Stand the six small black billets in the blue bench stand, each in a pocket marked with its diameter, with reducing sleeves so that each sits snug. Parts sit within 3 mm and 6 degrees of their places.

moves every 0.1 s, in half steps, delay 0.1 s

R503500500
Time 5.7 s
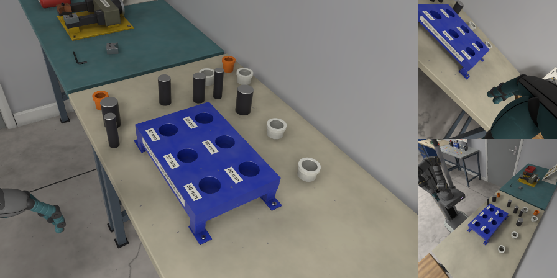C542 R442619325500600500588500548081t513490603i518589604m503590605e350582341

R503494500
R503480500e500482500
R502462501e500464500
R502450501e500450500
R502448501e500448500
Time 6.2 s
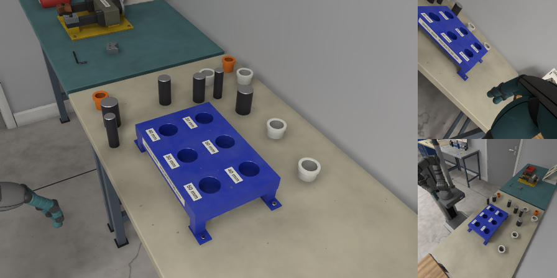C542 R442614325500600500588500548081t513490603i518589604m503590605e350579341

R503454500e500448500
R501470498e500464500
hold
hold
hold
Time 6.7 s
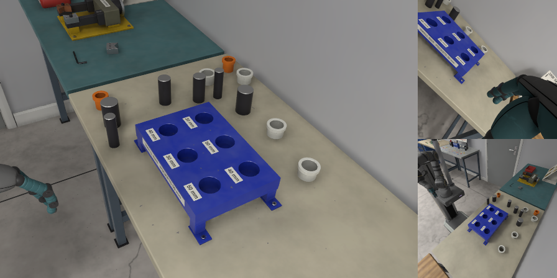C542 R442607325500600500588500548081t513490603i518589604m503590605e350570341

B501499500
B507497500
R504500501 B516492501
B526487502
B535482503
B544477503
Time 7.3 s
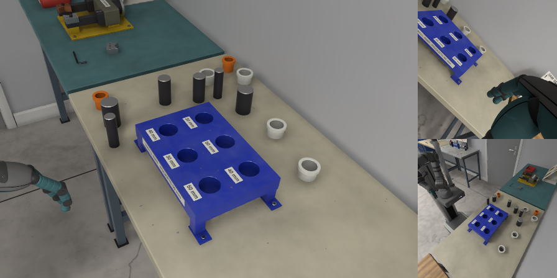C542 R449607325500600500588500548081t513490603i518589604m503590605e357570341

B551474503
B556472503
B559470504
B561469504
B560469504
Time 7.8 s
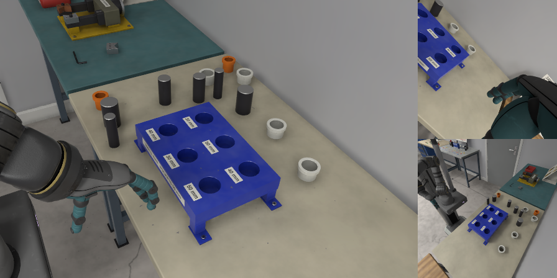C542 R479607327500600500587500549081t513490603i518589604m503590605e387570342

B558470504
B554472504
B549475503
B542479502
B533483502
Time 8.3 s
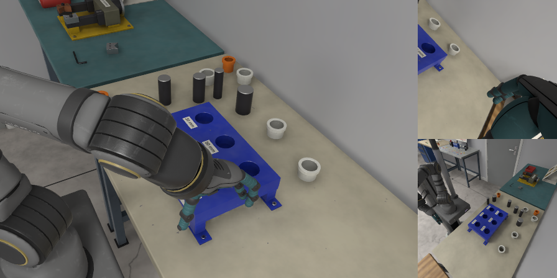C542 R513607329500600500587500550081t513490603i518589604m503590605e420570343

B524488502
B513493501
hold
hold
hold
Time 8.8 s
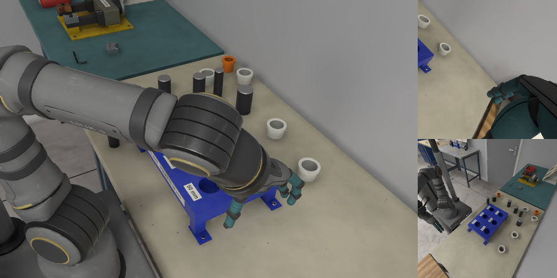C542 R525607331500600500586500550081t513490603i518589604m503590605e432570344

hold
hold
hold
R516500521t500502501i500498501m500498500
R531502544500498500500t500505501i500495501m500495500
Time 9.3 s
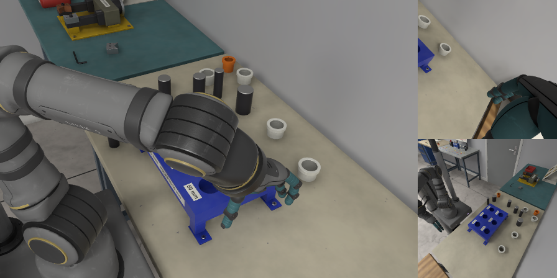C542 R525607331500600500586500550081t513490603i518589604m503590605e432570344

R553506575500496500500
R562512595500494500500t500506500i500495500m500495500
R567518610500494500500t500505500i500495500m500495500
R566522614500494500500m500495500
R564528617501494498500t500508501i500495501
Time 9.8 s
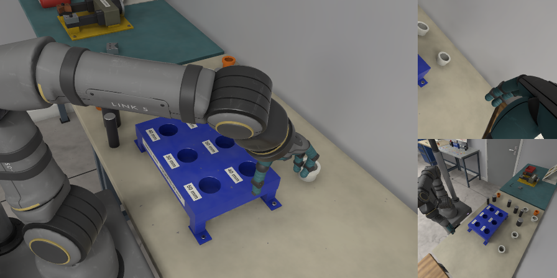C542 R536609349500600499585501553071t513498604i518581605m503582605e438568343

R561534618501494498500t500501500i500499500
R558540618501494498500
R555546618501494498500
R552552616501492498500i500501500
R552558613
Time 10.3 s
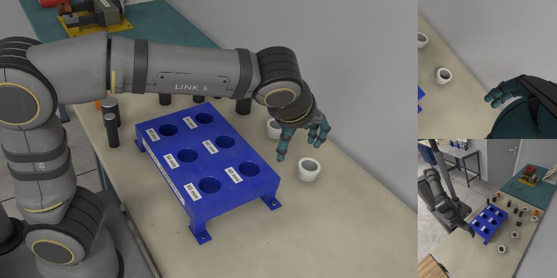C542 R548616372500600499582501557067t513500604i518579605m503580605e451567342

R551566607501494498500
R553570606501494498500
R552576600501492498500
R553580599
R556586593501494498500
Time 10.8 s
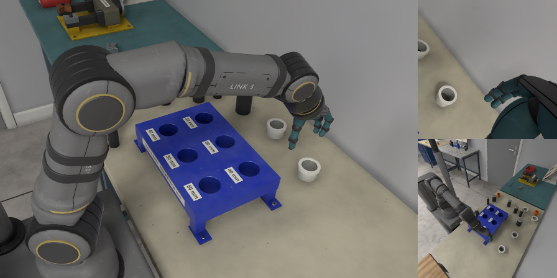C542 R560632398500600499579501561068t513499604i518580606m503580605e471570344

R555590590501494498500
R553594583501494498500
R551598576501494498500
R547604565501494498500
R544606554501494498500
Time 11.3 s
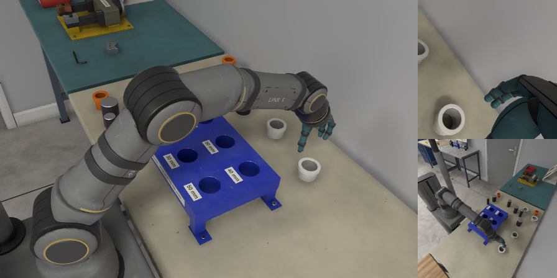C542 R572652417499600500576501565068t513499604i518580606m503580605e491581353

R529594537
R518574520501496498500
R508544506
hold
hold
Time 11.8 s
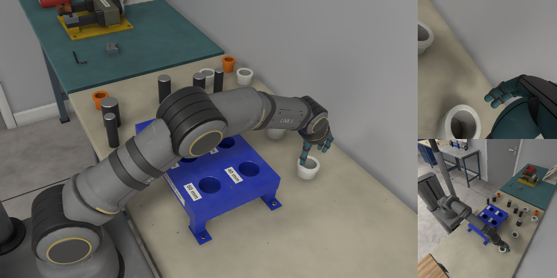C542 R577669423499600500574500567068t513499604i518580606m503580605e501594359

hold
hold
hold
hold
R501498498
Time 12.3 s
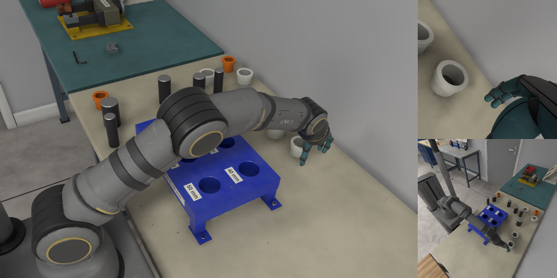C542 R577669423500600500574500567068t513499604i518580606m503580605e501594359

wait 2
R500482510500504500500
R498464524500506500500
R495454553500510500500
R494462576500512500500
R493490590498516499500
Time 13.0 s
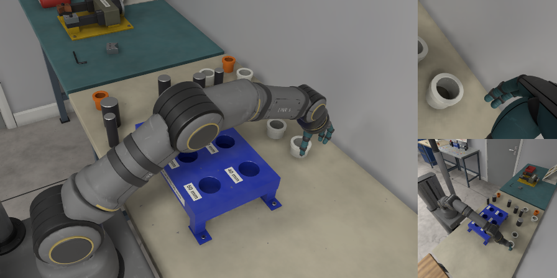C542 R577664429500600500577500564068t513499604i518580606m503580605e499593362

R493518590498516499500
R494538570500512500500
R498542543500508500500
R500528518
hold
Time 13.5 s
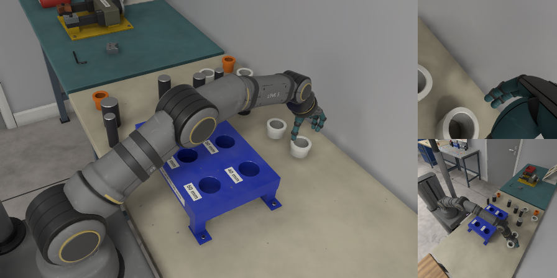C542 R576668444499600500583501556068t513499604i518580606m503580605e498604376

R500502500501502498500
hold
hold
hold
R501516498
R498534499
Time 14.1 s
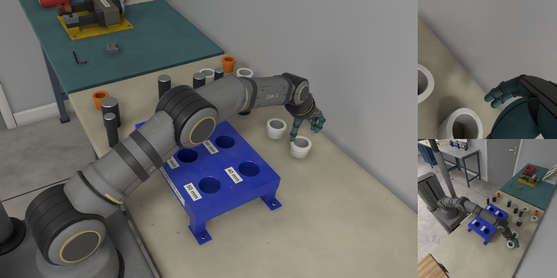C542 R576669445500600500583500556068t513499604i518580606m503580605e498605377

R498546499
R500544500
R501528498
hold
hold
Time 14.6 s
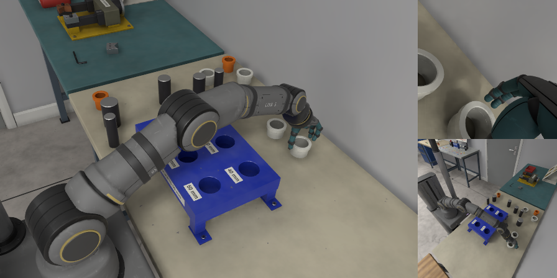C542 R575677445500600500583500556068t513499604i518580606m503580605e499608378

Rt500504500i500498500m500497500
Rt500506500i500493500m500492500
Ri500490500m500495500
Rt500506500i500496500m500495500
Rt500505500i500496500m500495500
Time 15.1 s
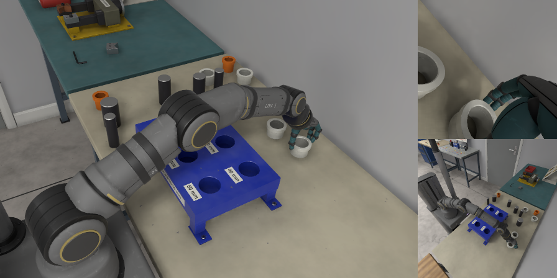C542 R576678445500600500583500556056t513504604i518572606m504574605e499608378

Ri500499500m500499500
Rt500508500i500495500m500498500
Rt500513499i500491499m500497499
R498496499t500513499
R492480491t501514499i500489499m500494499
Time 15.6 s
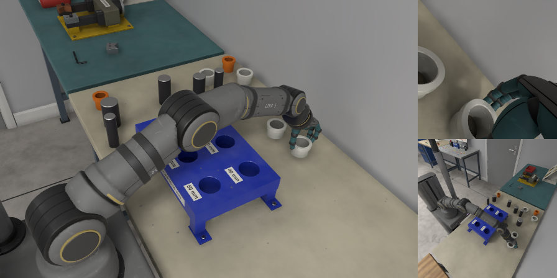C542 R576678445500600500583500556052t513507604i518571605m504572605e499608378

R480458481t501514499
R461436463
R444424449
R431420436
R425422428499502502500
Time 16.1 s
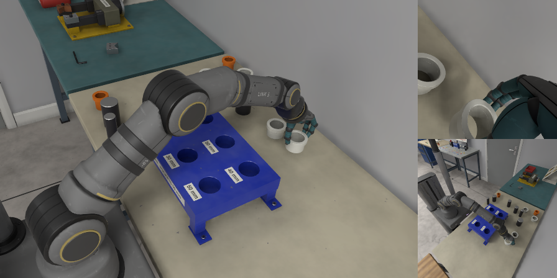C542 R568667438501600500583499556051t513507604i518571605m504571605e494595373

R420426424t501514499i499491500
R417432421
R413442420t502513499
R410454418t502514499
R410478418499502502500i500490499
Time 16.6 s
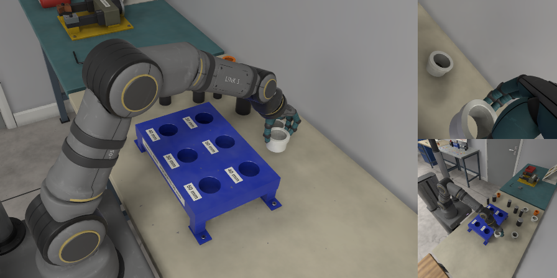C542 R550652422501600500584499555051t513507604i517571606m503571605e477575359

R416502420t501515499
R436524439t500515499
R459534461
R481526482
R494514492
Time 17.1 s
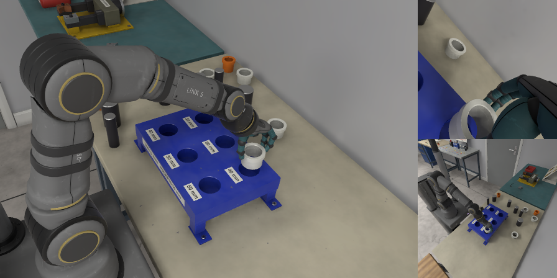C542 R535654408501600500584499554051t513507604i518571605m503571605e463568348

hold
Rt501514499i500491500m500496500
hold
hold
Ri499491499
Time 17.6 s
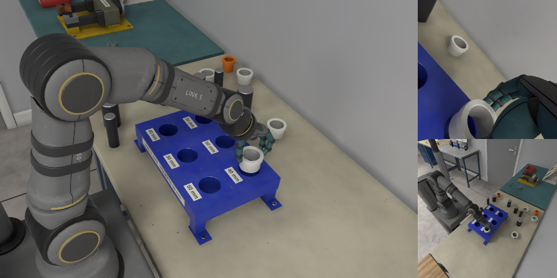C542 R535655408500600500584500554051t513507604i518571606m503571605e462568348

R500502500t501515499i499490499
R501506498m500495499
R501510498
R501512498i500491499
R501512498
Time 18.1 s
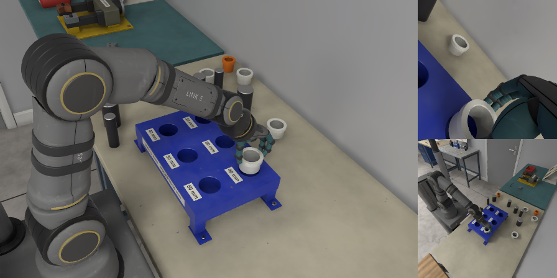C542 R535656408500600500584500554051t513507604i517571605m503571605e463568348

R501514498
R503512500t500514499m500496500
Rt500513499i500492500
hold
R501500498
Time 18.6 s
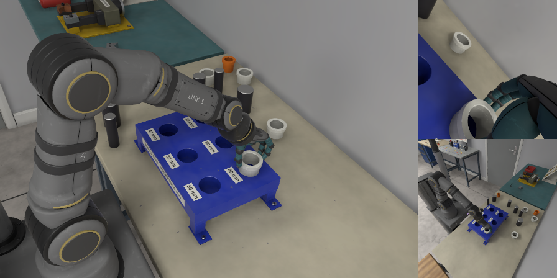C542 R535659408500600500584500554052t513507604i518571605m503571605e464569349

hold
hold
R501510498
R500520500t501510500i500493500m500497500
R500526500502500501500t500503500i500498500m500499500
R500524500t500499500i500501500m500501500
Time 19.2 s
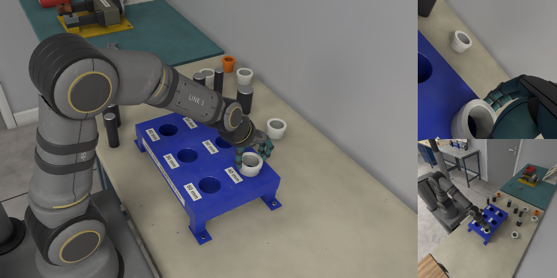C542 R535660407500600500584500554052t513507604i518571605m503571606e465569350

R501516498t500499500m500501500
Rt500498500i500502500m500502500
Rt500498500i500503500m500503500
Rt500494500i500506500m500506500
Rt500494500i500506500m500506500
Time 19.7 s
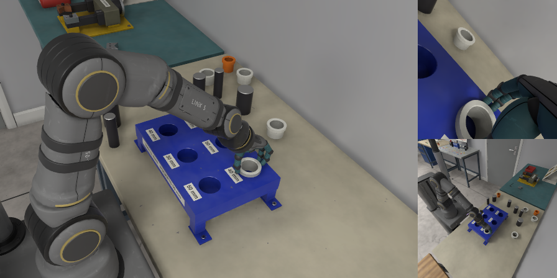C542 R535664408500600500584500554057t513504604i518574606m503573606e466569351

R503496500
R503484503t500498500
R506468508
R517460530
R532460555500498500500
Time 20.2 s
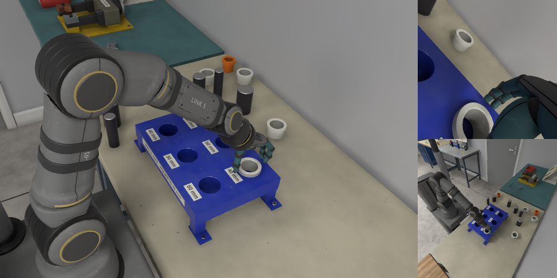C542 R535662408500600500584500554068t513499605i518579606m503579606e466569351

R546466582
R553470599500496500500
R556478608500496500500
R556488611501496498500e564548561
R555502613501496498500
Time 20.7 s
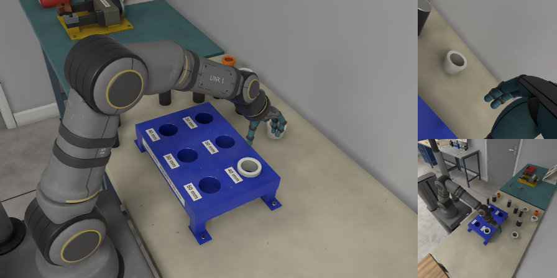C542 R544654425499600500583501556068t513499605i518579606m503579606e474574359

R552514613501496498500
R548528612501496498500
R543538611501496498500
R541550604501496498500
R537558593501496498500
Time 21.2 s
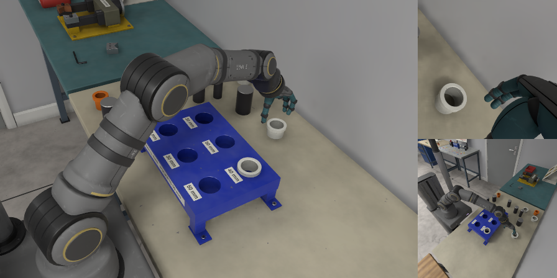C542 R555658450499600499581501558068t513499605i518579606m503579606e487590375

R527560564501496498500
R516554537
R509534515
hold
hold
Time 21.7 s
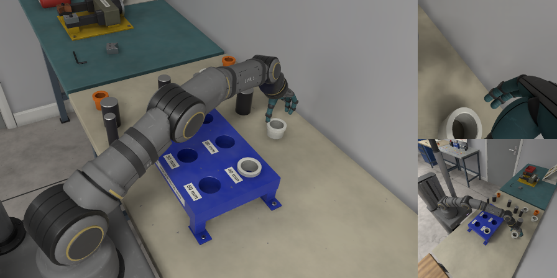C542 R561669464499600499580501560068t513499605i518579606m503579606e493610385

hold
hold
R501516498
R501534498
R500546497
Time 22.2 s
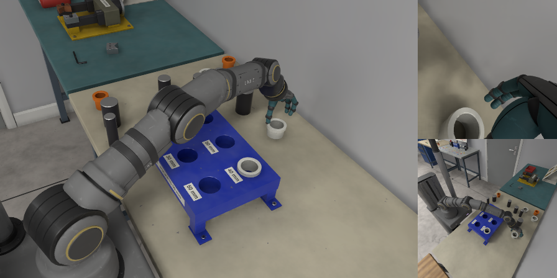C542 R561671464500600500580500560068t513499605i518579606m503579606e493611385

R500542497
R501526498
R501512498
hold
Rt500503500i500498500m500498500
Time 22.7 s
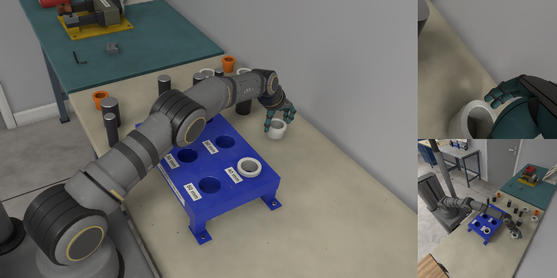C542 R561678464500600500580500560068t513499605i518579606m503579606e494613386

Rt500508500i500493500m500492500
Rt500502500i500499500m500500499
Rt500506500i500496500m500498499
Rt500503500m500497500
Rt500504500i500496500
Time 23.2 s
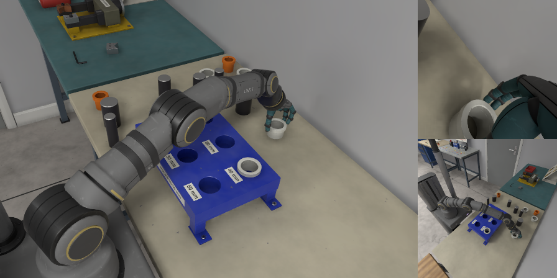C542 R561678464500600500580500560059t513504605i518575606m503576605e494613386

Rt500504500i500496500m500495500
Rt500501500i500501500m501500500
Rt500506500i500498500m500499500
Rt500511500i500494500m500497500
R498496499t500514499i500491499m500495499
R489480491
R476458482501502498500t501513499i499491500m500494499
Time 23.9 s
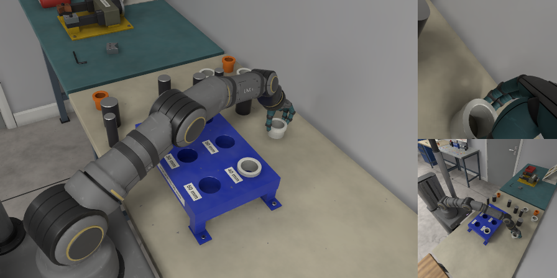C542 R561678464500600500580500560051t513508605i518572605m503572605e494613386

R457434467501506498500i499491500
R439420455500508500500
R425416443500510500500t501514499
R417420437499510502500
R410428433499510502500
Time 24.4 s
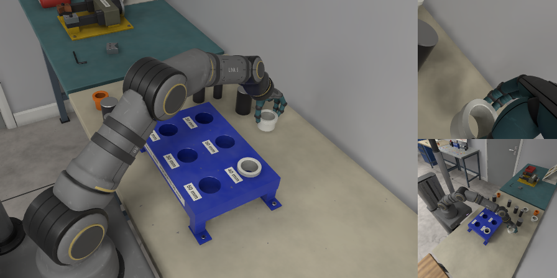C542 R549663456501600501583499556051t513508605i518572605m503571605e485593380

R405438432499510502500
R401446428499512502500
R399456427499510502500
R397466423499510502500
R397474423499510502500
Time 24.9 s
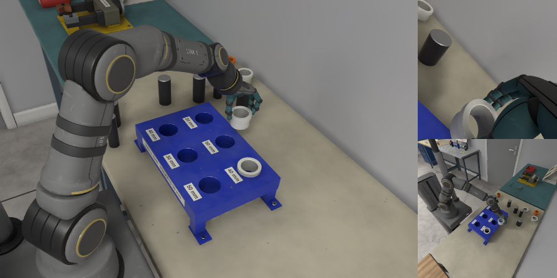C542 R528651441501600501587499550051t513508605i518572605m503571605e467575366

R396484422499510502500
R396494422499510502500
R400510423499510502500
R409522428497510500500
R432532447497508500500
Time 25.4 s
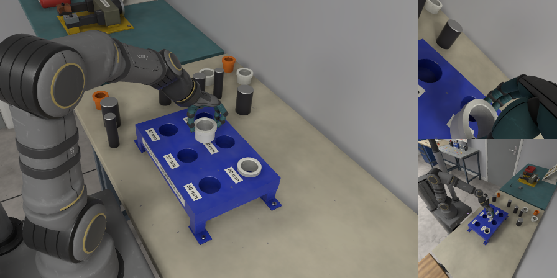C542 R507649425500600501590499543051t513508605i518572605m503571605e455567347

R457536464497506500500
R480528483499504502500
hold
hold
hold
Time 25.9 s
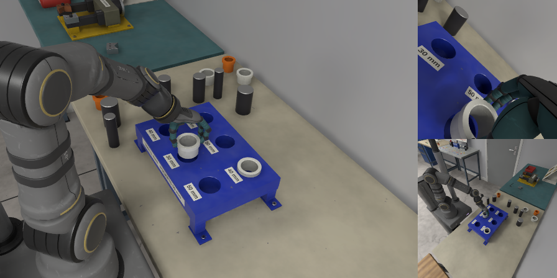C542 R497655418500600501592500539051t513508605i518572605m503571605e453567341

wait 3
R503500500
hold
hold
R501504498
R498508499
R498512499
R500514500
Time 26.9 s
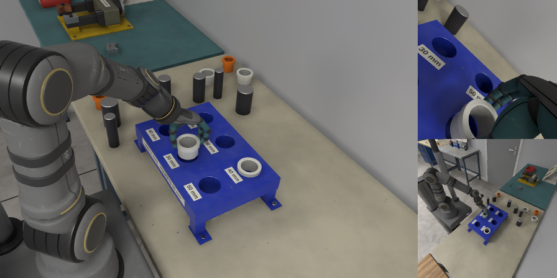C542 R497656418500600500592500539051t513508605i518572605m503571605e453567342

R501516498
R501516498
hold
hold
R503502500
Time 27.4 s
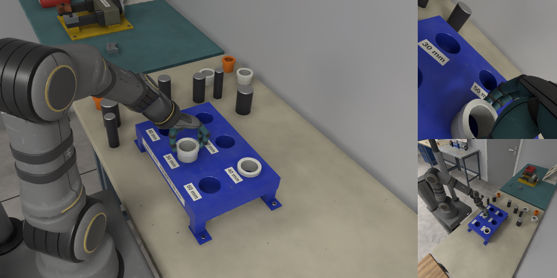C542 R497659418500600500592500539051t513508605i518572605m503571605e453567344

hold
R503500500
R501500498
R501508498
R501520498499500502500t500510499i500494500m500496500
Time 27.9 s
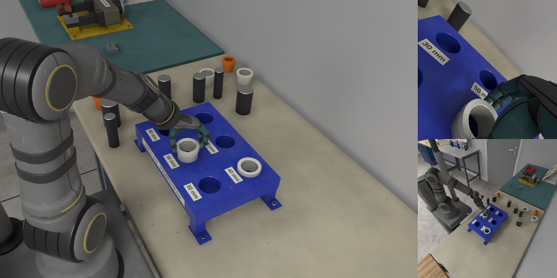C542 R497660418500600500592500539051t513508605i518572605m503571605e453567344

R503524500t500503500i500498500m500499500
R503522500t500499500i500501500m500501500
R503514500t500499500i500501500m500501500
Rt500498500i500502500m500502500
R503502500502500501500t500498500i500502500m500503500
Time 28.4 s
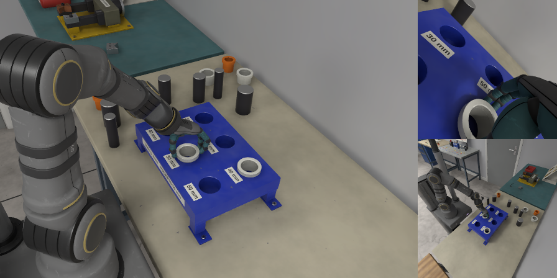C542 R497664418499600500592501539054t513506605i518573605m503573605e454567347

Rt500494500i500506500m500506500
Rt500494500m500506500
R501496498
R499482502
R492466509500496500500t500502500i500498500m501497500
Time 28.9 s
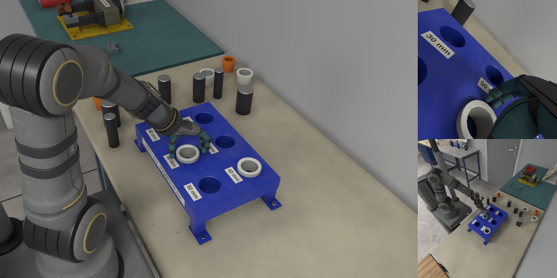C542 R497664418499600500592501539067t513500605i518579606m503579605e454567347

R476458529500492500500t500501500i500499500m501499500
R455456551500486500500t500506500i500497500m500498500
R435458573500480500500t500503500i500497500m500497500
R421460583500478500500t500503500m500498500
R415464588500476500500t500500499i500499500m500498500
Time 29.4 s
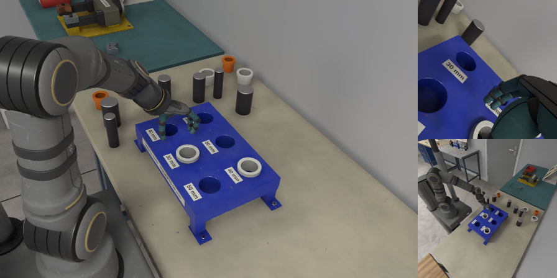C542 R488655427499600500588500548060t513504605i518576606m503576605e453567346

R411468590500476500500t500503500i500498500
R411474592500474500500t500499500i499500500
R408478593500474500500t500499500i499500500
R408486593502476501500i500501500
R406492591502476501500
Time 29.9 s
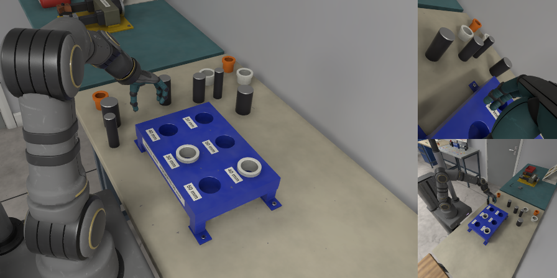C542 R468649448500600499577500563059t513504605i517575606m503575605e453569356

R408500590502476501500
R408506590502474501500
R409516591502476501500
R411526590503476500500
R412538588503476500500
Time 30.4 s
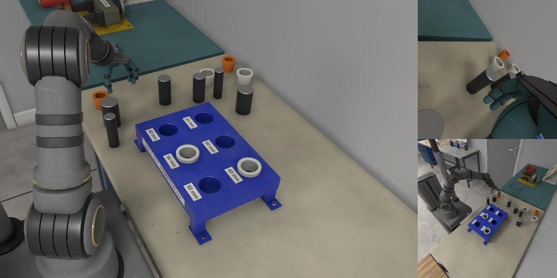C542 R447650468500600499565501576059t513503604i518575606m503575605e451576373

R417548585503474500500
R425558581502476501500
R435566573502476501500
R450564557502480501500
R470554540503486500500
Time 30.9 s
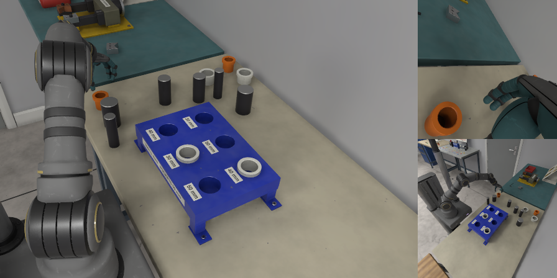C542 R430662486500600499550501587059t513503604i518575606m503575605e445591390

R486532520503492500500
hold
R502502501
hold
hold
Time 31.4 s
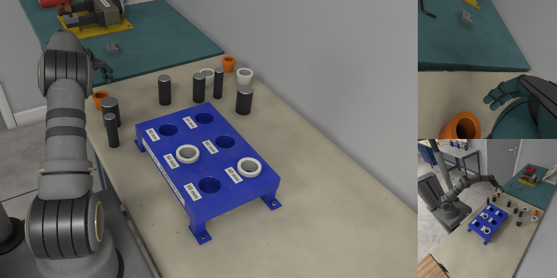C542 R427668490500600500545500589059t513503604i518575606m503575605e443598395

R503516497
R501534496
R501544496
R501540498
R501526498
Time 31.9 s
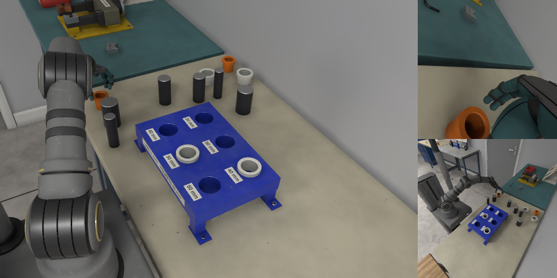C542 R427673490500600500545500589059t513503604i518575606m503575605e443599395

hold
hold
Rt500504500i500498500m500497500
Rt500506500i500492500m500492500
Ri500490500m500495500
Rt500505500i500496500m500495500
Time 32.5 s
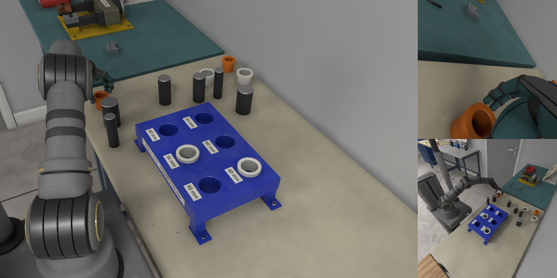C542 R427676490500600500545500589054t513506604i518573606m503573605e442600396

Rt500505500i500496500m500495500
Rt499500500
Rt500504500i500496500m500499500
Rt500510499i500493499m500499499
R503496500t501515498i500492498m500498499
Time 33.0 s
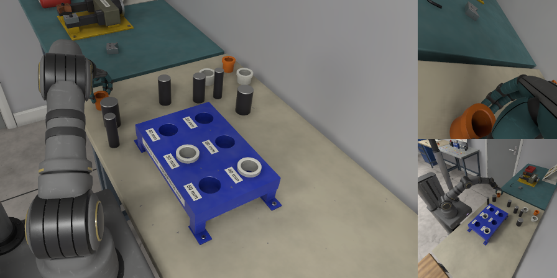C542 R427676490500600500545500589045t513509604i518566606m503567606e442600396

R504476498500504500500
R505450497500508500500t502515498i499490498m500495499
R512418489500514500500i499489499
R522398479500520500500
R539392465500522500500
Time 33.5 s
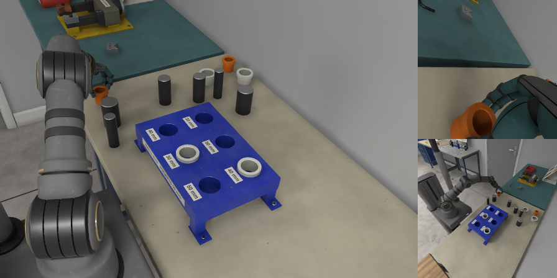C542 R427669489500600500549500587043t513511604i518566605m503567605e442598394

R551398451500524500500
R565412437500524500500
R574426426500524500500
R583444418498524499500
R587456414497524500500
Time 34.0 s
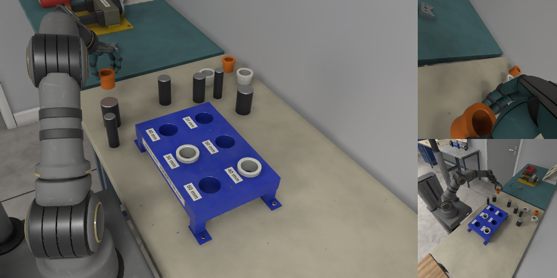C542 R438648479500600501564499577043t513511604i518566605m503566605e447583383

R589468410497524500500
R592476407499524502500
R590484406498524499500
R590490406498524499500
R592498407498524499500t500514498
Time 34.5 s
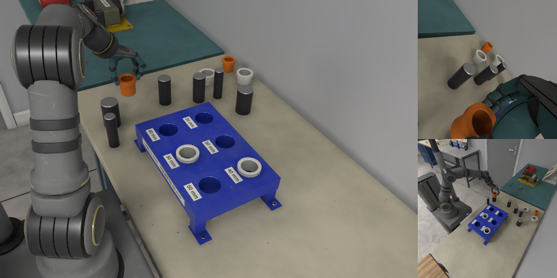C542 R457641459500600501576500565043t513511604i518566605m503566605e451572365

R593502406500524500500
R593508406499524502500
R590512406497524500500
R590518406497524500500
R588522409498524499500
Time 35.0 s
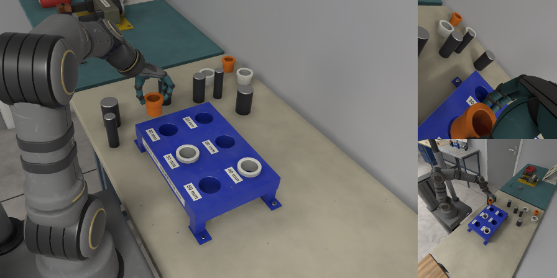C542 R477642439500600501587500550043t513511604i518566605m503567605e452567349

R587528414500524500500
R579532420500522500500
R563534436500518500500
R545532454498514499500
R525522476
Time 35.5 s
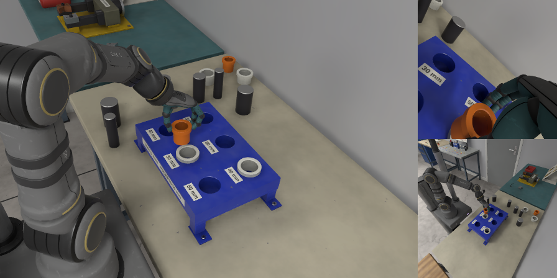C542 R495648421500600501594500534043t513511604i518566605m503567605e452567341

hold
hold
R501500498
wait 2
R500502500
R499506502
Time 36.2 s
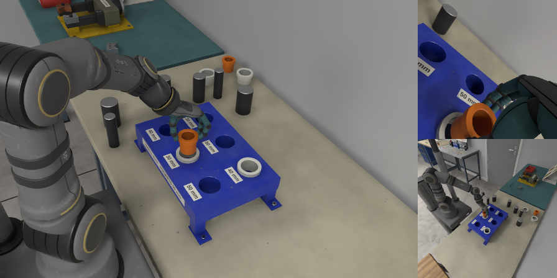C542 R497651418500600500595500531043t513511604i518566605m503567605e452567341

R500512500
R502514501
R503514500
R503514500
R501510498
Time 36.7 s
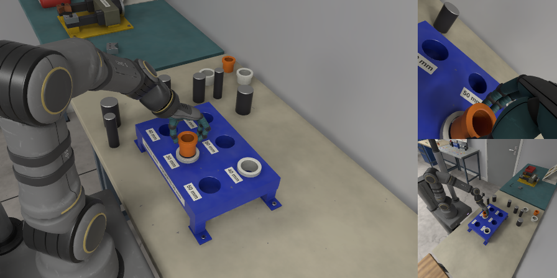C542 R497653418500600500595500531043t513511604i518566605m503567605e453567342

R501506498
hold
hold
hold
R501514498
R501530498502500501500t500511499i500492499m500497500
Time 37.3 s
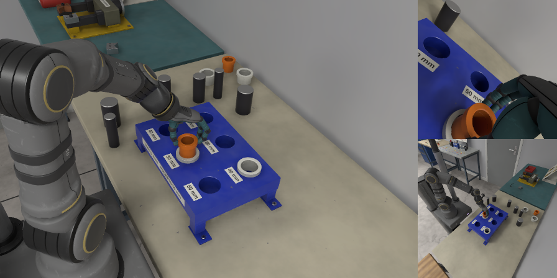C542 R497655418500600500595500531043t513511604i518566605m503567605e453567343

R501540498t500504500i500497500m500499500
R501536498t500499500i500501500m500501500
R501524498t500499500m500501500
Rt500498500i500502500m500502500
Rt500498500i500502500m500503500
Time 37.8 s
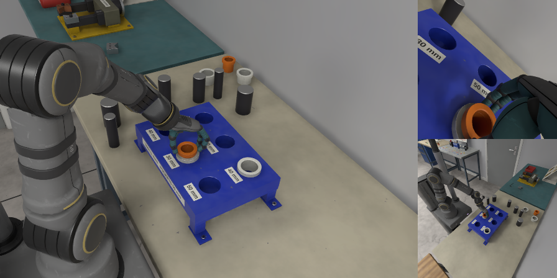C542 R497662418500600501595500531046t512509604i518567605m503568605e454567347

Rt500495500i500506500m500507500
Rt500495500i500507500m500508500
R503496500t500499500i500503500m500502500
R500482500t500497500i500503500m500502500
R495466506500498500500
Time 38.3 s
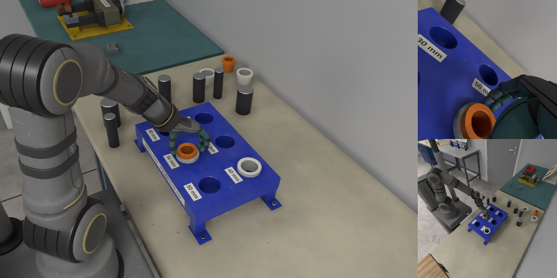C542 R497662418500600501595500531057t512505604i518574606m503575605e454567347

R475458521500492500500
R453458541500484500500
R432460560500478500500
R416460573500474500500
R408464580499472502500
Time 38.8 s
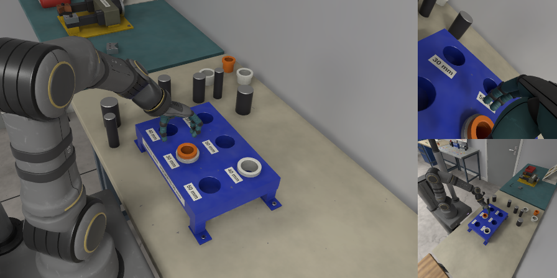C542 R490654424500600501592500538060t512503604i518575606m503575605e453567345

R403468583499472502500
R403474583502472501500
R402478585502470501500
R402486585502470501500
R402492585500470500500
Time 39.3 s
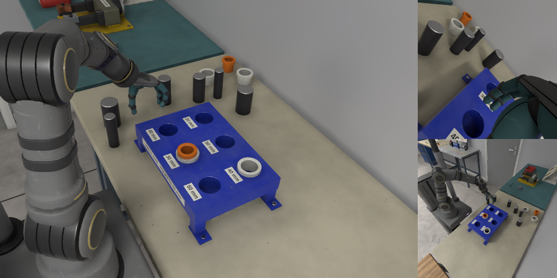C542 R469647442500600500582500557060t512503604i518575606m503575605e452568353

R403504586500472500500
R404514584502472501500
R411530580502472501500
R420544572502474501500
R444552552502478501500
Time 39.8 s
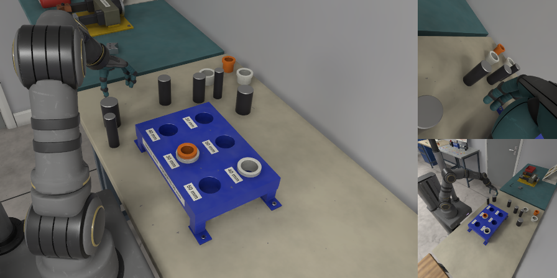C542 R447649461500600499568501574060t512503604i518575606m503575605e451574369

R468550533502484501500
R489534514502490501500
hold
hold
hold
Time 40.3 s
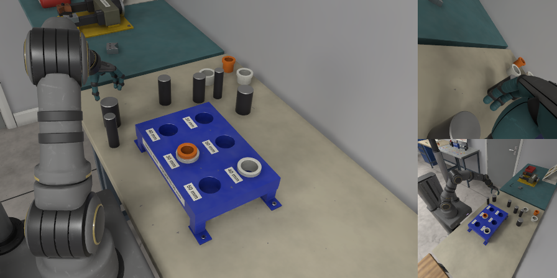C542 R439658469500600499559501581060t512503604i518575606m503575605e449579378

hold
hold
R501514498
R501530498
R501548498
R503556500501500498500
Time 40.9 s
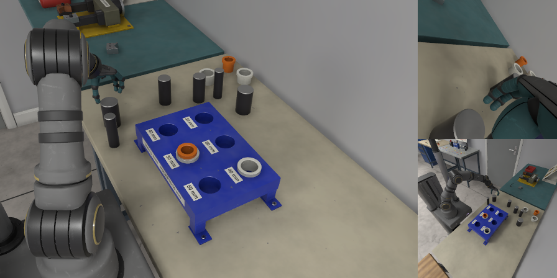C542 R439661469499600500559501581060t512503604i518575606m503575605e449580378

R501554498
R501542498
R501524498
hold
hold
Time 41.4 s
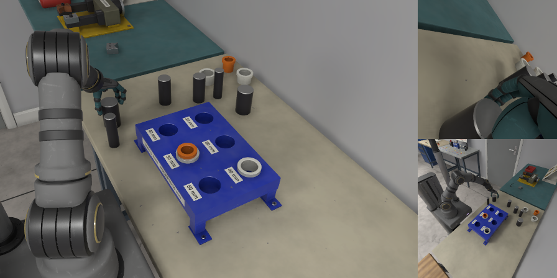C542 R439671469500600500559500581060t512503604i518575606m503575605e447583382

Rt500503500i500498500m500497500
Rt500505500i500496500m500495500
hold
Rt500505500i500496500m500495500
Rt500505500i500496500m500495500
Ri500496500m500495500
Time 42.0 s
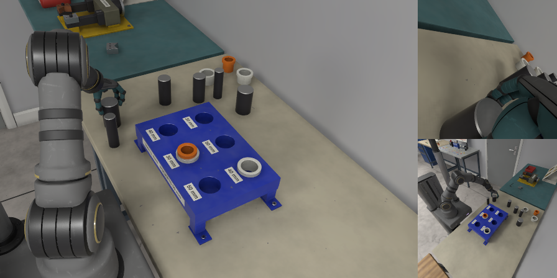C542 R439671469500600500559500581050t512508604i518571606m503570605e447583382

Rt500499500i500496500m500495500
Ri500495500m501500500
Ri500495500
Rt500502500i500499500m500499500
Rt501516499i500491499m500494499
Rt502530494i499482496m500489498
R504498498t503538489i499475493m500486496
R504488498500502500500
R509474495500506500500t503538488i499474492m500484496
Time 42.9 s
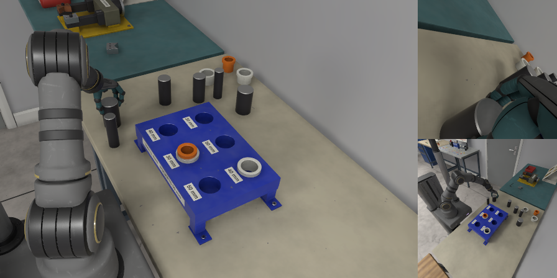C542 R439671469500600500559500581042t513511605i518565605m503566605e447583382

R521450487500514500500
R536424475502522501500
R554400459502530501500
R570396446500534500500
R579402436500538500500
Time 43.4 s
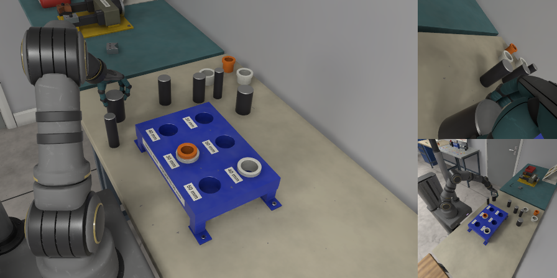C542 R446659464500600501570500572042t513511605i517565605m503565606e449578376

R584414427498538499500
R586426421498538499500
R589434418498538499500
R588442412500538500500
R589448408500538500500t502538487
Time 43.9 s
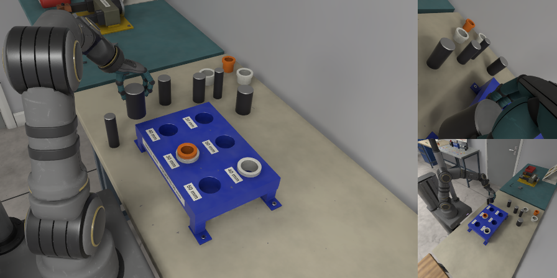C542 R462645450500600500586500551042t513511605i517565605m503565606e451570360

R589456405500538500500
R590464403498538499500
R589472402498538499500
R590478400498538499500
R588486399500538500500
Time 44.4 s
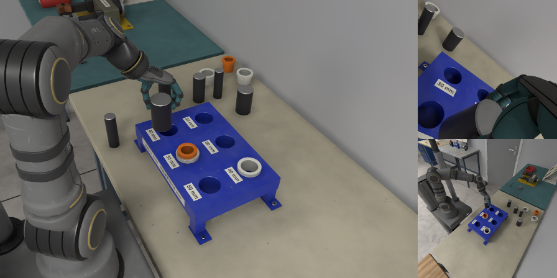C542 R483637427500600500597500522042t513511605i517565605m503565606e452567345

R588494396500538500500
R587504398500538500500
R586512399498538499500t501538487
R580524406497538500500
R574536413497536500500
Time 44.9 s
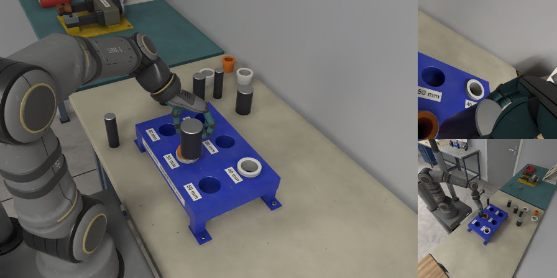C542 R502639405500600500600500494042t512511605i517565605m503565606e450567334

R555542434500528500500
R536538457500522500500
R517522480
hold
Rm502484494
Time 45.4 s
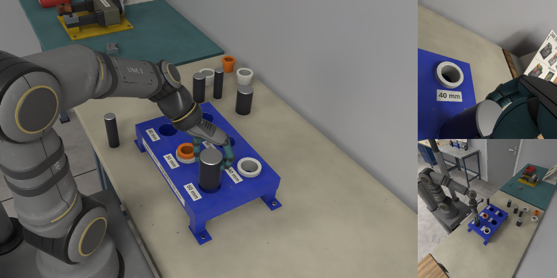C542 R511648394500600500597500476042t510511604i517565605m503566606e450567335

R501492498
hold
hold
R501496498t505538488
R501500498
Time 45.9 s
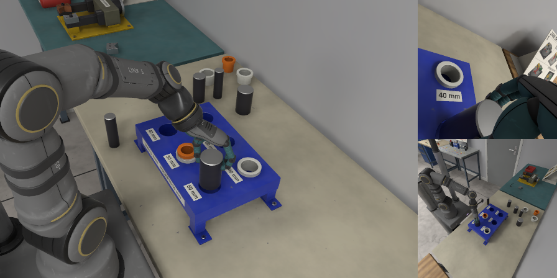C542 R511648394500600500597500476042t510511604i518564605m504566606e451567336

R501504498
R501504498
R500506497
R500506497
R501502498
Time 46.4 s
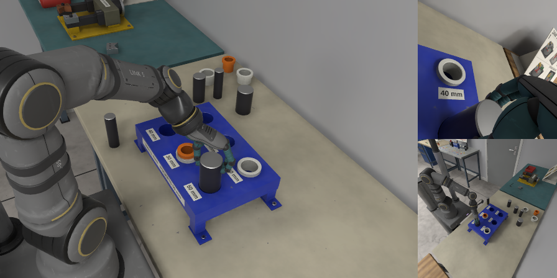C542 R511651394500600500597500476042t511511605i518564605m504566606e451567337

hold
Rt505539487
hold
hold
R500506500498500499500
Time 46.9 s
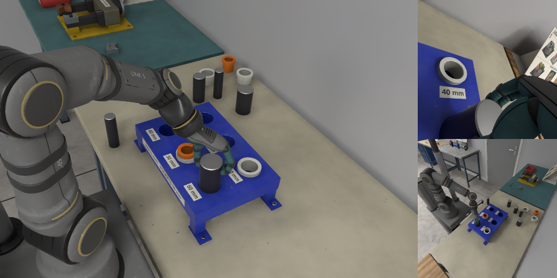C542 R511652394500600500597500476042t511511605i518564605m504565606e451567337

R500526500t504530493i499481496m500488497
R502534501496500499500t501511499i500493499m500496499
R502528501t500499500i500501500m500501500
R500514500497502500500t499499500i500501500m500501500
Rt499499500i500502500m500502500
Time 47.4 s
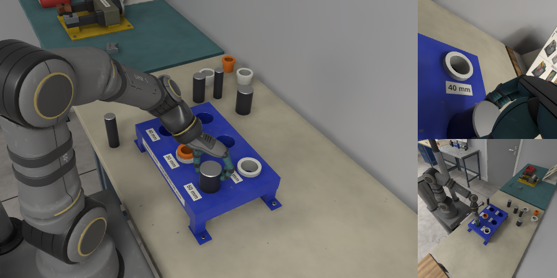C542 R512657394501600498597499476045t512508605i518565606m504566606e453567342

R501506498499500502500t499499500i500502500m500502500
R501502498t500495499i500505500m500506500
Rt500492499i500512499m500510499
Rt501494500i500509500m500508500
Rt501498500i500504500m500503500
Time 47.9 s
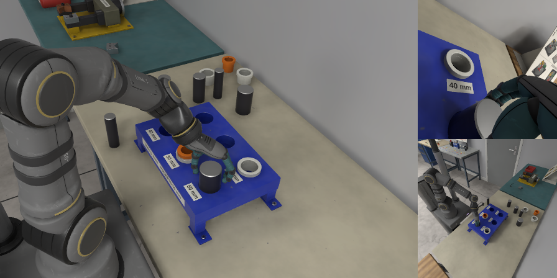C542 R511658394500600497597499475055t512504604i518572606m504572606e454567342

R500496500
R502474501t500502500
R502452501
R492442506500496500500
R480444515500490500500t500504501i500498500m499498500
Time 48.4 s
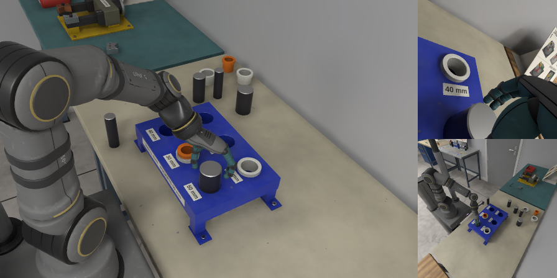C542 R511653394500600498597499475061t513503604i518576606m504576606e453567340

R454450534500478500500t500506500i500492500m499492500
R430454554500466500500t500505500i500490500m500495500e494502469
R410458568500458500500i500496500m500495500
R400462573502456501500t500504500i500496500m500495500
R396468575500456503500t500504500
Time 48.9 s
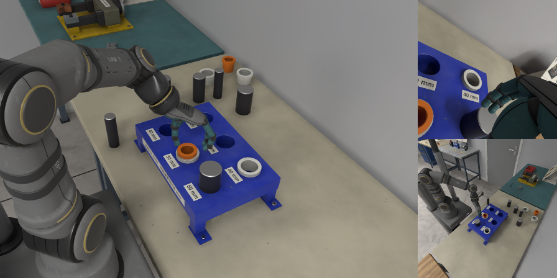C542 R498642404501600498600499497048t513508604i518568606m503569606e450567334

R394476576500454503500t500504500
R392486577502454501500t500506499i499496499m500497499
R391494579502454501500t500501500i499500500m500500499
R391504579502454501500t500501500
R393512580502454501500m500501500
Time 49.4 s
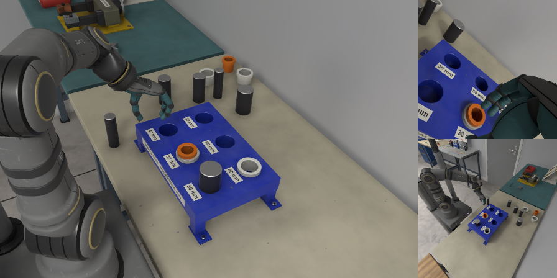C542 R474638421502600499595499531039t513513604i517565605m503565605e450567336

R397522581502452501500
R400530583502454504500
R408542583502454504500i501500500
R418550577502456504500
R440554557503464503500
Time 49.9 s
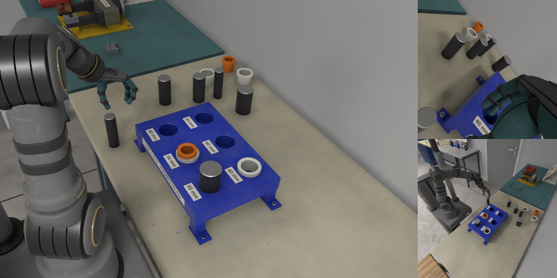C542 R451645440501600499578500562040t513513604i518566606m503566605e450567349

R464550538503472503500
R486534517
hold
hold
R503500500500500500500
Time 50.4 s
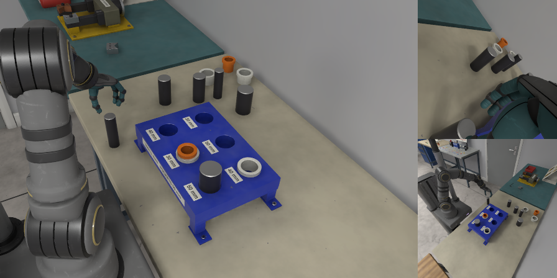C542 R444653446500600500568500574040t513513604i518566606m503566605e449570358

hold
hold
R503512497
R503530497
R503548497
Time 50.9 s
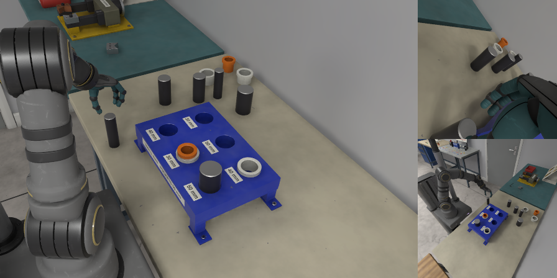C542 R444654446500600500568500574040t513513604i518566606m503566605e449570359

R504558498
R504554498
R503542500
R503524497
hold
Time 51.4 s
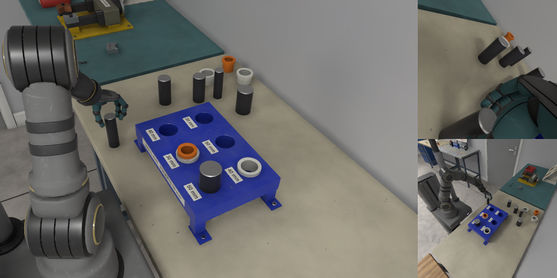C542 R444665446500600500568500573040t513513604i518566606m503566605e449572364

hold
Rt500503500i500497500m500497500
Rt500505500i500494500m500495500
hold
Rt500504500i500494500m500495500
Rt500504500i500494500m500495500
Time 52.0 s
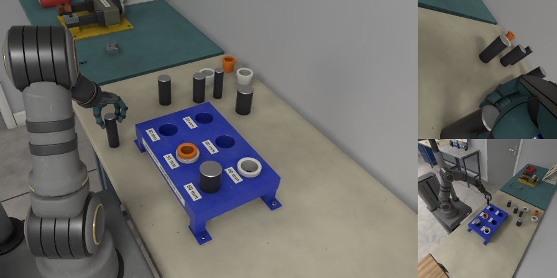C542 R444666446500600500568500574032t513517604i518561606m503562605e449572365

Rt500504500i500494500m500495500
Rt500501500i500498500m500495500
Rt500499500m500495500
Rt500505499i499495499m500499500
Rt501515497i499489497m500498499
Rt501519495i499487496m500497498
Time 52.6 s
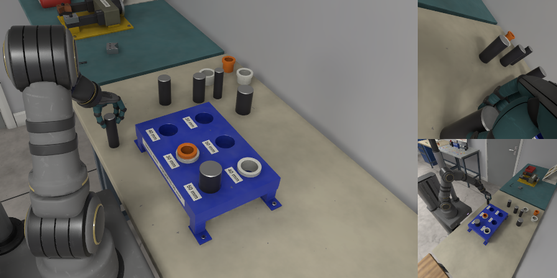C542 R444666446500600500568500574026t513518605i518557606m503555606e449572365

Rm500496498
R503496500t501518495i499487496m501495498
R504484498500502500500i499486496
R509468495500504500500t502518495
R521440484502510501500t502520494i500485495m500494498
R537418471500514500500t502522493i500484494m500493497
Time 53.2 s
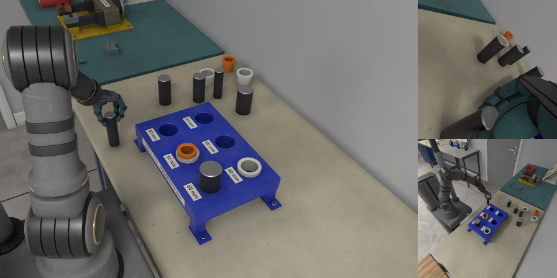C542 R445663446500600500569500573023t512520604i518556606m504556605e449572364

R556402458500518500500t503524492i499483494
R569398448500520500500
R584404442500520500500
R594412440500522500500
R601424441498522499500
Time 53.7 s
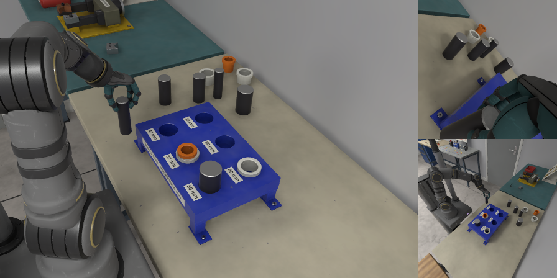C542 R458643436500600501578500562022t512520604i518555606m503555605e450567347

R607434443500522500500
R615448445500522500500
R623462446500522500500
R623486448498522499500e507502479
R613508454498520499500
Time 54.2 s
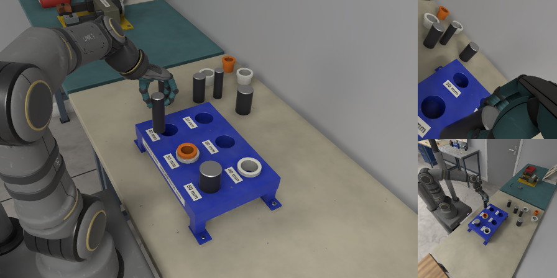C542 R483632424500600501588500548022t513520604i518555606m503555605e449567333

R586528465498516499500
R558536477500512500500
R527526489
R512512495
hold
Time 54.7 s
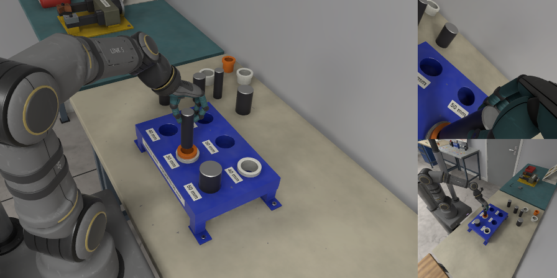C542 R497638418500600500592500539022t513520604i518555606m503555605e451567333

hold
hold
R500498500
R500502500
R501506498
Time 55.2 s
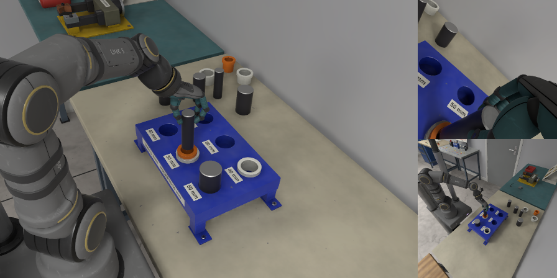C542 R497638418500600500592500539022t513520604i518555606m503555605e451567334

R501508498
R501510498
R501514498
R501522498
R501532498
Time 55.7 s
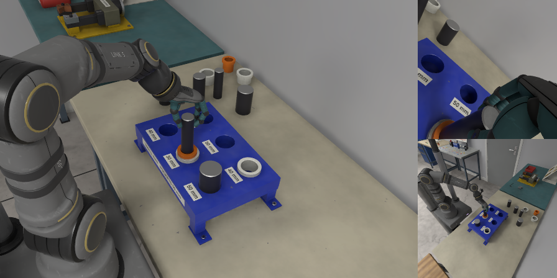C542 R497641418500600500592500539022t513520604i518555606m503555605e451567335

R501540498498500499500
R501542498
R501540498
R500532500
R501520498
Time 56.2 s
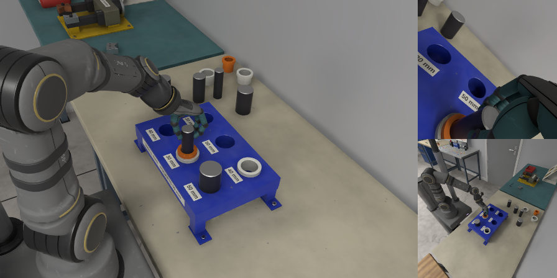C542 R497651418501600499592500540022t513520604i518555606m503555605e452567339

hold
R501498498
hold
hold
R501498498t501512497i500491498m500497499
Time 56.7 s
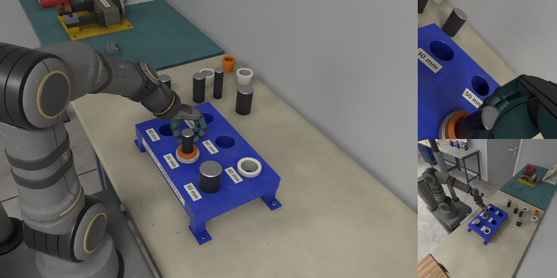C542 R497653418501600500592500540022t513520604i518555606m503555605e452567340

Rt499500500i500499500m500499500
Rt500499500i500501500m500501500
Rt500499500i499501500m500502500
Rt500499500i500502500m500503500
Rt500498500i500503500m500503500
R503500500t500493499i500510499m500508500
R503496500t500499500i500503499m500502500
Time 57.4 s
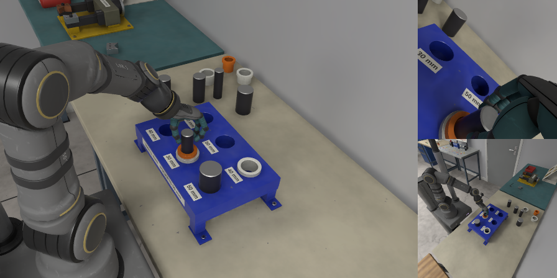C542 R497653418501600500592500540030t512517605i518559606m503559605e452567340

R503478500t500495500i500506499m500506500
R503456500t500492500i500508500m500509500
R506442502t500487500i500514500m500515500
R513440506500502500500t500487500i500514500m500514500
R539442519500504500500i500509500
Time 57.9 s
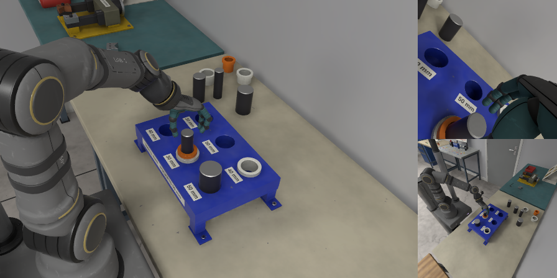C542 R498645418501600500592499540055t512506605i518573606m503573605e451567338

R567446532500506500500
R592458545500506500500
R606474554500506500500
R612492556500508500500
R615506559501508498500
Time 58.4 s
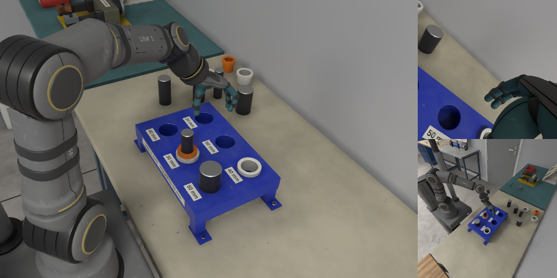C542 R514636426500600499593500536068t512499605i518580606m503579605e455567346

R616518557501508498500
R613526557503506500500
R613532557503508500500
R612536556503508500500
R606544554501508498500
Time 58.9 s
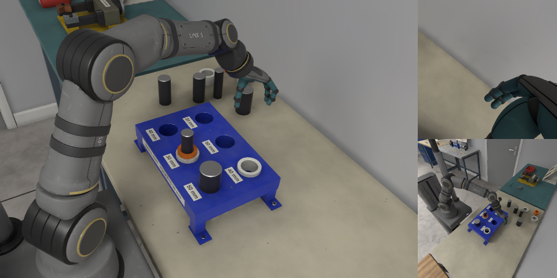C542 R539640439500600499595501530068t512499605i518580606m503579605e467574366

R595550548501506498500
R567554535501506498500
R540550520
R516534508
hold
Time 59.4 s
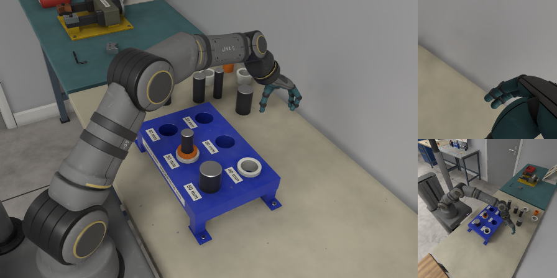C542 R555651448500600499597501526068t512499605i518580606m503579605e480588380

hold
R501500498
hold
hold
B500505500
B501514500
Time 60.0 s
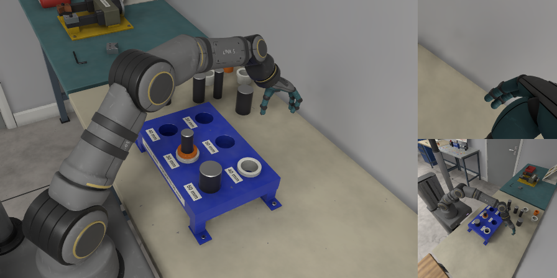C542 R555652448500600500597500526068t512499605i518580606m503579605e480589380

B501525500
B501535499
B501544499
B502552499
B502559499
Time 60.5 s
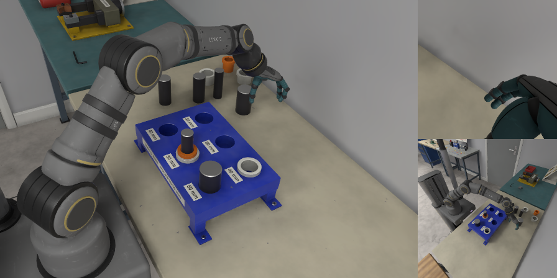C542 R547652462500600500597500525068t512499605i518580606m503579605e473589393

B502564499
B502568499
B502570499
B503570498
B503569498
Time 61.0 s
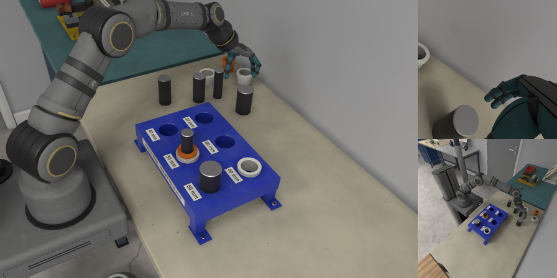C542 R531652493500600500597500525068t512499605i518580606m503579605e457589422

B502566499
B502562499
B502556499
B501548499
B501539500
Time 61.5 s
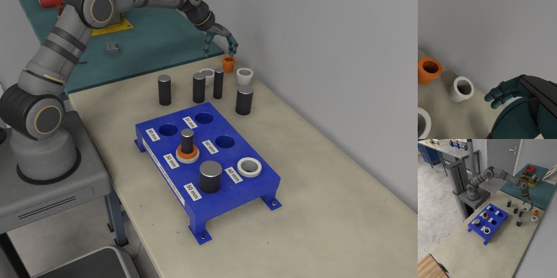C542 R516652521500600500597500524068t512499605i518580606m503579605e442589452

B501530500
B501520500
B500510499
hold
hold
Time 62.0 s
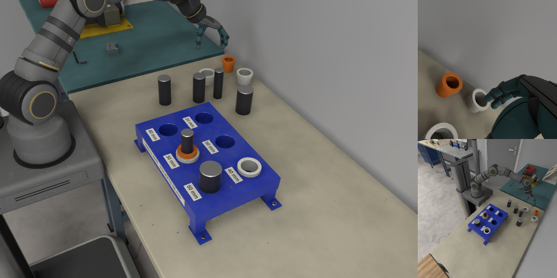C542 R511652531500600500597500524068t512499605i518580606m503579605e435589464

hold
hold
R498518499
R497540497
R494566498
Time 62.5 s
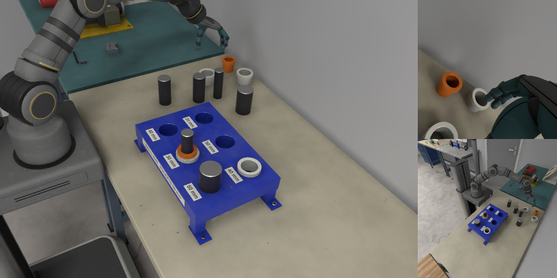C542 R511654531500600500597500524068t512499605i518580606m503579605e435590465

R493582499
R494590498
R496588499
R498574499
R498558499
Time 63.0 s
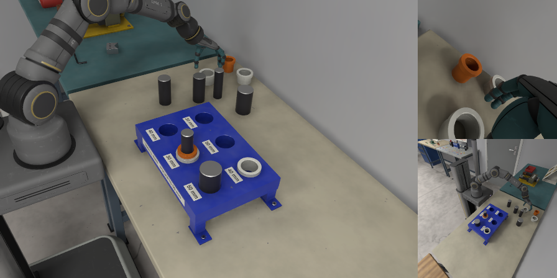C542 R510672531500600500597500524068t512499605i518580606m503579605e436594468

R501534498
hold
hold
Rt501502500i500498500m500497500
Rt501508500i500492500m500495500
Rt500510500i500490500
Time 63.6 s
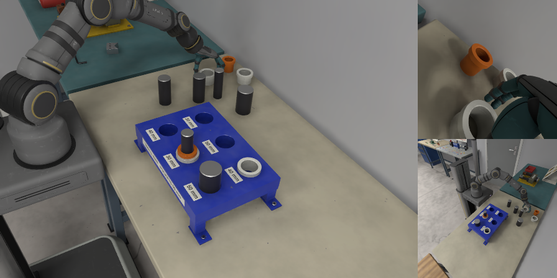C542 R510678531500600500597500524066t513500605i518579606m503578605e436597471

Rt500504500i500496500m500495500
Rt500504500i500496500m500495500
Rt500502500i500499500m500499500
Rt500508500i500495500m500499500
Rt501513500i500492500m500498500
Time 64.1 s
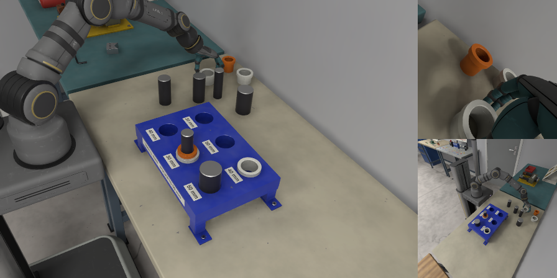C542 R510678531500600500597500524054t513506605i518572606m503572605e436597471

R500494497t501514499i500491499m500497499
R500474497500506500500i499490499m500495499
R498448493500514500500
R494416482500524500500t501513499
R488394467500530500500
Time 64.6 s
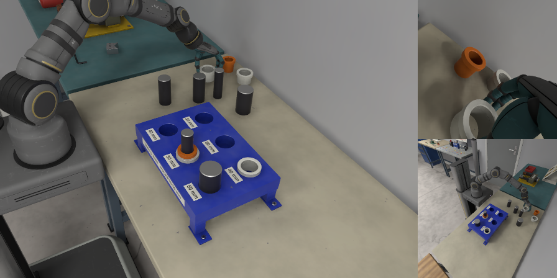C542 R509673531500600500598500519052t513508605i517571605m503572605e435596470

R481388447500534500500
R475394429500536500500
R472412408500536500500
R467430394499538502500
R464450382499538502500
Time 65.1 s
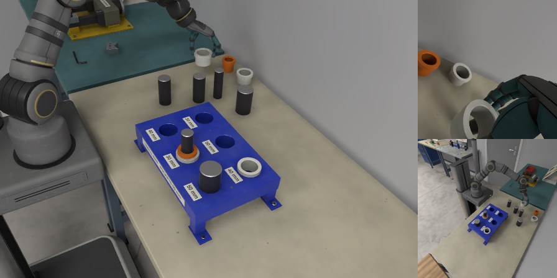C542 R504651517501600501600499494051t513508605i517571605m503572605e427583462

R464466376499538502500
R466480370499536502500
R466490367499536502500
R466496367499536502500
R466500367499536502500
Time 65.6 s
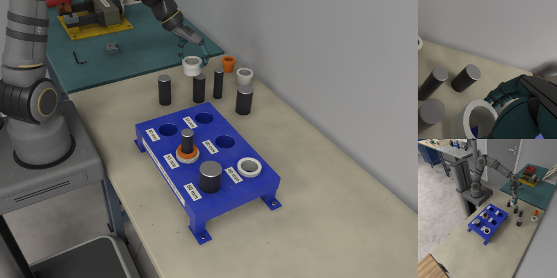C542 R497644490500600501594500466051t513508605i517571605m503572605e418572446

R467504368499538502500
R467508368497538500500
R466512370497538500500
R466516370499536502500
R468526374499536502500
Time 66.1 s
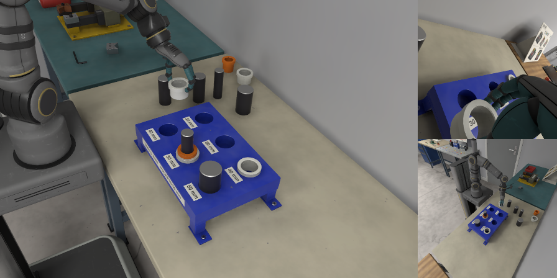C542 R489646461501600501581500442051t513508605i517571605m503572605e412567428

R471536387499534502500t500513499i500491500
R480546417497528500500
R487546449499522502500
R495534478
hold
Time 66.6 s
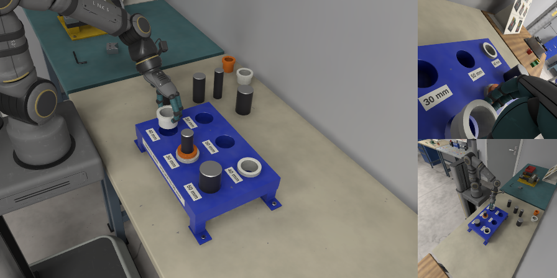C542 R484654442500600500566500425051t513508605i518571606m503572605e410567419

hold
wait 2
R503504500
R504508501
R504512501
R503514500
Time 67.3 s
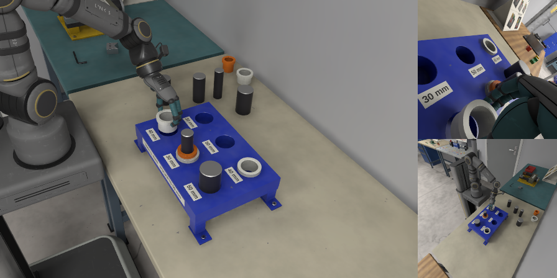C542 R484656441500600500566500425051t513508605i518571606m503572605e410567421

R503516500
R501516498
hold
hold
hold
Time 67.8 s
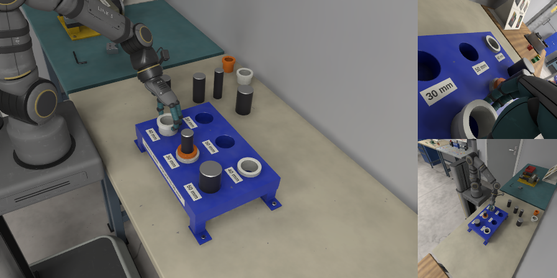C542 R484659441500600500566500425051t513508605i518571606m503572605e411567423

R502510501
R500522500t500510499i500493499m500497500
R500526500t500503500i500498500m500499500
R501522498501500498500t500499500i500501500m500501500
R501514498t500499500i500502500m500501500
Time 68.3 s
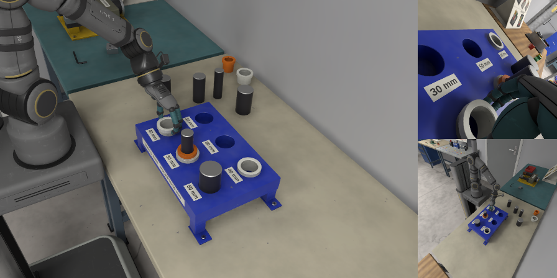C542 R484662441500600500566500425052t512507605i518572605m503572605e412567426

Rt500498500i500502500m500502500
Rt500498500i500502500m500503500
Rt500494500i500505500m500506500
Rt500494500i500505500
R502496501
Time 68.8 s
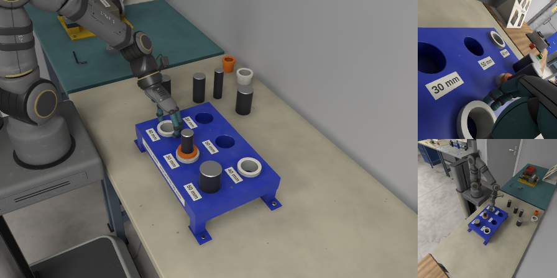C542 R484664441501600501566500425062t512502605i518576605m503577605e413567427

R502484501i500502500
R502468507500498500500t500502500i500497500m501497500
R498454524500490500500t500504500i500495500m501495500
R496446546500480500500m500495500
R495444573500472500500t500504500i500495500m500495500
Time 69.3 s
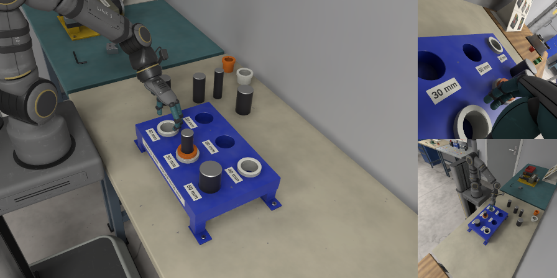C542 R483658444501600501568500427061t512502605i518575605m504576605e411567423

R492446593500466500500t500504500i500496500m500496500
R490454608500464500500t500504500
R487464615500464500500t501500500i500499500m500500501
R486478617499464502500t500504500i500497500m500498500
R484488618500464500500t500501500i500499500m500499500
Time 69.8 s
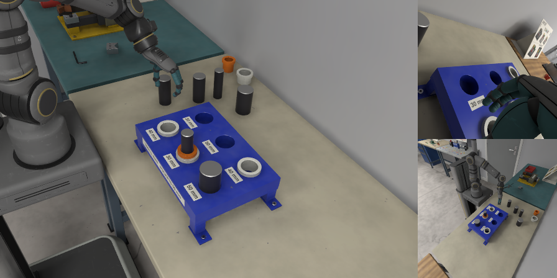C542 R481648465501600500584500446053t513506605i518571605m503572605e410567423

R483498620500462500500t500503500i500498500
R482506619500462500500t500501500i500501500
R482518611500464500500
R485530598502468501500
R490540569502474501500
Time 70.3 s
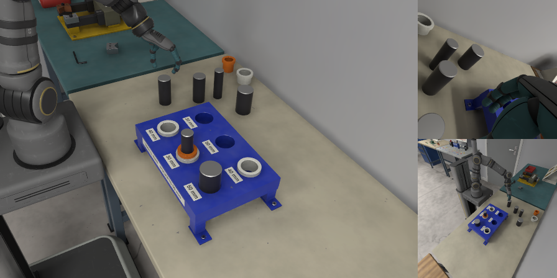C542 R477649491501600499596499472050t513508605i518570605m503571605e412568435

R496542540502480501500
R499530514
R500514503501494498500
hold
hold
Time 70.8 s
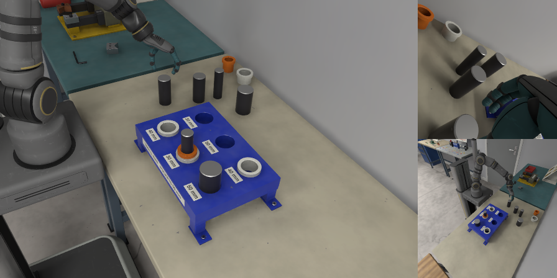C542 R476655499500600500599500483050t513508605i518570605m503571605e413570443

hold
R503514497
R503530497500500503500
R503548497
R503556500
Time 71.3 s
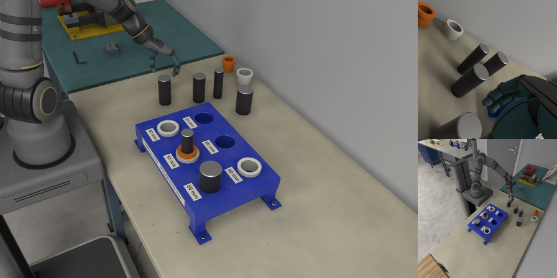C542 R476658498501600500599499483050t513508605i518570605m503571605e413570443

R501554498e500512536
R501542498
R500524500
R501510498
hold
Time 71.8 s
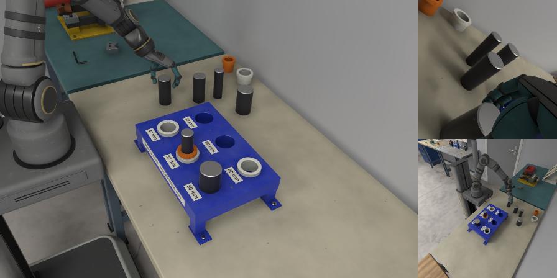C542 R476668499500600500599500484050t513508605i518570605m503571605e414572450

Rt500502500i500497500m500497500
Rt500504500i500495500m500495500
Rt500504500m500495500
Rt500504500i500495500m500495500
Rt500504500i500495500m500495500
Rt500504500i500495500m500495500
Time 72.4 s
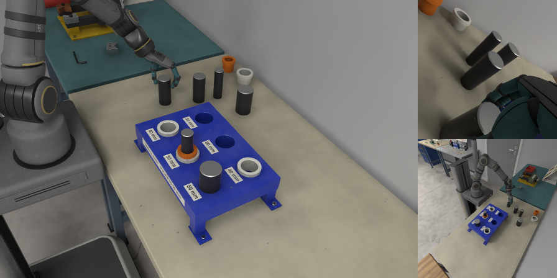C542 R476668498500600500599500483041t513512605i518565605m504565605e414572450

Rt500504500i500495500m500495500
Rt500499500i500499500m500495500
Rt500510498i500493498m500497499
Rt501522495i499487497m500494498
Rt502531490i499481494m500491496
R503490497500502500500t502530491
R502478491500506500500t502530491i500480494m500489497
R506460474500512500500m501489497
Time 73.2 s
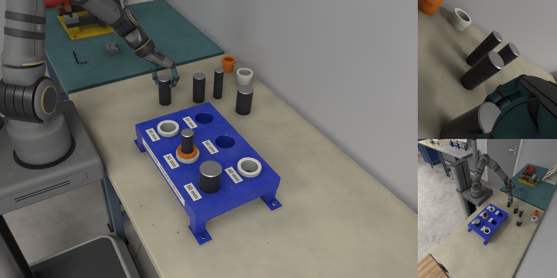C542 R476668498500600500599500483033t513515604i517560605m503561605e414572450

R508440452501518498500i499480494
R513424426501524498500
R516420407500528500500
R517422396499530502500
R515426392499532502500
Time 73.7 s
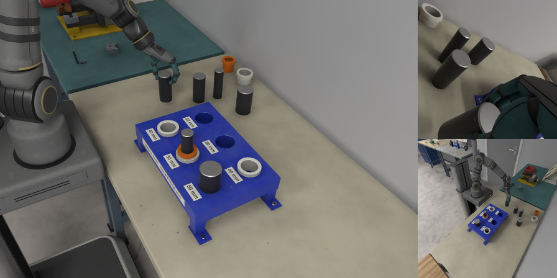C542 R478657487500600500595500470032t512515605i518560605m503560605e413568438

R517428390500532500500
R515430389500532500500
R516436387500532500500
R516446384499532502500
R516466384497530500500
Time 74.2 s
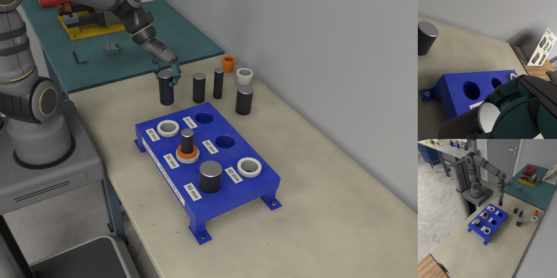C542 R481642463500600501585500448032t512515605i518560605m503560605e409567419

R514488390497528500500
R509510415498524499500
R507524444500518500500t504530490
R503520474500510500500
hold
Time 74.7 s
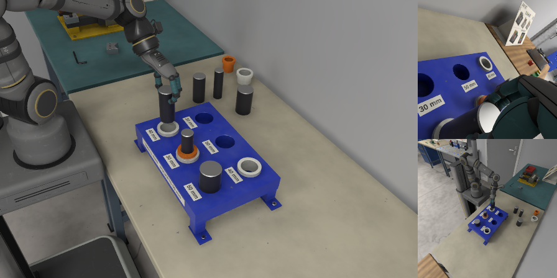C542 R483641442500600501573500432032t512515605i518560605m503560605e405568411

R501498498
hold
hold
R499498494
R499500492
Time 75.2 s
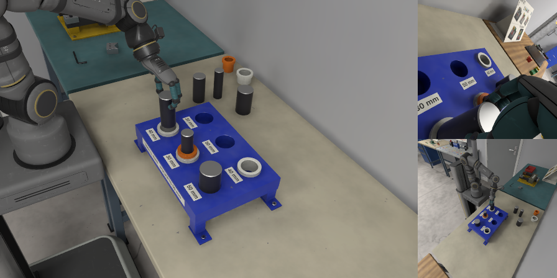C542 R484643441500600500572500431032t514515605i518560605m503560605e406568411

R499502492
R501500496
R500502500e505502497
R500502500e506502499
R500506500e506502502
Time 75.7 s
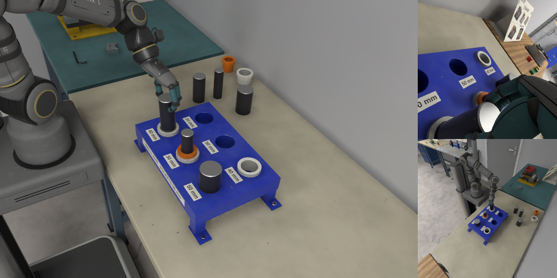C542 R483645440500600500572500431032t514515605i518560605m503560605e406568411

R500510500e505500507
R502522501499500502500e511498519
R502534501496500502500e515496530
R503542503e518496538
R503538503496500502500t501530490e517496537
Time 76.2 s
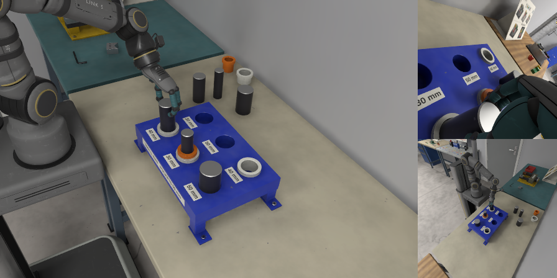C542 R483649440499600499572500431032t514515605i518560605m503560605e407567414

R502524501e511498524
Re505500509
hold
hold
hold
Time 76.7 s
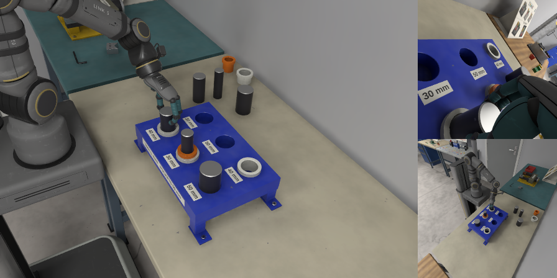C542 R484655441498600497572499431032t513516604i518560605m503560605e410567419

R500500500t501516497i499490498m500494498
Rt501500500i500499500m500499500
Rt500499500i500501500m500501500
Rt500499500i500502500m500502500
Rt499499500i500502500m500502500
Rt499498500i500502500m500503500
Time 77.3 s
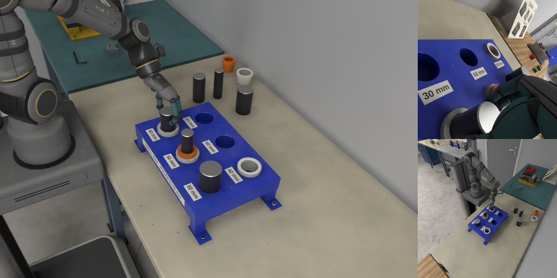C542 R484655441499600497572499431037t513513605i518563606m503563606e410567419

Rt499493500i500508500m500508500
R503496500i500508500
R503478500t500496500i500506500
R502458501i500502500
R502446507500498500500t500501500
R507448521500496500500
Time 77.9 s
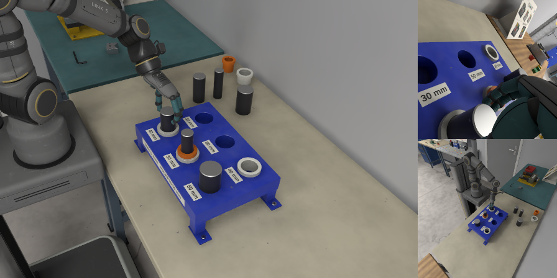C542 R484652441499600498572499431051t513507605i518571606m503570606e409567417

R515454548500492500500
R523460577500488500500
R529468601500484500500
R534474614503482500500
R534482620503482500500
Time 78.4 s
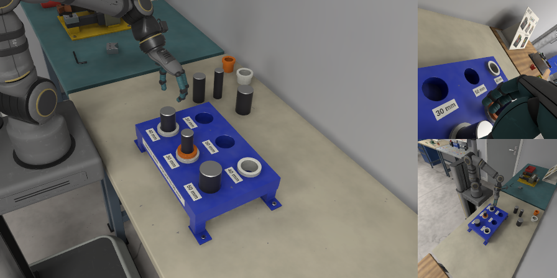C542 R487642452499600497577499436050t513508605i518571606m503570606e410567421

R536492621503480500500
R536504621501480498500
R539514621501480498500
R538524618503480500500
R541532615503480500500
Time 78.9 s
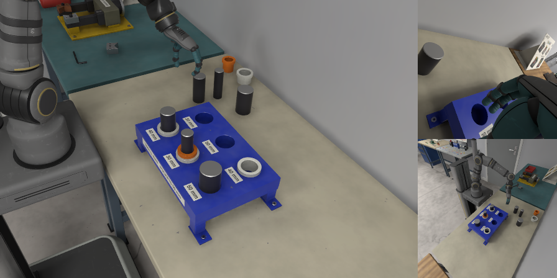C542 R494641479499600498585499447050t513508605i518571606m503570606e416569441

R540546604504482498500
R537556591504482498500
R527558563504486498500
R517552537503488500500
R507534513
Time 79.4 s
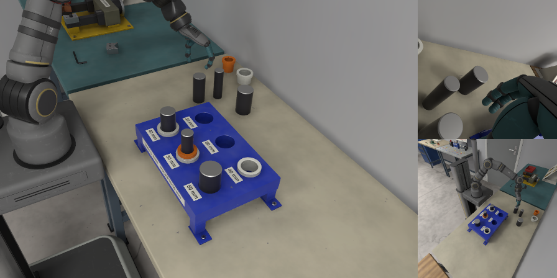C542 R502651501500600499591500459050t513508605i518571606m503570606e424579458

hold
hold
R503500497
hold
R501502498
R501514498
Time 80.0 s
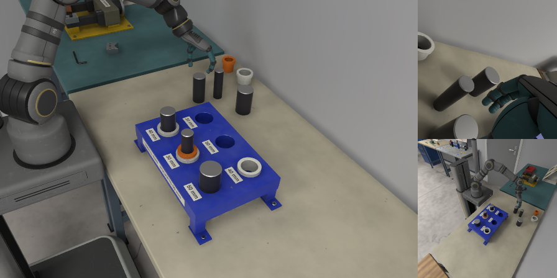C542 R503655503500600500593500462050t513508605i518571606m503570606e425580460

R501530498
R501548498
R501556498
R501552498
R501542498
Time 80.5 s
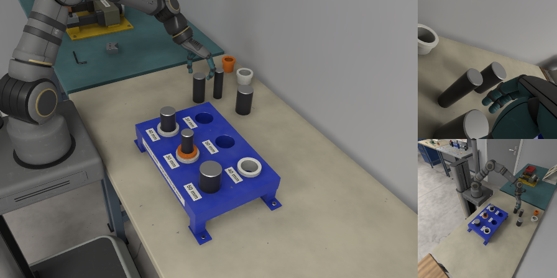C542 R503662503500600500593500462050t513508605i518571606m503570606e425582463

R501524498
hold
R501502498
Rt500502500i500499500m500497500
Rt500504500i500496500m500495500
Rm500494500
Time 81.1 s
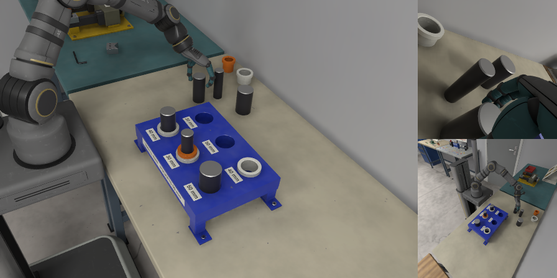C542 R503668503500600500593500462050t513508605i518571606m503570606e426584465

Rt500504500i500496500m500494500
Rt500504500i500495500m500494500
Rt500504500i500494500m500494500
Rt500499500i500494500m500494500
Ri500493500m500499500
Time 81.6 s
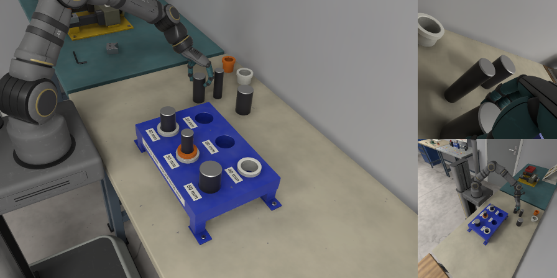C542 R503668503500600500593500462039t513513605i518565606m503562606e426584465

Ri500493499
Rt500506499i499496499m501496499
Rt501518497i499489497m501492498
Rt502528493i499483494m501489496
R498496499t502527493i499482494m500489496
R500488497t501520496i499486496m500491497
R502474494t501522495i499485496m500491497
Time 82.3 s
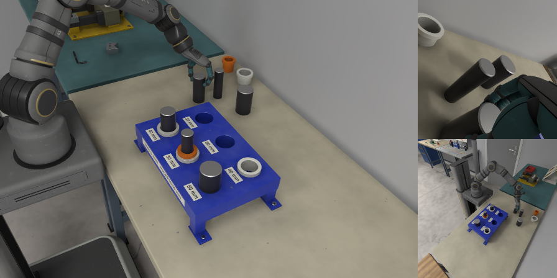C542 R503668503500600500593500462033t513514604i518559605m504559606e426584465

R508448481t501525493i500484495m500490496
R513422464t502529492i500482494m500489496
R520404439t502530491i499481494
R527404419500502500500m501489496
R534412404
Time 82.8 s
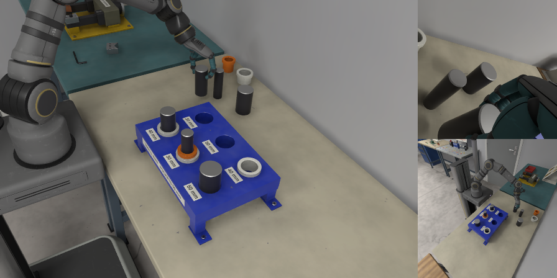C542 R506656496500600500593500462032t513514605i518559605m503559605e425579459

R536426395
R538434392
R538442389
R540448386500502500500
R542454385
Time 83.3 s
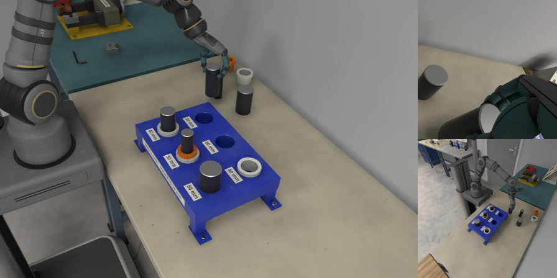C542 R514641473500600500592500461032t513514605i517559605m503559606e423572445

R540460383
R541464382
R540470380
R541474379498502499500
R539482378
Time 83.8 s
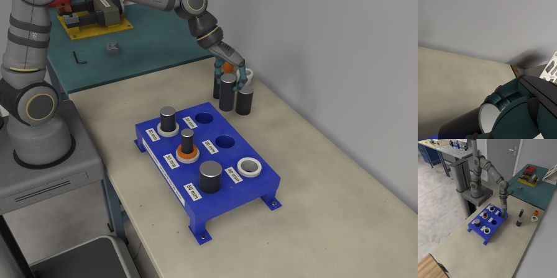C542 R523635448500600500592500461032t513514605i517559605m503559605e423570436

R538488379
R538498379500502500500
R538506379
R536520385
R531530394
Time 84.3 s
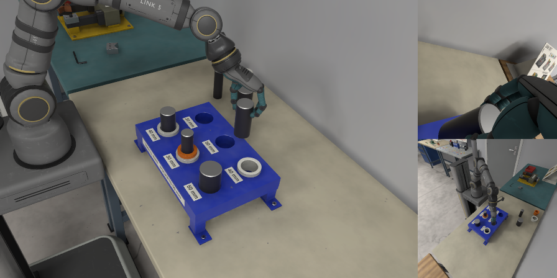C542 R531635421499600500591500460032t513514605i517559605m503559605e429571433

R521538422t501529491
R512536450
R505524478
hold
hold
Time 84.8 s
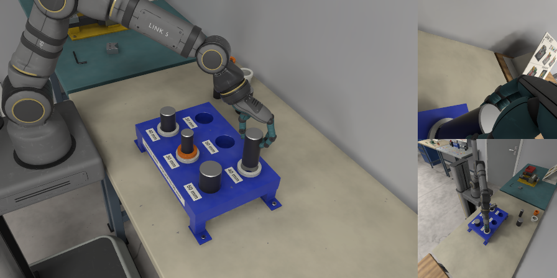C542 R535643407500600500591500459032t512514605i517559605m503559606e436574430

hold
hold
hold
R497492500
R496492502
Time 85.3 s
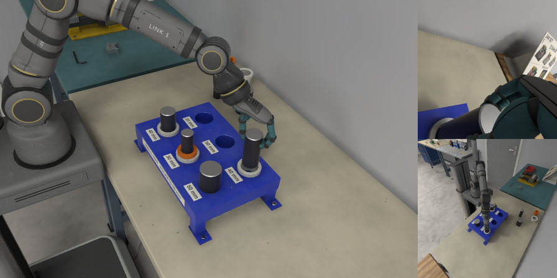C542 R535643407500600500591500459032t512514605i517559605m503559606e436574430

hold
hold
hold
R501496498
R503500497
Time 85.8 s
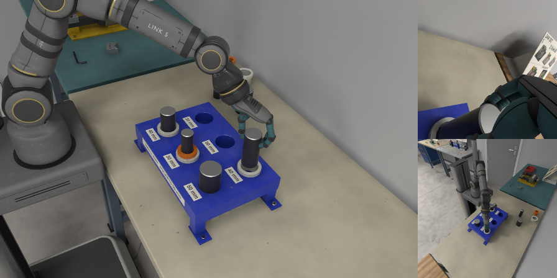C542 R535643407500600500591500459032t512514605i517559605m503559606e436574430

R503504497
R500506497
R498508499
R497510500
R499522502
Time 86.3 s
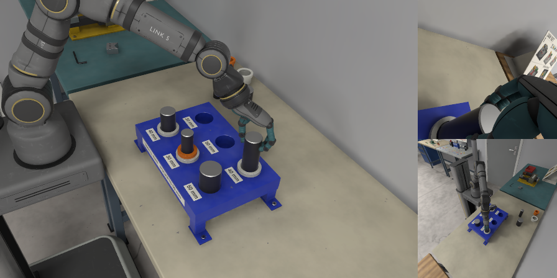C542 R535645407500600500591500459032t512514605i517559605m503559606e437574430

R500534503497500500500
R500542503
R502538501
R499524502499500502500
R500508500
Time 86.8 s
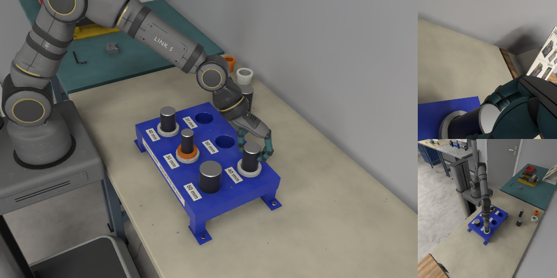C542 R535654407500600499591500459032t512514605i517559605m503559606e440576432

hold
hold
R500498500t500522495i500486496m500492498
Rt500508499i500495499m500497499
Rt500499500i500501500m500501500
Rt500499500m500501500
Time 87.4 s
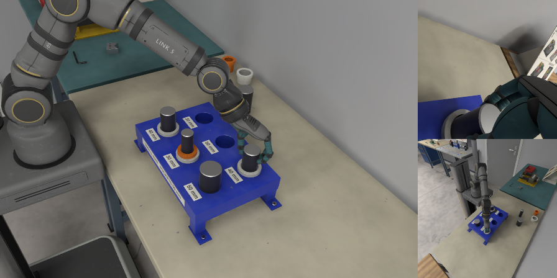C542 R535656407499600498591500459033t512513605i518559605m503559606e441577432

Rt500499500i500502500m500502500
Rt500499500i500502500m500502500
Rt500496500i500506500m500506500
R500496500t500498500i500504500m500504500
R500478500t500495500i500508500m500508500
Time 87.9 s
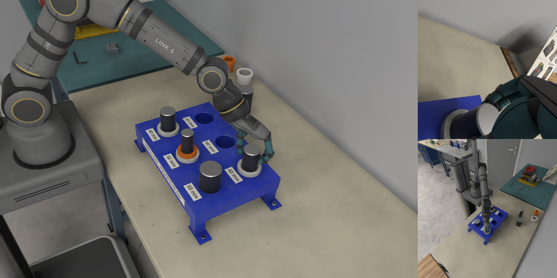C542 R535655407499600498591500459042t513510605i518564606m503564606e441577432

R500456503t500491500i500512500m500512500
R501446511t500490500i500513500m501513500
R501450527501498498500m501510499
R505458555504496498500
R506466585505492497500
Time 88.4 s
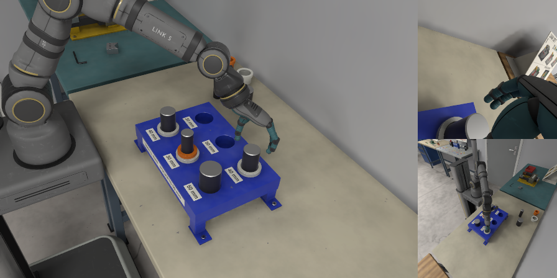C542 R536646410500600499592500460067t513499605i518578606m504579606e438575432

R509474610508492496500
R509478623508490496500
R510482628510490498500
R508486630510490498500
R508492630511490496500
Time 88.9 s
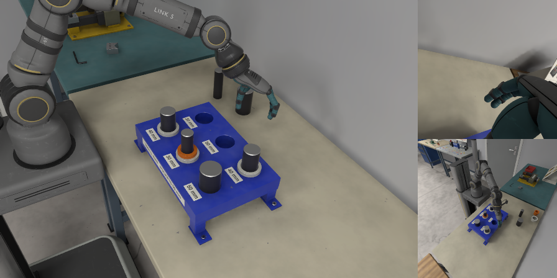C542 R537641435502600504594500466069t512498605i518579606m504580605e435574437

R508498630509490495500
R507504629509490495500
R507508629508490496500
R505516627510490498500
R505522627510490498500
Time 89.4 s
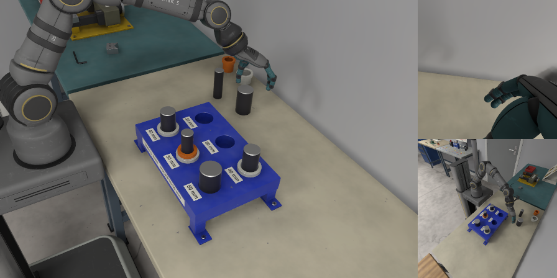C542 R539641464505599511596499473069t512498605i518579606m504580605e436577444

R507530626511490496500
R505534625511490496500
R505538625511490496500
R505540622511490496500
R506544620510490498500
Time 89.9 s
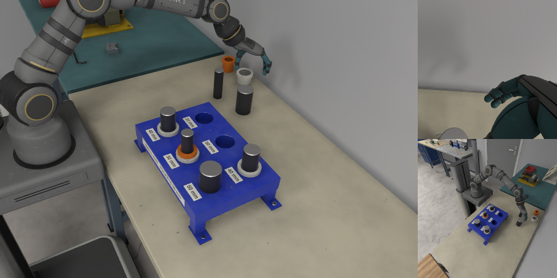C542 R540648492506598519598498480069t513498605i518579606m504580605e441585454

R504548619511490499500
R506550617513490497500
R506552617513490497500
R505556612511492496500
R507558603510492498500
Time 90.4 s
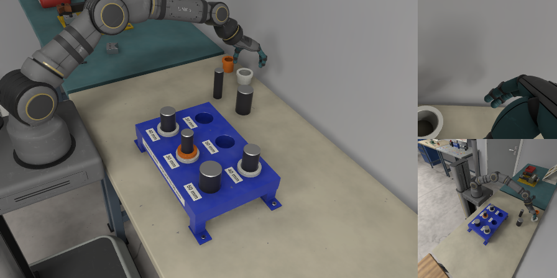C542 R541659519505596527599498488069t513498605i518579606m504580605e447600464

R506554579510492498500
R503548551
R502530522
R501514508503498500500
hold
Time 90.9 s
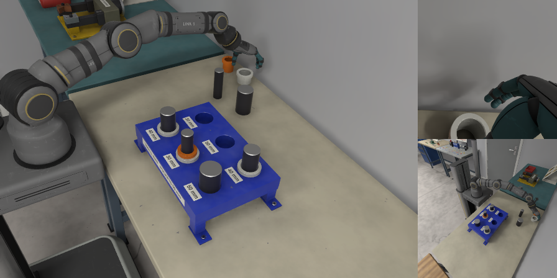C542 R542669533505595532600498492069t513498605i518579606m504580605e452618469

hold
R501498498
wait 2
R501516498
R503534497
R503546497
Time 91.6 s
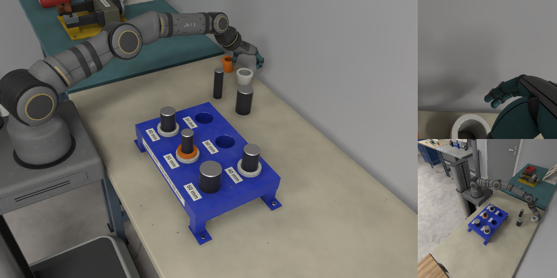C542 R542670533505594532600498492069t513498605i518579606m504580605e452619469

R503542497
R501528498
hold
hold
Rt500501500i500499500m500497500
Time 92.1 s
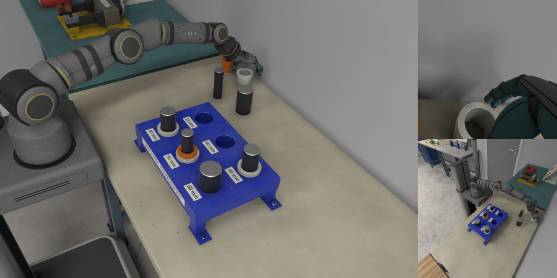C542 R542678533505595532600498492069t513498605i518579606m504580605e453623469

Rt500507500i500493500m500491500
Rt500510500i500491500m500495500
Ri500497500m500495500
Rt500503500i500497500m500496500
Rt500499500i500499500m500499500
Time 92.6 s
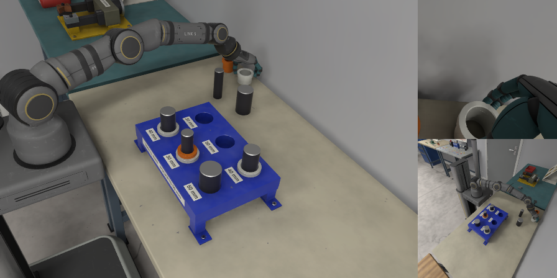C542 R542678533505594532600498492055t513506605i518572606m504574605e453623469

Rt500505500i500494500m500498500
Rt501511500i500492500m500497500
R500496497t501513499
R498478490t501513499i500491499m500495499
R495454481500502500500t501513499m500494499
R490428458500504500500i499490499
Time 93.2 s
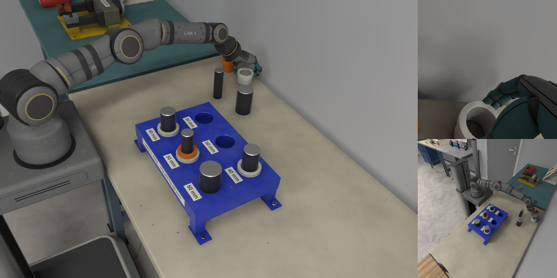C542 R542677533505595532600498492051t513507605i518571606m504572605e453621469

R483416435500504500500
R475416413500504500500
R467422401500504500500
R462432395500504500500
R460438391499504502500
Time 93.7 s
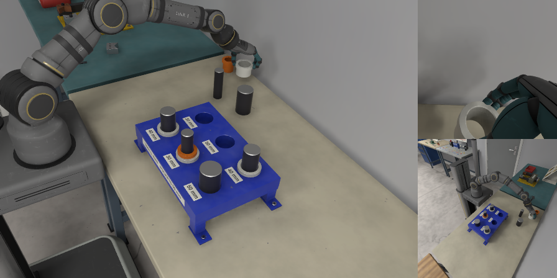C542 R538661519506594533599497489051t513507605i517570605m504571605e445597464

R458446387499506502500
R456454385
R450462383499504502500
R448470383499504502500
R445478384499506502500
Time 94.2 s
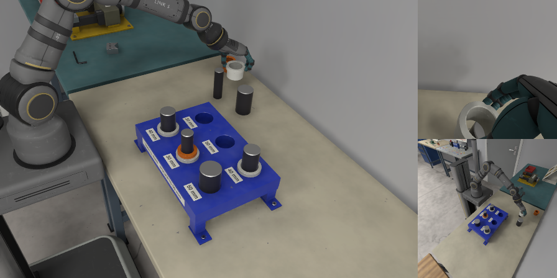C542 R529649495508594533599497486051t513507605i517570605m504571605e433578450

R441488386
R438498386499504502500
R438508386499504502500
R441520391499504502500
R447532401499504502500t500514499
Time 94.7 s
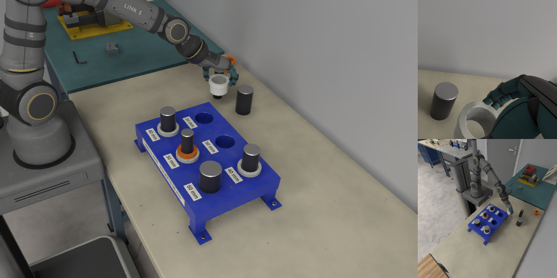C542 R515647470509594532598497483051t513507605i517570605m504571605e419568433

R462542426499504502500
R476542453
R492530478
hold
R501504498
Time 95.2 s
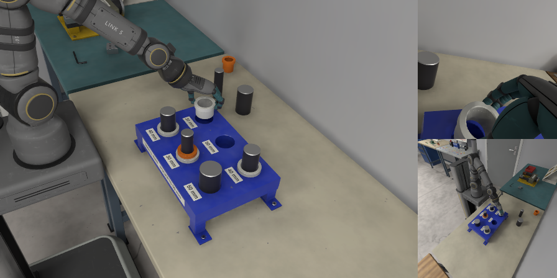C542 R507655455509594532598497480051t513507605i517570605m504571605e415567426

hold
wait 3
R501500498
R504502498
hold
hold
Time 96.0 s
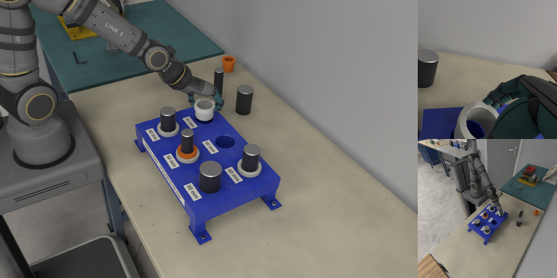C542 R507655454509594532598497480051t513507605i517570605m504571605e415567427

hold
hold
R499502502497500500500
R497506503
R497510503
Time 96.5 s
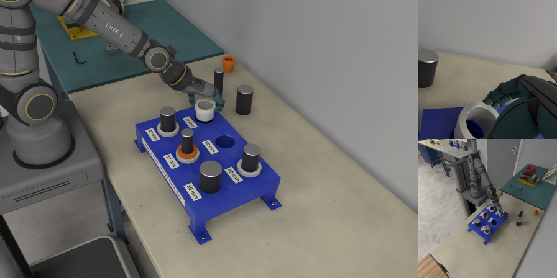C542 R507656454509595531598497480051t513507605i517570605m504571605e415567427

R499512502
R500514500
R501514498
R503510500
hold
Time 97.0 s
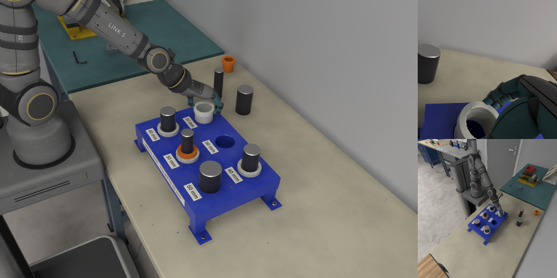C542 R507658455509595531598497480051t513507605i517570605m504571605e417567428

hold
R500500500
hold
hold
R500510500499500502500
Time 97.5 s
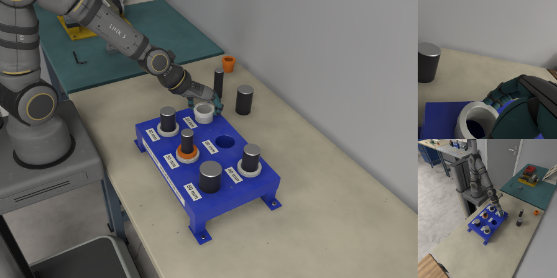C542 R507659455509595531598497480051t513507605i517570605m504571605e417568429

R502520501t500510500i500493500m500496500
R502526501496500502500t500503500i500498500m500499500
R502522501t500499500i500501500m500501500
R502514501t500499500
R501506498t500498500i500502500m500502500
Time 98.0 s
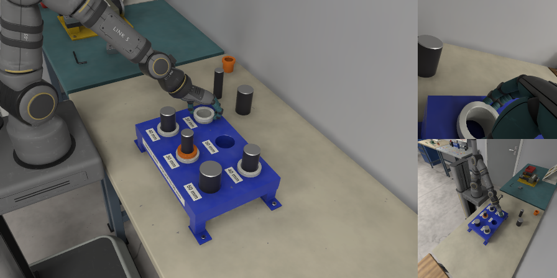C542 R507663455508595529598498480054t512506605i518572605m504572605e419568432

Rt500498500i500502500m500503500
Rt500494500i500507500m500506500
Ri500507500m500506500
R502496501m500505500
R503484503
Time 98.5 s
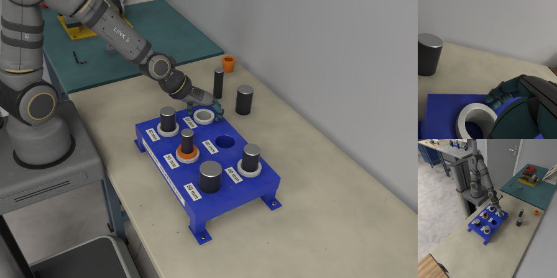C542 R507664455508595529598498480066t512500605i518579606m503578605e420568432

R504468508t500502500i500498500m500497500
R508460532t500504500i500496500m500496500
R512460561501498498500i500496500
R521462592503496500500t501500500i500499500m500499500
R525464610503494500500t500505500i500497500m500498500
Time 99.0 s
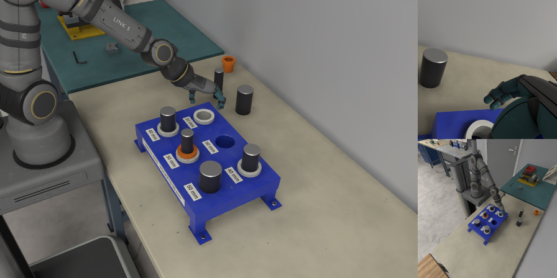C542 R508657462508595529598497481061t512502605i518576605m503576605e417568432

R527468619503494500500t501500500i500499500m500499500
R527474622503494500500t500505500i500496500m500498500
R529482623504494501500t500499500i500501500m500501500
R528488625506494499500i500501500m500501500
R528494625506494499500m500501500
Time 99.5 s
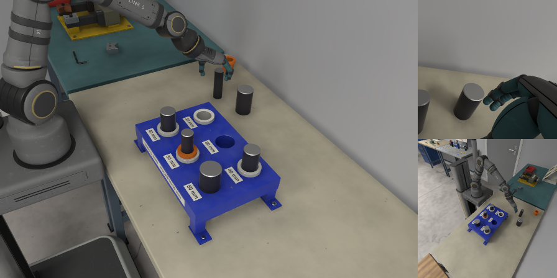C542 R514651488506595531599498485057t513505605i518574605m504575605e422571442

R529500626504494498500
R531508625504494498500
R531514625504494498500
R529520623506492499500
R529524621
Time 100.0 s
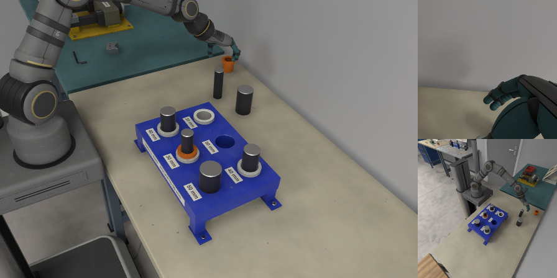C542 R520651514505594534599498489059t513504605i518575605m504575605e430581457

R530530619506494499500
R530536619504494498500
R529544613506494499500
R527552601506494499500
R519554572
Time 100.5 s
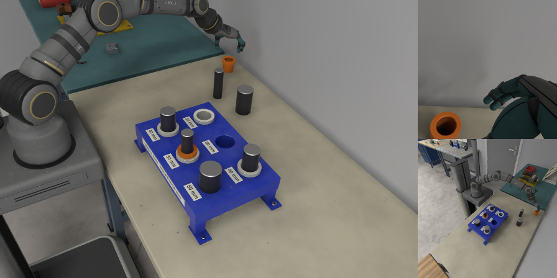C542 R527660543503593537600499494059t513503605i518575605m504575605e441602471

R512550543504496498500
R508532519
hold
hold
hold
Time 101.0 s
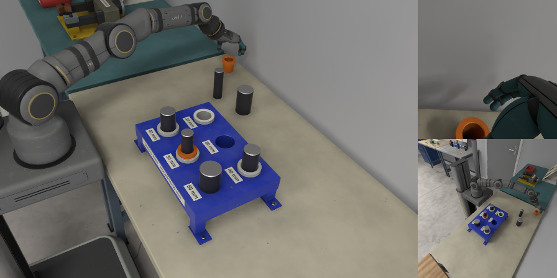C542 R529668551503592538600499496059t513503605i518575605m504575605e448621474

hold
hold
hold
R500496497
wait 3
R501518498
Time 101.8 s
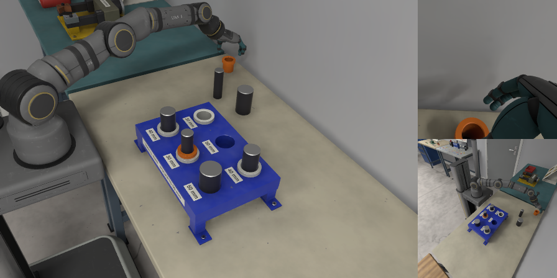C542 R529667551503592539600499496059t513503605i518575605m504575605e447621474

R501536498
R501548498
R501542498
R501528498
hold
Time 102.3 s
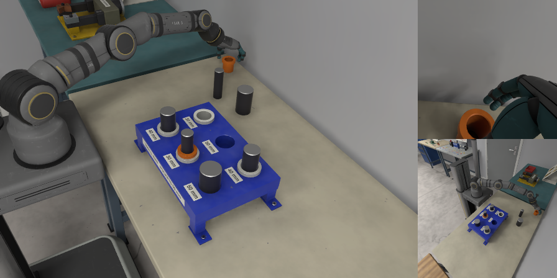C542 R529674551503592539600499496059t513503605i518575605m504575605e448624474

hold
Rt500501500i500498500m500497500
Rt500507500i500492500m500492500
Rt500501500i501500500m500499500
Rt500505500i500498500m500499500
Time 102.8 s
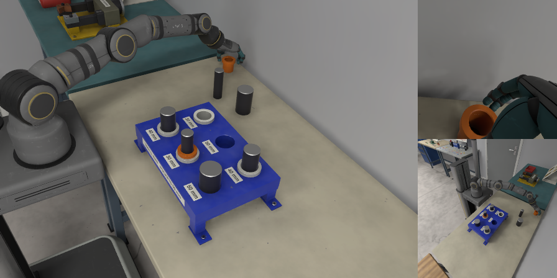C542 R529676551503592539600499496052t513506605i518571606m504571605e448625475

Rt500500499i500498500m500498500
Rt500503500m500495500
Rt500503500i500496500m500495500
Rt500505500i500496500m500496500
hold
Rm500499500
Rt500508499i500495499m500497499
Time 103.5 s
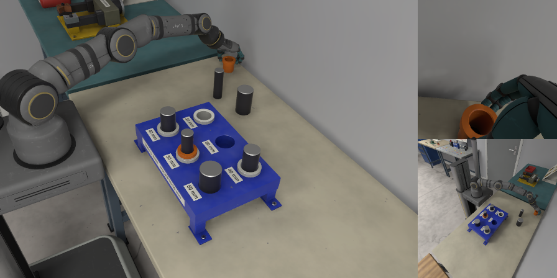C542 R529676551503592539600499496045t513510605i518567606m504567605e448625475

Rt501513499i500492499m500495499
R500496497
R499476489500502500500t501514498i500491499m500494499
R496452476t501514498m500493499
R494424454501506498500
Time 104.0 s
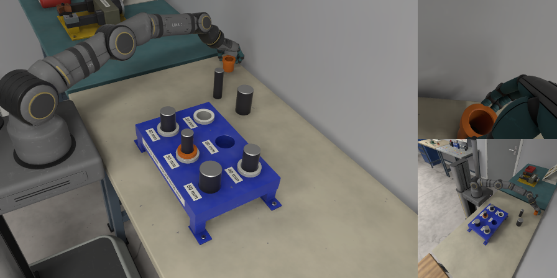C542 R529674550503592539600499496042t513511605i518566605m503566605e447623475

R488410432500506500500i499491499m500494499
R483406412500508500500
R481412400499508502500t500513498i499492499
R478418393500508500500t500512498
R478426387499508502500m501495499
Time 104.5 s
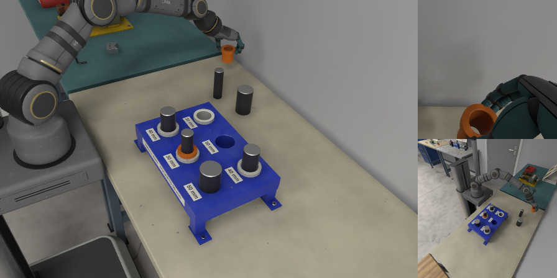C542 R526657536505592539600498491042t513511605i518566605m503566605e439597469

R476434383499508502500t500512499i500493499
R476442380499510502500
R474450376499510502500
R473458373499508502500
R472466372499508502500
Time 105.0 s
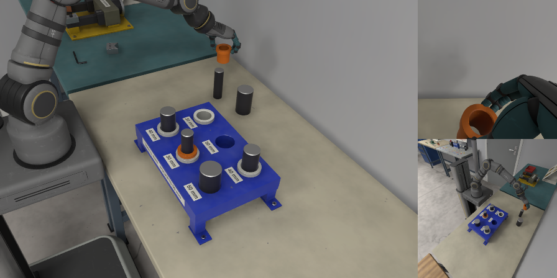C542 R520642508508592539599498484043t513511605i518566605m504566605e428578454

R470476371499508502500
R470486371499508502500
R470496368499508502500
R472510369499508502500
R470522371499510502500
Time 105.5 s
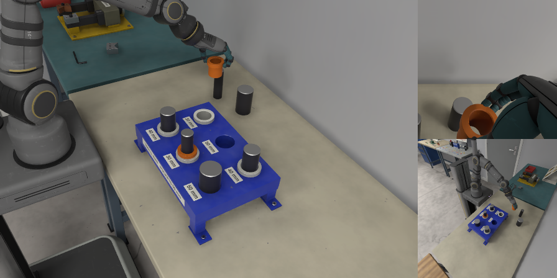C542 R513638480510592538598498478043t513511605i518566605m504566605e418568435

R471538379499508502500
R473550393499508502500
R480554420500506500500
R487550449500506500500
R494532475
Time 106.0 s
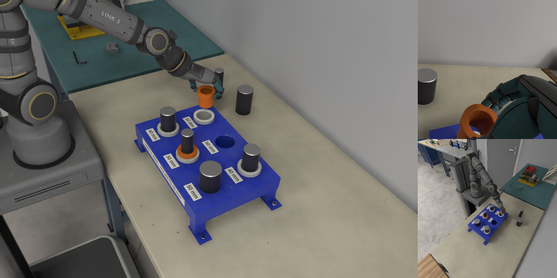C542 R507648457512592538596498473043t513511605i518566605m504566605e412567422

R500516490
R501504498499500502500
hold
hold
Rt502512498m500495499
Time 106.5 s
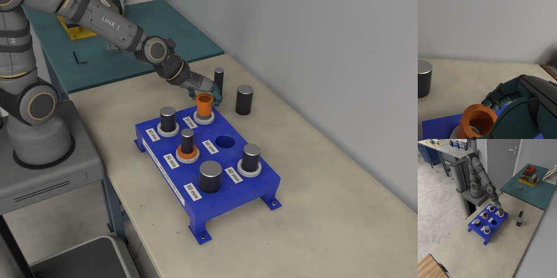C542 R507651455512592537596499472043t513511605i518566605m504566605e412567423

hold
hold
hold
R503500500
hold
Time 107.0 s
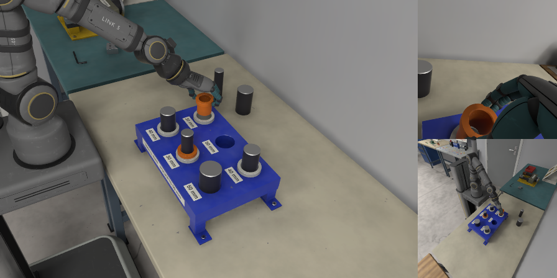C542 R507651455512592537596499472043t514511604i518566605m504566605e412567423

hold
hold
R500504497497500500500t500512499
R500508497496500499500
R500510497496500499500
R500508500
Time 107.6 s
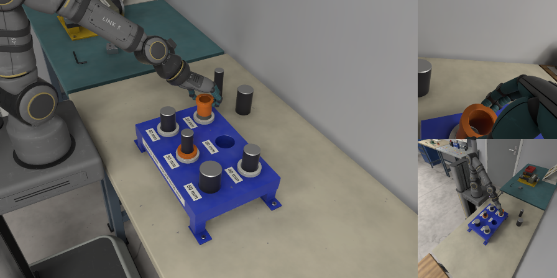C542 R507651454512593536596498472043t514511604i518566605m504566605e413567424

R500508500
R500508500
R500510500
R501512498
R501510498
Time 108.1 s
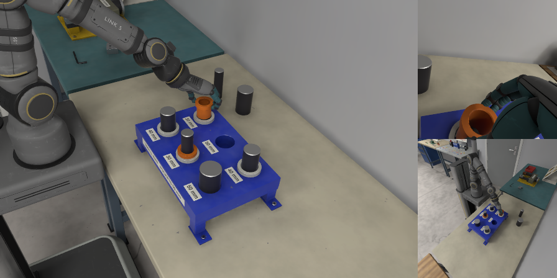C542 R507654454513593535596498472043t514511604i518566605m504566605e413567425

hold
R502502501
hold
Rt499512499
R500502500
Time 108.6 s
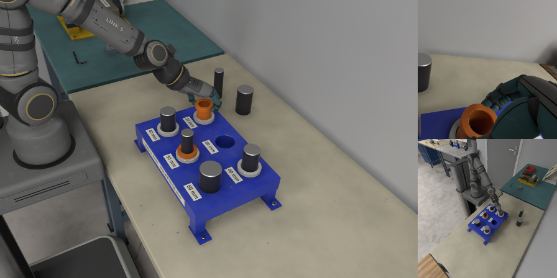C542 R507655454513593535596498472043t514511604i518566605m504566605e414567426

R502514501497500500500
R503526500t500509499i500495499m500496499
R504534501497500500500t500503500i500498500m500499500
R502532501497500500500t501500500i500501500m500501500
R502522501t501499500i500502500
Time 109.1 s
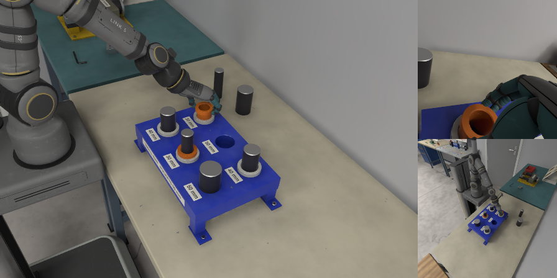C542 R507658454512593534596498472043t512510605i518566605m503566605e416567428

R500510500t501498500i500502500m500502500
Rt500498500i500502500m500503500e499502502
Rt500494500i500506500m500507500
Ri500507500m500507500
R502496501t500496500
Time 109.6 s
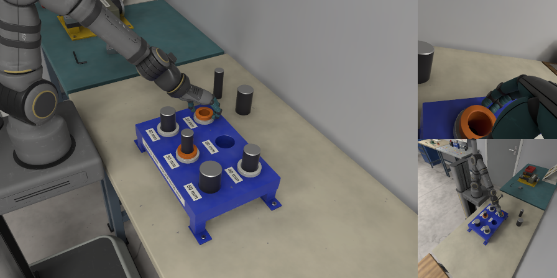C542 R507661454512594533596497472050t513507605i518569605m503570606e418568431

R502484501
R503470503
R507456516496496502500t500505500i500495500m500495500
R512446543488488506500t500510500
R517442575484480507500t500505500i500495500m500495500
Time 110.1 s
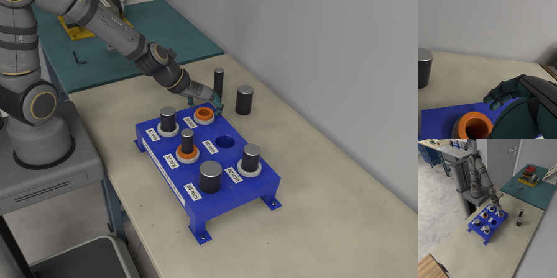C542 R508657455513594532596496472058t513504605i518574605m503574606e416568428

R520442603481474508500t500504500i500495500m500495500
R523448621479470507500t500499500i500499500m500499500e529508544
R523458631478470505500t500504500i500497500m500498500
R526472634479470504500t500501500m500498500
R526488637480470502500t500502500m500498500
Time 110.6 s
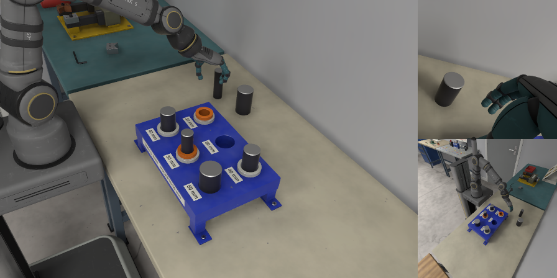C542 R512645476503598519600498491046t513510605i518568605m503568606e420569435

R527508632479472501500t500507499i500495499m500496499
R527526627480472499500t500501500i500499500m500499500
R524540604483476499500t500507499i500495499m500497499
R518548571487480497500t500498500i500502500m500501500
R512542536491486498500
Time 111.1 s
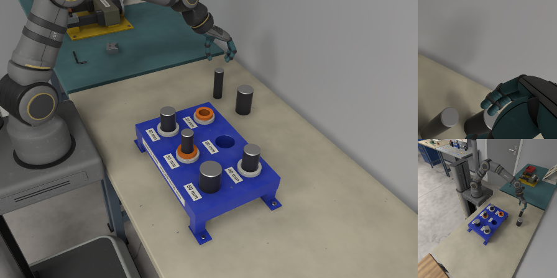C542 R517647504499600504599500512037t513515604i518564605m503565605e431578452

R506524515
hold
R501500498
hold
hold
hold
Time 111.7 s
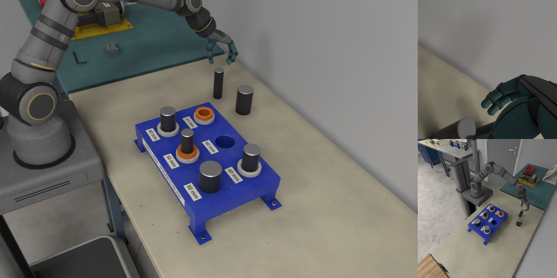C542 R518653509500600500598500518040t513513604i518566605m503566605e434582456

R501514498
R501530498
R501550498
R501558498
R501554498
R501542498
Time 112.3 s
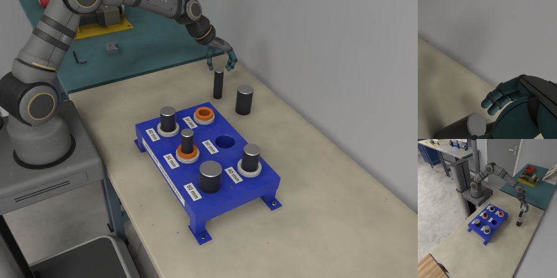C542 R518660509500600500598500518040t513513604i518566605m503566605e435584458

R500524497
hold
hold
Rt500503500i500498500m500498500
Rt500505500i500496500m500495500
hold
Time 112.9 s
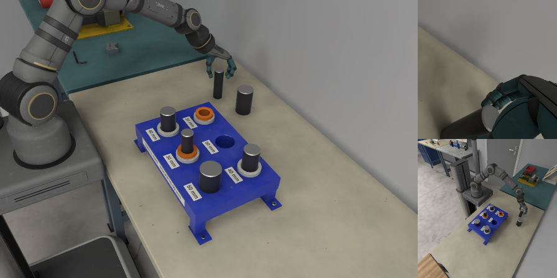C542 R518666509500600500598500518040t513514604i518566605m503566605e436585459

Rt500504500i500496500m500495500
Rt500504500i500496500m500495500
Rm500495500
Rt500499500i500497500m500495500
Ri500497500m500495500
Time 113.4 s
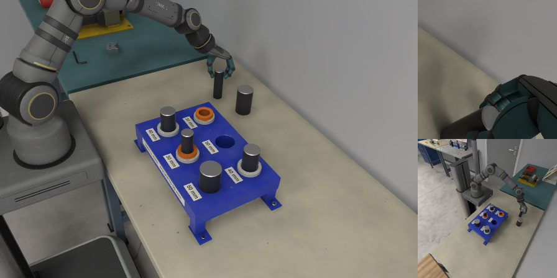C542 R518666509500600500598500518028t513519604i518560605m504558605e436585459

Ri500497501m500501500
Ri500497501m500501500
Ri500496500
Rt500508499i500496499m500496499
Rt501514497i499493497m500494498
Rt501511498i499495498m500495499
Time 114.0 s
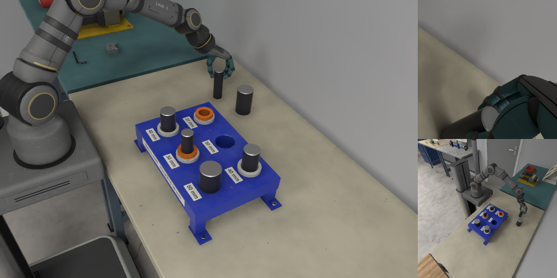C542 R518666509500600500598500518025t513518604i518556606m503556605e436585459

R501498498t501512498i499493498m500495499
R501490496t501513497i500491497m500494498
R499478489t501514496i500490497
R497460472t501516496m501493498
R492440453t501518495i499489497m501493497
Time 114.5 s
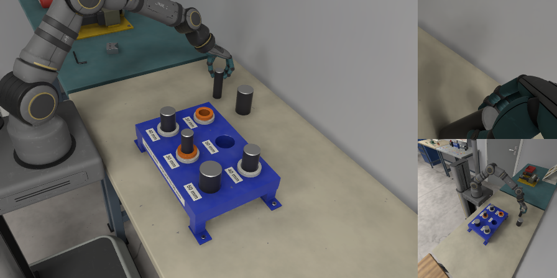C542 R518665508500600499598500518023t513520604i518556605m503556605e436585459

R487424430t501520494i499487496m501492497
R482414417t501521494
R480412407
R481416402500500500500
R480422397
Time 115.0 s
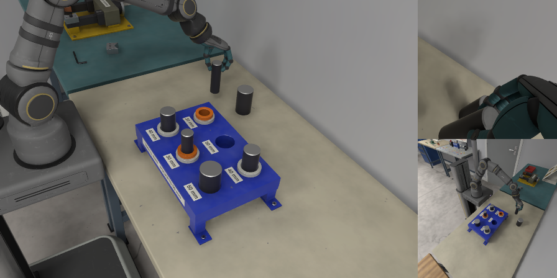C542 R515648492500600500598500518023t513520604i518556605m504555605e429575446

R480426394
R480432391
R478444390
R478466390
R477490397
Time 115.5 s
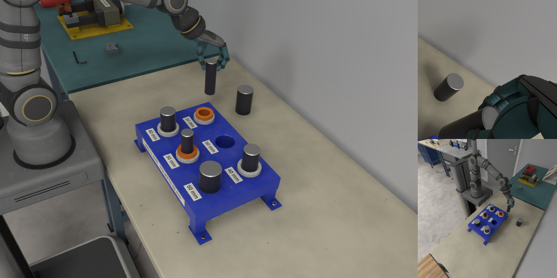C542 R510634469501600500598499518023t513520604i518556605m504555605e417568430

R484514421
R490526448
R494522475
hold
R500500497
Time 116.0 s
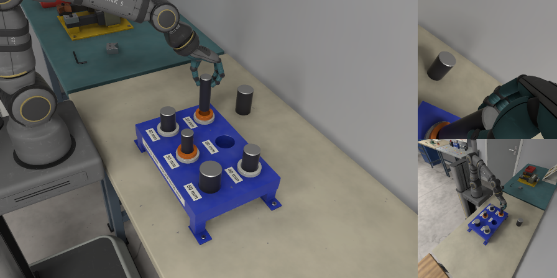C542 R507638455500600500598500518023t513520604i518556605m504555605e411567424

hold
hold
R503498500
R504502498
R504506498t502521493m500491496
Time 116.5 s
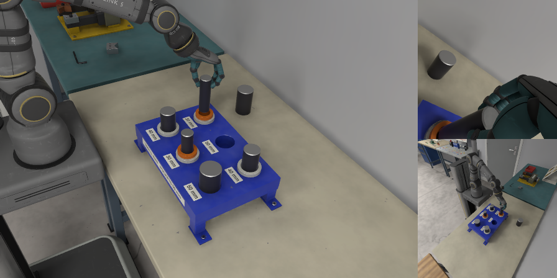C542 R507638455500600500598500518023t513520604i518556605m504555605e411567424

R501508498
R501510498
R500512500
R500522500
R500532500
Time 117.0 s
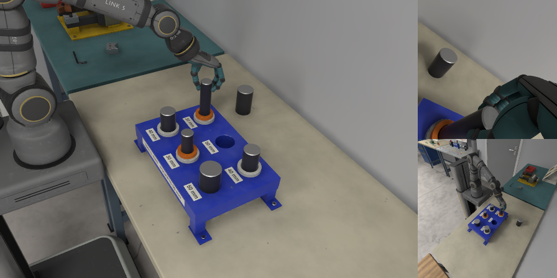C542 R508641455500600500598500518022t513520604i518556605m503555605e412567425

R500540500498500499500
R500542500
R499540502498500499500
R499532502498500499500
R499518502
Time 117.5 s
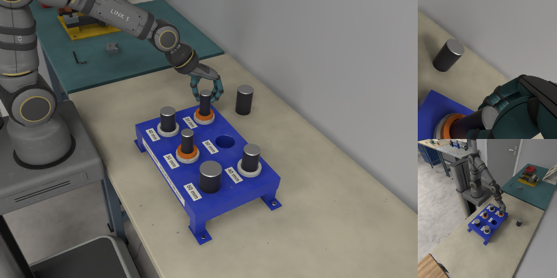C542 R507651455501600499598499518022t513520604i518556605m503555605e415567427

R500506500
hold
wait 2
R500498500t500511497i499494498m501495498
Rt501500500i500499500m500499500
Rt500499500i500501500m500501500
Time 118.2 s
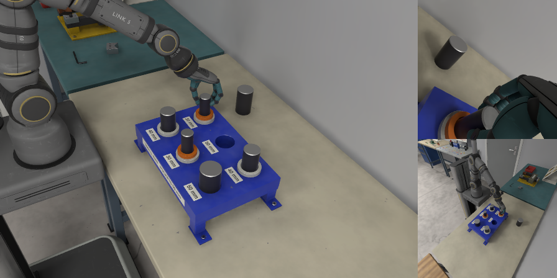C542 R507653455501600499598499518023t513520604i518556605m503555605e416567428

R501498498t500499500i500502500m500502500
Rt500499500i500502500m500503500
Rt500498500i500503500m500503500
Rt500493500i500508500m500508500
R500496500t499498500i500503500m500503500
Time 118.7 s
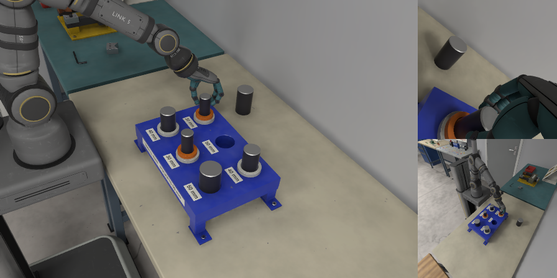C542 R507653455501600499598499518029t514517605i518559605m503558606e416567428

R500476500t499494500i500507500m500507500
R502452501t499491500i500510500m500510500
R508438506t500489500i500512500m500513500
R516438518500498500500
R539448544500496500500
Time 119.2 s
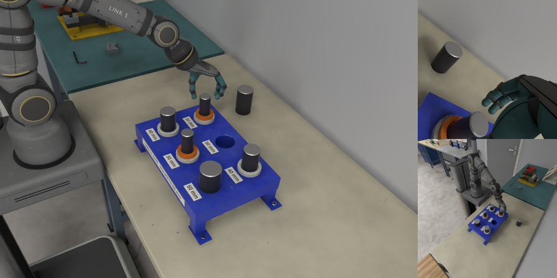C542 R507648455501600499598499518047t513509605i518569605m503569606e414567426

R562462570
R579486590502494501500
R587510596502494501500
R586536597502494501500
R584554593503494500500
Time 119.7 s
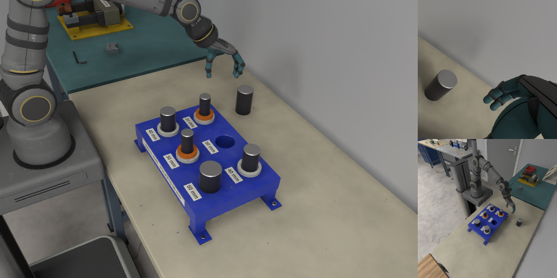C542 R518639468500600499598500521060t513503605i518575605m503576606e425570435

R579566590
R573570579501496498500
R554568561501496498500
R534560538501496498500
R516540515
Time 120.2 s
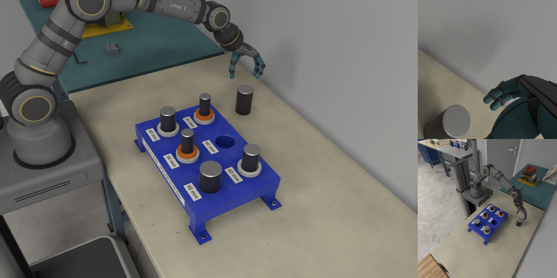C542 R537653489499600499597501525060t513503605i518575605m503576606e443584449

hold
hold
hold
hold
hold
R501514498
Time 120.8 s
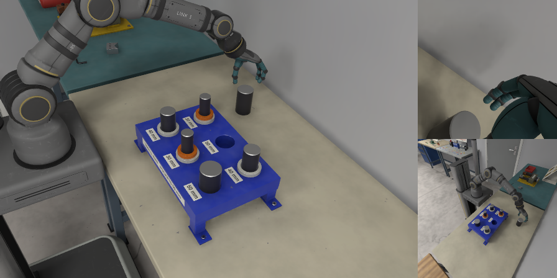C542 R539658491500600500597500526060t513503605i518575605m503576606e446587451

R501530498
R500550497
R498558499
R498554499
R500542500
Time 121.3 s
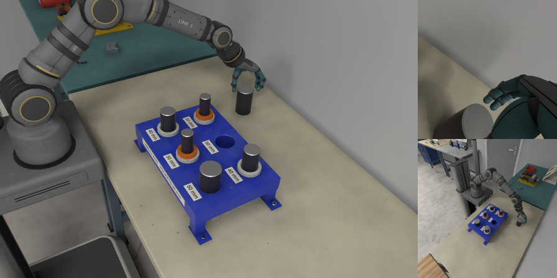C542 R539666491500600500597500526060t513503605i518575605m503576606e447589452

R501524498
hold
hold
Rt500503500i500497500m500497500
R500500500t500505500i500494500m500495500
hold
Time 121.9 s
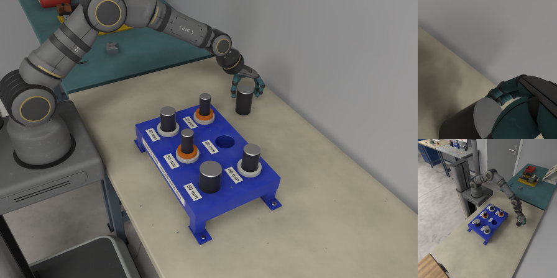C542 R539671491500600500597500526060t513503605i518575605m503576606e449591453

Rt500505500i500494500m500495500
Rt500504500i500495500m500495500
Rt500504500i500495500m500495500
Rt500499500i500498500m500494500
Ri499500500m500494500
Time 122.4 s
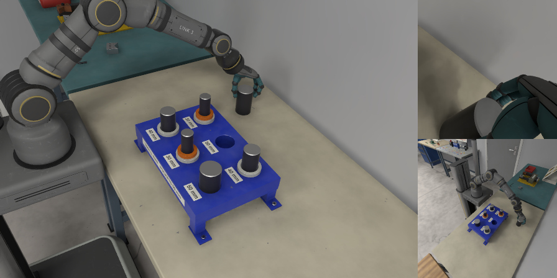C542 R539671491500600500597500526047t513509605i518567605m503568606e449591453

Rt500507499i499495499m501498499
Rt501523496i499486498m501494498
Rt502536491i499478495m501490497
Rt503538489i499476494m500487496
R500496497t503538488i499474493m500485496
R501488496
R499476489500502500500
R493454471500504500500
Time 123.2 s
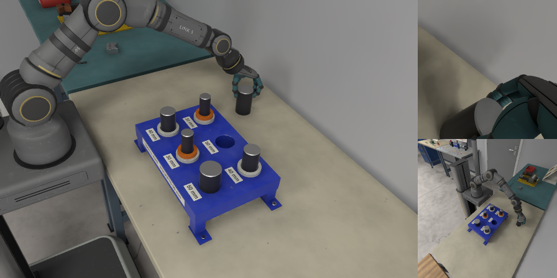C542 R538671491500600500597500526042t513511604i517566605m502566605e449591453

R486432450501508498500
R477418423501510498500
R472410403501512498500
R470414391500512500500
R469420388500512500500
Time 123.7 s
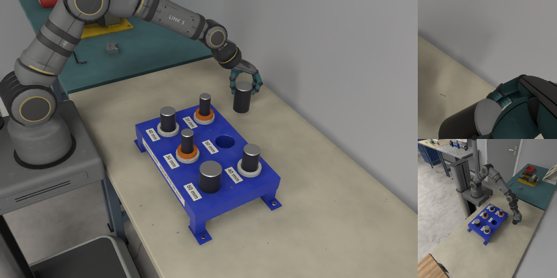C542 R535657477501600500598499520042t513511605i517565605m502565606e442582446

R466428386499512502500
R466434383499512502500
R464442382500512500500
R464452379500512500500
R463472380500510500500
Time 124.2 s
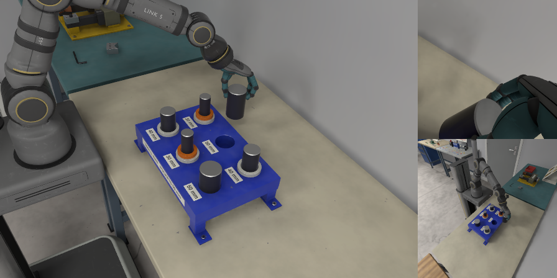C542 R527645451501600500599499510042t513511605i517565605m502565606e430572434

R465492387499510502500
R475516413499508502500
R485526445499508502500
R493520474
R498506490500502500500
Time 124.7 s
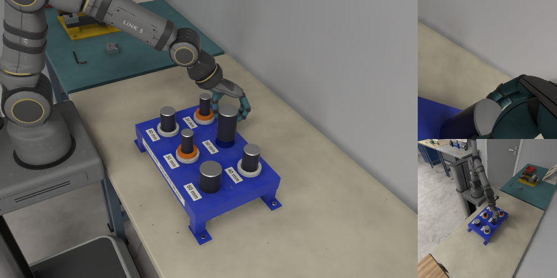C542 R521647432500600500600500504042t513511605i517565605m502565606e423569427

hold
hold
hold
Rt502539487
hold
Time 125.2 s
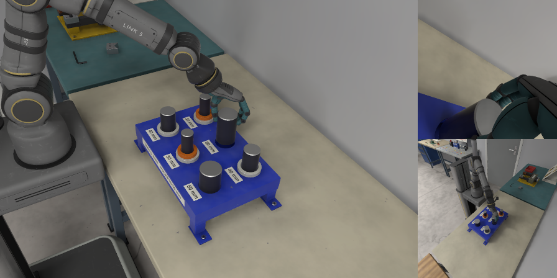C542 R521648431500600500600500503042t513511605i517565605m502565606e424569427

hold
R497490500
hold
hold
hold
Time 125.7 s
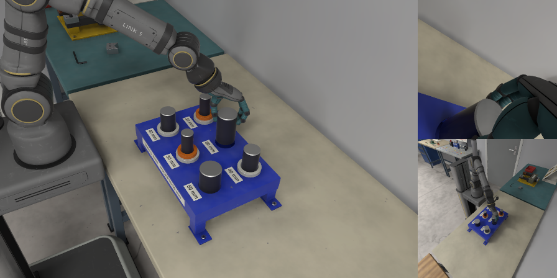C542 R521648431500600500600500503042t512511605i517565605m502565606e423569427

R500496500
R500498500
R500502500
R500504500
R498506499
R498506499
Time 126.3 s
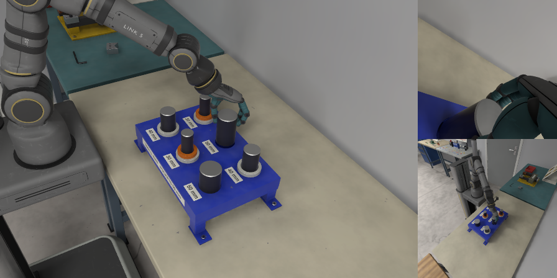C542 R521649431500600500600500503042t512511605i517565605m502565606e424569427

R498502499
hold
R500492500
hold
hold
R500504500
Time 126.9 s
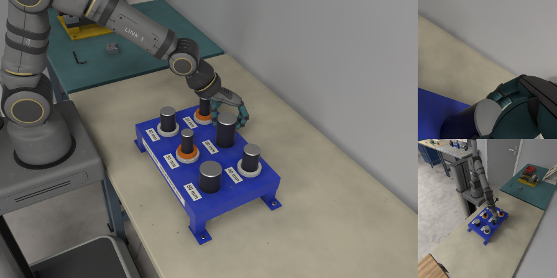C542 R521652431500600500600500503042t512511605i517565605m502565606e425569427

R500526500t502530492i500480495m501489497
R500534500497500500500t500511499i500493499m500496499
R500530500t500499500i500501500m500501500
R499512502t500499500m500501500
Rt500499500i499503500m500502500
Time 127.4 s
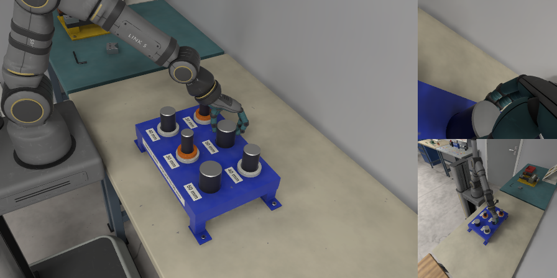C542 R521657432501600499600499503045t512509605i518566605m502566606e427570428

Rt500498500i499502500m500502500
R498504499t500494499i500505500m500505500
Rt501492499i500512499m501511499
Rt501495500i501510500m501509500
Ri500505500m501504499
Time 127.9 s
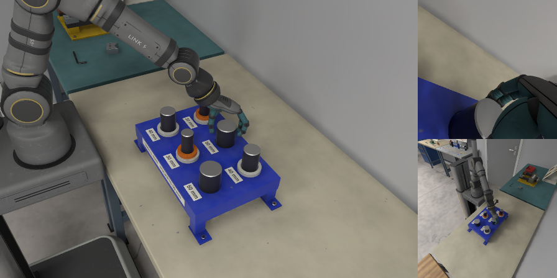C542 R521658432500600499600500503060t512503604i517575605m502575605e428570428

R500496500t500498500i500501500m501501500
R500478500t500494500i500505500m501506500
R500456500t500489499i500510499m500512500
R500426500t500489499m500512500
R500402500i500506499
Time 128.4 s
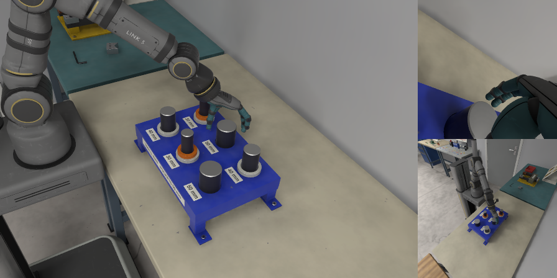C542 R521655431500600499600500503074t513496604i518583605m503582606e426570428

R496388499m500503500
R488384498502500501500
R473386499
R460396499
R444424499
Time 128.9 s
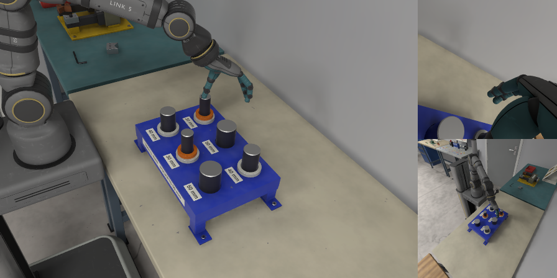C542 R518629431500600500600500503081t513489603i518589604m503590605e416567425

R438458497
R446494497500500500500
R461516497
R480518499
R493512499
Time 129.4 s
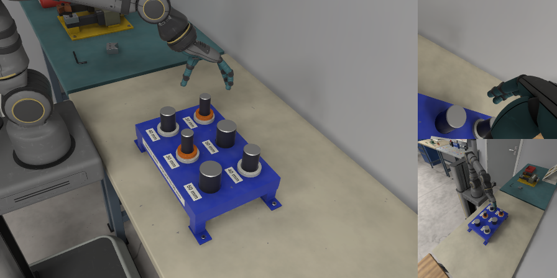C542 R506623431501600500600499503081t513489603i518589604m503590605e403567420

hold
hold
hold
hold
hold
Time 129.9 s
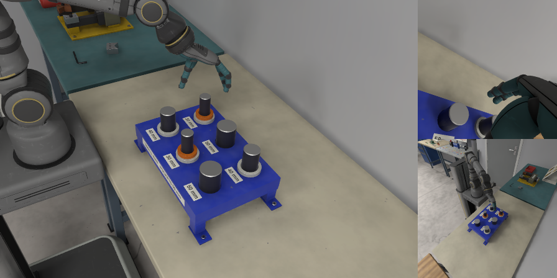C542 R506624431500600500600500503081t513489603i518589604m503590605e402567420

R503500500
hold
hold
R503500500
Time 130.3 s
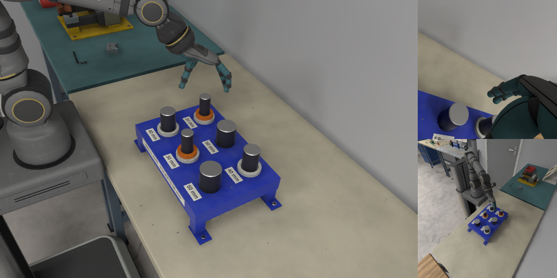C542 R506624431500600500600500503081t513489603i518589604m503590605e402567420

done
